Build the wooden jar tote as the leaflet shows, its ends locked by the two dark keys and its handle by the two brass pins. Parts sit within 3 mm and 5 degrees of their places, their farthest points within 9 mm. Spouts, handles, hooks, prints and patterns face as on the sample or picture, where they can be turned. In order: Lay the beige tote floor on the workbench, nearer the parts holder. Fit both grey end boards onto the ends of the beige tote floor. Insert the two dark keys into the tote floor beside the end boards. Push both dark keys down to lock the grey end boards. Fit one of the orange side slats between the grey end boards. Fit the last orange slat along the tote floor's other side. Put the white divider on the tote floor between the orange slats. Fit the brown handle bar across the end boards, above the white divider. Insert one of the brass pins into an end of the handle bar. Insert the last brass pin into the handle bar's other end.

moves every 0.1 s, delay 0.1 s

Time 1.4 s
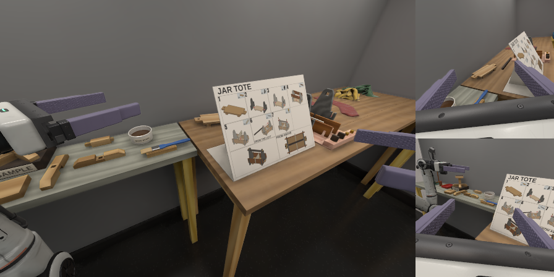C533 R564538298415511551552510585128e611600236 L450531334554507584584499446128e420601272 E504533

hold
E490500
E464500
E432500
E407500
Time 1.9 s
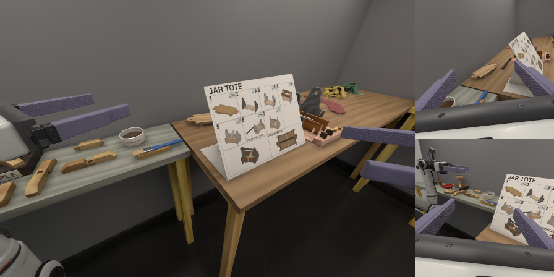C533 R554538306409511540541510591128e609600250 L437531326543507590590499457128e415601261 E497533

E399500
E411500
E442500
hold
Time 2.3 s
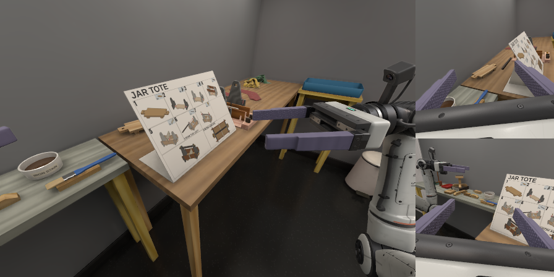C533 R520538320401511502503510599128e592600289 L404531294506507600600499494128e408601226 E474533

hold
hold
hold
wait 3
R500497500e500497500 L500497500e500497500
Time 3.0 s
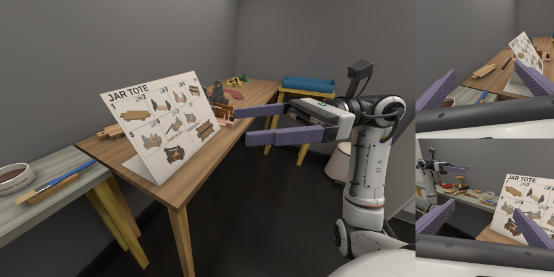C533 R517538321401511499500510599128e590600292 L401531291502507600600499498128e408601223 E472533

R500491500e500491500 L500491500e500491500
R500484500e500484500 L500484500e500484500
R500479500e501479501 L500479500e498479501
R500474500e502476504 L500474500e495475503
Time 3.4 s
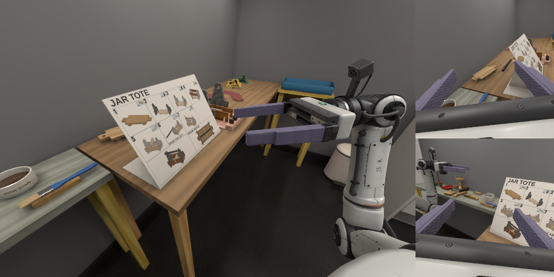C533 R517538321401511499500510599128e590599293 L401530291502507600600500498128e407600223 E472533

R500476500e501477503 L500476500e497476502
R500480500e500480500 L500480500e500480499
R500482500e499481499 L500481500e501482499
R500481500e500481499 L500480500e501481500
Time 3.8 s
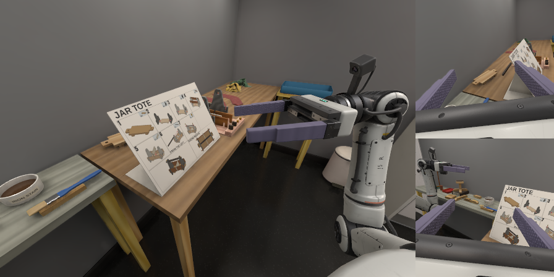C533 R517537321401511499500510599128e591598293 L401529291502507600600499498128e407600223 E472533

R500479500e500480500 L500479500e500479500
R500480500e500480500 L500480500e501480499
R500481500e500480499 L500481500e501481499
R500480500e500480499 L500480500e501481500
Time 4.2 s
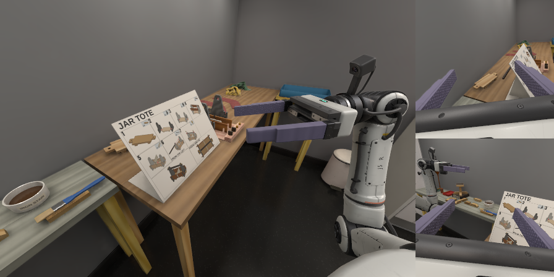C533 R517537321401511499500510599128e591598293 L401529291502507600600499498128e407600223 E472533

R500479500e500480500 L500479500e500480500
R500482500e499482498 L500482500e502482499
R500488500e497486495 L500488500e506487497
R500495500
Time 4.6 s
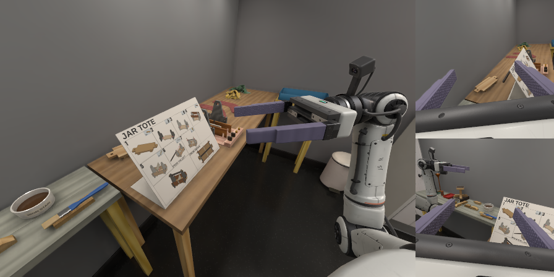C533 R517537321401511499500510599128e590600293 L401530291502507600600500498128e407601223 E472533

hold
L500500500
hold
hold
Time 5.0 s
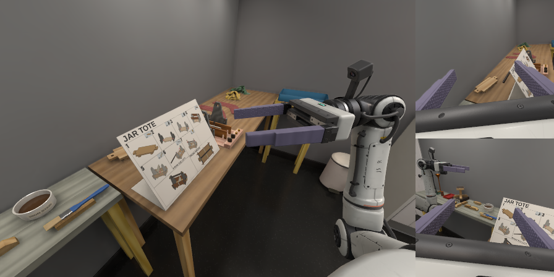C533 R517538321401511499500510599128e590600292 L401531291502507600600499498128e408601222 E472533

R497498503498501497500 L502493494497501499460e482488495
R494497508497502494500 L504485487494502499460e461472489
R490496513495503491500 L507476480490503499460e443451480
R487495518494505488500 L511469476487505498460e437431472
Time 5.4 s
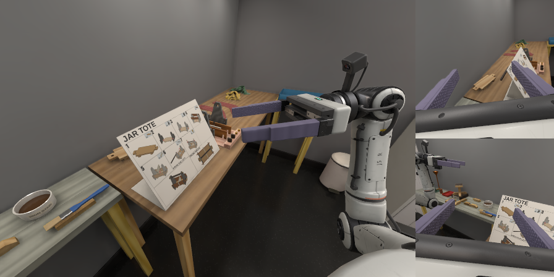C533 R514537324402520500503515599128e594593297 L404525285505516599600498496094e393589218 E472533

R486497522495506485500 L515468479484506498460e445420469
R485501526496506484500 L518471487483506499460e461418474
R485505530497506484500 L521477502484506501460e477427485
R486509533499506484500 L523483516484507502478e490437503
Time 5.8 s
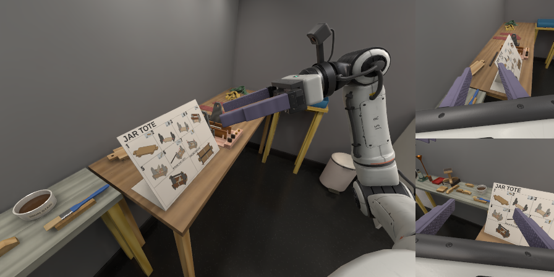C533 R508537333409540506514519597128e600578305 L410514280512537592599495490048e377562208 E472533

R487512535502505484500 L525491530486508503500
R487515537504505483500 L526498541487508504500
R488518537506504484500 L525504547489507505500e511466530
R489518534506503486500 L523506547491506505500e513470526
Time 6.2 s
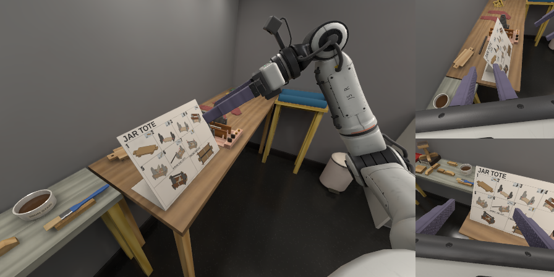C533 R502543349422561514525511596128e596562315 L421511294519558580598496480036e377540218 E472533

R491513525505502489500 L522505544492506505500e518479534
R494509517504501493500 L521506543492506504500
R498505509 L516505533495504503500
R499501502 L511502521497503502500
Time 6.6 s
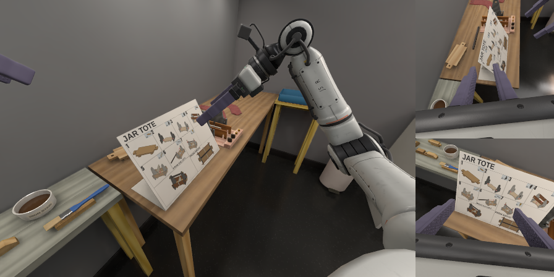C533 R499549359432571520528501596128e587558321 L430514314521570568596499472036e386527234 E472533

L505500510
hold
hold
hold
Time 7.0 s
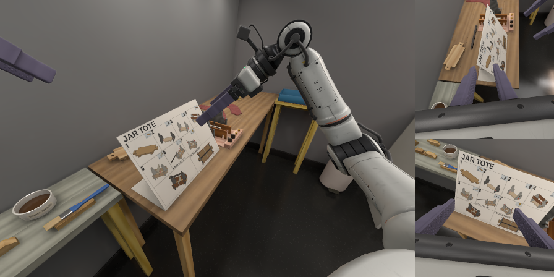C533 R499549359432570520528500596128e587558321 L431514317521571567596500471036e388526236 E472533

hold
B501500496
L500500500500500501500 B501500489
B502500481
R501500500 L501500500500500500500 B504500474
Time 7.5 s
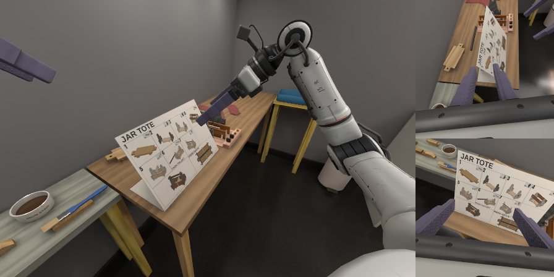C533 R499549359432570520528500596128e588558320 L431514317520571567596500471036e388526238 E472533

R501500500 L501500500 B505500466
R501500501500500499500 L501501501 B505500459
B506500452
B507499446
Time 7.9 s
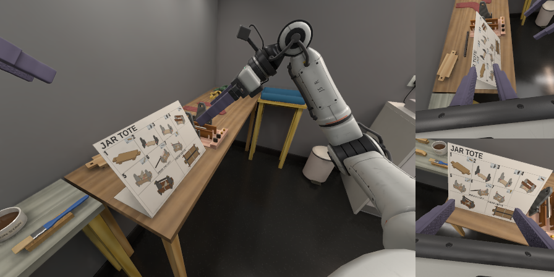C533 R499549359432571520528500596128e587558321 L431514317521571567596500471036e388526236 E472533

L500500501 B508499441
R501501500 B508500436
B509500431
B510499427
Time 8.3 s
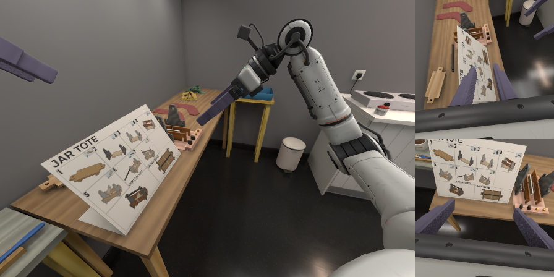C533 R500549359432571520528500596128e590558319 L431514317521571567596500471036e388526240 E472533

B510499424
R500500501500501500500 L501500501 B510499422
B510499420
B511499419
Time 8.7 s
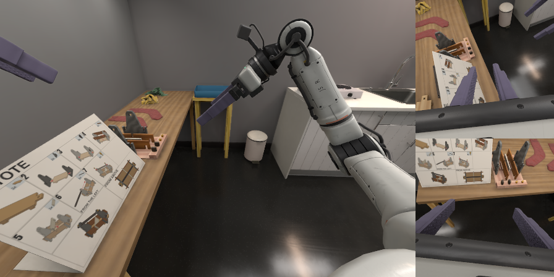C533 R500548359432571521529500596128e591558319 L431514317521571567596500471036e388526241 E472533

R501500500 B511500418
B511500419
B510499420
B510499422
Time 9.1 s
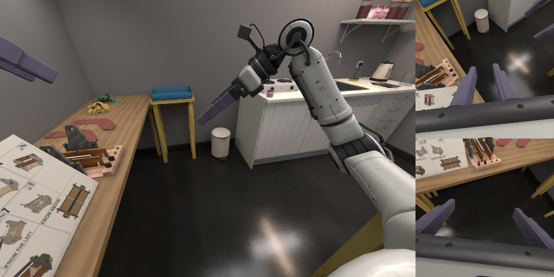C533 R500548359432571521529500596128e591558319 L431514317521571567596500471036e389526241 E472533

B510499425
B509499429
B509499433
B508500437
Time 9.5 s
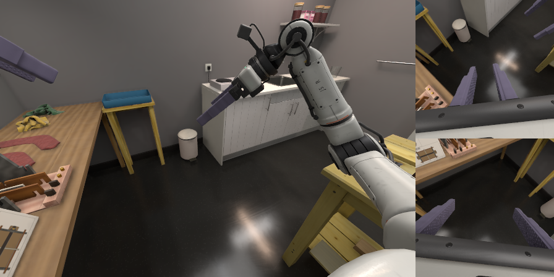C533 R500548359432571521529500596128e590558319 L431514317521571567596500471036e388526240 E472533

R499500500 B508500442
B507500448
B506500454
B505500461
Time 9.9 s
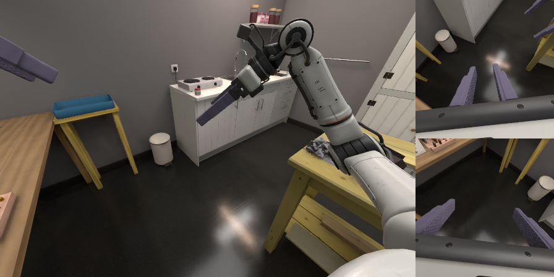C533 R499548359432571521529500596128e589558320 L431514317521571567596500471036e388526239 E472533

R500500500500499500500 B504500468
R499500500 L499500499 B503500476
B502500483
R498500499 L498500499 B501500491
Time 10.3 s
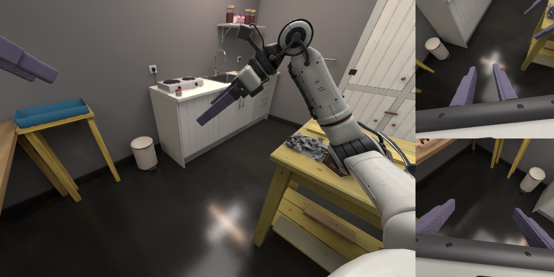C533 R499548359432571520528500596128e587558321 L431514317521571567596500471036e388526237 E472533

B502500498
B505500502
L500500500 B510500504
R500501501 B515500507
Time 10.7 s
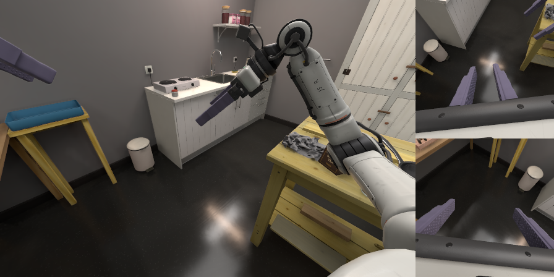C533 R499548359432571520528500596128e586558322 L431514317521571568596500471036e387526237 E472533

B521500509
B526500511
B531500513
B536500516
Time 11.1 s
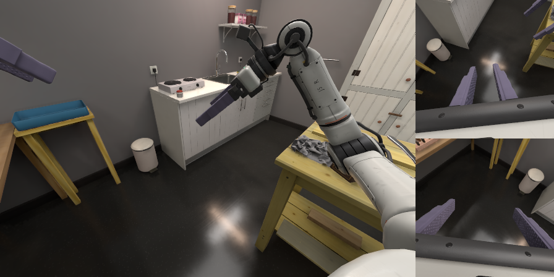C533 R499548359432571520528500596128e587558321 L431514316521571568596500471036e387526237 E472533

B541501518
B545501520
B549501521
R499500500 L499500500 B553501523
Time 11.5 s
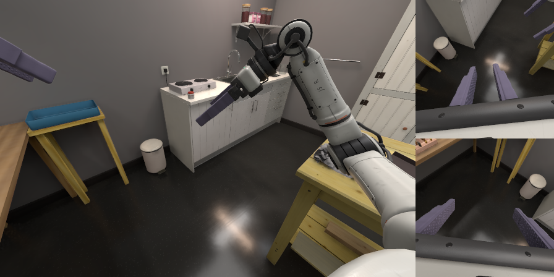C533 R499548359432571520528500596128e585558324 L431514316521571568596500471036e386526238 E472533

B556501525
B560502527
B563502528
B565502528
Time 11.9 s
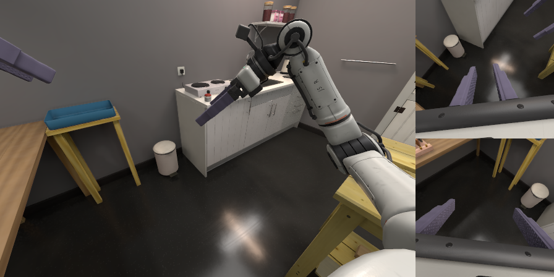C533 R499548359432571520528500596128e584558325 L431514316521571568596500471036e385526238 E472533

B567501529
B570502531
B571502531
B572502531
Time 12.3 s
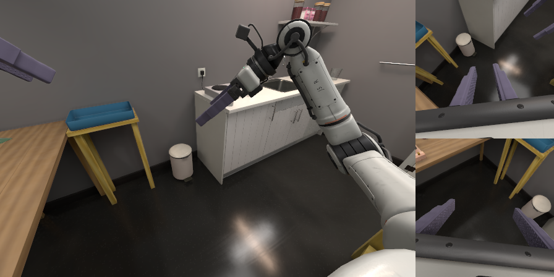C533 R499548359432571520528500596128e584558326 L431514316521571568596500471036e385526238 E472533

B572502532
R500500500 B573502532
B572502532
B572502532
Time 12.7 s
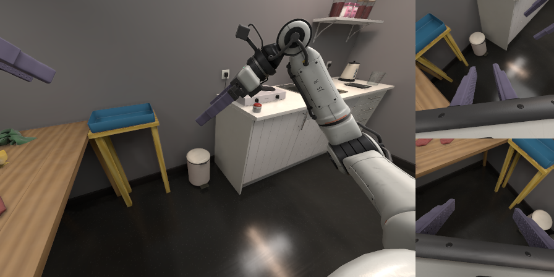C533 R499548359432571520528500596128e587558321 L431514316521571568596500471036e387526236 E472533

B571502531
B569502530
B567502530
B566502529
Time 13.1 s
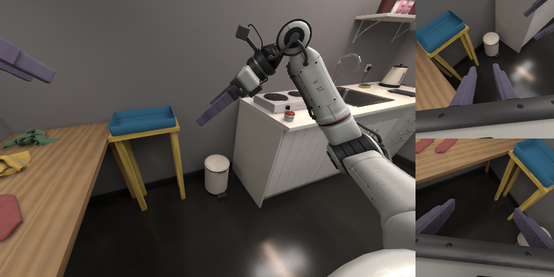C533 R499549359432571520528500596128e587558321 L431514316521571567596500471036e387526236 E472533

B563502528
B560502526
B556501525
B553501523
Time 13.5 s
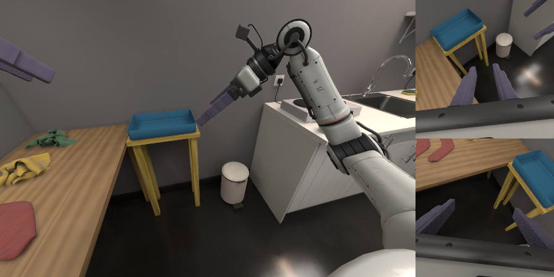C533 R499549359432571520528500596128e585558325 L431514316521571567596500471036e386526238 E472533

B549501521
L500500500 B545501520
B541501518
R501499499 B536500516
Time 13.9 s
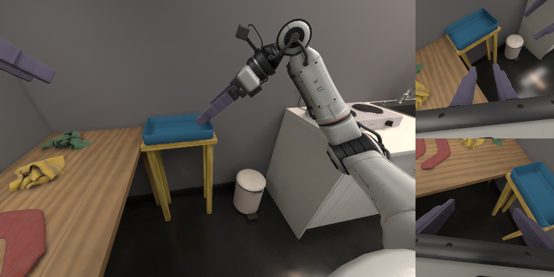C533 R499549359432571520528500596128e585558323 L431514316521571567596500471036e386526237 E472533

L501500500 B531500514
B526500511
B521500509
B515500507
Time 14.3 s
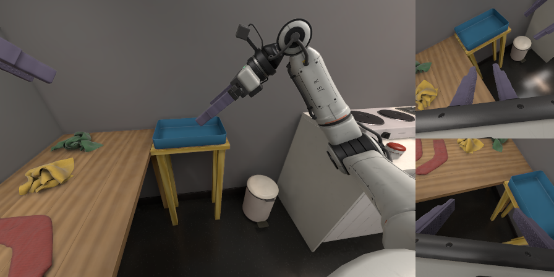C533 R499548359432571520528500596128e586558322 L431514317521571567596500471036e387526237 E472533

R501500500 B510500505
hold
B501500502
B500500505
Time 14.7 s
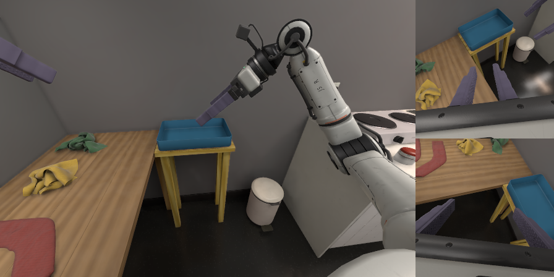C533 R499549359432571520528500596128e587558321 L431514317521571567596500471036e388526236 E472533

B500500510
B500500516
B501500521
R499500499 L499500499 B501500526
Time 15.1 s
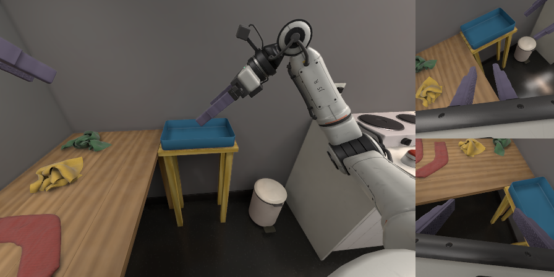C533 R499549359432571520528500596128e586558322 L431514317521571567596500471036e387526235 E472533

B500500531
B500500536
B500500540
B500500544
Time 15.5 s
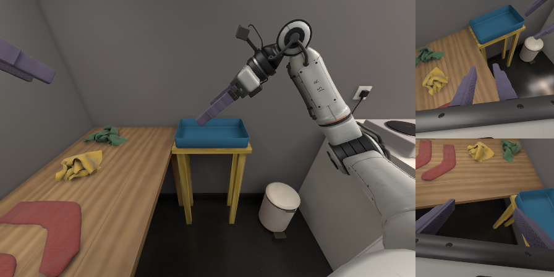C533 R499549359432571520528500596128e587558321 L431514316521571568596500471036e387526236 E472533

R499500500 B500500548
B500500553
B500500557
B500500560
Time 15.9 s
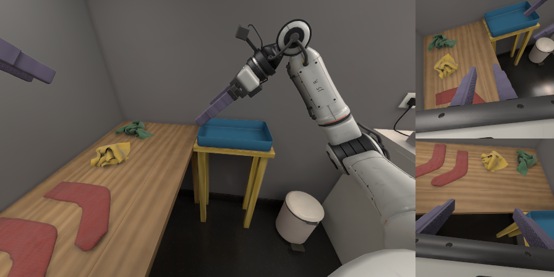C533 R499549359432571520528500596128e584558323 L431514316521571568596500471036e387526233 E472533

B500500564
L500500499 B500500567
L499500499 B500500570
B500500573
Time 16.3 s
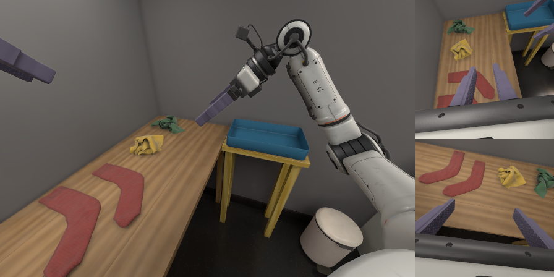C533 R499549359432571520528500596128e584558323 L431514316521571568596500471036e387526233 E472533

B500500575
R499500500 B500500577
B500500580
B500500581
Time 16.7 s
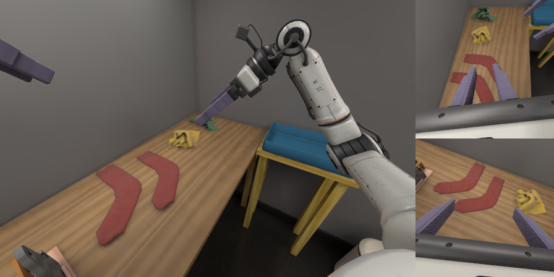C533 R498549359432571520528500596128e583558324 L431514316521571568596500471036e387526232 E472533

B500500582
B500500583
B500500584
B500500585
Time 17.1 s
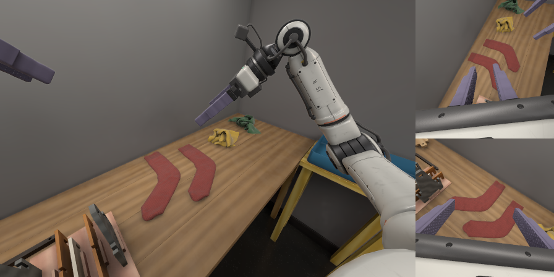C533 R498549359432571520528500596128e583558324 L431514316521571568596500471036e387526232 E472533

B500500585
B500500585
B500500584
B500500583
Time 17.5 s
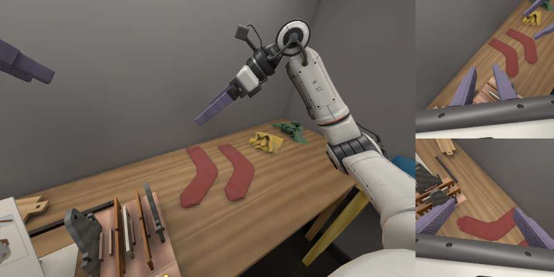C533 R498549359432571520528500596128e583558324 L431514316521571568596500471036e387526232 E472533

B500500582
B500500580
B500500579
B500500577
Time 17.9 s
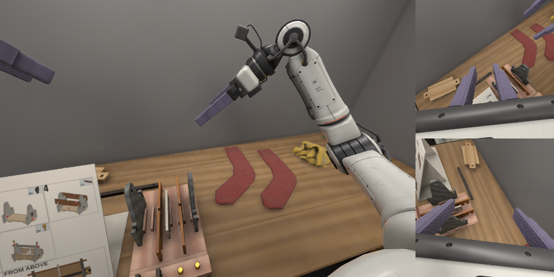C533 R498549359432571520528500596128e587558321 L431514316521571568596500471036e387526236 E472533

B500500575
B500500572
B500500569
R501499500 B500500566
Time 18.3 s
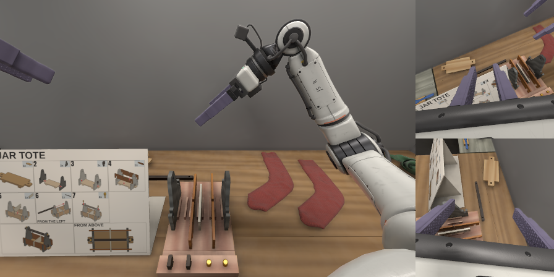C533 R498549359432571520528500596128e584558323 L431514316521571568596500471036e387526233 E472533

B500500563
B500500559
B500500556
B500500552
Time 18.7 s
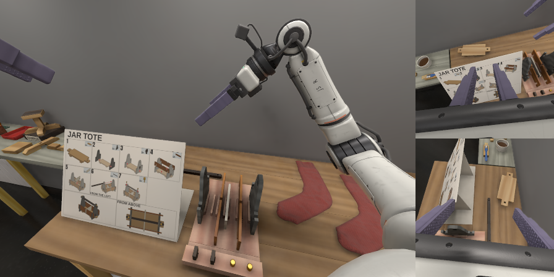C533 R499548359432571520528500596128e584558323 L431514316521571568596500471036e387526233 E472533

B500500548
B500500543
R501500500 L501500501 B500500538
B500500534
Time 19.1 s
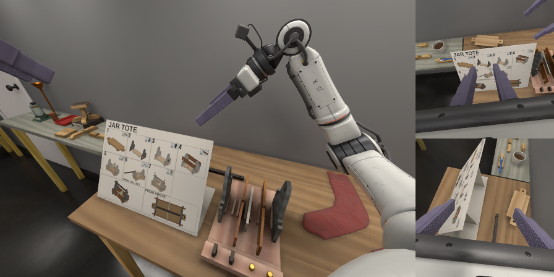C533 R499548359432571520528500596128e585558322 L431514316521571568596500471036e387526235 E472533

B500500530
B500500525
B500500519
R501500500 B500500514
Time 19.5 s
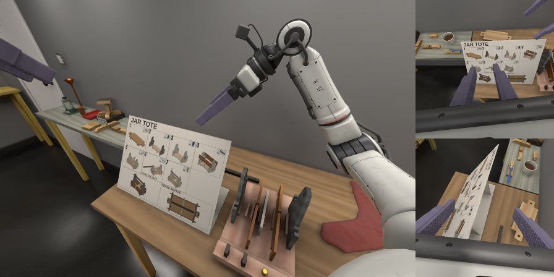C533 R499548359432571520528500596128e586558322 L431514316521571568596500471036e387526236 E472533

L501500500 B500500510
R501500500
hold
hold
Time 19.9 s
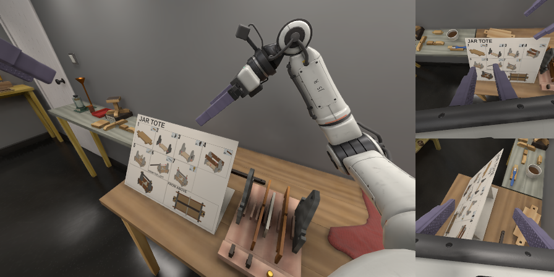C533 R499548359432571520528500596128e587558321 L431514316521571568596500471036e388526236 E472533

hold
hold
Re504496499
Re511489497
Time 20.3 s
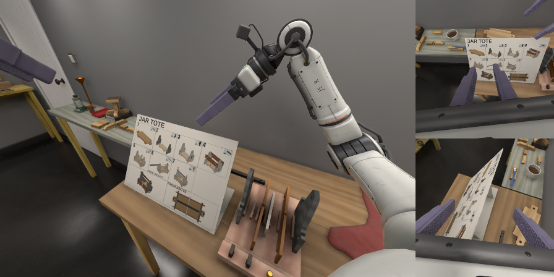C533 R499548359432571520528500596128e588557321 L431514316521571568596500471036e387526236 E472533

Re516484495
Re519481493
Re519479492
Re517480492
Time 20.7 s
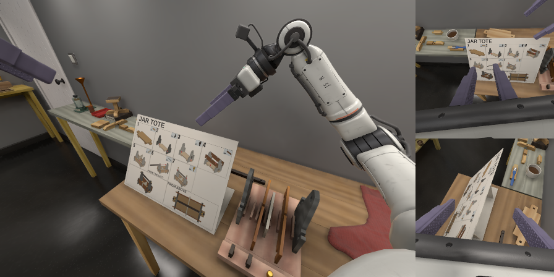C533 R499549359432571520529500596128e595549318 L431514316521571568596500471036e387526236 E472533

Re512482494
Re511484494
Re509482494
Re509483493 Le500501500
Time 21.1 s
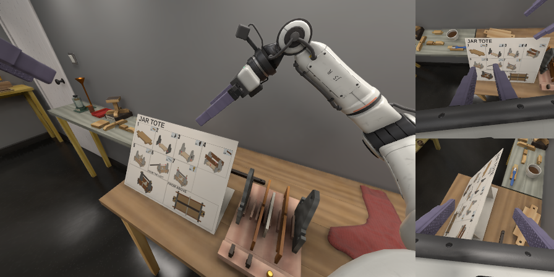C533 R499549359432571520528500596128e599544316 L431514316521571567596500471036e387526236 E472533

Re510482492
Re508485493
Re506486494
Re505485494
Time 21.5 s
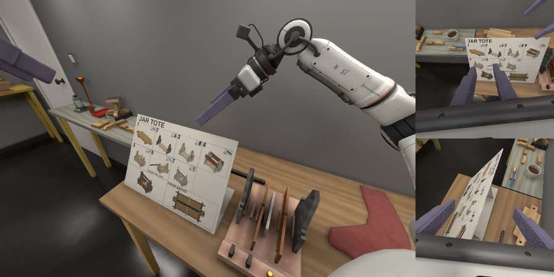C533 R499548359432571520529500596128e603535313 L431514316521571568596500471036e387526236 E472533

Re505486494
hold
hold
hold
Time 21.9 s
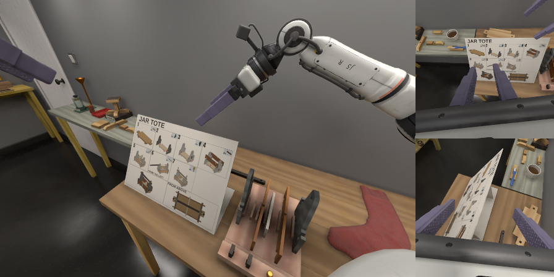C533 R499549359432571520528500596128e605531311 L431514316521571568596500471036e387526236 E472533

hold
R502500509500502500500
R505500521500504500500
R508500534500507500500
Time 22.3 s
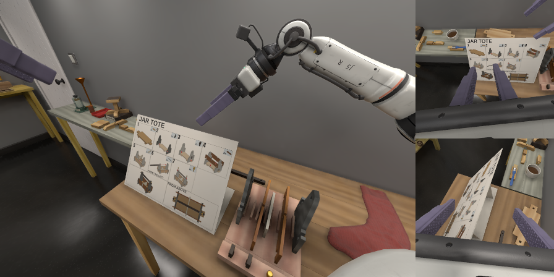C533 R499549360432571521530500596128e604531312 L431514316521571568596500471036e387526236 E472533

R510500545500510500500
R511500551500511500500e487494508
R512501553500512500500e486493508
R512506552501512500500
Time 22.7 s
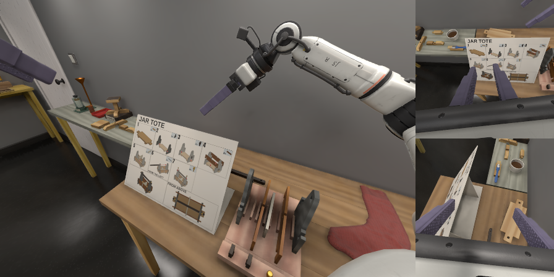C533 R504548381436571530544501590128e598529316 L431514316521571568596500471036e387526236 E472533

R512515548501511500500
R509529538501508500500
R506542527501506500500
R505548520501505500500
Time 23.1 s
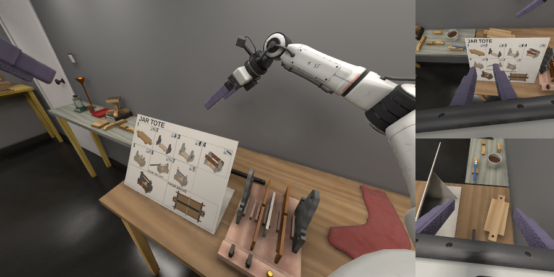C533 R508555399441571538555501584128e594531318 L431514316521571568596500471036e388526236 E472533

R505550517500504500500
R505550516500504500500
R504550516501504500500
R503550516501504500500
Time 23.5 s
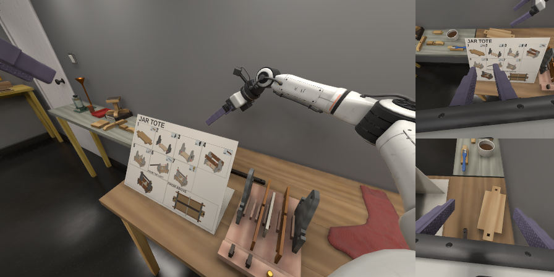C533 R510580408444571543561500579128e593540320 L431514316521571568596500471036e388526236 E472533

R504549516500503500500e491512506
R504547515500503500500e489513506
R503543513500503500500
R502533509500503500500
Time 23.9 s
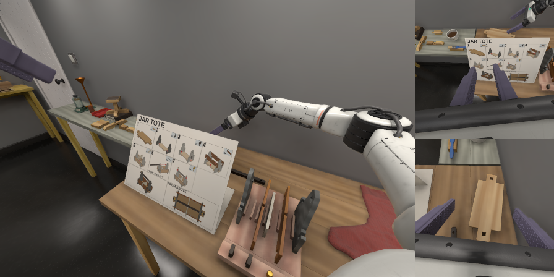C533 R512601415446571545564500576128e589546322 L431513316521571568596500471036e388526236 E472533

R502520507
R501509503
R500502501
hold
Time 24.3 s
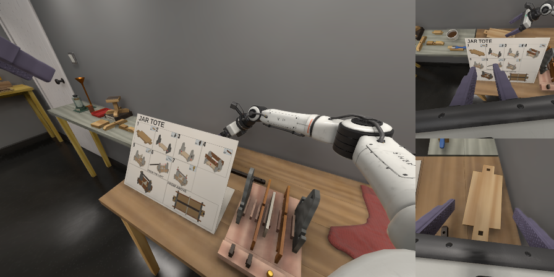C533 R512609417447571547566500575128e587549323 L431513316521571568596500471036e388526236 E472533

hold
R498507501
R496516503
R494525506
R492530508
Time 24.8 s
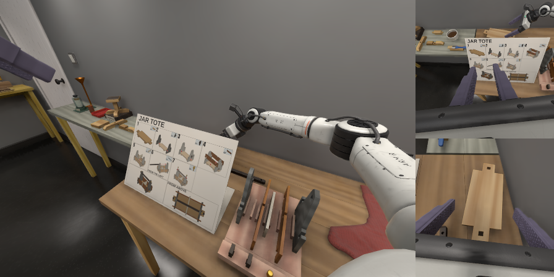C533 R511613418447571546566500575128e583552324 L431513316521571568596500471036e388526236 E472533

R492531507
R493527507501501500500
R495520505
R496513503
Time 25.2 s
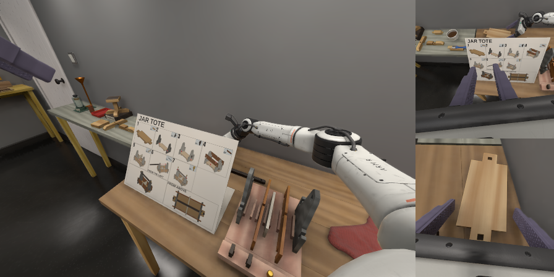C533 R508626421447571547566500575128e576559325 L431513316521571568596500471036e388526236 E472533

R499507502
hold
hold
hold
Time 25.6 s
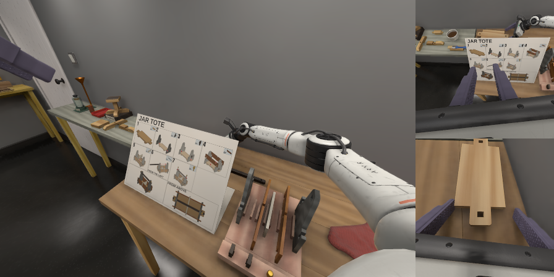C533 R507629422447570547566500575128e574560325 L431513316521571568596500471036e388526236 E472533

R500493500
R501485499
R504475495500498500500
R507469490499495500500
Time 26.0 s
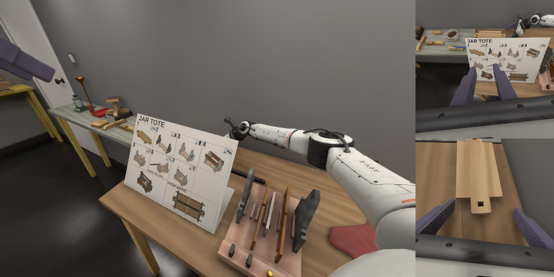C533 R507624421447570547566500575128e578557325 L431513316521571568596500471036e388526236 E472533

R510469485499493500500
R511473482500492500500
R509480486500493500500
R506487491500495500500
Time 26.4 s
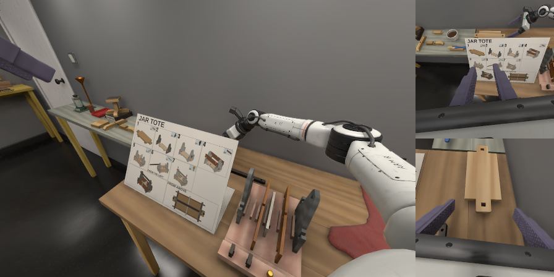C533 R512612415443571542558499581128e588552322 L431513316521571568596500471036e388526237 E472533

R502494495
hold
R500500500
hold
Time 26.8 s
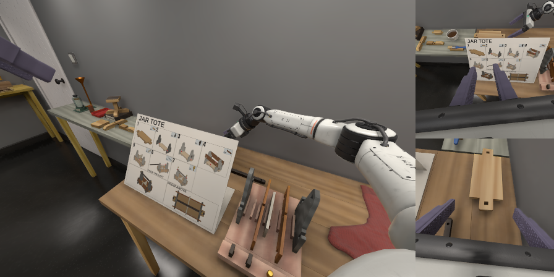C533 R513609413442571540556500583128e589551322 L431513316521571568596500471036e388526236 E472533

B501500501
B510500507
B523500516
B532501522
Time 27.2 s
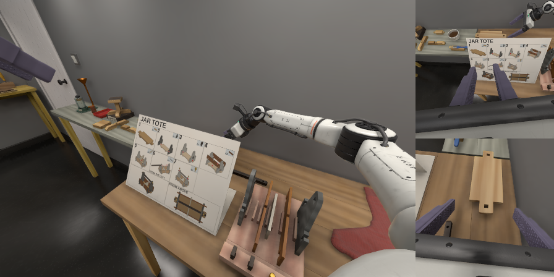C533 R513609414441570540556499583128e590551321 L431513316520571568596500471036e388526237 E472533

B530501520
B517500511
hold
hold
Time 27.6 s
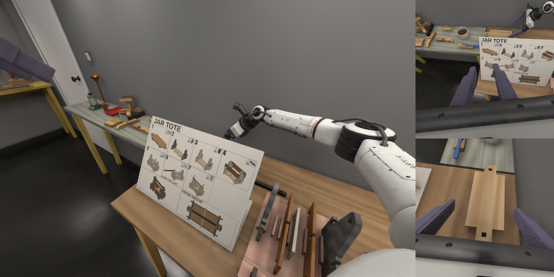C533 R513609413442571539556500583128e589551321 L431514316521571567596500471036e388526236 E472533

hold
hold
hold
hold
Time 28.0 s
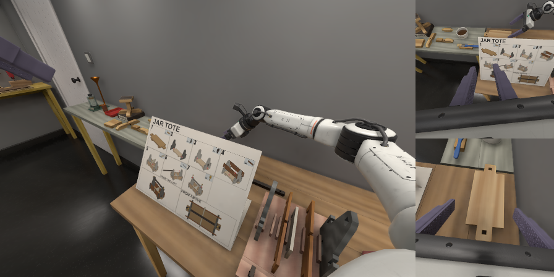C533 R513609413442571540556500583128e589551321 L431513316521571567596500471036e388526236 E472533

R500504505
R499511510500499500500
R495522510
R492530509
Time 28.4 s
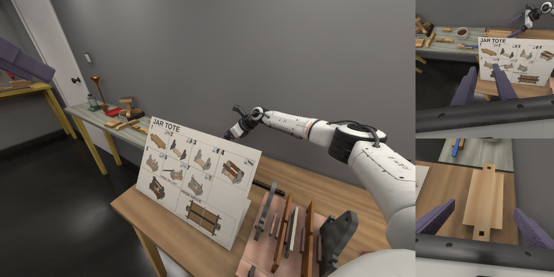C533 R512614416441571539555500584128e584554323 L431513316521571568596500471036e388526236 E472533

R491533507
R491529506
R493522505
R496515503
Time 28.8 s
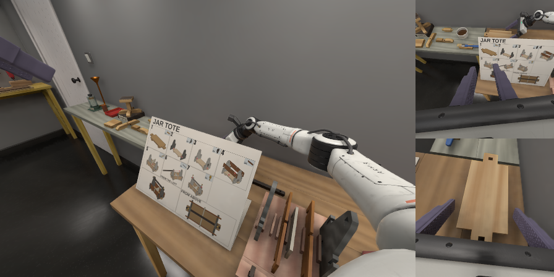C533 R508627419441571539555500584128e575561325 L431513316521571568596500471036e388526236 E472533

R498507502
hold
hold
hold
R500500500500500500460
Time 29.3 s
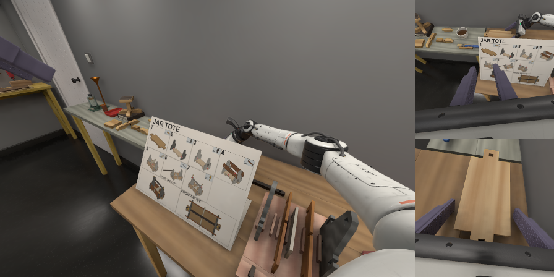C533 R508629419441571539555500583128e573562325 L431513316521571568596500471036e388526236 E472533

R500500500500500500460
R500500500500500500460
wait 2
R500500499500500500460
R500500500500500500490
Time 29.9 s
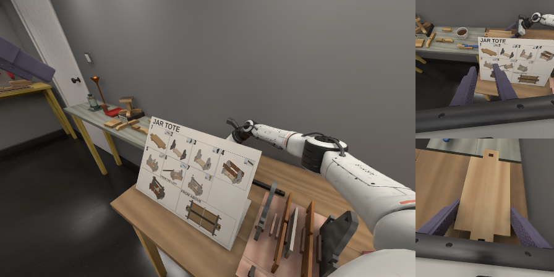C533 R508629419441571539555500583105e573562325 L431513316521571568596500471036e388526236 E472533

R500500500500500500490
R500495499500500500490
R499487498
R496473497
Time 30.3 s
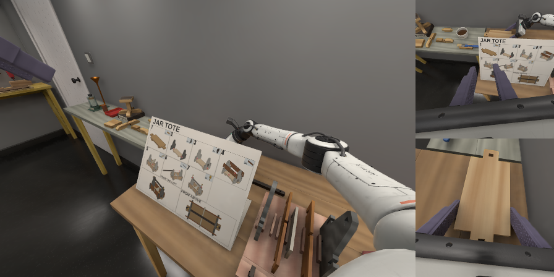C533 R508628419441571539555500583105e575561325 L431513316521571567596500471036e388526236 E472533

R494460495500498501500
R492453494500497501500
R490450494500496501500
R489448494501495501500
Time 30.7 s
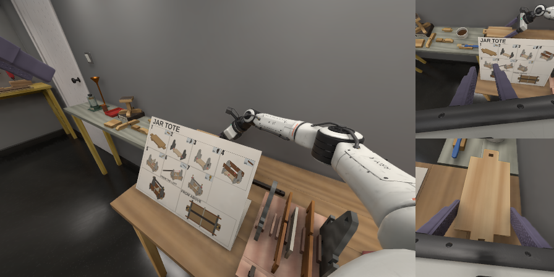C533 R506613417441571537553500585105e578554325 L431513316521571568596500471036e388526236 E472533

R489447494501495501500
R489448494500496501500
R488448494500495501500
R488449493500495501500
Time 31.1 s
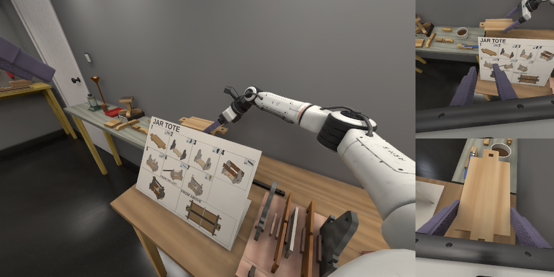C533 R500588414438571533546500589105e577543326 L431513316521571567596500471036e388526236 E472533

R488449492500495500500
R488451486501494500500e494477500
R486455477501492501500e500479499
R486464467500489501500
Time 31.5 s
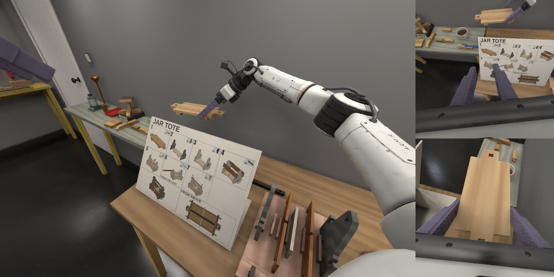C533 R495565409435571527538500592105e575532326 L431513316521571567596500471036e388525236 E472533

R486474457500487501500
R486486451500487501500
R487494448500487501500
R488498446500486501500
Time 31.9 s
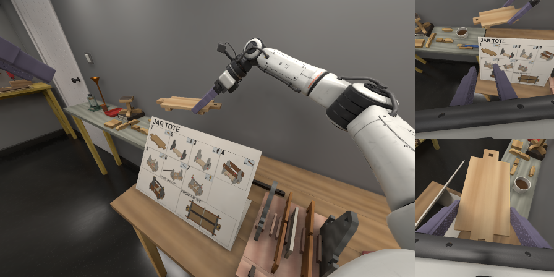C533 R489557392431571516523499597105e580531325 L431514316521571567596500471036e388526236 E472533

R488500446499486500500
R488501446499486500500
R488500446499486501500
R488500446499486501500e510500495
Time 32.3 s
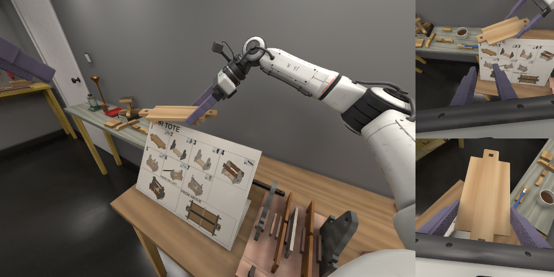C533 R484556368430571502502499600105e587533322 L431513316521571567596500471036e388526236 E472533

R489500446500487500500
R489502446500487500500
R490505447499487501500
R492510448499487501500
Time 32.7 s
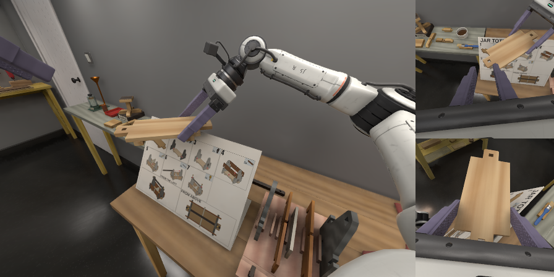C533 R479557341431571486479499598105e590533321 L431513316521571567596500471036e388526236 E472533

R494515449499488501500
R495520451499489500500
R497525453499490500500
R498528455500491501500
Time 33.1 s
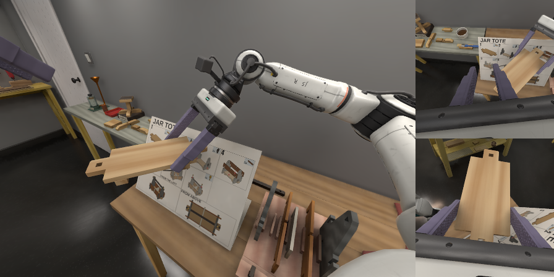C533 R477563322434571475464500593105e591536321 L431513316521571567596500471036e388526236 E472533

R499530457500491501500e502508499
R499531458499491500500e499507501
R499531457499492500500e499509501
R499532457500492500500e496510503
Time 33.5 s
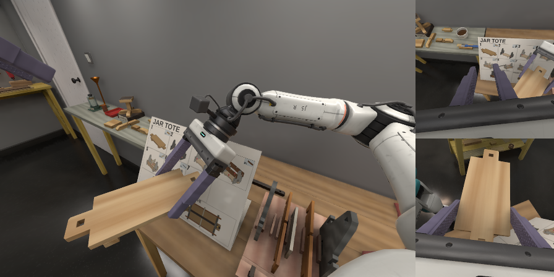C533 R476579300439571465450500587105e592541321 L431514316521571567596500471036e388526236 E472533

R500531458500491500500e492510504
R500530458499491500500
R499531458499492501500
R499530459500492501500
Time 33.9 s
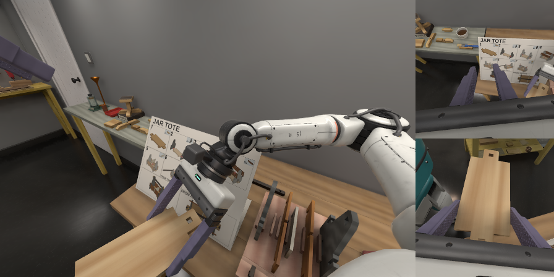C533 R476592281444571457440500580105e587545323 L431513316521571567596500471036e388525236 E472533

R500529461500492500500
R500523468499494500500
R500516478499496500500
R501509487500497500500
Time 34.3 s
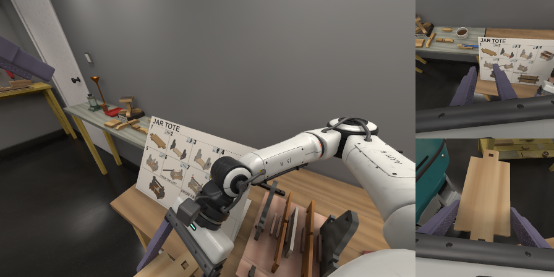C533 R476604265448571452432500573105e580551325 L431513316521571567596500471036e388525237 E472533

R500503495
hold
R500499500499500501500
hold
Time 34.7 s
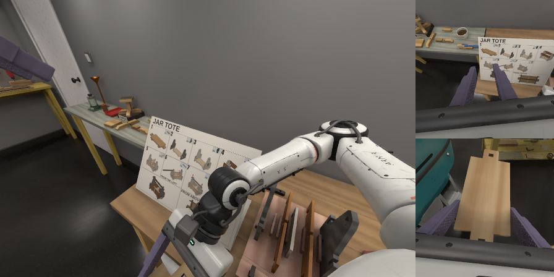C533 R476606263449571451431500572105e579552325 L431513316521571568596500471036e388525236 E472533

hold
B499500498
B498500493
B496500485
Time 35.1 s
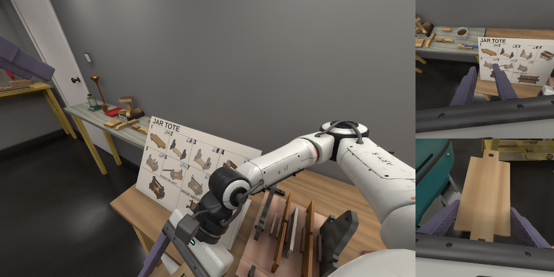C533 R476606263449571451431500572105e580552325 L431513316521571567596500471036e388525237 E472533

B494500477
L501500500 B492500470
B491500463
L501500500 B489501456
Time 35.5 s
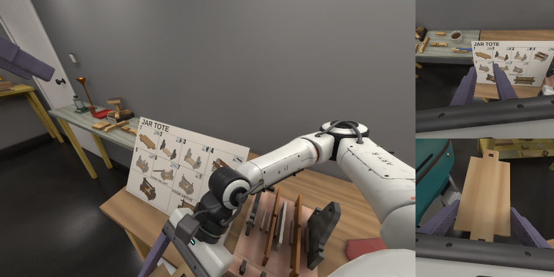C533 R476606263449571451431500572105e582552323 L431513316521571567596500471036e389525238 E472533

B487501450
R501499500 L501499500 B486501444
B485501438
B483501433
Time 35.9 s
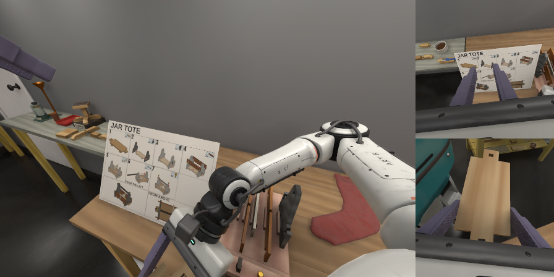C533 R476606263449571451431500572105e580552325 L431513317521571567596500471036e388525237 E472533

B482501429
L501500499 B481501426
L501500500 B480501423
B480501421
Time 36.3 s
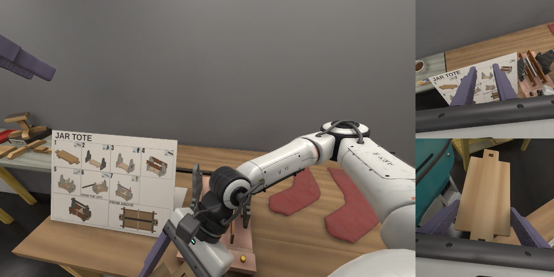C533 R476606263449571451431500572105e580552325 L431513317521571567596500471036e388525237 E472533

B480502419
B480502418
B479502418
B479501420
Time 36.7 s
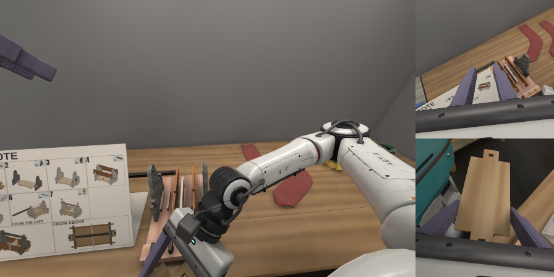C533 R476606263449571451431500572105e580552325 L431513317521571567596500471036e388525237 E472533

B480501421
B481502423
B482502426
B482501430
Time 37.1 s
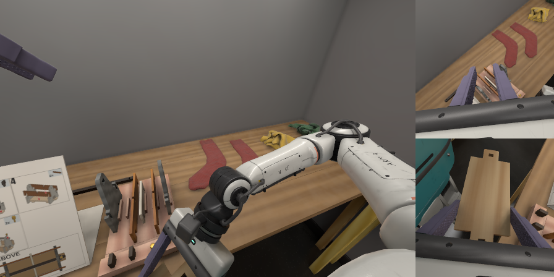C533 R476606263449570451431500572105e583552322 L431513317521571567596500471036e389525239 E472533

B483501434
B485501439
L499500499 B486501445
B488500451
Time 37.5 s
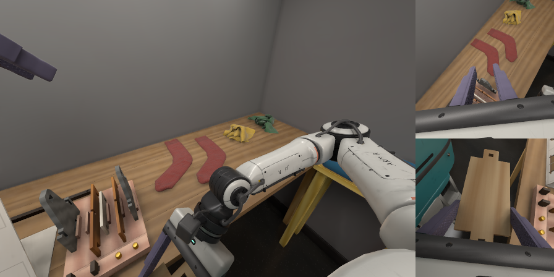C533 R476606263449571451431500572105e582552323 L431513317521571567596500471036e389525239 E472533

B489500457
B491500464
L499500500 B493500471
B495500479
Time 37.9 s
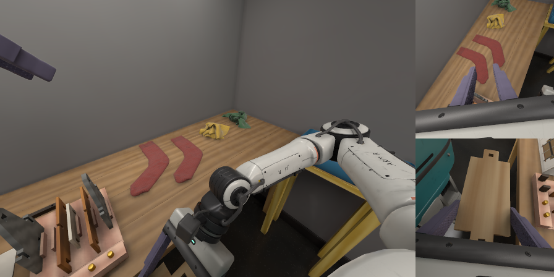C533 R476606263449571451431500572105e579552325 L431513317521571567596500471036e388525237 E472533

R499500500 L499500500 B496500486
L499500499
L499500499
hold
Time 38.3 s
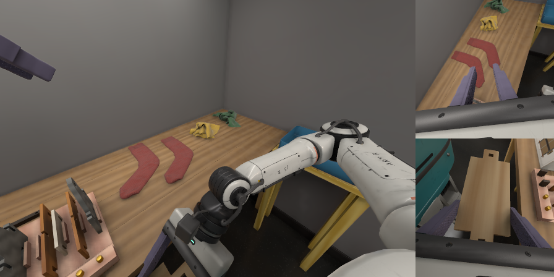C533 R476606263449571451431500572105e579552325 L431513316521571568596500471036e388525237 E472533

hold
hold
hold
E514505
E542513
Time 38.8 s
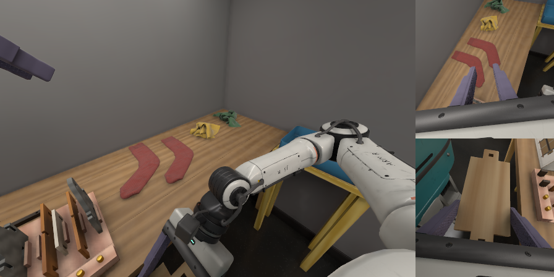C533 R476606263449571451431500572105e580552325 L431513317521571567596500470036e388525237 E472533

E574522
E596528
E598528
E580523
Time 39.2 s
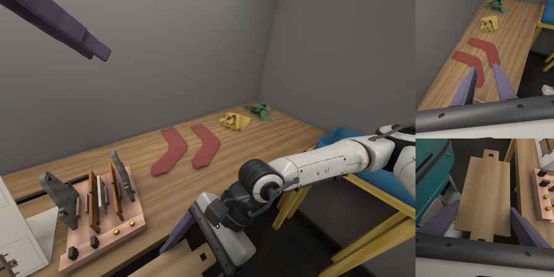C538 R488604270436571469456500590105e606550297 L462511334541571558582500442036e396523272 E490538

E549514
hold
hold
hold
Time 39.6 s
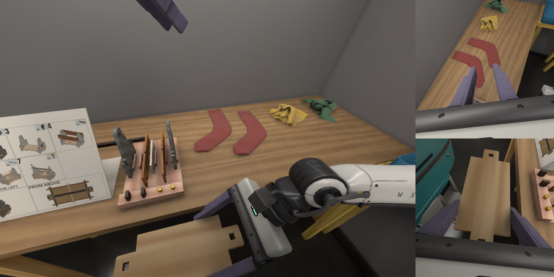C542 R498602272431571484477500597105e619548272 L487510341552571547567500426036e409522294 E503542

hold
hold
hold
R505501507
R510502516
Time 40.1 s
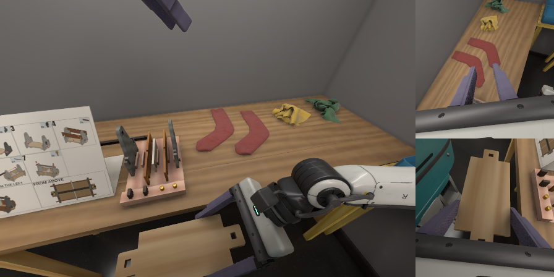C542 R499603274431571484478500597105e619548271 L487510341553571547567500426036e409522295 E503542

R516503527500501501500
R522505535500502500500
R525506540500502500500
R526506542500502500500
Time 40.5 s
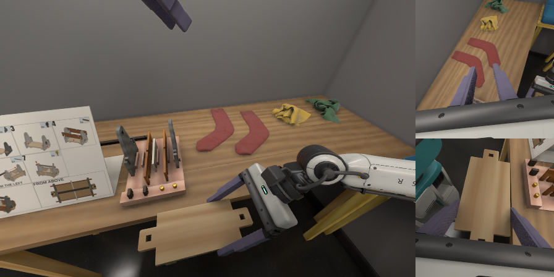C542 R508605288431570485479500598105e622549267 L487509341553571547567500426036e409522295 E503542

R526507543
R526507543501502500500
R526506542501502500500e498499503
R526506542501502500500
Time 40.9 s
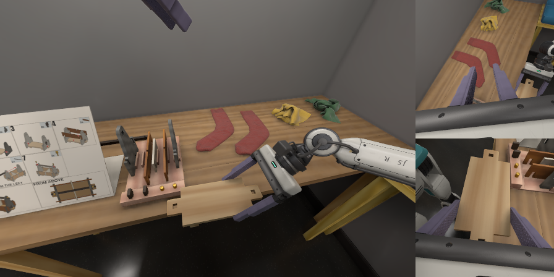C542 R519608307430570486481500598105e622550267 L487509341553571547567500426036e409522295 E503542

R526506543500502500500
R526507543500502500500
R526507543501502500500
R526507542501502500500
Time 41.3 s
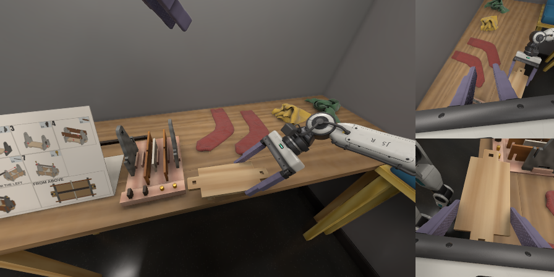C542 R531611326430570488483500599105e618552271 L487509341552571547567500426036e409522295 E503542

R524507539500502500500
R521508535500502500500
R514511523
R506512510
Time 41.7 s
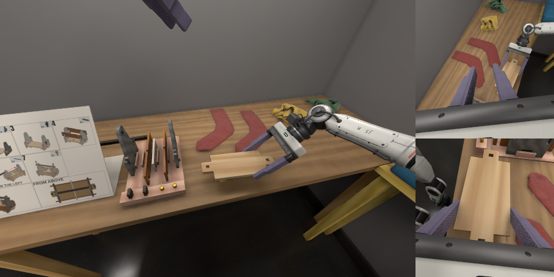C542 R540615340430570489485501599105e611555278 L487509341552571547567500426036e409522295 E503542

R502508503
hold
R500500500500501500500
hold
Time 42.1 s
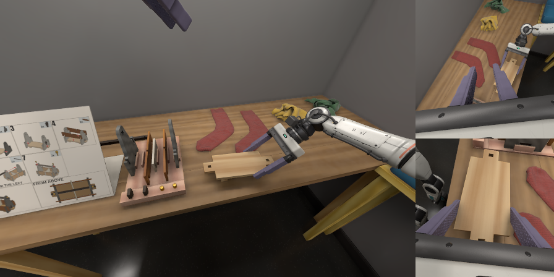C542 R540617341430571490486500599105e611556278 L487509341553571547567500426036e409522295 E503542

hold
R500506500
R500513500
R500515500500499501500
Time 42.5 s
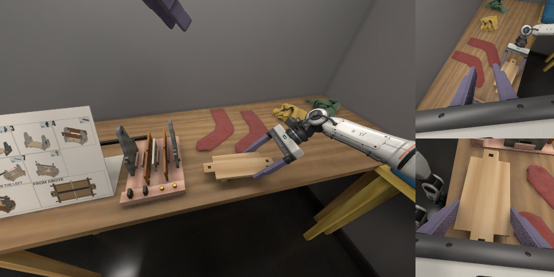C542 R540619341430571490486500599105e611556278 L487509341553571547567500426036e409522295 E503542

R500511500
R499508500
R499506500
hold
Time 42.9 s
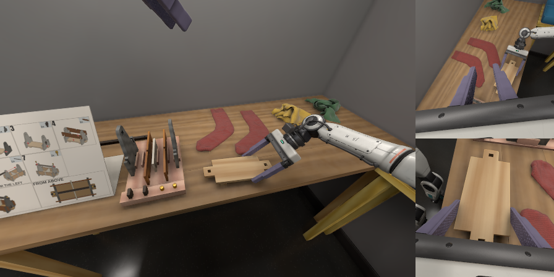C542 R540624341430571490485500599105e609559278 L487509341553571547567500426036e409522295 E503542

hold
R500501500500500500512 L494500500500497500500
L487500500500493500500
L478500500500489500500e482493489
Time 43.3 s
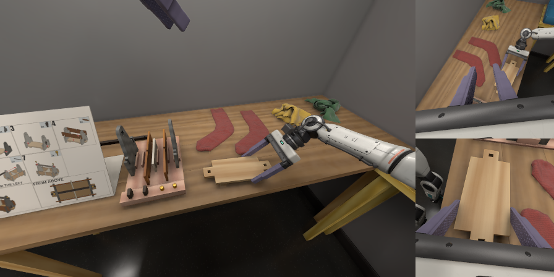C542 R540625341430571490485500599105e609560279 L484509341550571550570500429036e407522294 E503542

L472500500500486500500e478491486
L468499500500484500500e478492485
R500498499 L467500500500483500500e479490483
R501491499 L467500499500483500500e481492484
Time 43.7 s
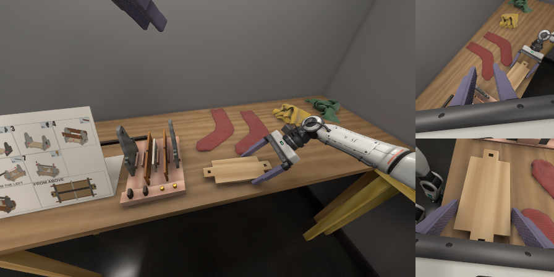C542 R540625341430571490485500599117e609560278 L471510341537571560585500448036e397518287 E503542

R500482500 L467500499500483500500e483491484
R498470501500501500500 L466500499500483500500e484490483
R494464501500503500500 L466500499500483500500e485489482
R484471502500509500500 L466501499500483501500e486489482
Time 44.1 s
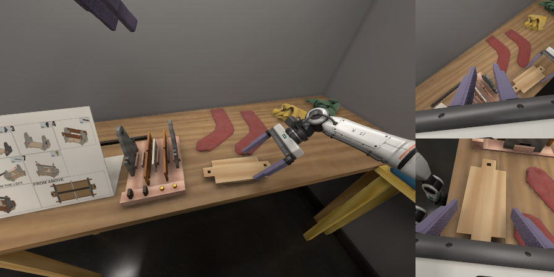C542 R539613341430571491487500599117e612554277 L456510340520570568596500472036e390514279 E503542

R475484503500514500500 L466505498500483501500e487491482
R471492504500517500500 L467516498499483500500e484499482
R470494504500517500500 L468527498499484500500e483508485
R471495504500517500500 L474538498500487500500e484516488
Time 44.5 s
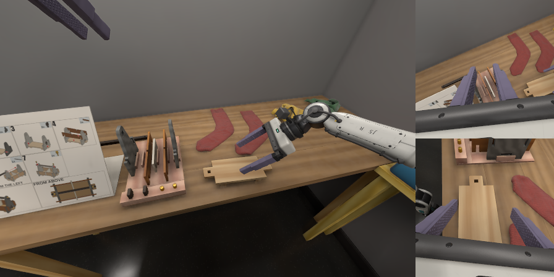C542 R527608343430571508511499599117e615551275 L441516339502571571600500497036e383514272 E503542

R471496504500517500500e499487503 L482546499500491500500e484521489
R471495504500517501500 L488550500500494500500
R471495503500517501500 L492550499500496500500
R472496503499517500500 L493550499499497500500
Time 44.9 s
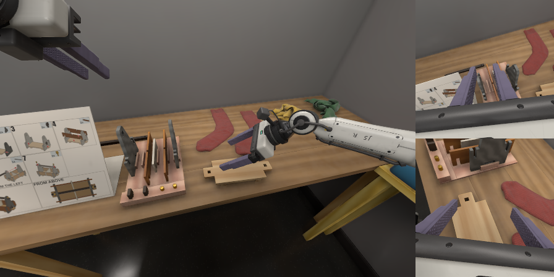C542 R516606344434571524534499594117e614547277 L435535339495570571600500507036e378521268 E503542

R472495503499517500500 L493551499499497500500
R472495503500517500500 L493551499500496500500
R472496503500517500500 L493550499500496500500
R473496503500517501500 L494550500500497500500
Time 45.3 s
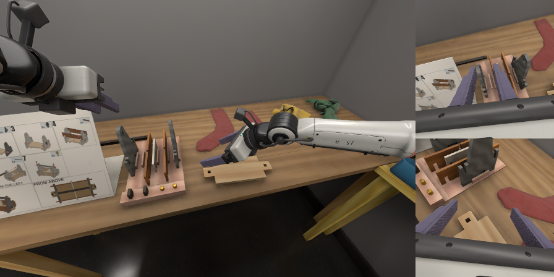C542 R503604345442571540556499583117e608539283 L432558339491570570599500513036e373531263 E503542

R473495504500518501500 L493551500500497500500
R473495504500518500500 L493551499500497500500
R473494503500518500500e464505517 L493550499500496500500
R473495503500518501500e462502516 L493550500499496500500e499514498
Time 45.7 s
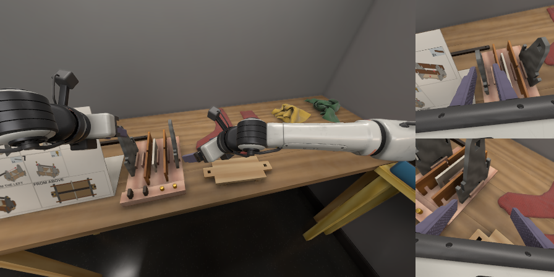C542 R490602347454571554576499565117e595542290 L429580339487570570598500518036e370539259 E503542

R474495503500517501500e458503514 L493548502499497500500e500511499
R474495502500517500500 L494541508
R474496502500517500500 L495534513500499500500
R474496502500516500500 L495528517
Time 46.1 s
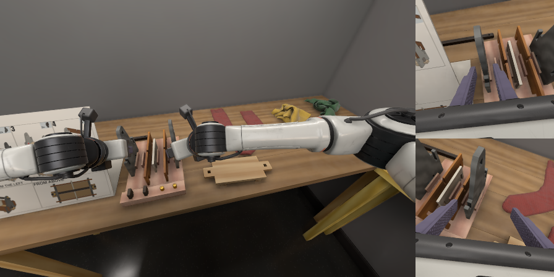C542 R479600348470571564590500543117e576543297 L427600341484571569598500522036e371545259 E503542

R477496501500514500500 L496523519
R483497501500511500500 L496521520
R489498501500507500500 L496520519
R495499500 L496518516
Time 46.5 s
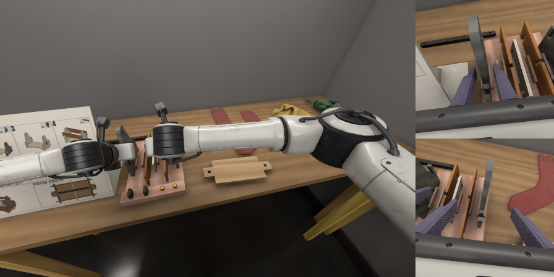C542 R469598348483571568597500524117e555544298 L424612350484571569597500523036e373549264 E503542

R499500499501501500500 L497513512
R500500500 L499507506
hold
hold
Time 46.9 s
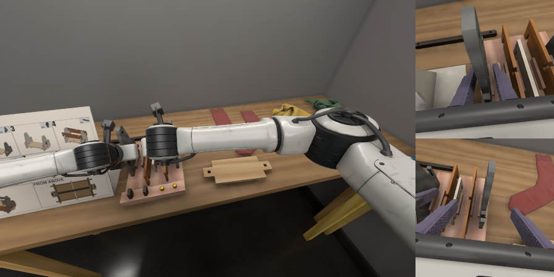C542 R469598348484571569597500523117e554544298 L423616354484571569597500522036e374551265 E503542

hold
R500500500500500500460
R500500500500500500460
R500500500500500500460
hold
R500500500500500500460
R500500500500500500460
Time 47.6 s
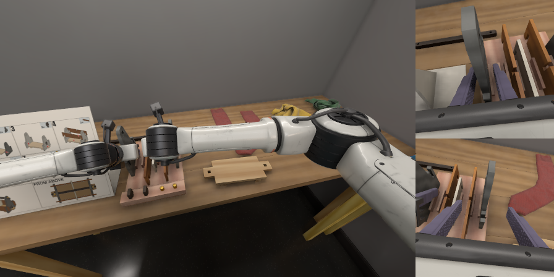C542 R469598348484571569597500523078e554544298 L423615354484571569597500522036e374551265 E503542

R500500500500500500460
R500500500500500500460
R500500500499500500460
R500500500499500500480
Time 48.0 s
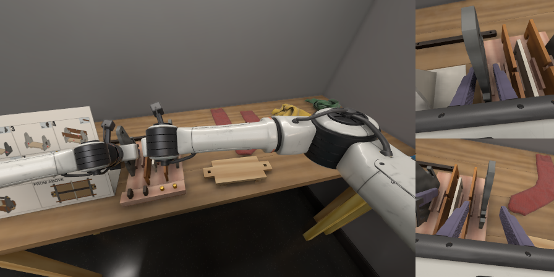C542 R469598348484571569597500523045e554544298 L423615354484571569597500522036e374551265 E503542

hold
hold
R500503503
R499509508
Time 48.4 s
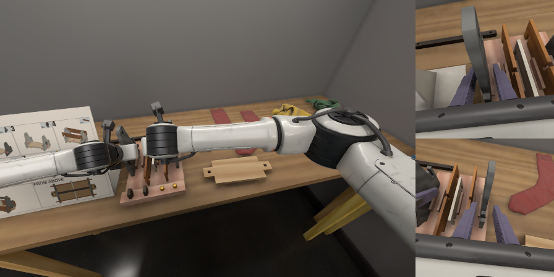C542 R469599349484571568597500523036e554544298 L423615354484571569597500522036e374551265 E503542

R496517515500499501500
R495524522
R495527524
R495524522
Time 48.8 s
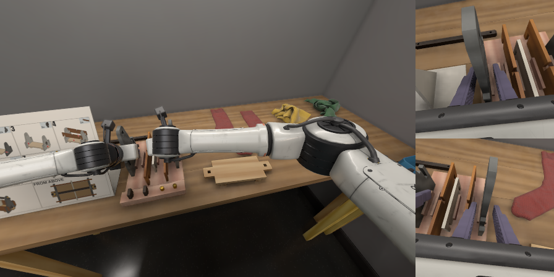C542 R467608357483571568597501523036e551550297 L423615354484571569597500522036e374551265 E503542

R496519518
R497514513
R498509508
R499504503
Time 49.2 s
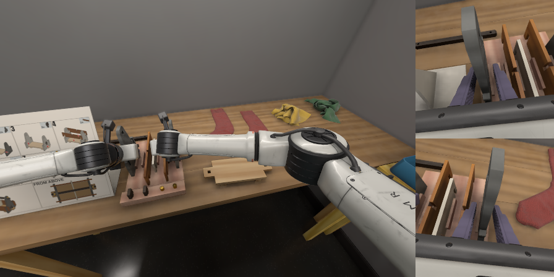C542 R466615363483571568597501523036e548553296 L423615354484571569597500522036e374551265 E503542

hold
hold
hold
R500500500500500500464 L500500500500500500464
hold
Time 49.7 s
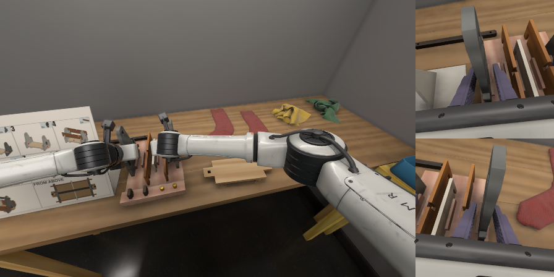C542 R466615363483571568597501523036e548553296 L423615354484571569597500522036e374551265 E503542

hold
hold
hold
hold
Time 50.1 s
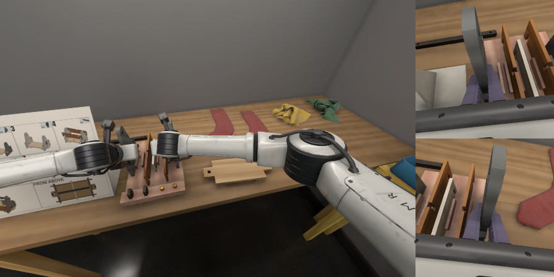C542 R466615363483571568597501523011e548553296 L423615354484571569597500522011e374551265 E503542

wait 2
R500495500 L500495500
R500486500 L500486500
R506478500 L503474499e498489500
R517474498e518482505 L510465497e499486504
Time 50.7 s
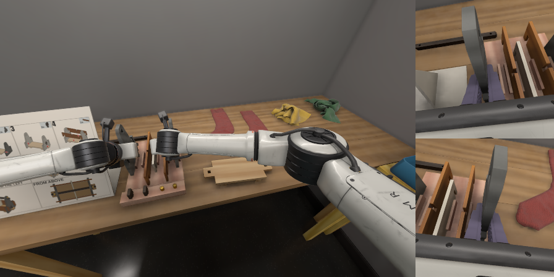C542 R465613363483571568597501524012e548552296 L423613354484571569597500522011e374550264 E503542

R531480495500501500500 L522466495500501500500
R544491493 L537473492
R551499493500502500500 L547483489500501500500
R554501492 L551493488500501500500
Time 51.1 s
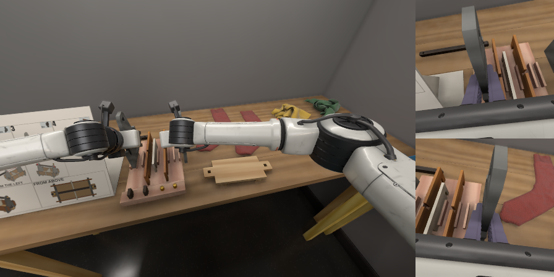C542 R481604361484571569597501522012e567546298 L436598351485571569598500521011e380546274 E503542

R553501491 L552499487500502500500e535503536
R553501492499502499500e547494489 L553500487
R554501492e547494485 L552499488500502500500
R553501492e548495481 L552500488500502500500
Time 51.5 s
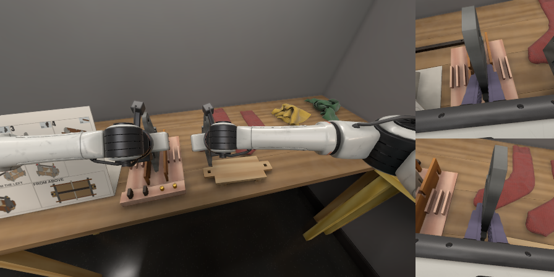C542 R501605358485571569598501521012e584545295 L456597346486571569598500519011e391547286 E503542

R553501491500502500500e546497477 L553502487500502500500e548499528
R553501491e543496475 L552503487500502500500e551486525
R553501492 L548508488e549480520
R552500492500501499500 L542519489500502499500e545489514
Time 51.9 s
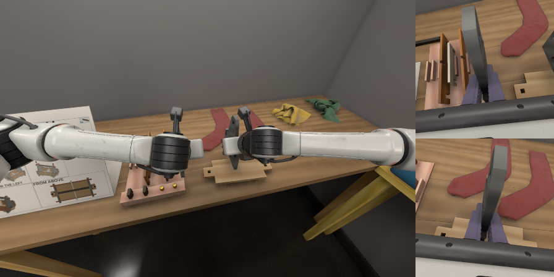C542 R528605354487571569598501518012e609543281 L482598340488570570599501516011e418544300 E503542

R552500492500502500500 L530524492e532503507
R553501492500502500500 L515522496e516509503
R551499492 L506513498e507508500
R548501491499501499500 L502506499e501504500
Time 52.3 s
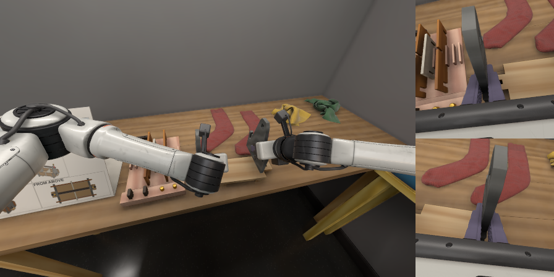C542 R549605351488571570599500517012e622542269 L493607337489571570599500515011e427545302 E503542

R538503494 Le500499500
R522510496500501500500
R510508499
R503505500
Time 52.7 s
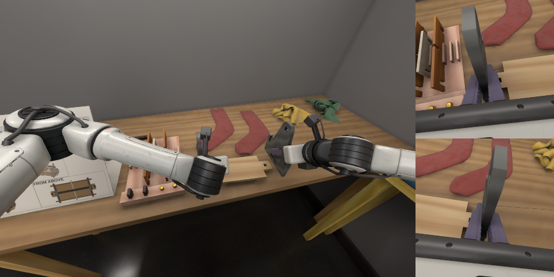C542 R565607348489571570599500515012e630542256 L493608337490571570599500515011e427546302 E503542

hold
hold
R500499500
hold
hold
R500499500
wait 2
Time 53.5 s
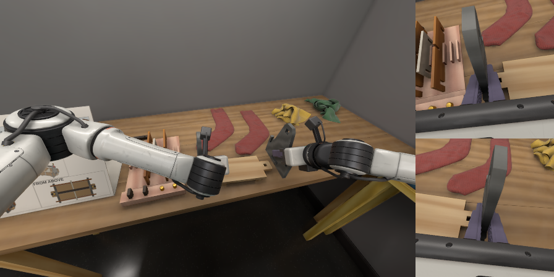C542 R566608348489571570599500515012e630542256 L493608337490571570599500515011e427546302 E503542

hold
R499508500 L500508500
R498516500 L500516500
R497519500 L500519501500500501500
R496518500500501500500 L502517501
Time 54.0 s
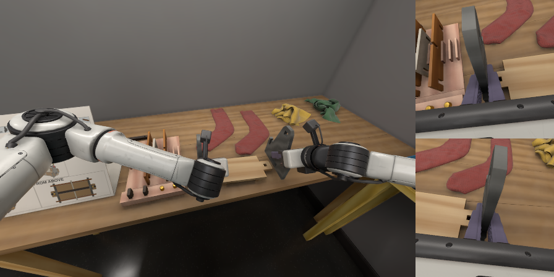C542 R565613348489571570599500515012e629544257 L493613337490571570599500515011e428549302 E503542

R494511499 L506511500
R491504498 L509504501
R489500498 L511500501
R486500498 L514500502
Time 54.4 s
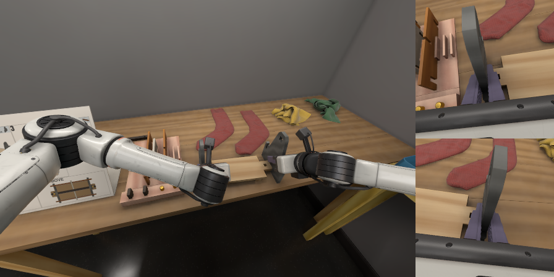C542 R563617348491571570599499514012e628546259 L495617338488571570599501515011e431551302 E503542

R482500497 L517500502
R479500497 L519500501
R484500497
hold
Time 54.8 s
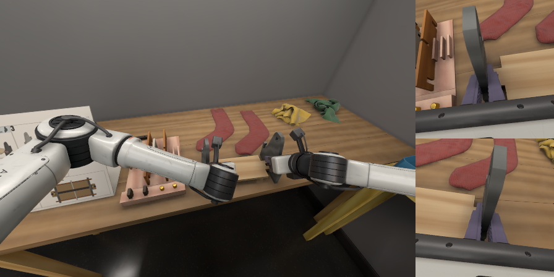C542 R560616348493571570599497513012e626547263 L499617339486571569599503516011e436551303 E503542

hold
hold
R490500498499498504500 L511500500500501496500
R488500498 L516500501500502495500
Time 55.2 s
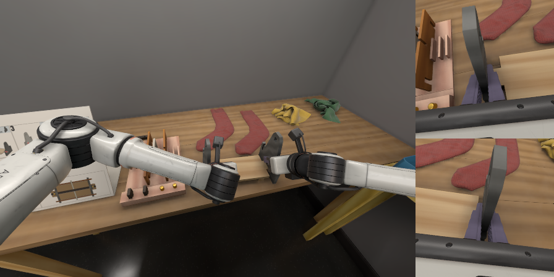C542 R559616347492571570599498513012e626547263 L499617339487571570599503516011e436552303 E503542

R487500498499497505500 L519500501501502494500
R486500498499497506500 L519500501501502494500
R484500497 L522500501501503493500
R481500497499498507500 L525500500501503492500
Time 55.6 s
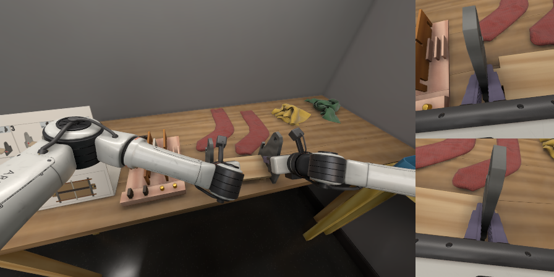C542 R559617348491571570599499513012e626548262 L502617340487571570599501516012e439552303 E503542

R479500497499497508500e498498503 L526500500501503492500
R479500496499497508500e498498503 L525500500501504492500
R480500496e498502502 L520500499
hold
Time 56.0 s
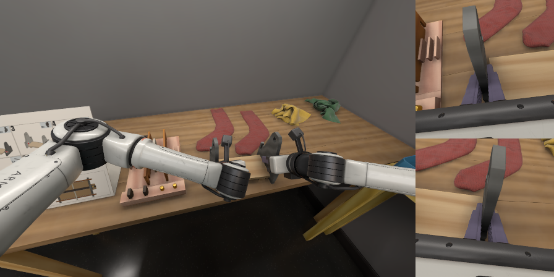C542 R558616348490571570599501513012e626547263 L507617340490571570599499515012e441553303 E503542

R487500497499497504500 L510500498500502495500
R491500498499498502500 L507500498500502497500
R494499498500499501500 L503500498500501499500
R497499499500500500500 L501500498500500500500
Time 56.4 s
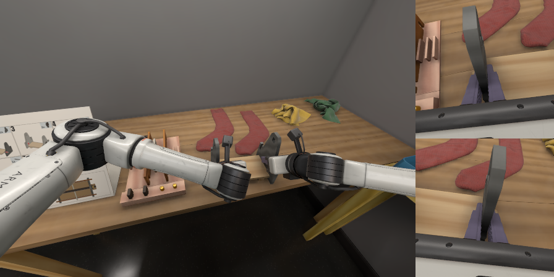C542 R557617347490571570599500514012e626547263 L507617340490571570599499515012e441553303 E503542

L500500498
R498499500
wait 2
R499500500500500501532 L501500499500500500534
hold
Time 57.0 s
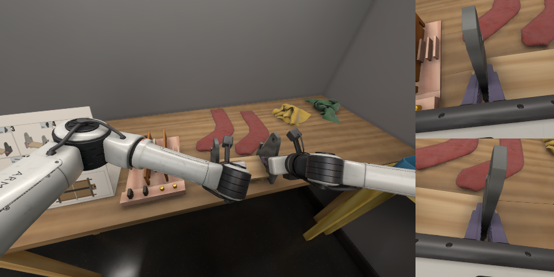C542 R557617347490571570599500515012e626547263 L507617340489571570599500515011e441553303 E503542

hold
hold
hold
hold
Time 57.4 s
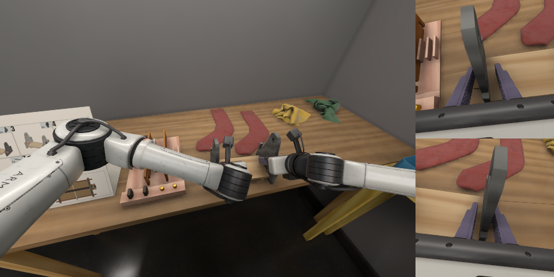C542 R557617347489571570599500515044e626547263 L507617340490571570599500515045e441553303 E503542

hold
hold
R501495500 L500495500
R500487500 L500486500
R500475500 L500473500
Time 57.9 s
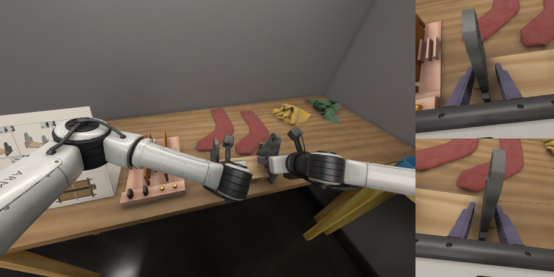C542 R557614347489571570599501514044e626546263 L507614340490570570599499515045e441552303 E503542

R500463500 L500462500e497468504
R500456500e503479497 L499454500e498458504
R500454500e502477498 L500451500500500500500e498465500
R499453500e501479498 L500451500e496471499
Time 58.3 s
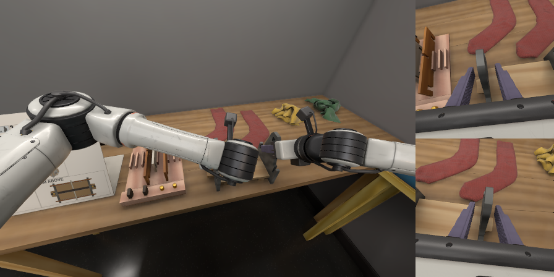C542 R557595347489571570599501514044e627538261 L507594340490570570599499515045e440537304 E503542

R499454500e500481498 L499452500
R493458498500497500500 L493458498499505501500
R481467495500492499500 L481472494498511501500
R469479493499487499500 L473485491498515502500
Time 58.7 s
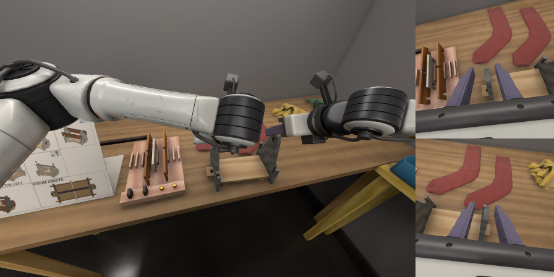C542 R553577346486571569598500520044e627531261 L503577338495572570600500506045e431527302 E503542

R463491492499484499500 L470495490498517502500
R462498491500483499500 L471500489497518502500
R461501489500482500500e491497511 L471501489497518502500
R461500489500482500500e491496512 L470502489497517502500e446512475
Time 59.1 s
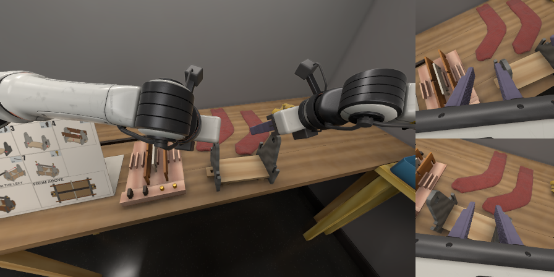C542 R536575342470572562590499544044e624529266 L490576333512574566598503479045e407528295 E503542

R462500490499483499500e489497514 L470501489497517502500
R461501489499483499500e488498515 L470501489497517503500
R462500489500483500500e486498515 L470501488497517503500
R462500489500483500500 L470501488497518502500
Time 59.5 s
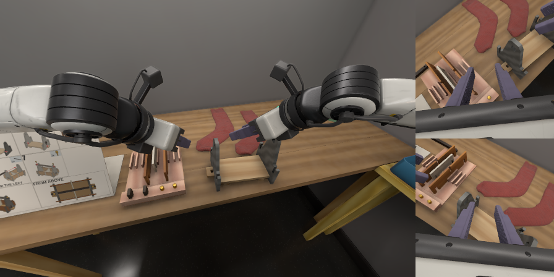C542 R519575337456573552575498566044e618528272 L477576328526577558589505454045e385532280 E503542

R462500489499483500500 L469502488496518502500
R462500488499483499500 L469504488497518502500
R463500488500483499500 L470508488497518502500
R463502488500483500500 L469513487497518503500
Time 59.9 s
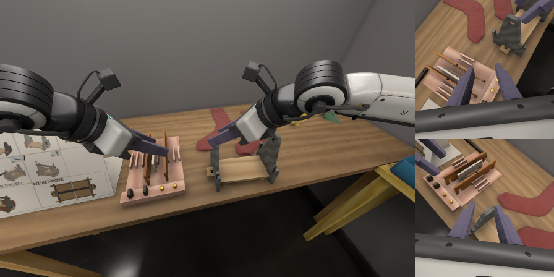C542 R502575331445574538555498583044e610528280 L463578322538581545573504432045e371536260 E503542

R463505488499483500500 L469518487498518503500
R463509488499482499500e475504518 L469524488497518502500
R463513488500482499500 L468530487497518503500
R464518488500483499500 L468534487497518503500
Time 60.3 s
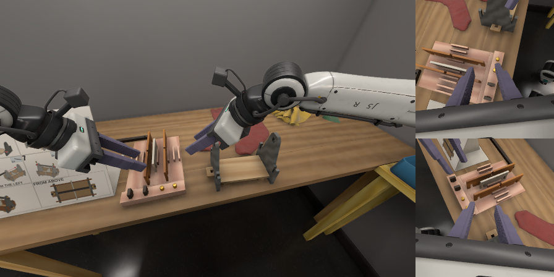C542 R488578327438575523534498594044e602529286 L451586317545583532555503416045e366538247 E503542

R465522488499483500500 L468536487497518502500
R465526488500483500500 L470538487498517502500
R464531488500483499500 L474540489498516503500
R464533488500483499500 L482537492498512502500
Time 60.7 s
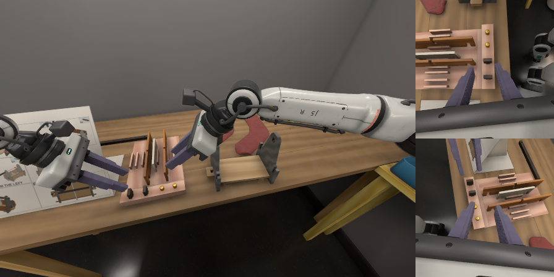C542 R470591320435576504505499600044e585539295 L436605311549586515528500404045e364540237 E503542

R465534488500483500500 L493532496499506501500
R468534489500485500500 L501526499500502501500
R471533490500487499500 L503520501
R477531492500491500500 L503513501
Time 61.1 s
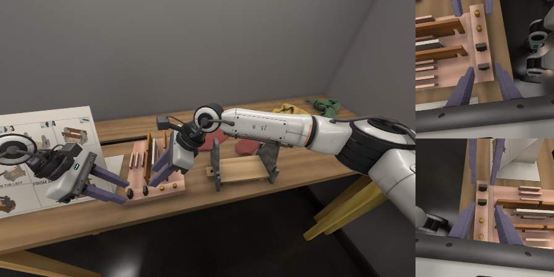C542 R457604316437577489483500599044e572548297 L435616310549586511523500403045e364541239 E503542

R486528496500496500500
R492523498501499500500 L500501500
R494518499
R497512500
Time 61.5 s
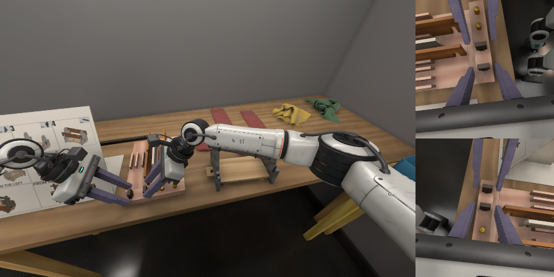C542 R451616314438577485477500597044e562556296 L436618310549586511523500403045e364542240 E503542

R499505500500500500500
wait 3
R500500500500500500460 L500500500500500500460
R500500500500500500460 L500500500500500500460
R500500500500500500460 L500500500500500500460
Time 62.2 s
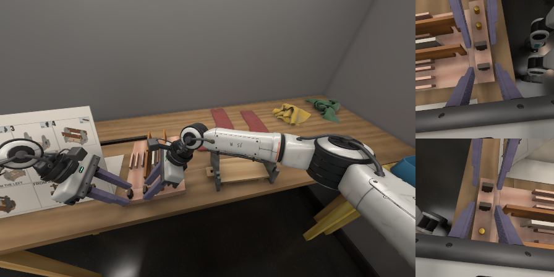C542 R450618314438577485477500597044e562557296 L436618310549586511523500403045e364542240 E503542

hold
R500500500500500500476 L500500500500500500467
hold
R500495500 L500495500
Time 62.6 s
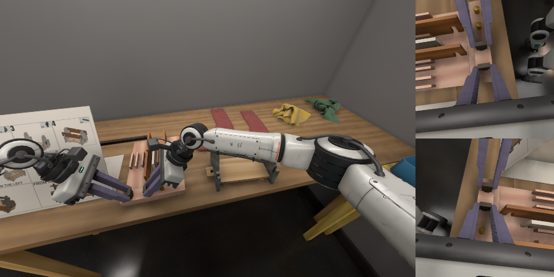C542 R450618314438577485477500597024e562557296 L436618310549586511523500403024e364542240 E503542

R500486500 L500487500
R502475502 L504480501
R505466505 L512474504
R511461511 L524477509500501500500
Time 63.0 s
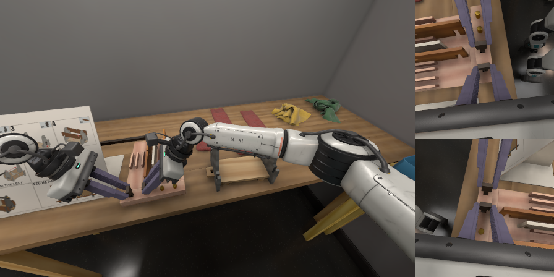C542 R451610314437577485477500597024e563552297 L437612311549586512523500403024e364541241 E503542

R518459518 L536487514500502500500e508501534
R523459522 L545495517500502500500e513502542
R523459523499501500500 L547497518e517503544
R523460523 L547499518500501500500e520502544
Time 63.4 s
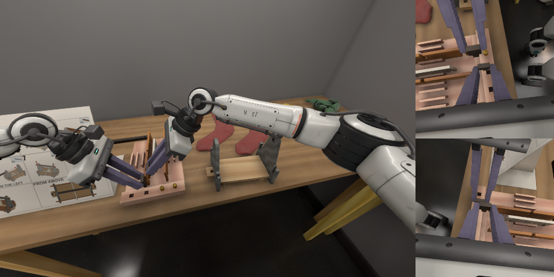C542 R458594321438577485477500597024e567546298 L451607316549587510521500402024e368542253 E503542

R524460523e508479499 L546499518501502499500
R527462523 L546499518501502499500e527502540
R531465523501501500500 L547500517
R536472522 L547500517500501500500
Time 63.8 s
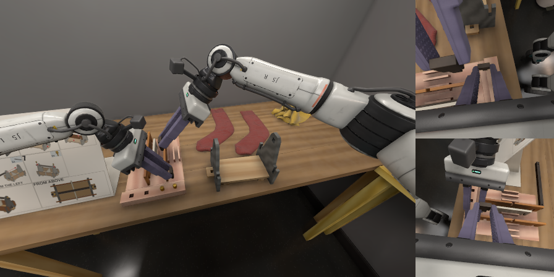C542 R470574333437577486478500598024e572535297 L474606325549587509518500402024e382543277 E503542

R542478521500501500500 L546499518501502500500
R546486519 L545500517
R548493516 L542500516501501499500
R549497514500501500500 L532503512
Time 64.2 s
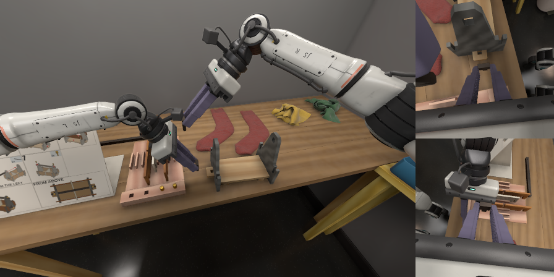C542 R489566342437576487479500598024e581533295 L494606333549587508516500401024e398544291 E503542

R550500514 L518509507
R550500514500501499500 L507509503500500500500
R550500514500501499500 L501504501
R550500514500501500500 L500501500
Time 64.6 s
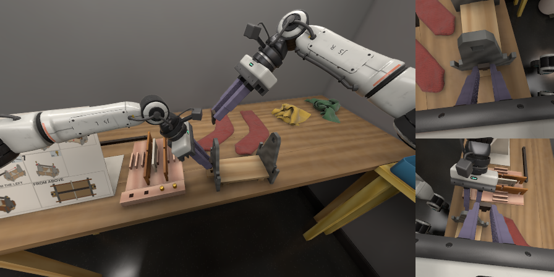C542 R512565348437577488481500598024e590533292 L502609336550586508515500401024e403546293 E503542

R551501513500501500500
R550501513500501499500
R550500514500501499500
R550501513500501499500
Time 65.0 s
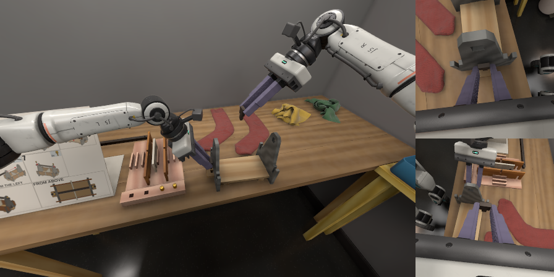C542 R534565354436576489482500598024e593532291 L501609336550586508515500401024e403546293 E503542

R550504513500502499500
R548511509
R543523502
R532534495
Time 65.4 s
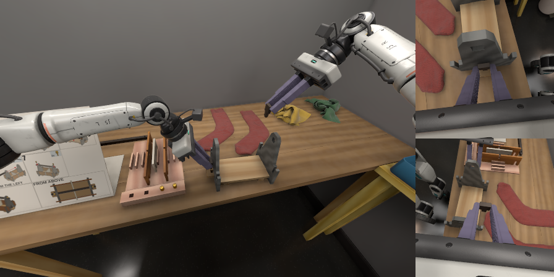C542 R556569359436576490484500599024e591532292 L501609336550586508515500401024e403546293 E503542

R519540489
R508543484500501500500
R502546480e537527476
R500546479e529523478
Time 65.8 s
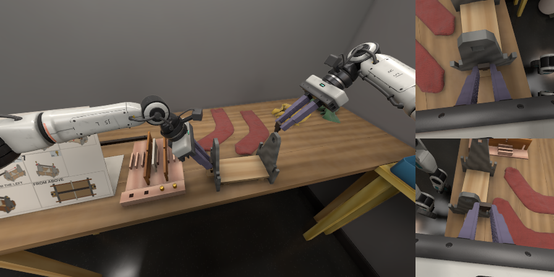C542 R563587353437577491485500599024e606543283 L501609336550586508515500401024e403546293 E503542

R499544481
R499539484
R499529490
R500517496
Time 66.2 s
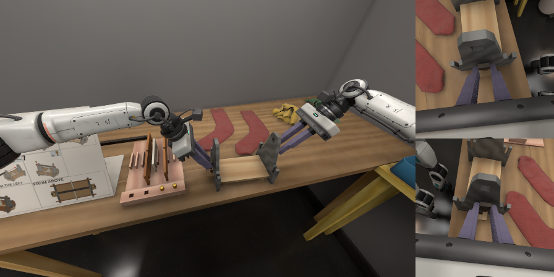C542 R563605345436577491485500599024e613551277 L501609336550586508515500401024e402546293 E503542

R500507500
R500502501
hold
hold
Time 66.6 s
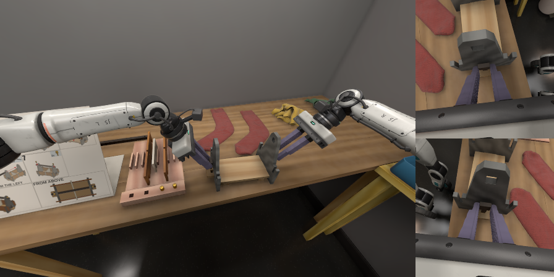C542 R563608345437577491485500599024e613552277 L501609336550586508515500401024e403546293 E503542

R498505499 L502506501
R496511499 L503511501
R496512500 L503512501
R497510500 L502510501
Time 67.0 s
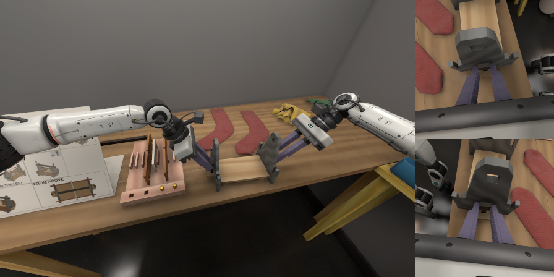C542 R562611345437577490485500599024e613553277 L502612336550586508515500401024e403547294 E503542

R499509500 L501509500
R500510500 L500509500
R501512500500500499500 L500511500
R501516500 L499516500500500501500
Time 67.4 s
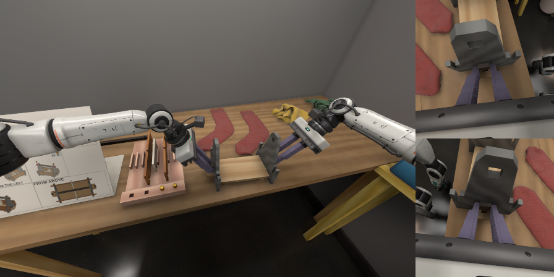C542 R561615345436576491485499599024e612555278 L503615337551586508515501401024e404550295 E503542

R501521500499500498500 L499521500499500503500
R501523500499500497500 L499523500
R501519500 L499519500498500503500
R501512500499500498500 L498512500498500502500
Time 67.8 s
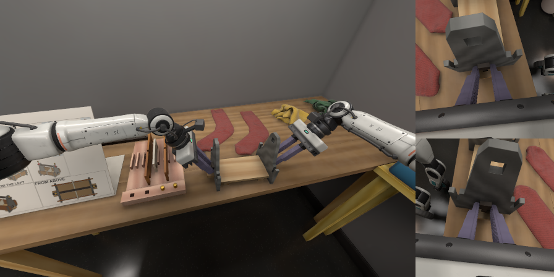C542 R561617346436576491485499599024e611557278 L503617337551586509515501401024e404551295 E503542

R501510500 L498510500
L498510500499500502500e503498502
hold
R501510500499500498500
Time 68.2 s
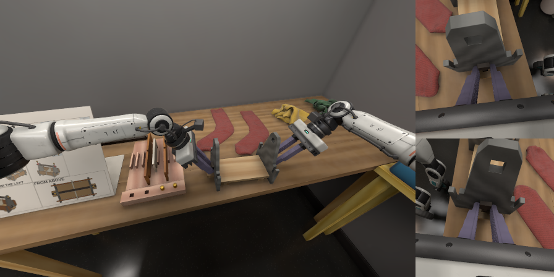C542 R561617346435576491485499599024e612557278 L503617337551585509515501401024e404550294 E503542

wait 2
R501513500499500497500 L498513500499500503500
R501517500499500496500 L498517500499500504500
R501521500 L498521500498500504500
R502524500499500496500 L498524500498500505500
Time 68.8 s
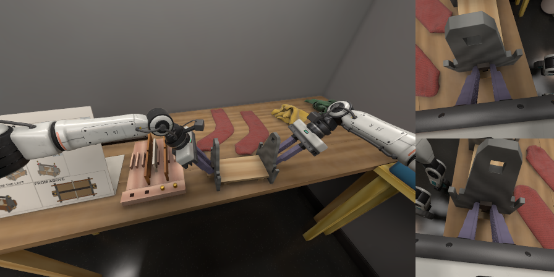C542 R561617346436576491485499599024e611557279 L503618337551586509515502401024e405550295 E503542

R502523500499500495500
L497516499
L497515499498500503500
hold
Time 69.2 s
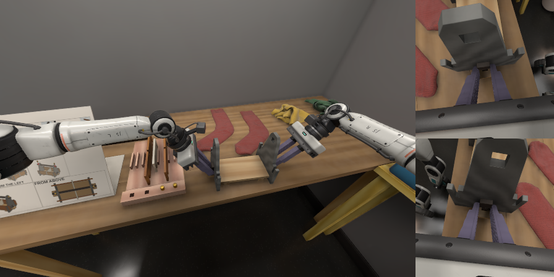C542 R561619346437577491485499599024e611557279 L503620337550586509515502401024e405551295 E503542

R501513500499500497510 L498514499498500503510
R501507500499500499500 L499508499499500502500
R500501500500500500500 L500501499500500500500
R500499500 L500500499
R500498500 L501498499
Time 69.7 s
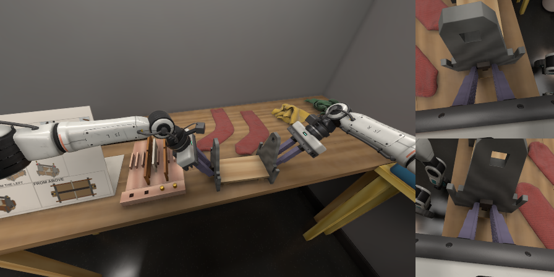C542 R561619345436577491485499599024e611557277 L503619336550586509515502401034e404550294 E503542

R502492500501500498500 L499493500500500501500
R504488500501500496500 L497488500500500502500
R503490501501500493500 L497488499499500505500
R501493501501500490500 L498491499498500508500
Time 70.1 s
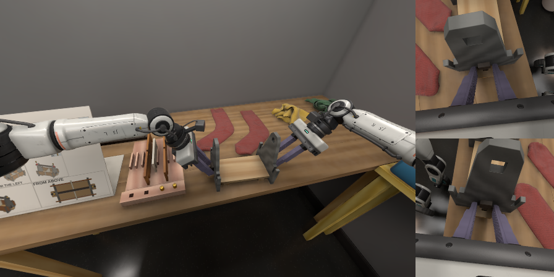C542 R562615345440580492485499599034e613554276 L502616336548587509515502401034e405547295 E503542

R501495500501500488500 L499493500498500510500
R501495500501500488500 L500493500498500510500
R501495500501500489500 L500493500498500509500
R500495500501500489500 L499493500498500509500
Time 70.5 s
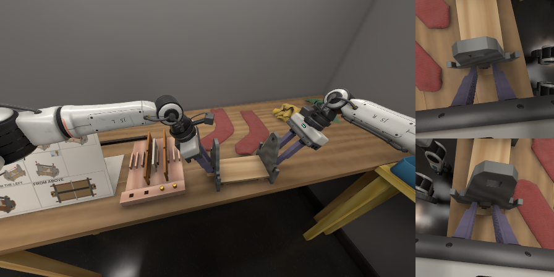C542 R562613345455589493485499599034e613549277 L502612336535593506515501401034e412542298 E503542

R500495500501500489500 L499494500498500508500
R501494500502500489500 L500496499499500505500
R501495500501500491500 L500498499
R501496500501500493500 L499499500500499501500
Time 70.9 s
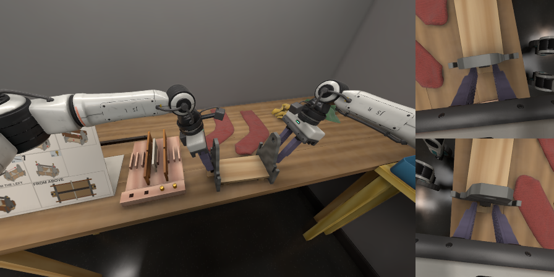C542 R563611345468595496485500599034e612546278 L502610335526596504515500401034e417539300 E503542

Re499492502
hold
hold
hold
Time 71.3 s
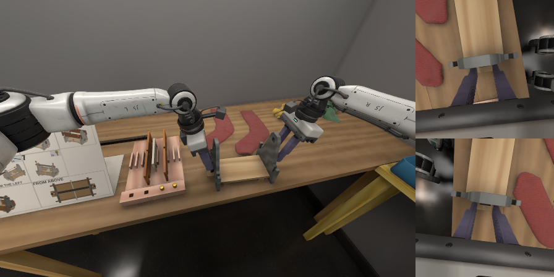C542 R563609345475597496484500599034e612543279 L502609335525597504516500401034e417539300 E503542

hold
hold
R500501500 L500501500
R500502499
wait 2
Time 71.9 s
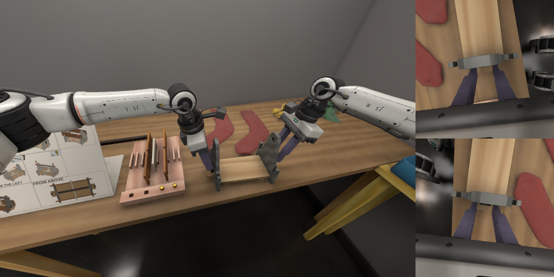C542 R563610345474597496485500599034e612543279 L502609335526597504516500401034e417539300 E503542

hold
R500500501500500500466 L500500500500500500466
hold
R499500500
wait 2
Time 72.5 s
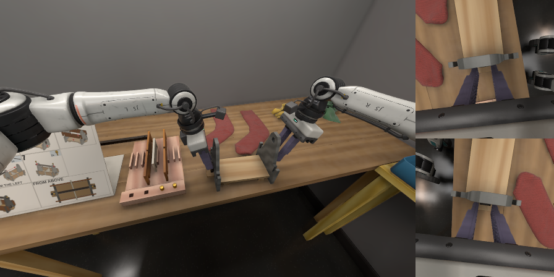C542 R563610345474597496485500599017e612543279 L502609335526597504516500401017e417539300 E503542

hold
R499502500 L501503501
R498507500499500500500 L502508501
R498511500 L503511501
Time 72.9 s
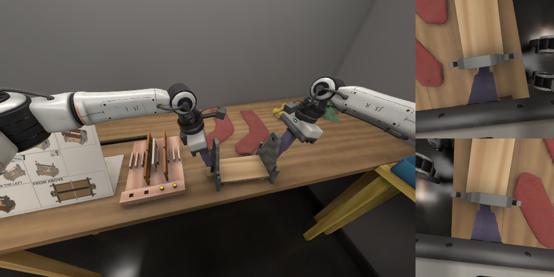C542 R563610345474597496485500599000e612543279 L502610336526597504516500401000e417539300 E503542

R499511501 L502511500
R499514500 L501515500
R499519500500500499500 L501520500
R499524500 L501525500
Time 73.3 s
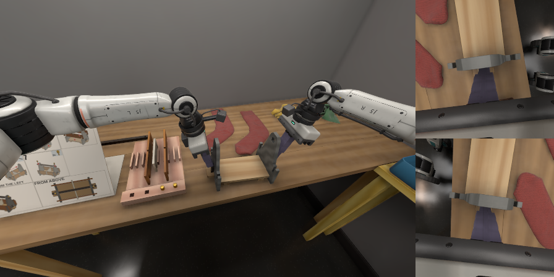C542 R562612346474597497485499599000e611544281 L503612337526596505516501401000e418540301 E503542

R499529500 L501529500498501502500
R499532500 L501532500
R499534500498500498500 L501534500
R499531500 L501531500498500503500
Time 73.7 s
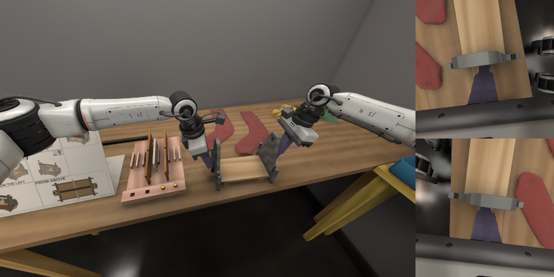C542 R563615347474597498485498599000e611546282 L503615338527596506515502401000e418543302 E503542

R499527500
hold
hold
hold
R499517500 L501517500497500502514
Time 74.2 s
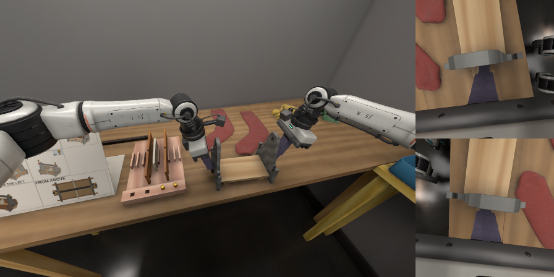C542 R563616347475597498485498599000e611546282 L503615338527596506515502401000e418543302 E503542

R500508500498500499500 L499506500
R505494501498500500500 L493491499e493489498
R512480502500500501500 L484477498500499501500
R518467503501503504500 L478472501502493499500
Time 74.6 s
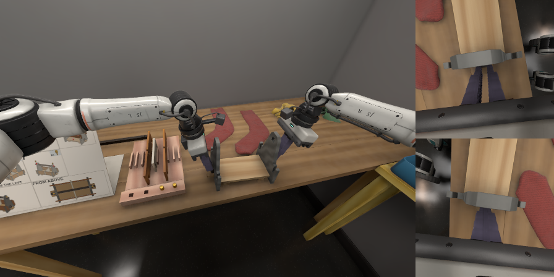C542 R563614345475597495485501599000e611545280 L501614336526597503515499401014e417540300 E503542

R522467503501505506500 L474481505502487499500
R521475504500508509500 L476492509502484498500
R518481504500509512500 L479498510502483498500
R517482504501510513500 L479500510502483499500
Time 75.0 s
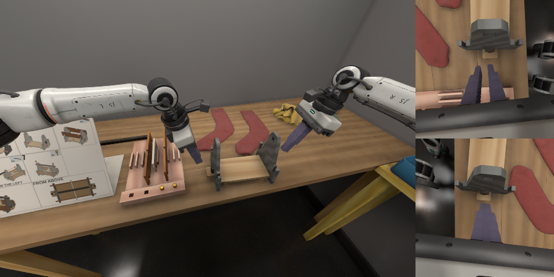C542 R572600347463593499494499600000e617542274 L490605338527596512534502406014e404536295 E503542

R517483504501510513500 L479501511502483499500
R517483505501510513500 L479501511503483498500
R516483505500510513500 L479501510503483498500
R515483504500509512500 L479500510502482498500
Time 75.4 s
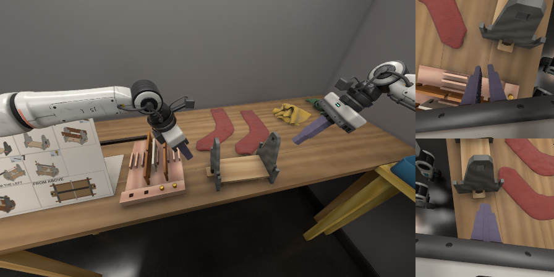C542 R579593349448585506508498600000e621542270 L482605342525595521555504417014e399536292 E503542

R515485504501509510500 L478501510502482499500
R512489503501507508500 L478501510503483499500
R507493502500504505500 L479500510503483498500e491497493
L478501510502483498500
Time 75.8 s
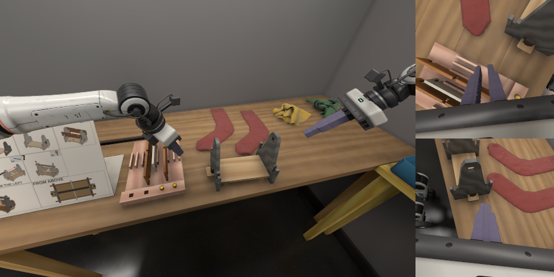C542 R586586350436575515522500598000e624543266 L471605347519593532578506437014e393535287 E503542

R500500501500500501500 L477501510502483499500
R500501500 L478501510503482499500
L478500510503482498500
L478500509502483498500
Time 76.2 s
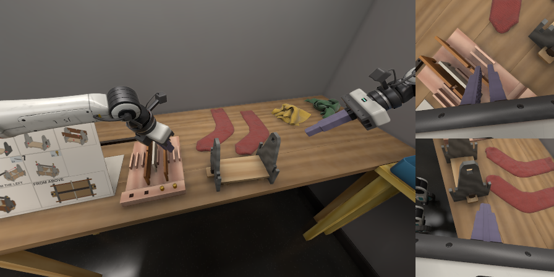C542 R586586351435574515522500597000e624543266 L461605352512591540592505461014e389536284 E503542

L478500509502483499500
L478500509503483499500
L478500509503482499500
L478500509503482498500
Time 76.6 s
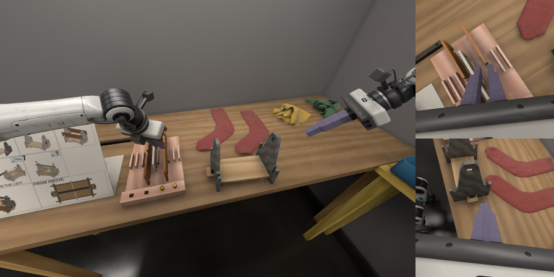C542 R586586351435574515522500598000e624543266 L451605355503589546599504487014e387537283 E503542

L477500509503483498500
L478501509502484499500
L480501508502485499500e499498499
L485500506502488499500
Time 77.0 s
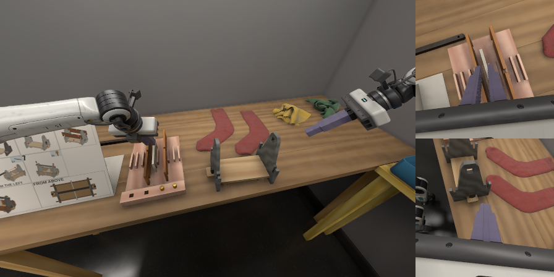C542 R586586351435574515522500597000e624543266 L441605359493587548599501513014e387537282 E503542

L490499504501492500500
L496500502501496500500
hold
hold
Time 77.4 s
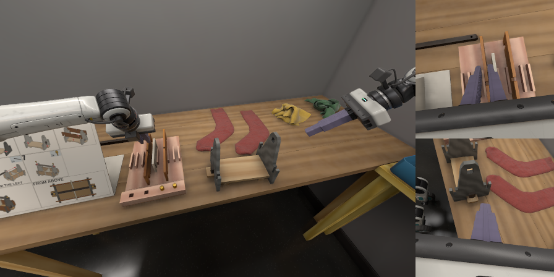C542 R586586351435574515522500597000e624543266 L438605361489586549597500523014e387537282 E503542

hold
L499507502
L498514505499500500500
L498522507
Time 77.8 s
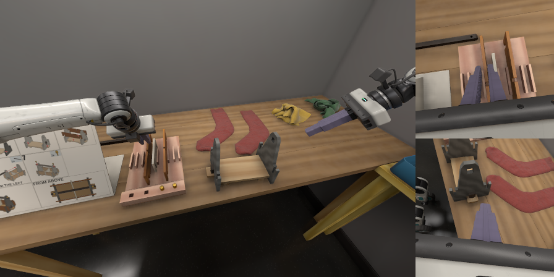C542 R586586351435574515522500597000e624543266 L437607362488586549597500523014e387538282 E503542

L498526507
L499522506
L499514504
L499507501
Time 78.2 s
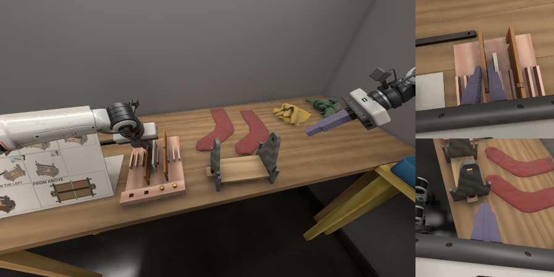C542 R586586351435574515522500598000e624543266 L437617364489587548597500523014e389542284 E503542

hold
L500500500
hold
L500500500500500500486
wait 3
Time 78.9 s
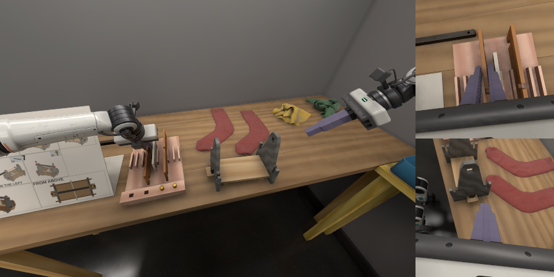C542 R586586351435574515522500597000e624543266 L436618364489587548597500523014e389543284 E503542

hold
hold
L500499500
L500491500
L501480502
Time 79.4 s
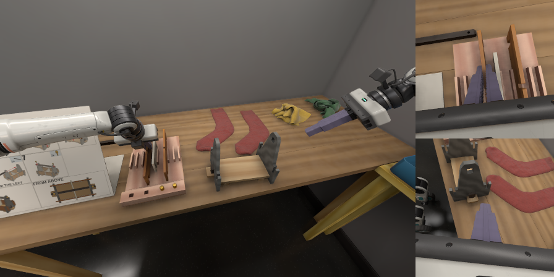C542 R586586351435574515522500598000e624543266 L436617364488587548597500523007e389542284 E503542

L501470507
L501463514e504483503
L502461524e511483509
L505462533500502500500e517485513
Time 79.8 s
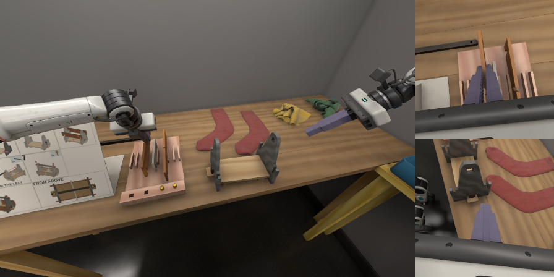C542 R586586351435574515522500597000e624543266 L437604369489587549597500523007e391536286 E503542

L516468532500507500500e521489515
L528474525501511500500e522490514
L535485513501515500500
L539495503501517500500
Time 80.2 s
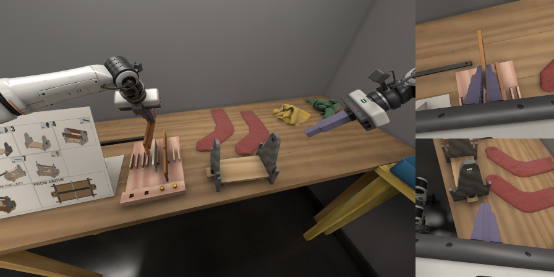C542 R586586351435574515522500597000e624543266 L444591380494587549599500514007e398532291 E503542

L540500499501518500500
L540500498500518500500
L541500497500518500500
L540500497500518500500
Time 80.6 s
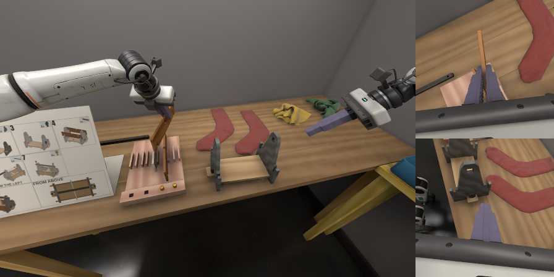C542 R586586351435574515522500597000e624543266 L463590381508587549599500483007e405533295 E503542

L539500497500518499500
L540500497500518499500
L540500497500518500500
L540500496500518500500
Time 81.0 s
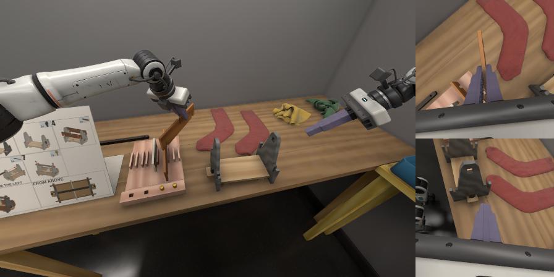C542 R586586351435574515522500597000e624543266 L479590380520587546592500460007e411534298 E503542

L539500496500518500500
L539500496500517500500
L540499496500517500500
L539500496500518500500
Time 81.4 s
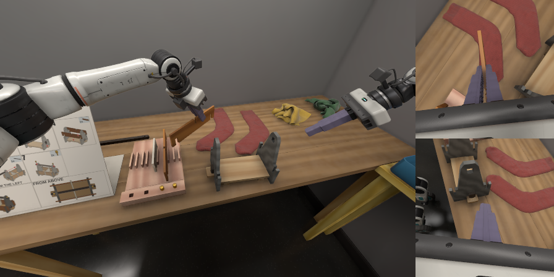C542 R586586351435574515522500597000e624543266 L496590378531587538577500436007e421536301 E503542

L539500495500518499500
L539500494501518499500
L538500489501518500500
L538500483500518500500
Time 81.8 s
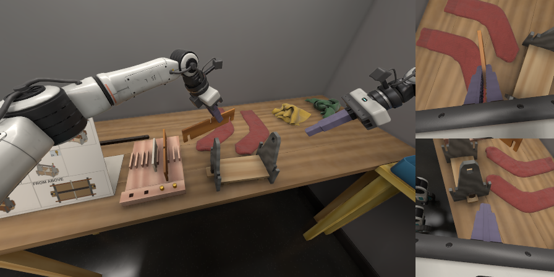C542 R586586351435574515522500597000e624543266 L514590376541587528557500418007e434538303 E503542

L537500477500517500500
L536500471500517500500
L535499467500517500500
L532500467500516500500
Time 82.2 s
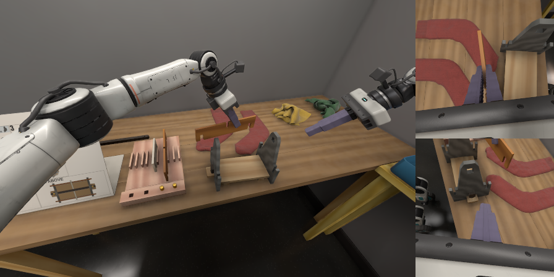C542 R586586351435574515522500598000e624543266 L533590365548587515529500404007e447539304 E503542

L522505477500511500500
L511510489500506500500
L504508496
hold
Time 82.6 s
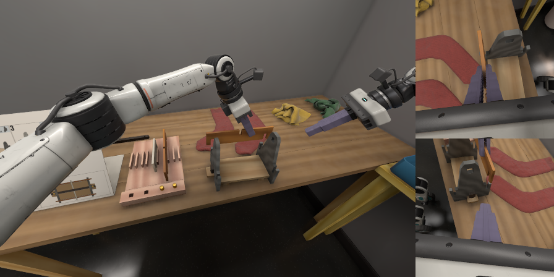C542 R586586351435574515522500598000e624543266 L541593356549587508515500401007e450541303 E503542

hold
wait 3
L499500501
hold
hold
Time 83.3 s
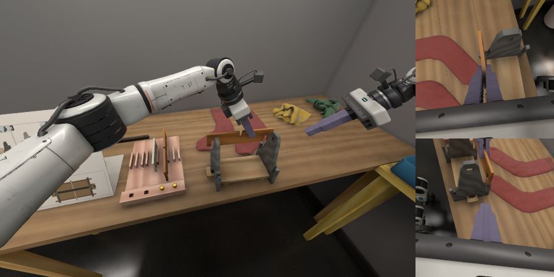C542 R586586351435574515522500598000e624543266 L541593356549587508515500401007e450541303 E503542

hold
L500506500
L500513500
L500514500
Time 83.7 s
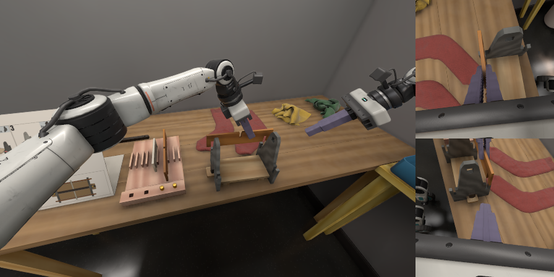C542 R586586351435574515522500597000e624543266 L541596356549587508515500401007e450542303 E503542

L500512500
L500511500
L500512500
L500515500
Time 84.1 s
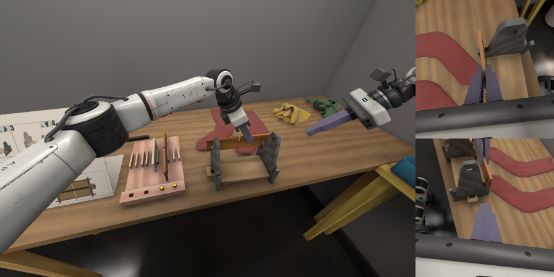C542 R586586351435574515522500597000e624543266 L541600356549587508515500401007e450544303 E503542

L500518500
L500519500
L500519500
L500517500
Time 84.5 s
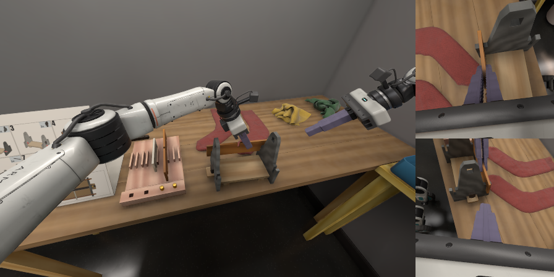C542 R586586351435574515522500597000e624543266 L541609356549587508515500401007e451549303 E503542

L500514500
L500508500
hold
L500501500500500500500
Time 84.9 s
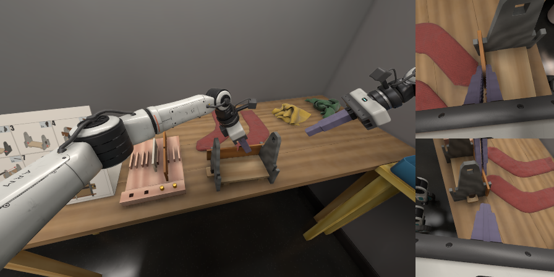C542 R586586351435574515522500597000e624543266 L541613356549587508515500401007e451551302 E503542

hold
L500502500500500500529
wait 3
L500500500
hold
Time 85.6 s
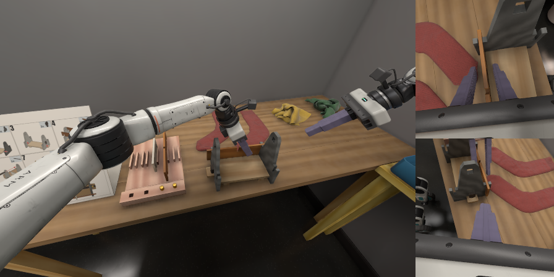C542 R586586351435574515522500598000e624543266 L541613356549587508515500401036e451551302 E503542

L500497500
L500490500
L499480500
L496468501500498500500
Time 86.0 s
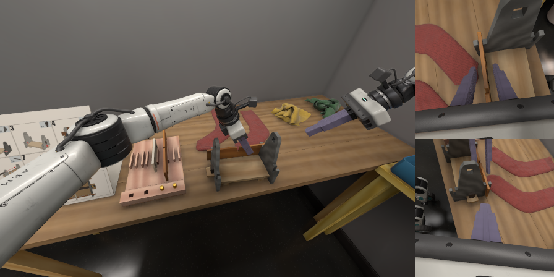C542 R586586351435574515522500598000e624543266 L541610356549587508515500401036e450550302 E503542

L492461501500495500500
L483470502499490500500
L473484504499485500500
L468491505500483500500e464489500
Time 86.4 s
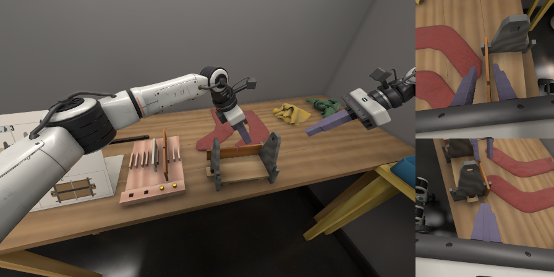C542 R586586351435574515522500598000e624543266 L533596357547587515530500405036e440542304 E503542

L468491505500482500500e467487499
L469492504500482500500
L468494504499482500500
L468494505499482500500
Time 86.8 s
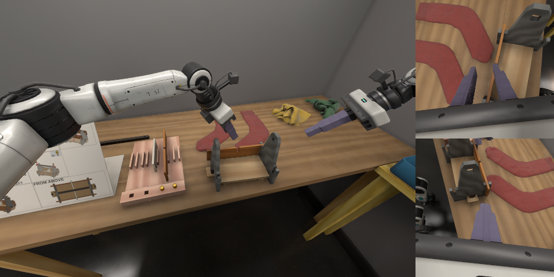C542 R586586351435574515522500598000e624543266 L519593359542586528555500417036e426537302 E503542

L467495504500482500500
L467496504500482500500
L467498504500482500500
L467499504500483501500
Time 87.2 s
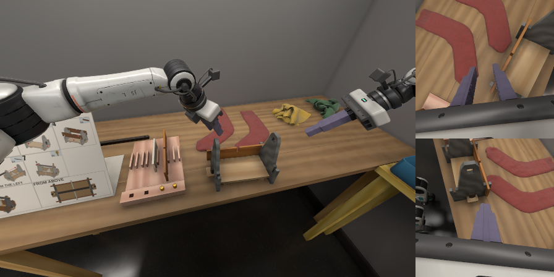C542 R586586351435574515522500598000e624543266 L506591361534586537574500432036e418535300 E503542

L467500504499483500500
L467501504499482500500
L467502503500482500500
L467504503500482501500
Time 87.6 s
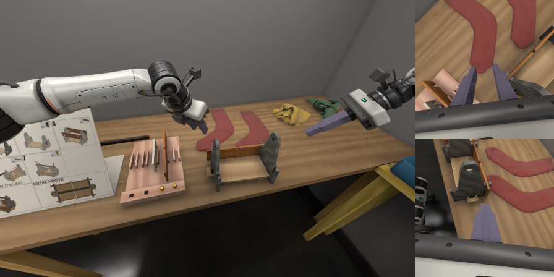C542 R586586351435574515522500598000e624543266 L490591363522586546591500458036e409534297 E503542

L467507503500482501500e490496495
L467510503500482500500
L467511503500482500500
L466514503500482500500
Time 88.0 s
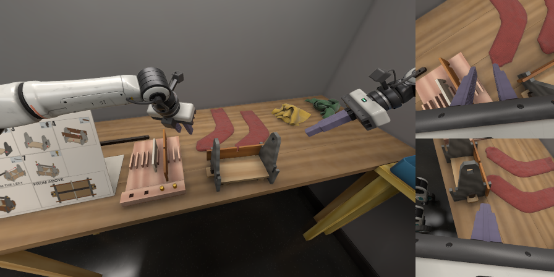C542 R586586351435574515522500598000e624543266 L475595364508586550599500484036e404534294 E503542

L467515502500482500500
L466516502499482501500
L468517502499483501500
L471521504500485500500
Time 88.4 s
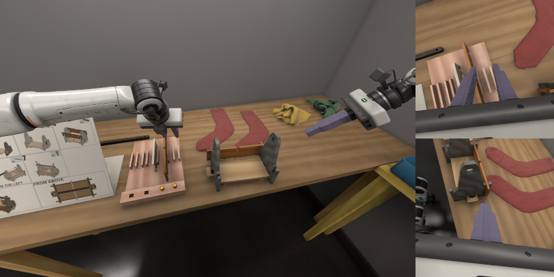C542 R586586351435574515522500597000e624543266 L460602365494587549599500511036e400537292 E503542

L477525505500488500500
L486527506500493500500
L495524507
L498520506
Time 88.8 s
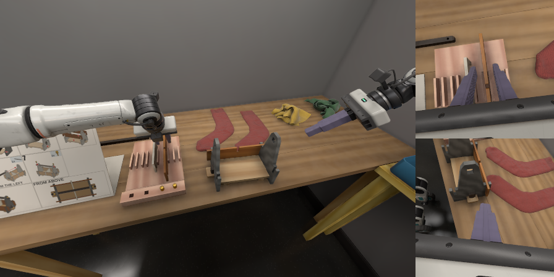C542 R586586351435574515522500597000e624543266 L453612367489587548597500523036e400541292 E503542

L499516504e505504503
L500510503
hold
hold
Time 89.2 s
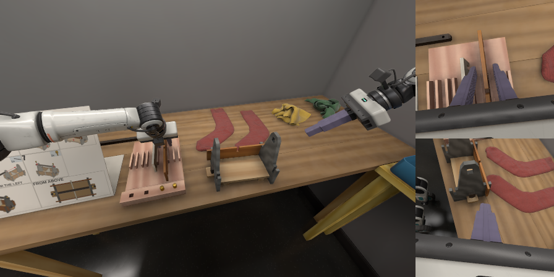C542 R586586351435574515522500597000e624543266 L453618369489587549597500523036e401543293 E503542

hold
hold
L499500500500500500464
hold
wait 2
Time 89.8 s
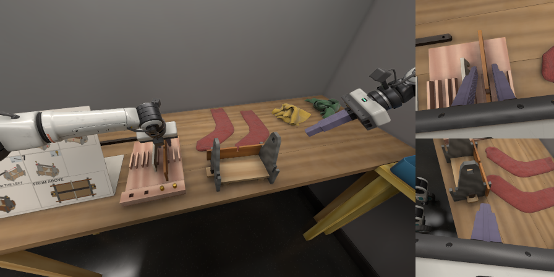C542 R586586351435574515522500597000e624543266 L453618369489587549597500523010e401543293 E503542

hold
hold
L500498500
L500491500
L501481499
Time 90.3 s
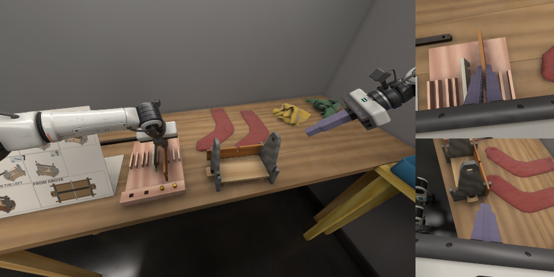C542 R586586351435574515522500598000e624543266 L453616369489587549597500523007e401542293 E503542

L505471496500502500500
L510464491500505500500
L517462483500509500500
L524463476500512500500
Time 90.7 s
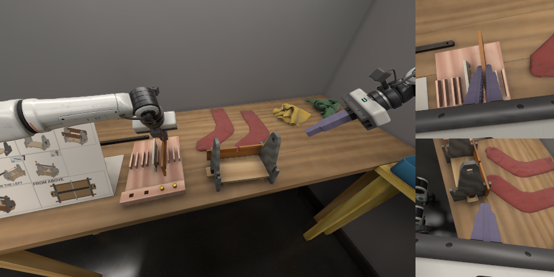C542 R586586351435574515522500598000e624543266 L456604366491586550598500517007e399538292 E503542

L527464473499514501500
L528464473499514500500e498481497
L528464473499514500500e499479497
L528464472500515500500
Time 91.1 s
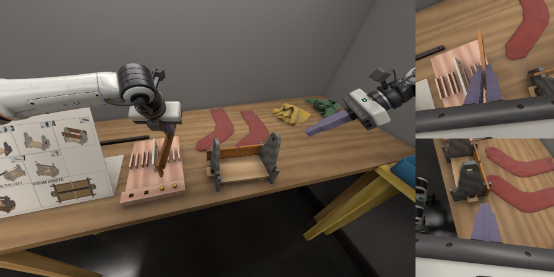C542 R586586351435574515522500598000e624543266 L469586353503586550600500494007e398528290 E503542

L530467472500516500500
L531469473499516500500
L533474475499516500500
L534480477500517500500
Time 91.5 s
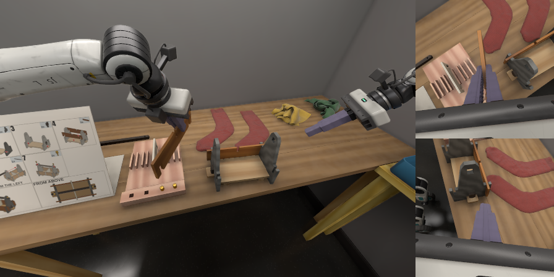C542 R586586351435574515522500598000e624543266 L483572341515587548595500470007e401522291 E503542

L534487479500518500500
L534491482500518499500
L534496484500517499500
L534499484499517500500
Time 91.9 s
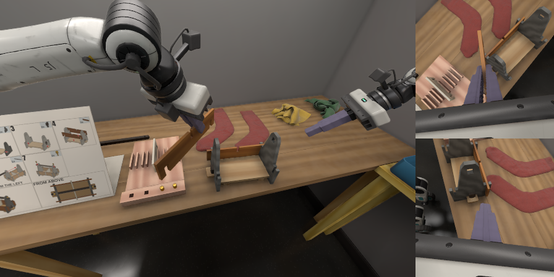C542 R586586351435574515522500598000e624543266 L498568332527586542584500445007e406521293 E503542

L534500484499517500500e516498507
L533500485500517499500
L533500485500518499500
L533500484500518500500
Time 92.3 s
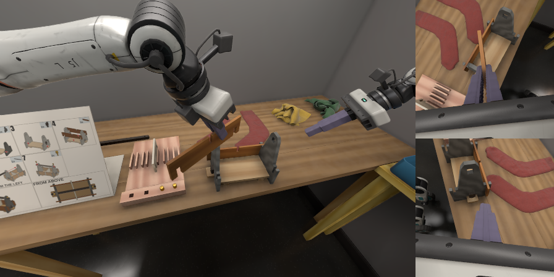C542 R586586351435574515522500597000e624543266 L513568325538587533566500425007e414521297 E503542

L533501485500517500500
L534503487500517500500
L534510492500517499500
L533519498500517499500
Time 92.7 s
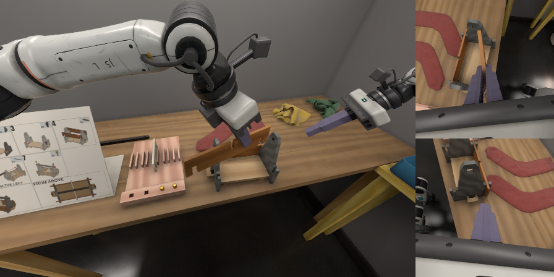C542 R586586351435574515522500597000e624543266 L527569320544587523547500412007e422522300 E503542

L531529507500516500500
L529535513500515500500
L526537516500513499500
L521535516501511499500
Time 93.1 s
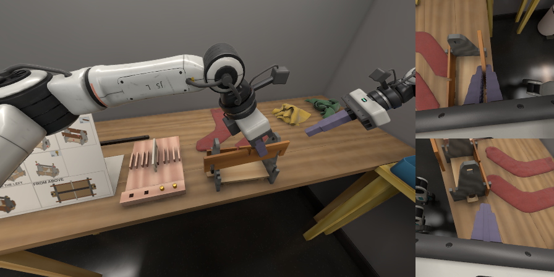C542 R586586351435574515522500597000e624543266 L541584325549587510522499402007e435534303 E503542

L513527511501507500500
L505519505
L501510502
hold
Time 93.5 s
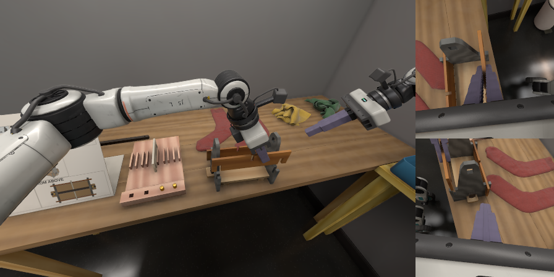C542 R586586351435574515522500597000e624543266 L545593328549587508516500401007e439540304 E503542

hold
L500507500
L500513501500500499500
L500514501
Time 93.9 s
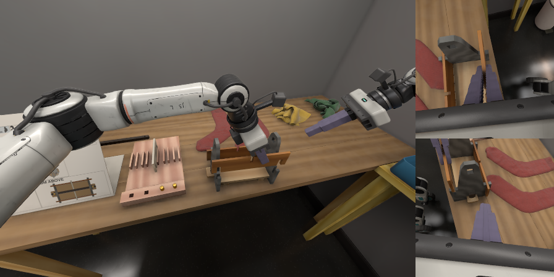C542 R586586351435574515522500597000e624543266 L545595328549587508516500401007e439540304 E503542

L499512500
L500511500
L500512500
L500515500
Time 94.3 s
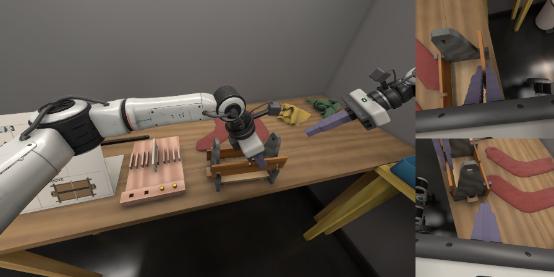C542 R586586351435574515522500598000e624543266 L545602328550586508516500401007e439545304 E503542

L500518500
L500519500
L500518500
L500517500
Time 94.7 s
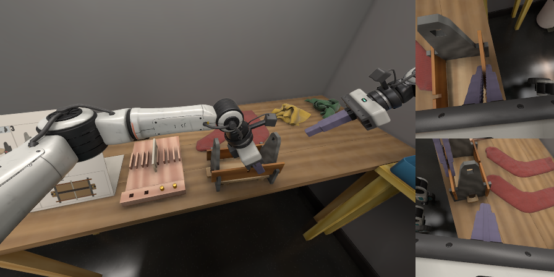C542 R586586351435574515522500598000e624543266 L545610328550586508516500401007e439549303 E503542

L500515500
L500508500
L500502500
hold
hold
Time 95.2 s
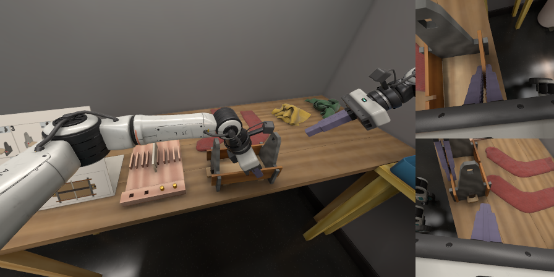C542 R586586351435574515522500598000e624543266 L545613328550586508516500401007e439551303 E503542

L499502500500500500529
hold
hold
hold
hold
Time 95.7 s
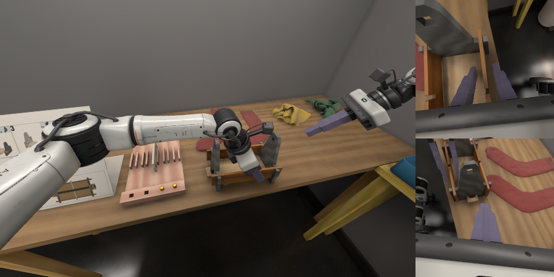C542 R586586351435574515522500597000e624543266 L545614328550586508516500401036e439551303 E503542

hold
L501494500
L501485500
L499473501
L495462504501498500500
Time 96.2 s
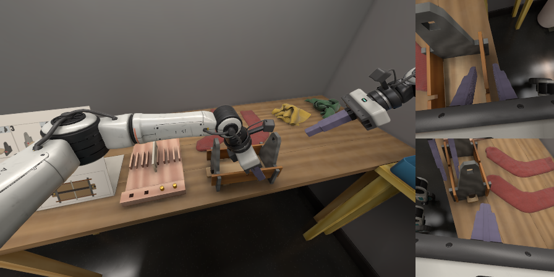C542 R586586351435574515522500598000e624543266 L545609328550586508516500401036e439548303 E503542

L486461512501493500500
L474471523502487499500e479478500
L467479529502484498500e472484498
L465482531502482498500
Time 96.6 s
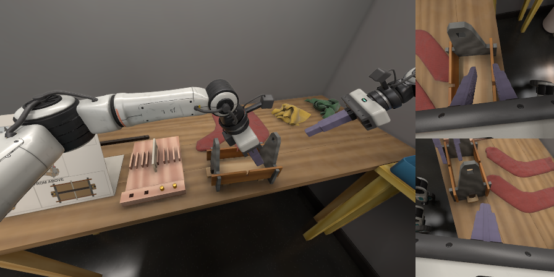C542 R586586351435574515522500598000e624543266 L537595335549585517529502404036e430539303 E503542

L465483531502482498500
L465484529503482499500
L464486527503482499500
L464489524503483498500
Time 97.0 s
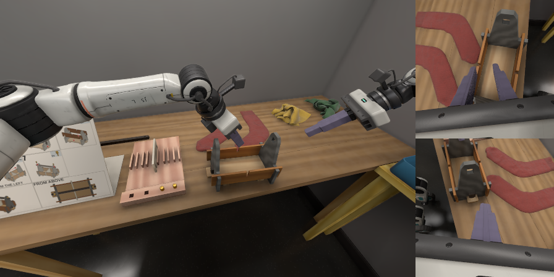C542 R586586351435574515522500598000e624544266 L521587348545583533554505416036e419535301 E503542

L464491522503483498500
L463493519502482499500
L463496515502482499500
L463498512503482498500
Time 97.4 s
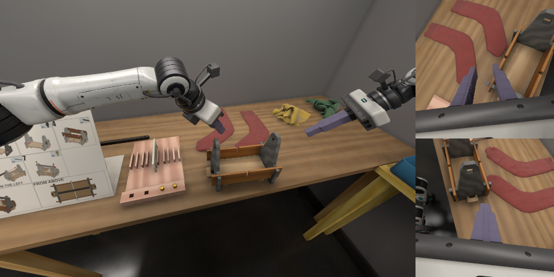C542 R586586351435574515522500598000e624544266 L505584357536580547575505434036e410534297 E503542

L462500510503482498500
L461502509502482499500e483497491
L462505506502482499500
L462508503503482499500
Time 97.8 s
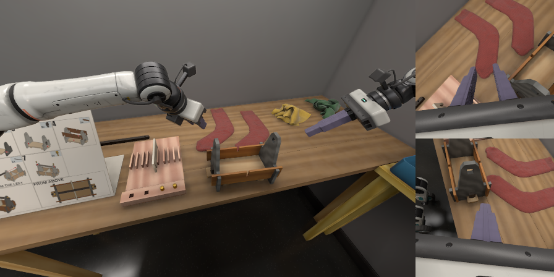C542 R586586351435574515522500597000e624543266 L488583361523577559590505457036e401533293 E503542

L461512500503482498500
L461516497502482498500
L461520494502482499500
L460523492503483499500
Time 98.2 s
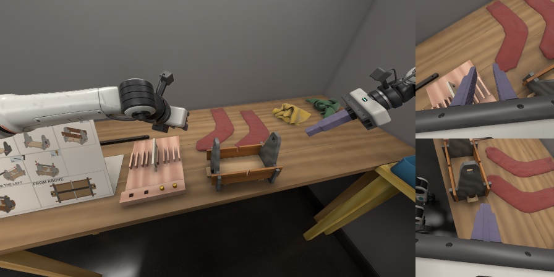C542 R586586351435574515522500598000e624543266 L471589361508574566599504484036e394538288 E503542

L460525490503482498500
L460526489502482498500e488512489
L463528491502484499500e490512490
L468530495502486499500e492512492
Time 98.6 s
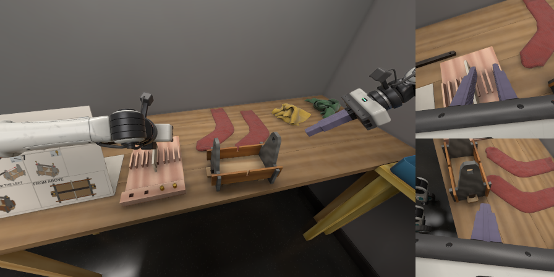C542 R586586351435574515522500598000e624543266 L453601356492571569599501511036e388545283 E503542

L477531499501490499500
L488526505500495500500
L495522508
L499519508
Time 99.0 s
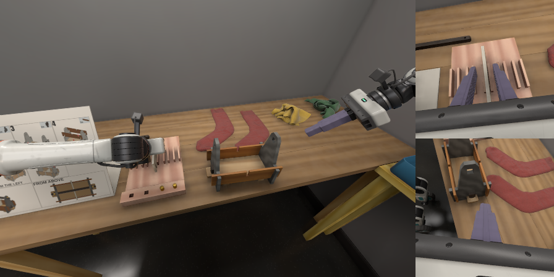C542 R586586351435574515522500598000e624543266 L445613357484571569597500523036e388550282 E503542

L499513506
hold
hold
hold
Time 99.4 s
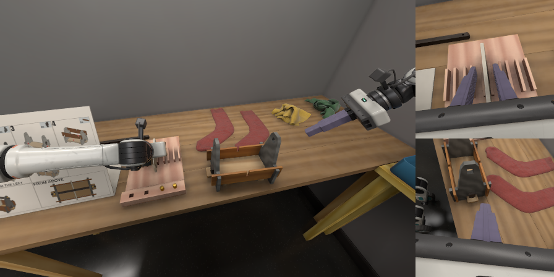C542 R586586351435574515522500597000e624543266 L444617359484571569597500523036e388551282 E503542

hold
L500500500500500500464
hold
hold
hold
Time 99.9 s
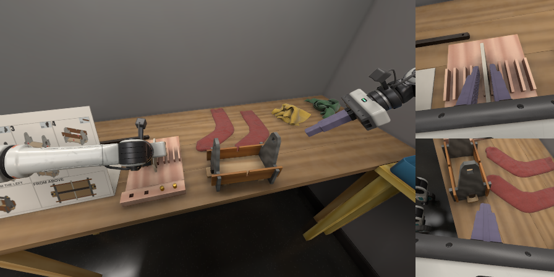C542 R586586351435574515522500597000e624543266 L444617359484571569597500523007e388551282 E503542

hold
hold
L500499500
L500492500
L501482500
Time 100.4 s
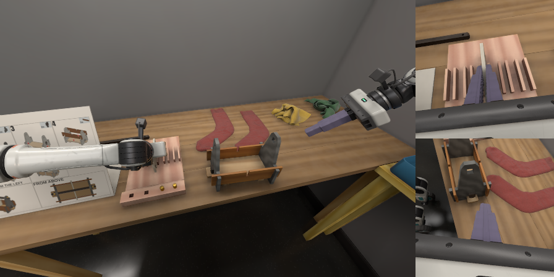C542 R586586351435574515522500598000e624543266 L444616359484571569597500523007e388551282 E503542

L504471499
L509464498e501482504
L518460497
L527459496500501500500
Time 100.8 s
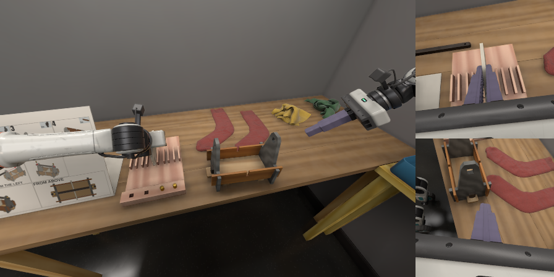C542 R586586351435574515522500598000e624543266 L449601358484571569597500522007e390544284 E503542

L530459495
L530460494
L531461495
L533462495500501500500e528479516
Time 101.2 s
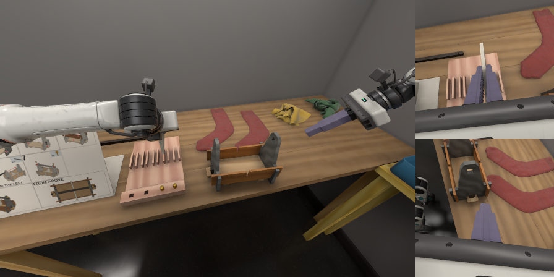C542 R586586351435574515522500598000e624543266 L462583356485571569598500522007e399537292 E503542

L537466494e532479516
L541471493500501500500e537483516
L545479492e540486515
L547485492501501500500
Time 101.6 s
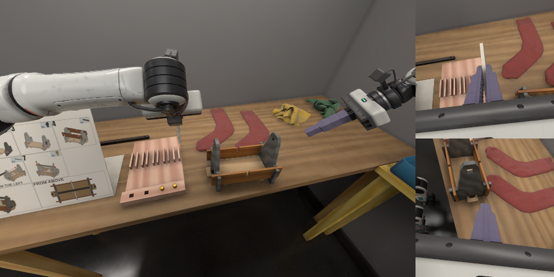C542 R586586351435574515522500597000e624543266 L480571352486571569598500520007e415529299 E503542

L549491492501502500500
L550496491e545489507
L550499491500502500500e546485503
L550502491e546489500
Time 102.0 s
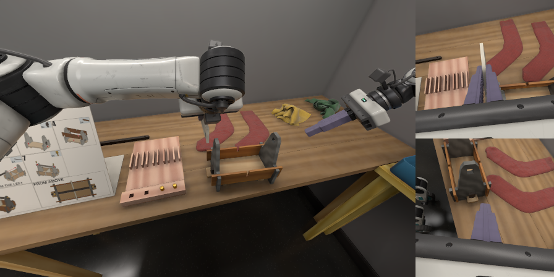C542 R586586351435574515522500597000e624544266 L499568349486570570598500519007e431526302 E503542

L548509491500502499500e545500499
L545518492
L539528493
L533536494
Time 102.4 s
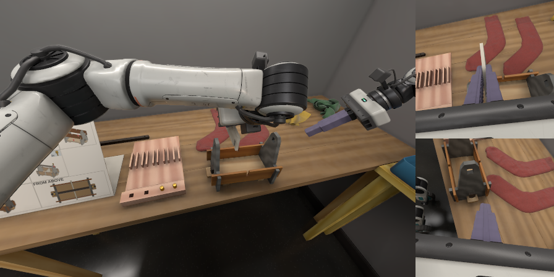C542 R586586351435574515522500597000e624543266 L520574346488571569599500517007e451525302 E503542

L527539495500502499500
L522537496
L513528498
L505519499
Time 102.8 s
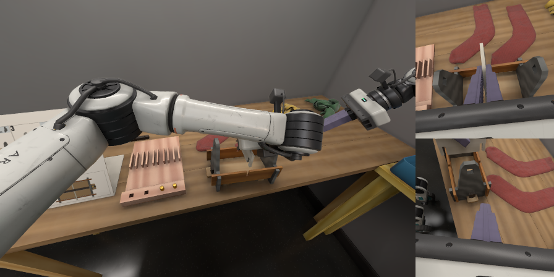C542 R586586351435574515522500597000e624543266 L531591344489571570599500516007e464535300 E503542

L502510499500500500500
L500503500
hold
hold
L499505500
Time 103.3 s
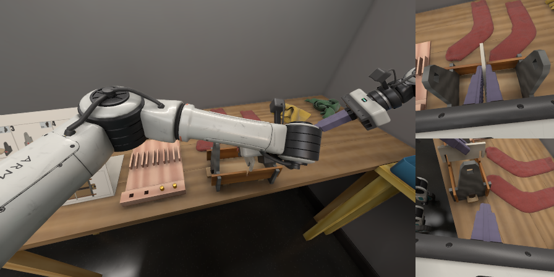C542 R586586351435574515522500598000e624543266 L532594344489571570599500516007e465536300 E503542

L499511500
L500512500
L501510500500501500500
L500510500
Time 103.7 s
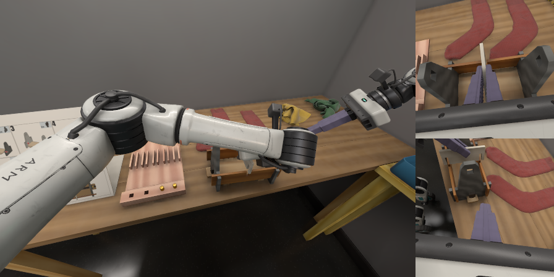C542 R586586351435574515522500597000e624543266 L532598344489571570599500516007e465539300 E503542

L499511500
L500514500
L500517500
L500517500
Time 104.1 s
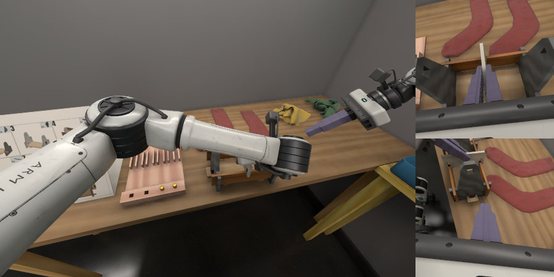C542 R586586351435574515522500598000e624543266 L531603344489571570599500515007e465541300 E503542

L501517500
L500516500
L500513500
L500508500
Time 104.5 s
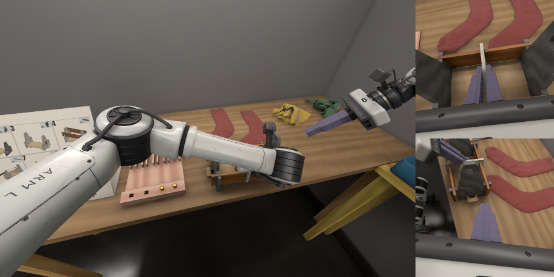C542 R586586351435574515522500597000e624543266 L532610344489571570599500515007e466545299 E503542

hold
hold
hold
L500501499500500500539
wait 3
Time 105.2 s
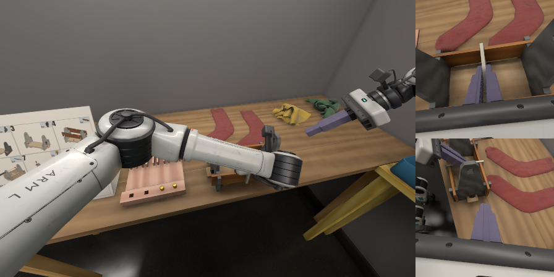C542 R586586351435574515522500597000e624543266 L532612344489571570599500515007e466546299 E503542

hold
L500500500
hold
hold
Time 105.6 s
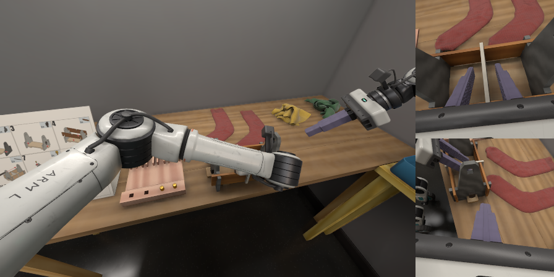C542 R586586351435574515522500598000e624543266 L532612344489571570599500515046e466546299 E503542

L500496499
L500488496
L500476493
L500465491500499500500
L494463500499496499500
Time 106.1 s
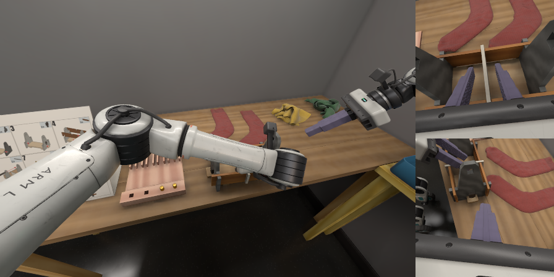C542 R586586351435574515522500598000e624543266 L532604341490571570599500515046e465541300 E503542

L484467518498492498500
L475472532498488498500
L472476536498487498500
L469479533498487497500
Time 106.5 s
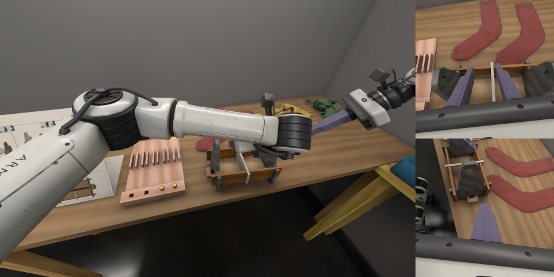C542 R586586351435574515522500598000e624543266 L524590350482573566596498528046e460535301 E503542

L466483529498485496500
L463489525498484496500
L462494519498484497500
L462497513498484497500
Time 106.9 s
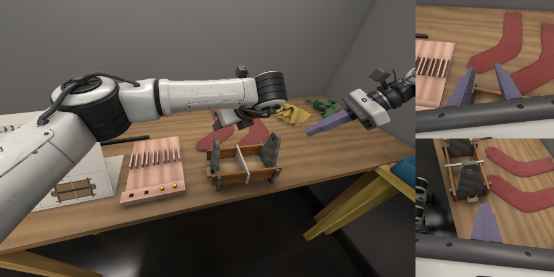C542 R586586351435574515522500597000e624543266 L508584362472577558587494550046e454533302 E503542

L462500510498483496500
L462501510498483496500
L462501510498484497500
L463501509497484497500
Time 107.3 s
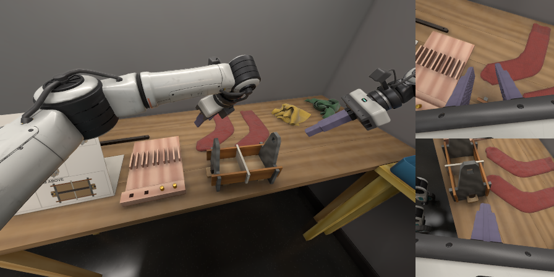C542 R586586351435574515522500597000e624543266 L491584367463580547571491570046e447533303 E503542

L463501509497483497500
L463501509498483497500
L463502508498484496500
L463503506498484496500
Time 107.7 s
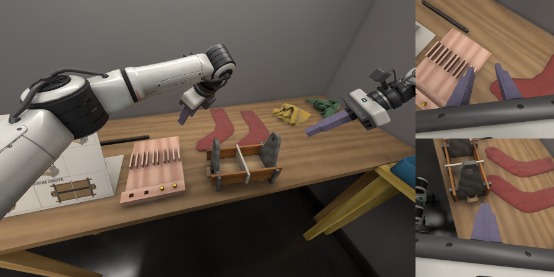C542 R586586351435574515522500597000e624543266 L477584370458583535553491584046e444533304 E503542

L463505504497484497500
L463507502497484497500
L463509500498483496500
L463511497498483496500
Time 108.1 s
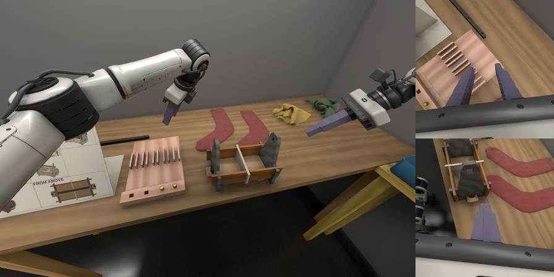C542 R586586351435574515522500597000e624543266 L458587372456588519527493596046e437535304 E503542

L463514494498484497500
L464516492497484497500
L464516491497484496500
L465516491498484496500
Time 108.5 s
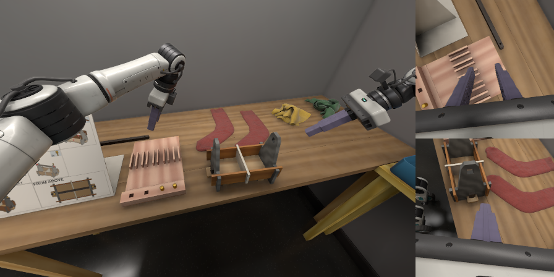C542 R586586351435574515522500597000e624543266 L444592370457590506504495600046e431537303 E503542

L466516491498485497500
L473512493498488498500
L481508495498491498500
L489505497499495499500
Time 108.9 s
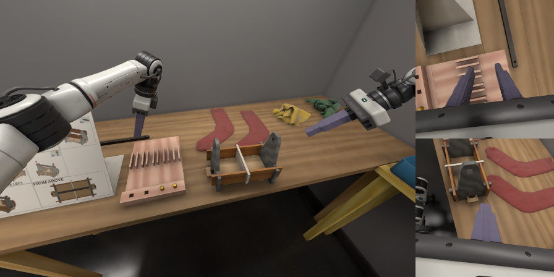C542 R586586351435574515522500597000e624543266 L430599366462592494482499598046e423541302 E503542

L496502499500498500500
hold
hold
hold
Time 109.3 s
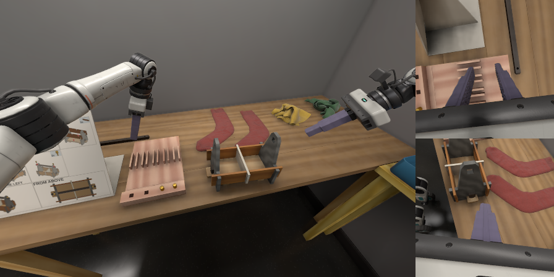C542 R586586351435574515522500597000e624543266 L427600365464593491477500597046e422541302 E503542

B501500500
B510500500
B525500500
B539500500
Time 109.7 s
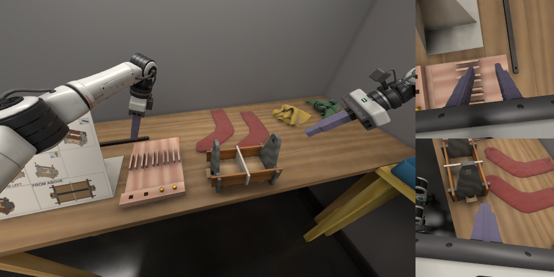C542 R586585351435574515522499597000e624544267 L427600365463593492477499597046e422541303 E503542

B546500501
B545500501
B536500500
L500499499 B520500500
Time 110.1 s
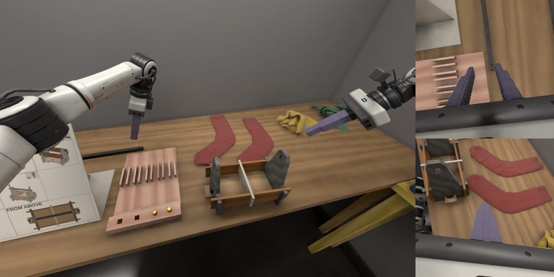C542 R586586351435574515522500598000e624543264 L427600365463593491477500597046e422541299 E503542

hold
hold
hold
hold
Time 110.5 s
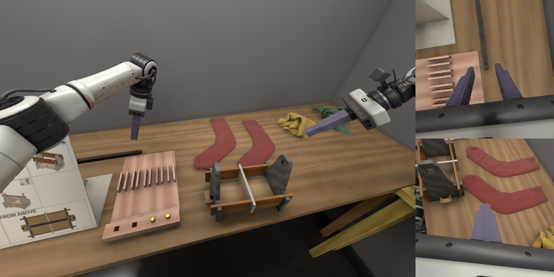C542 R586586351435574515522500598000e624543267 L427600365463593492477500597046e422541302 E503542

hold
hold
hold
L500508500
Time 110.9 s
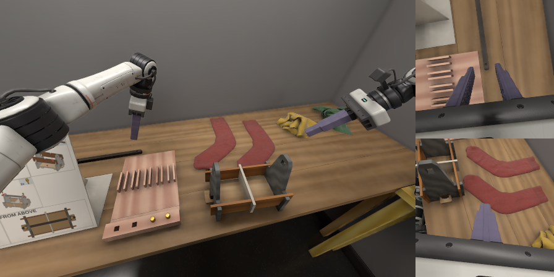C542 R586586351435574515522500598000e624543266 L427600365463593491477500597046e422541302 E503542

L500516500
L500518500
L500516500
L501509500
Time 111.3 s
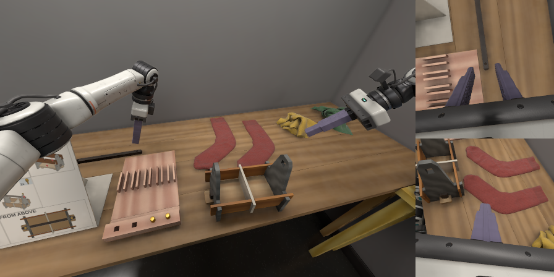C542 R586586351435574515522500597000e624543266 L427607365463593491477500597046e423545301 E503542

hold
L500500500
hold
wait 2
L500500499
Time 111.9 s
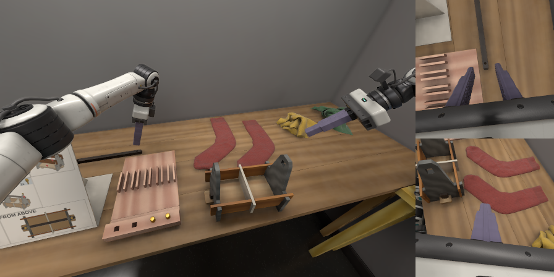C542 R586586351435574515522500597000e624543266 L427608365463593491477500597046e423545301 E503542

hold
L501500499
hold
L500500500
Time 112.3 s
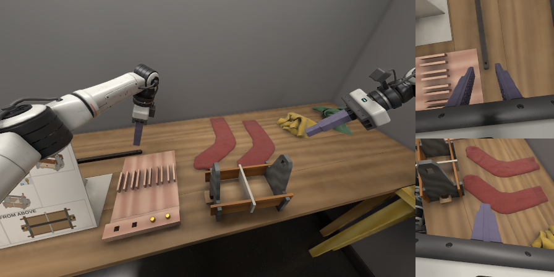C542 R586586351435574515522500598000e624543266 L427608365463593491477500597046e422545301 E503542

hold
L499503500
L498509500
L496518500500501500500
L495526500
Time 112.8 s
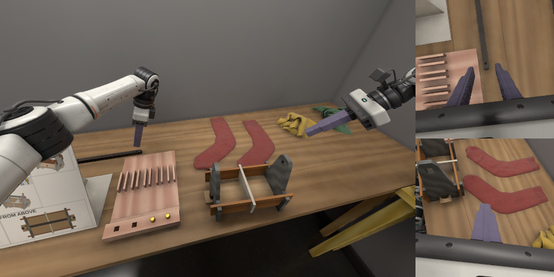C542 R586586351435574515522500598000e624543266 L426611365463593491477500597046e422546301 E503542

L494528500
L494526500
L496522499
L497516499
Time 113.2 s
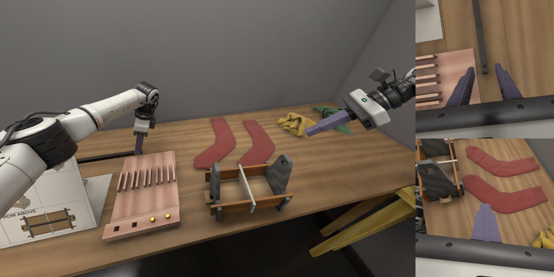C542 R586586351435574515522500597000e624543266 L424622364463593491478500598046e422551300 E503542

L498510500
hold
hold
hold
L499501500501500500472
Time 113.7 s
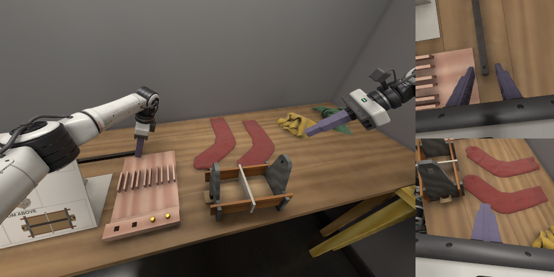C542 R586586351435574515522500597000e624543266 L423625364463593491478500598046e422553300 E503542

L499500500
L499499500
L499500500500500500500
L500502500
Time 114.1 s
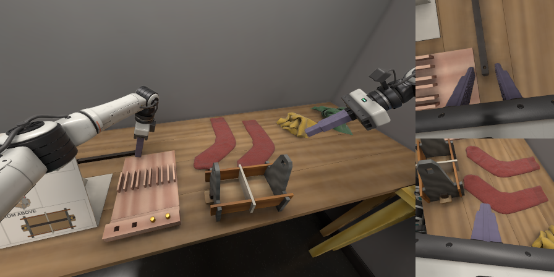C542 R586586351435574515522500597000e624543266 L423625364463593492478499597024e421553300 E503542

L501503500
hold
hold
hold
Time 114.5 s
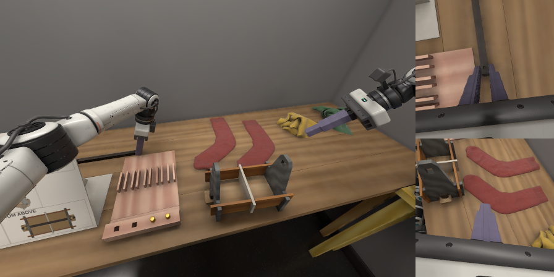C542 R586586351435574515522500598000e624543266 L423626364464593492478500598018e421553300 E503542

L500500500500500500482
hold
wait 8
L500496501
L500489501
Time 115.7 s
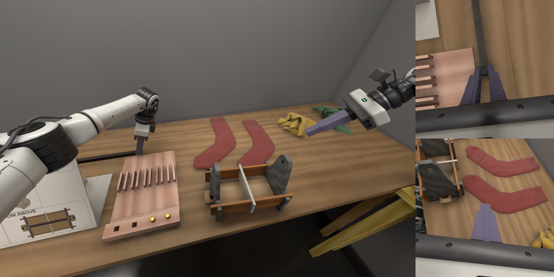C542 R586586351435574515522500598000e624543266 L423626364464593492478500598015e421553300 E503542

L500481500
L500474499
L500474499
L500479500
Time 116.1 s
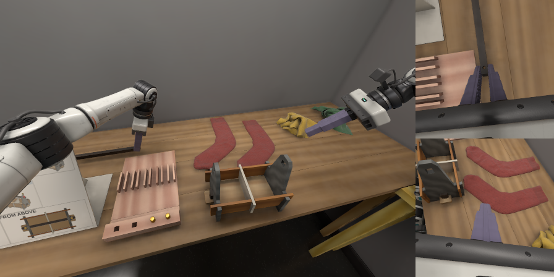C542 R586586351435574515522500598000e624543266 L423616364464593492478499598015e419549300 E503542

L500488500
L500495500
hold
hold
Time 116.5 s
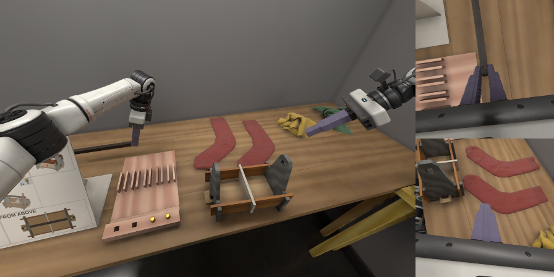C542 R586586351435574515522500598000e624543266 L423612364464593492478500598015e419547300 E503542

R493498496500499500536 L500497498499503499500
R483496491500498500500 L501493496498506497500
R472494486500496501500 L502487494497509494500
R464492481500494501500 L503484493496512492500
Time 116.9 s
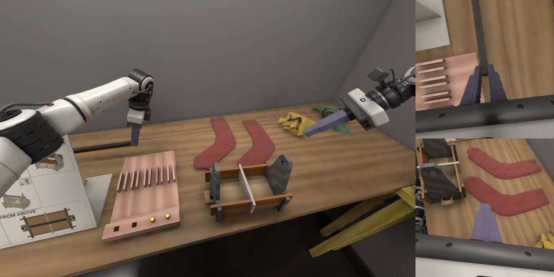C542 R581585348434574513520500598000e625544264 L424610363466594492484502599015e415546299 E503542

R460491479500494501500 L503482492495514491500
R457490477500493501500 L503481491495515491500
R456489477500493501500 L502480491495515491500
R456489477500493501500 L502479491496515492500
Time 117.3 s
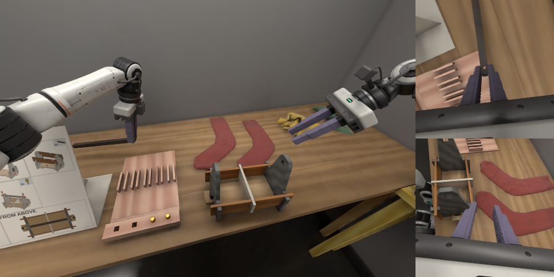C542 R563581338433574507510500599036e627543262 L425602360478597492507509599015e408542296 E503542

R456489477500493502500 L503477491497515492500
R456490477500493502500e497497505 L502476490497516492500e486485492
R456490477500493501500e495495508 L502475490498516491500e486480493
R456490477500493501500 L502476491498515491500e487482491
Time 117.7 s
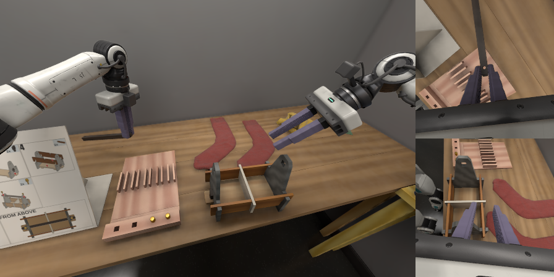C542 R543576328431572500500500600036e625542264 L426592355489599492532511594015e401536293 E503542

R456490477499494502500 L501479491499515492500e488488492
R457490478499494502500 L501481491500516492500e487490491
R457494478500493501500 L501485491500516492500e488490491
R460501479500494501500 L501488490501516492500
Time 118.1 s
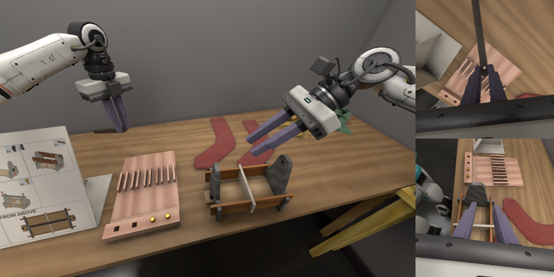C542 R524572318430571493490500600036e620541271 L427582351500600493555506583015e396531289 E503542

R471515486500496501500 L500492490501516492500
R484527493 L500495490502516493500
R492533497 L501496491502516493500
R495533499 L500495490503516493500
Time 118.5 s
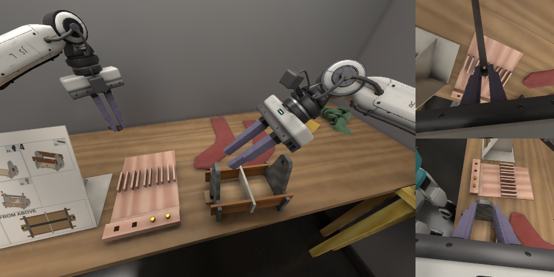C542 R513580312430571489485500599036e618545273 L427579347510599494574496567015e390532284 E503542

R496527500 L499494490504516494500
R498519500 L499494490504516494500
R499510500 L499493490504516494500
R500503500 L499493489505516495500
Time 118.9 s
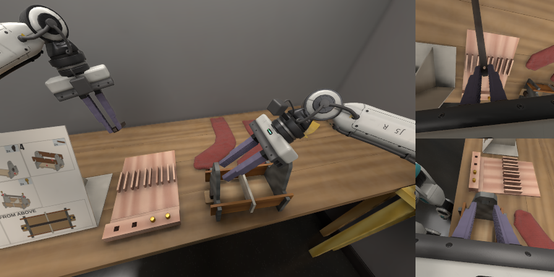C542 R511590312430571489485500599036e617549273 L427576343519598496588485545015e384533279 E503542

L499492489505516495500
L499491489505516495500
L499491489506516495500
L499491489506516496500
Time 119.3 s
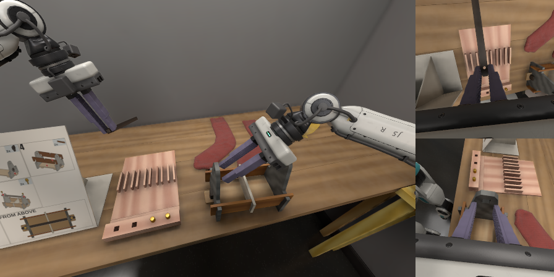C542 R511591312430571490485500599036e617549273 L426573338526597499595475521015e379534273 E503542

L499490488506516496500
L499489488507516497500
L498489488507516497500
L499489488507516497500
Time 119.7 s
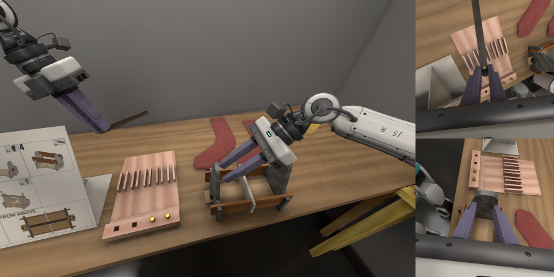C542 R511591312430571490485500599036e617549273 L426569333530595502595470497015e376534269 E503542

L500490487507516498500
L500490487507516498500
L500490487507516498500
L500492486507516499500
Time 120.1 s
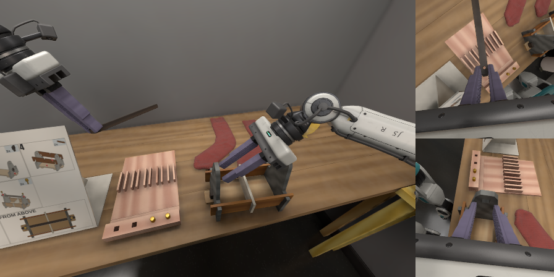C542 R511591312430571490485500599036e617549273 L426564327535594504589469467015e372535263 E503542

L500496486507517499500
L500501486507517499500
L501507486507516499500
L502511485507516500500
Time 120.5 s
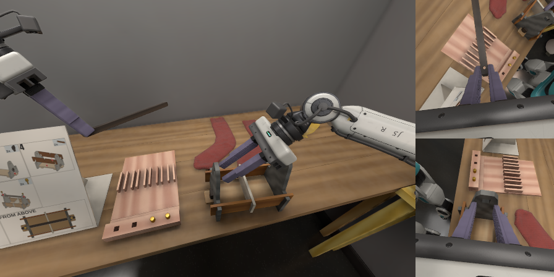C542 R511591312430571490485500599036e617549273 L426563320537593506577473442015e369536257 E503542

L502515484507516500500
L502518485507516500500
L502519485507516500500
L502520484507517501500
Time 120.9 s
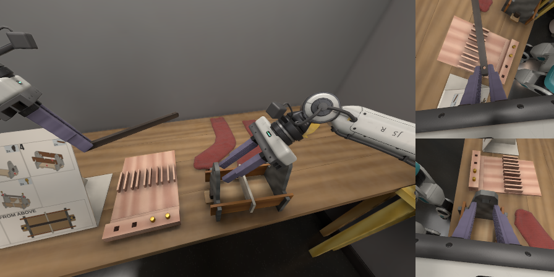C542 R511591312430571490485500599036e617549273 L427569314538592506562480425015e367538251 E503542

L503521483507517501500
L503521483507516501500
L503521483506516501500
L504521484506517501500
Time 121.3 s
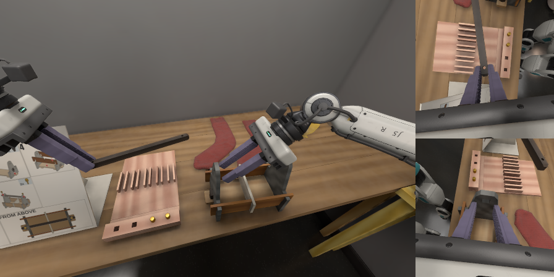C542 R511591312430571490485500599036e617549273 L428579306538592507538491408015e364538240 E503542

L508520485506516501500
L512518487505514502500
L515511493503509501500
L516504499
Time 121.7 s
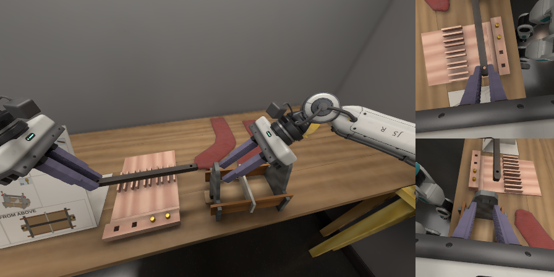C542 R511591312430571490485500599036e617549273 L431587300537593506518499402015e364538236 E503542

L510500501
L504499500501500500500
hold
hold
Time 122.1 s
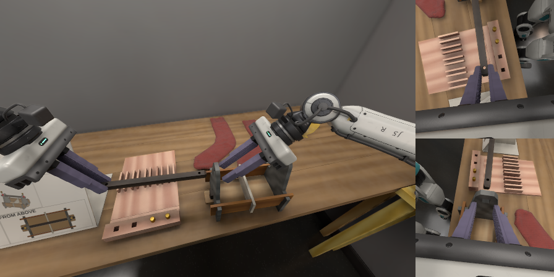C542 R511591312430571490485500599036e617549273 L436588300537593506515500401015e364539239 E503542

R499500500 L504499502
R497500500500499500500 L509499504500500499500
R496500499 L511499504
R497500499 L511500503
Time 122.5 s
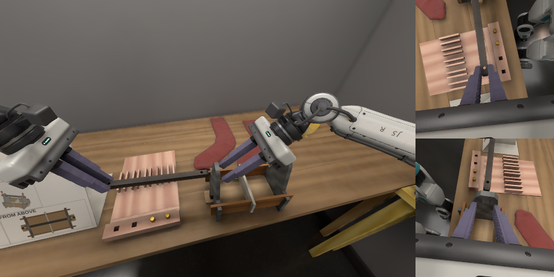C542 R511591312430571489485500599036e617549274 L438588301537593506515500401015e364539241 E503542

R498500499 L510500502
L509499502
R499500500 L508499502
L507500501500500499500
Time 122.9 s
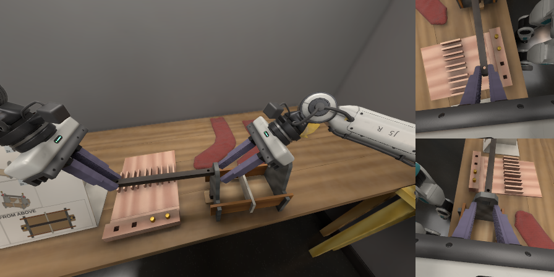C542 R510591312430571489484500599036e616549274 L443588302537593506515500401015e366540246 E503542

hold
L501500500
hold
hold
L509500501500500500500
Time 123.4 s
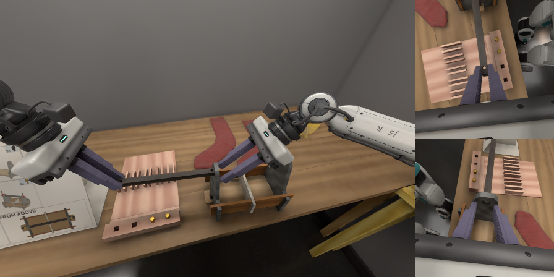C542 R510591312430571489484500599036e616549274 L444588302538592506515500401015e366541247 E503542

L519500503
L529500505500500501500e511501530
L536499505499500502500e516500539
L540499506
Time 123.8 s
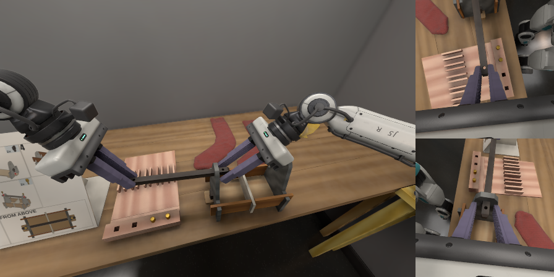C542 R510591312430571489484500599036e616550274 L456588304536593505515500401015e371542260 E503542

L541500506500500501500
L541500506500500501500
L541500506500500501500
L540500506500500501500
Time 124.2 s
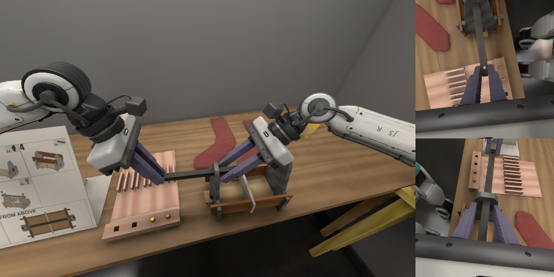C542 R510591312430571489484500599036e616549274 L472588307534594505515500401015e380542274 E503542

L537500505500500502500
L529500504
L519501503
L509501501500500500500
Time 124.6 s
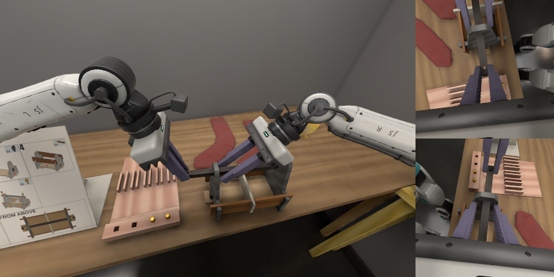C542 R510591312430571489484500599036e616549274 L486588309532595505515500401015e393542288 E503542

hold
hold
L503500501
L507499501
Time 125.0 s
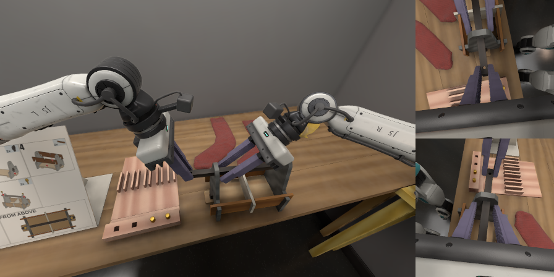C542 R510591312430571489484500599036e616549274 L488588309532595505515500401015e396542290 E503542

L509499501
L510499502500499500500
L511499502
L513500502
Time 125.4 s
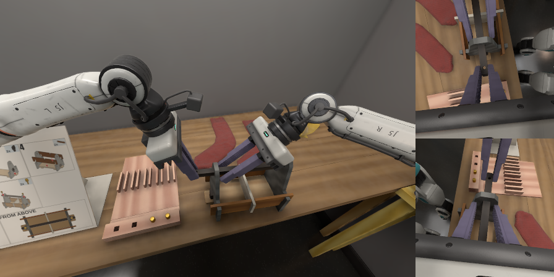C542 R510591312430571489484500599036e616549274 L493588310531595504516499401015e400542292 E503542

L515500502
L517499503
L520499503
L521499502
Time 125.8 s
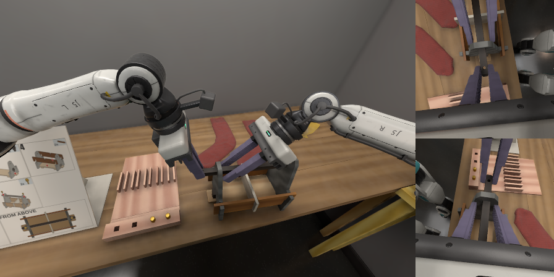C542 R512591313431572490485500599036e617549273 L497588311529596504516499401015e406541295 E503542

L516499502
hold
hold
L505499500
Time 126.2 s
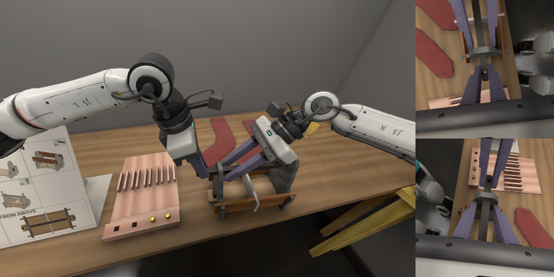C542 R512591313432572490485500599036e617549274 L498588311528596504516499401015e408541296 E503542

L499499499501501497500
L494499498e491498495
L491500497500500499500
L488500498
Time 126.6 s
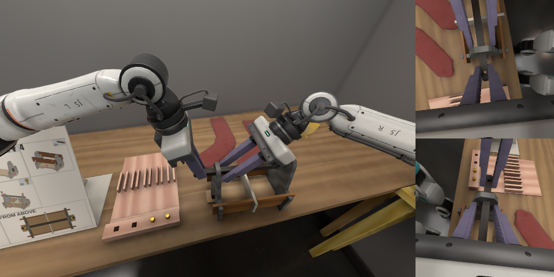C542 R510591312431571489484500599036e616549274 L496588310529596505516500401015e404540295 E503542

L486500498499500500500
L487500498499500501500
L489500498
L493501499
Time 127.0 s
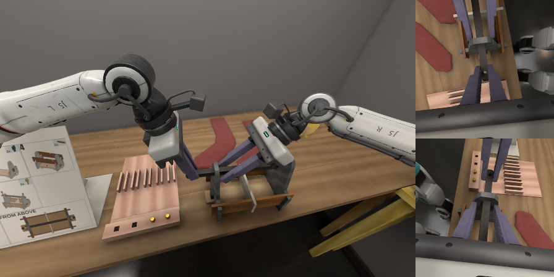C542 R510591312430571489484500599036e616549274 L491588309529596504516499401015e400541292 E503542

L497501499500500501500
hold
hold
L504500502500500499500
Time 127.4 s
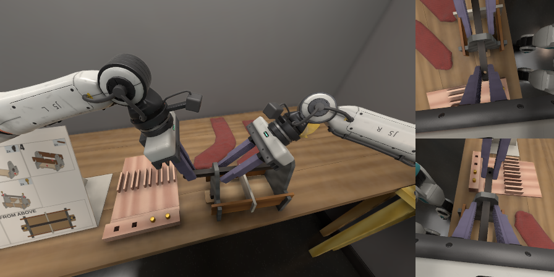C542 R510591312430571489484500599036e616549274 L490588309529596504516500401015e399541292 E503542

L509499503501501498500
L513499503
L514499503501500498500
L514498503
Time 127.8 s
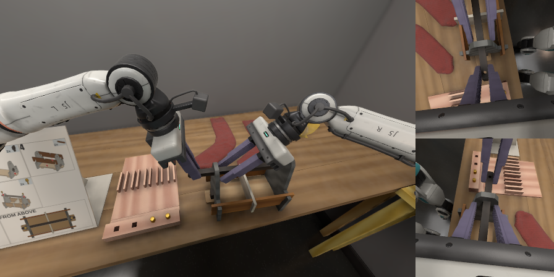C542 R510591312430571489484500599036e616549274 L494588310530595505515500401015e402541293 E503542

L515498503500500499500
L516498502
L515499502
L509498501
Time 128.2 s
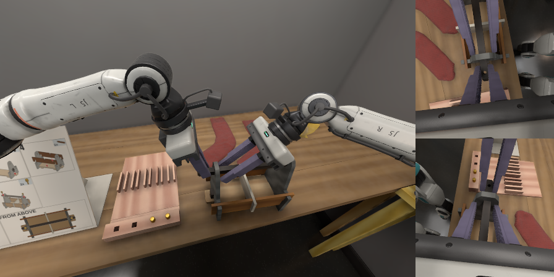C542 R510591312430571489484500599036e616549274 L501588311531595505515500401015e408541297 E503542

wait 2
L500499500
L500500500500500500513
L500500499
hold
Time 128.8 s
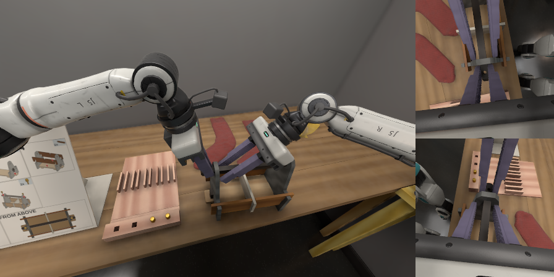C542 R510591312430571489484500599036e616549274 L502587311530595505515500401015e409540297 E503542

hold
L499500499
L495500499
L491500499
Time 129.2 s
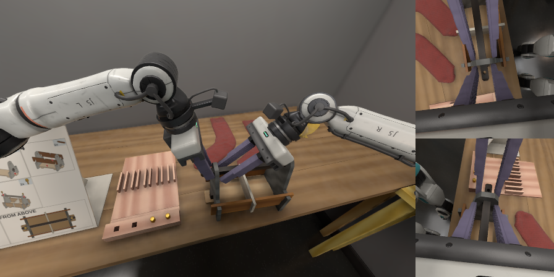C542 R510591312430571489484500599036e616549274 L501587311530595505515500401028e408540297 E503542

hold
L498501499
hold
L500500500
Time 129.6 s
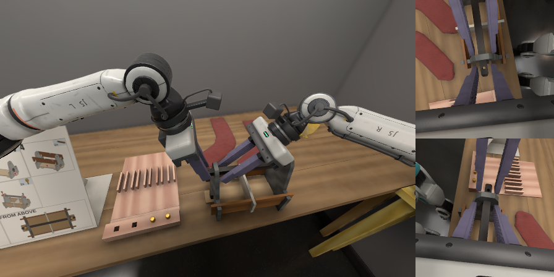C542 R510591312430571489484500599036e616550274 L499587311530595505515500401028e406541296 E503542

L500500500500500500472
hold
L500500500
hold
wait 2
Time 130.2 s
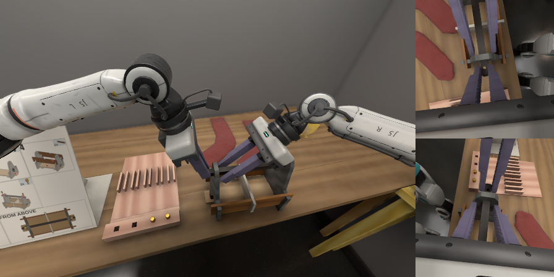C542 R510591312430571489484500599036e616549274 L499587311530595505515500401015e406541296 E503542

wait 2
L502500501
L504500501
L505500501
L504500501
hold
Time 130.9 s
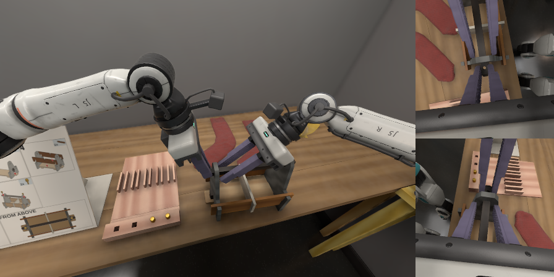C542 R510591312430571489484500599036e616549274 L501587311530595505515500401015e408540297 E503542

hold
hold
R501491500
R503481501
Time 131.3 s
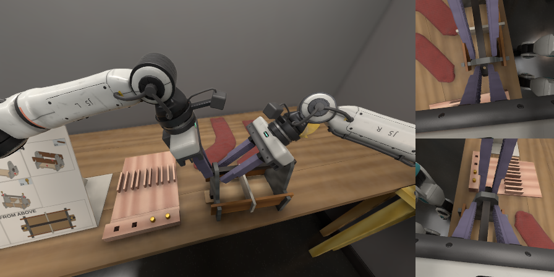C542 R510589312430571489484500599036e616549274 L501587311530595505515500401015e408540297 E503542

R505469501
R508462501
R518462503e506483495
R529468504e511485489
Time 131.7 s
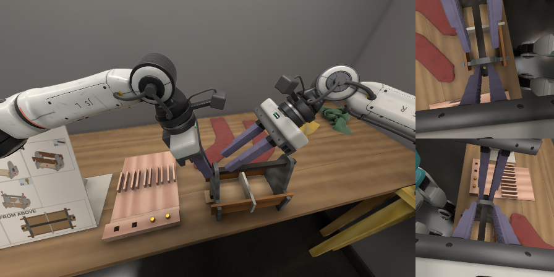C542 R513576312430571489484500599036e617545274 L501588311530595505515500401015e408541297 E503542

R540482506e515492483
R547494507
R550499508
R551501508
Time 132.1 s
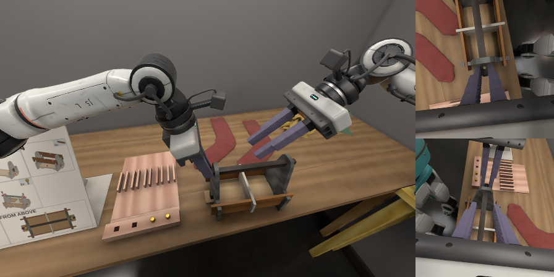C542 R531569315430571489485500599036e623541267 L501588311530595505515500401015e408541297 E503542

R550500508
R550501508
R549504508
R545508507
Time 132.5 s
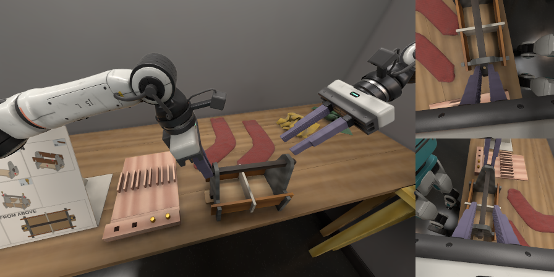C542 R557570320430570489484500599036e629542259 L501588311530595505515500401015e408541297 E503542

R530520504
R512531502
R501536501e502507495
R497535500
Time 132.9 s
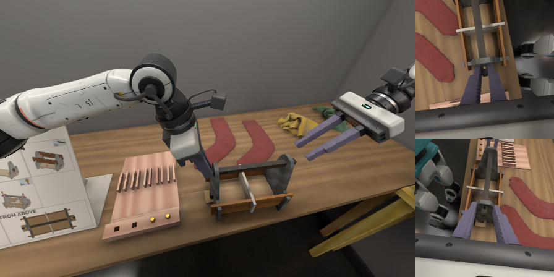C542 R564581321430571489484500599036e630545256 L501587311530595505515500401015e408540297 E503542

R496527499
R497519500
R498510500
R499503500
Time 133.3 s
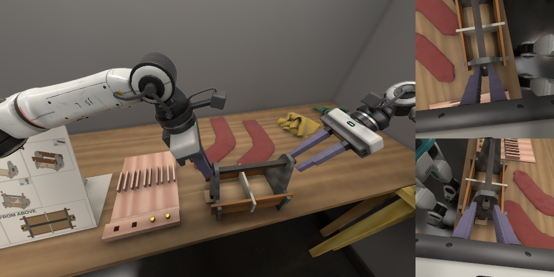C542 R563590321430571489484500599036e630547256 L501587311530595505515500401015e408540297 E503542

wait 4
R500499500
hold
hold
hold
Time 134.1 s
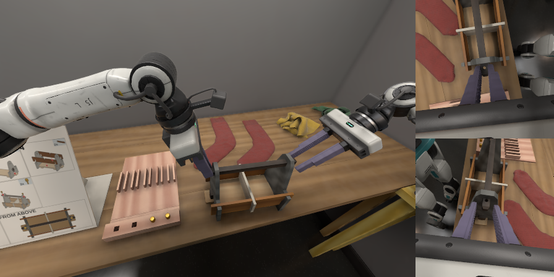C542 R563590321430571489484500599036e630547256 L501587311530595505515500401015e408540297 E503542

R498500499
R495500499
R494501499
R494501499
R495501499
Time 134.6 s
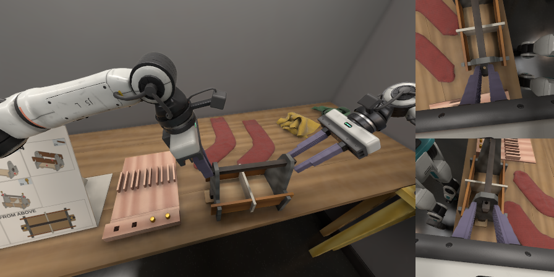C542 R561590320430571489484500599036e630547256 L501587311530595505515500401015e408540297 E503542

R496500499
hold
R499500500
hold
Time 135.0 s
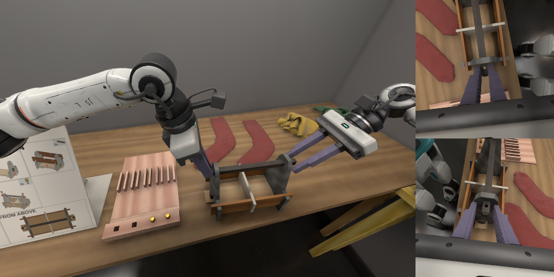C542 R560590320430571489484500599036e630547256 L501587311530595505515500401015e408540297 E503542

hold
R501491500 L500500500500500500530
R503481500
R506469501
R504461501
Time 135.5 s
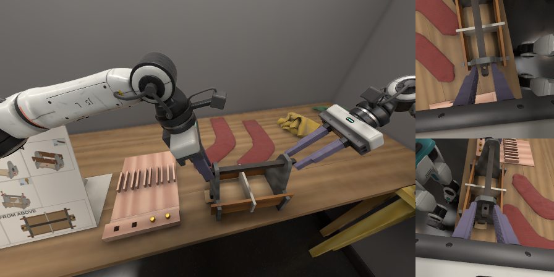C542 R561582320430571489484500599036e630545256 L501587311530595505515500401045e408540297 E503542

R492462497500500498500
R478470493501500496500 L500498500
R464483489501499494500e496488509 L497491499
R456495487501499493500 L494483500
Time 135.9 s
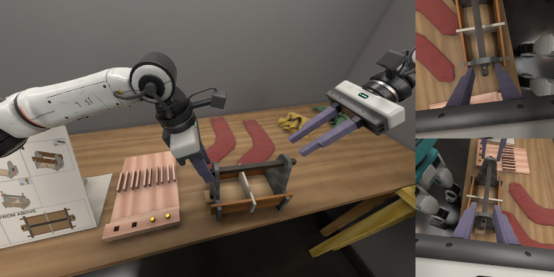C542 R552570317435575490484500599036e628540260 L501586311530595505515500401045e408540297 E503542

R452501486501499493500 L489475505500500497500
R452502487501499494500 L484472512501500494500
R452502487501498494500 L482481523502500489500
R452501486502498493500 L482494532502500485500
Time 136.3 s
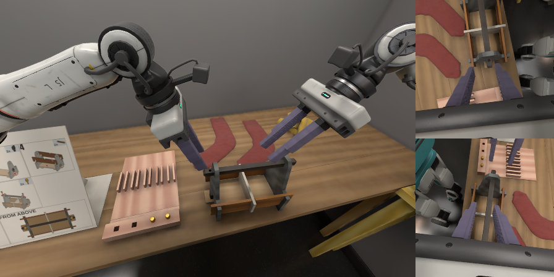C542 R534570312442581490482500598036e624538266 L495576315537593506515500401045e403537294 E503542

R452502487502499493500 L481500537502500483500
R452503487501499494500e471486528 L481500537502500483500
R454508487501499494500 L482500535503500484500
R455514487502499494500 L484500532503499486500
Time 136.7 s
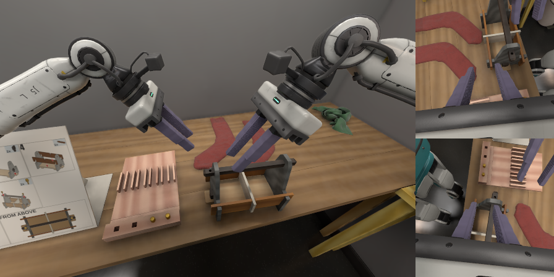C542 R510572305453588491480500598036e609532282 L486575332561579509515500401045e389548283 E503542

R458523488501499494500 L487500524502499489500
R462530489501499495500 L492500516501500493500
R466535490501500496500 L496500508501500497500
R469538491501500496500 L500500502
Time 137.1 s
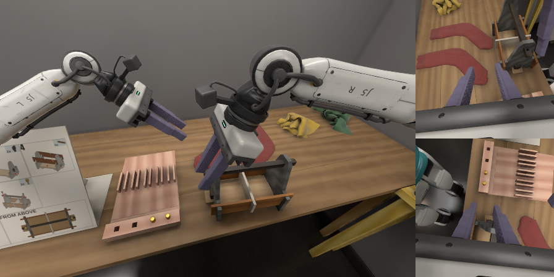C542 R495583300460591492479500598036e596531289 L482575340570571510515500401045e386551280 E503542

R470539491501499496500
R470540491501499496500
R471540492501500496500e463511510
R473539493501500496500e464511508
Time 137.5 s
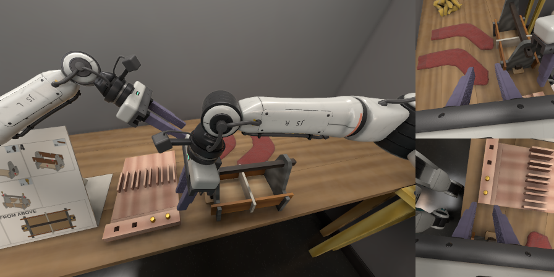C542 R479603296467594492478500598036e576537297 L482576340570571511516500401045e386551280 E503542

R479535495e473512504 Le500501500
R486530497501499499500e484513502 Le499496500
R493523498
R497517499
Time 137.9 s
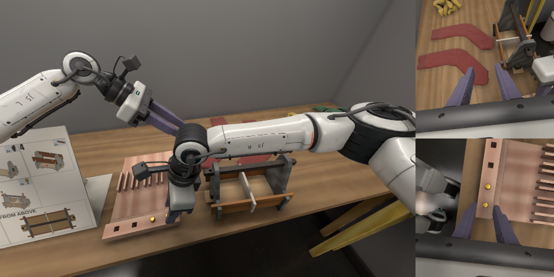C542 R473616294470595493477500597036e567543298 L482575340570571511516500401045e386550280 E503542

R499509499
R500503500
hold
hold
R500499500500500500464 L500500500500500500491
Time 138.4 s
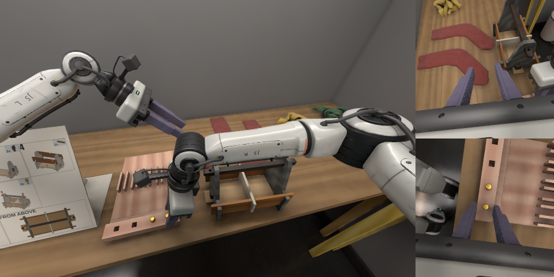C542 R472619294470595493477500597036e567544298 L482575340570571511516500401045e386550280 E503542

hold
hold
hold
hold
hold
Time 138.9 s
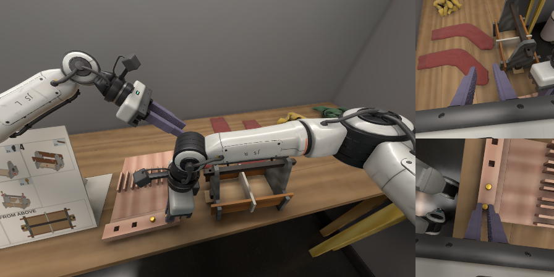C542 R472618294470595493477500597012e567544298 L482575340570571511516500401036e386550280 E503542

L500500499
L498504495500503501500
L495508489501506503500
L492513482502510505500
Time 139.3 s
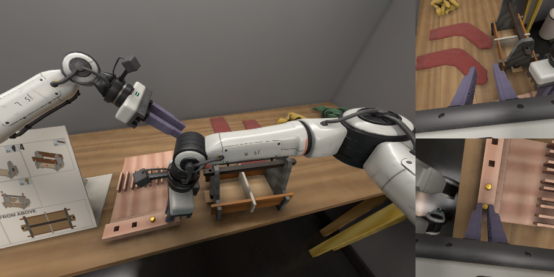C542 R472618294470595493477500597011e567544298 L481576338569572509512501401036e386550280 E503542

L489517476502514507500
L487520474502515507500
R500499500 L487520473502516507500
R500492500 L487520472503516508500
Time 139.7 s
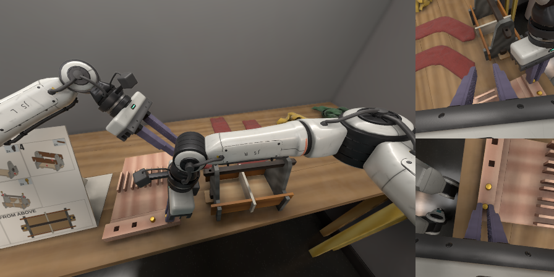C542 R472618294470595493477500597011e567544298 L476585326562579497488505401036e383551277 E503542

R501482500 L487520472503516508500
R504471501 L487521473502516508500
R508464502500501501500 L486521473502516508500
R518461505 L486520473503516508500
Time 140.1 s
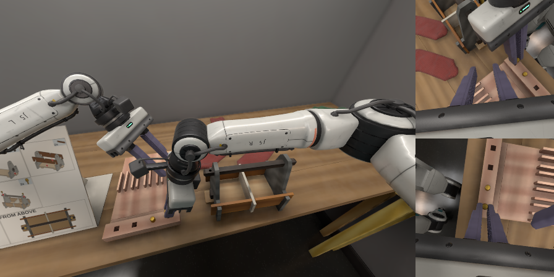C542 R474607294469595494478499597011e570538298 L470594314549586487464506407036e382552275 E503542

R526460507499500501500 L486519474503516508500
R530460509499500501500 L487519473502516508500
R530460509499501501500 L486520474502516508500
R530460508 L486520474502516508500
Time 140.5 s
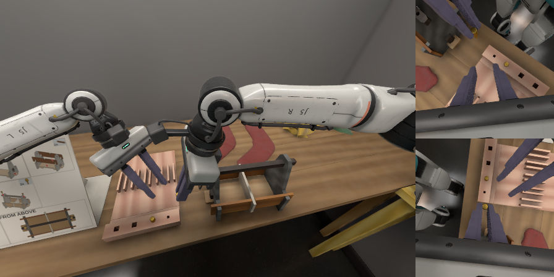C542 R487589298467594493479500598011e583531294 L464603302535592480442504419036e380553273 E503542

R531461508500500501500 L487521475502515508500
R533465510500501501500 L490525480502512506500
R537469511499501501500 L494528484501508504500
R540475512499501502500 L499524491500504502500
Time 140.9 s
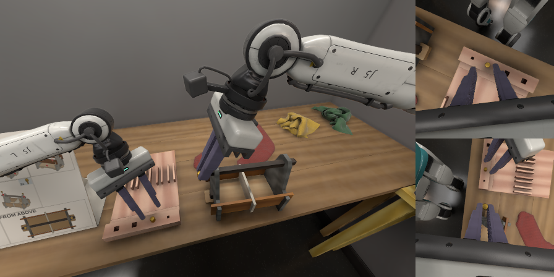C542 R502573302465594493480500598011e596526289 L460614293522595478428500431036e380556271 E503542

R544481513499501502500e533499480 L502518496
R546488513499501502500e532500478 L502509499
R547493513500501502500e531505477 L500503500
R548497513500501501500
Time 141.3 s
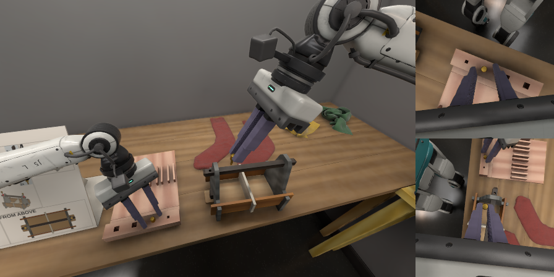C542 R522567308461592493481499598011e611527279 L460619292521595477427500432036e380558271 E503542

R548499514499501502500
R548501514499501502500
R548502514500501501500
R548505514500501501500
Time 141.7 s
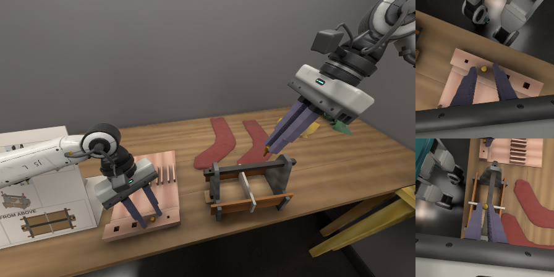C542 R543567315458591493483500599011e621531269 L460619292521595477427500432036e380558271 E503542

R547510514500501502500
R543515512500501502500
R536518510499501501500
R523518507
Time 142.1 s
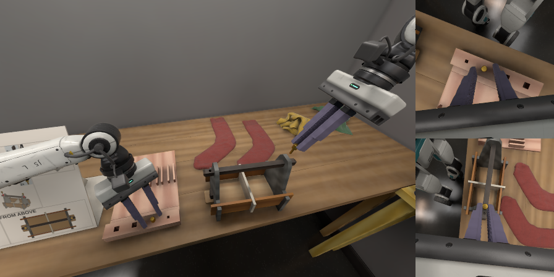C542 R562573320455589493484500599011e626536262 L460619292521595477427500432036e380558271 E503542

R510515504
R503509501
Re501497498
hold
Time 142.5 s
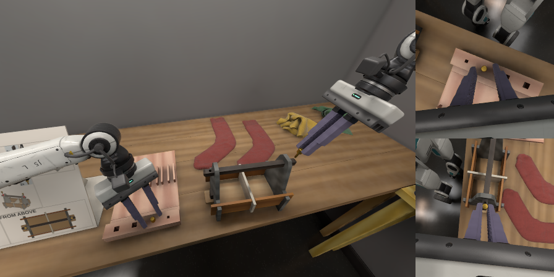C542 R565577321456589493484500599011e627537261 L460619292521595477427500432036e380558271 E503542

hold
L500500500500500500464
hold
hold
hold
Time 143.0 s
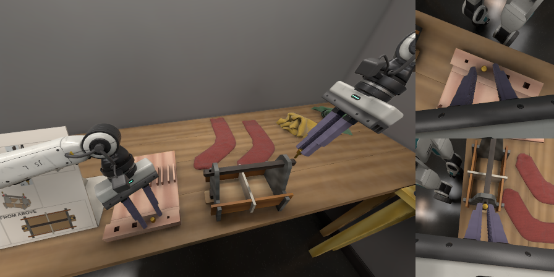C542 R565577321456589493484500599011e627537261 L460619292521595477427500432021e380558271 E503542

hold
hold
L500499500
L500492500
L500483500
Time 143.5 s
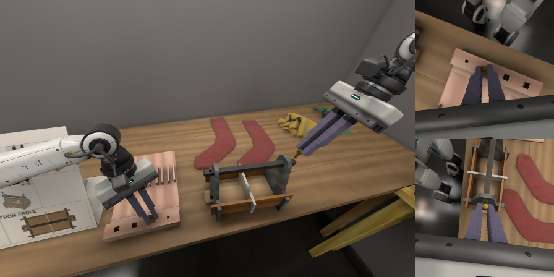C542 R565577321456589493484500599011e627537261 L460618292521595477427500432012e380557271 E503542

L502472500500499500500
L505464502500497500500
L510459504500493499500
L515456506499489498500e506483512
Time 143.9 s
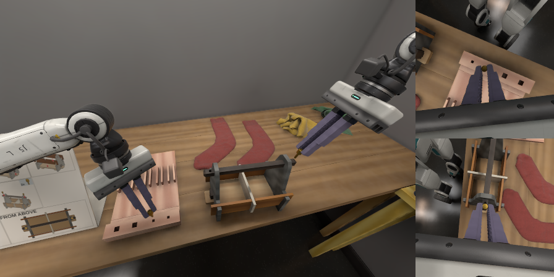C542 R565577321456589493484500599011e627537261 L462603293523595479431501427012e381553274 E503542

L517454507499488498500
L518454508499488498500
L520458509499486497500
L521464510499484497500
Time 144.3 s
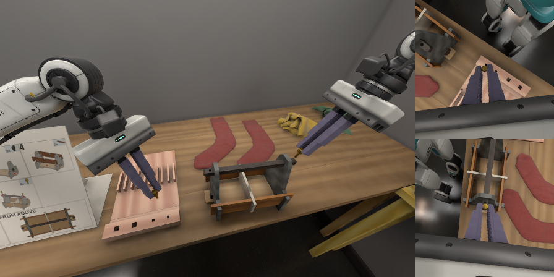C542 R565577321456589493484500599011e627537261 L470583297530594483447502415012e385545280 E503542

L522474510499484497500
L523484510499484497500
L522493511499484497500
L522498511499484497500
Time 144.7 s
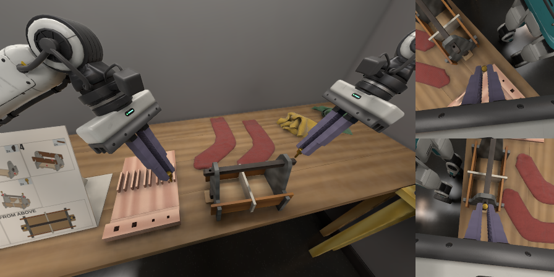C542 R565577321456589493484500599011e627537261 L479575301536593489467502406012e389542284 E503542

L522500510499484496500
L522500511500484497500
L522500511500484497500
L521499511499484497500
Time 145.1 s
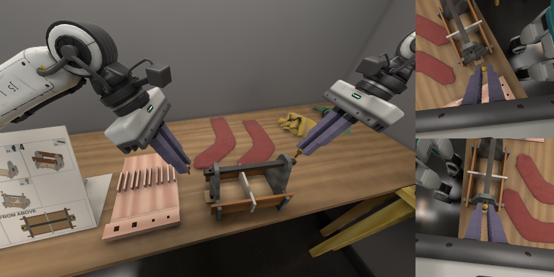C542 R565577321456589493484500599011e627537261 L490574306543590499494501400012e394541288 E503542

L520499510499484497500e508494506
L518501509500486497500
L512506505500491498500
L505510503500495499500
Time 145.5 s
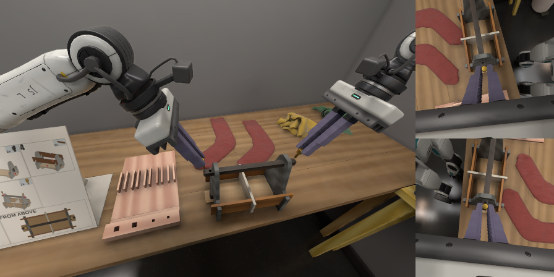C542 R565577321456589493484500599011e627537261 L497576310545589507514500401012e397540291 E503542

L502507501
hold
L500500500
hold
hold
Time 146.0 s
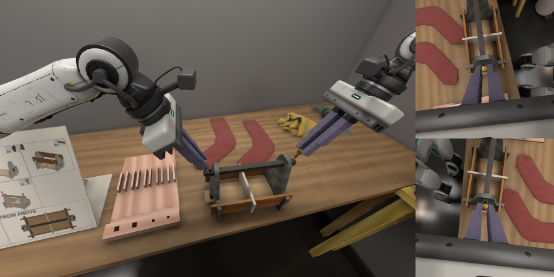C542 R565577321456589493484500599011e627537261 L498577310545589507516500401012e397541291 E503542

hold
R496504500 L504503501
R492507499 L508506503499500500500
R493508500 L507507503
R497508500501500500500 L503506501500500500500
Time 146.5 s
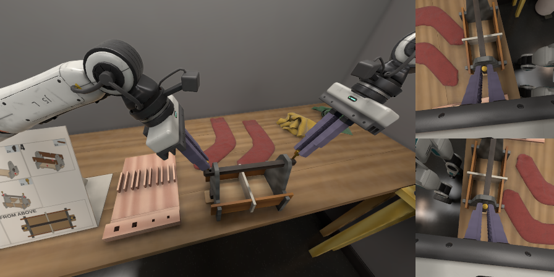C542 R563579321456589493484500599011e627537262 L500579311545589506516499401012e399542292 E503542

R498507499501500499500 L501506500500500501500
R499506499501500498500 L501506500500500503500
R499506500500500496500 L501506501500500505500
R499506500500500494500 L501506501499500506500
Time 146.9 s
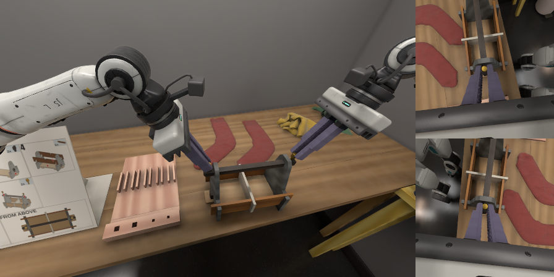C542 R562581321457590494484499599011e627538262 L501581311543590507516500401012e402542293 E503542

R498506500501500493500 L501506501499500507500
R499507500501500493500 L501507500499500507500
R499509500500500494500 L501509500499500506500
R499511501500500495500 L500511501499500506500
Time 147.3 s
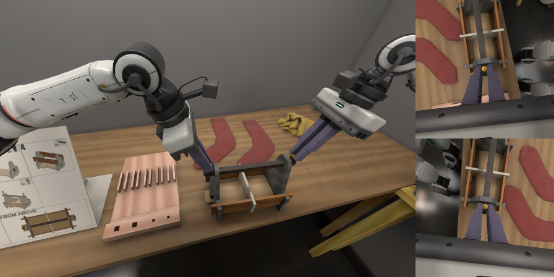C542 R561582321466594496484499599011e626537264 L501583311535594506516500401012e407540296 E503542

R500513500500500496500 L500513500
R501512500 L499513500499500502500
R500506500 L499507500
R500502500499500500500 L499501500499500501500
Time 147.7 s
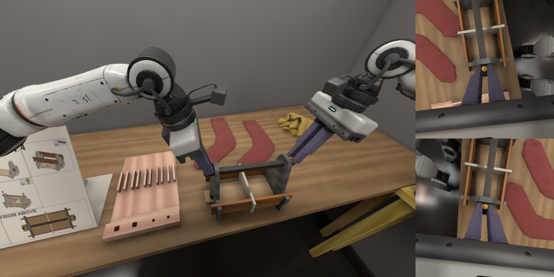C542 R561585321470595496484499599011e625537265 L501585311531595506515501401012e408540297 E503542

hold
hold
R501501500500500500525 L500501500500500500524
hold
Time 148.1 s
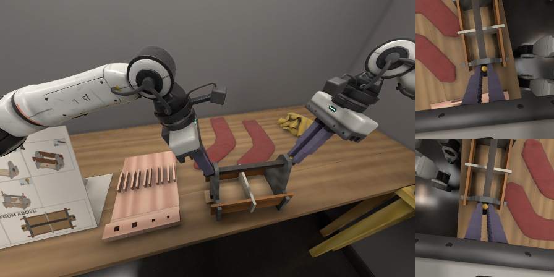C542 R561585321469595496484499599011e625537264 L501585311531595505515500401012e408540297 E503542

hold
hold
hold
hold
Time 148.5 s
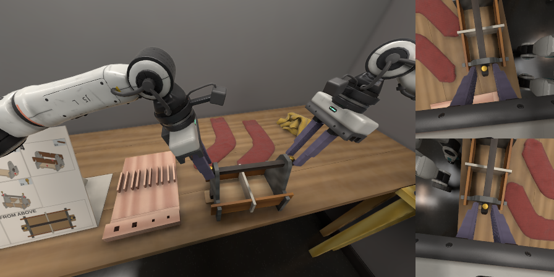C542 R561585320469595496484499599036e625537264 L501585311531595505515500401036e408540297 E503542

R500499500 L500498500
R502491501 L497492500
R507484501500501501500 L494485500
R516485502500503504500 L488481502500500496500
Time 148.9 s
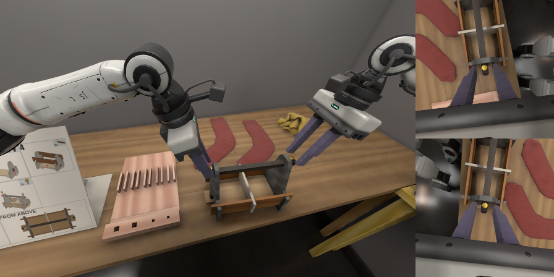C542 R562582321469595496484499599036e625537264 L500583311531595505515500401036e408539297 E503542

R525491505500506508500 L483480505501500492500
R529500506500508512500 L481488508502500488500
R530509506500510514500 L480496510502500485500
R530513506500510514500 L480499511502500484500
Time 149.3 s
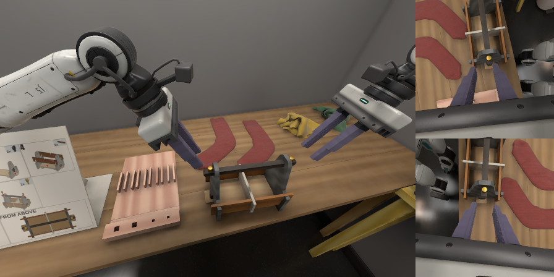C542 R575581323453588500497498600036e631539254 L492576314547588507515500401036e393542287 E503542

R530513506500510514500 L480499511502500484500
R529513506500510514500 L481499510502500485500
R527511506500509512500 L483499510502500487500
R521508505500507509500 L487499508502500491500
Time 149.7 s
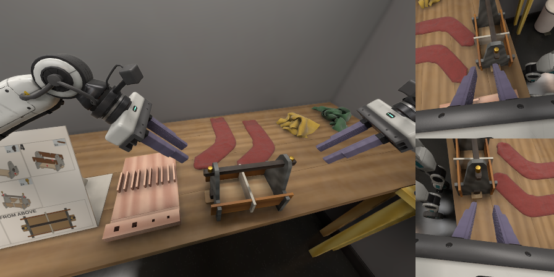C542 R588586326437577508512499599036e634543246 L483576319566575510515500401036e379549273 E503542

R513505503500504506500 L491499505501500494500
R506503502 L495500502
R502501501500501500500
hold
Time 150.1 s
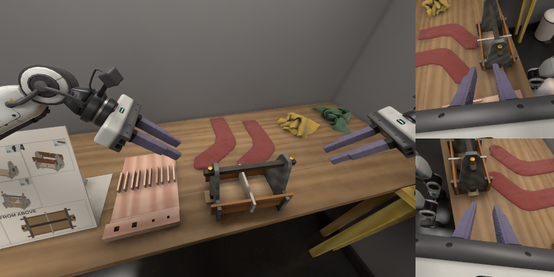C542 R591588327433573511516500599036e635544245 L481575320570571511515500401036e377550269 E503542

L501500500
hold
hold
hold
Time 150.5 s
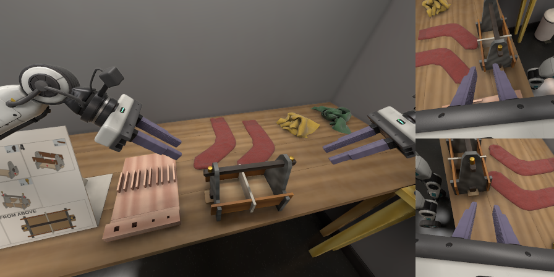C542 R591588327433573511516500599036e635544244 L481575320570571511515500401036e377550269 E503542

hold
hold
hold
hold
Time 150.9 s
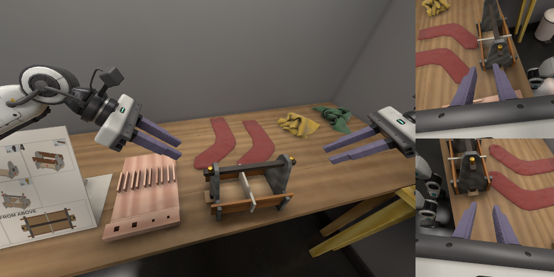C542 R591588327433573511516500599036e635544245 L481575320570571511515500401036e377550269 E503542

hold
hold
hold
hold
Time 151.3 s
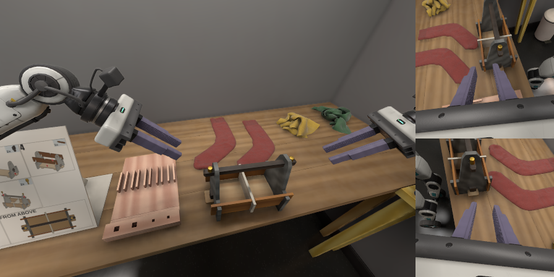C542 R591588327433573511516500599036e635544245 L481575320570571511515500401036e377550269 E503542

done
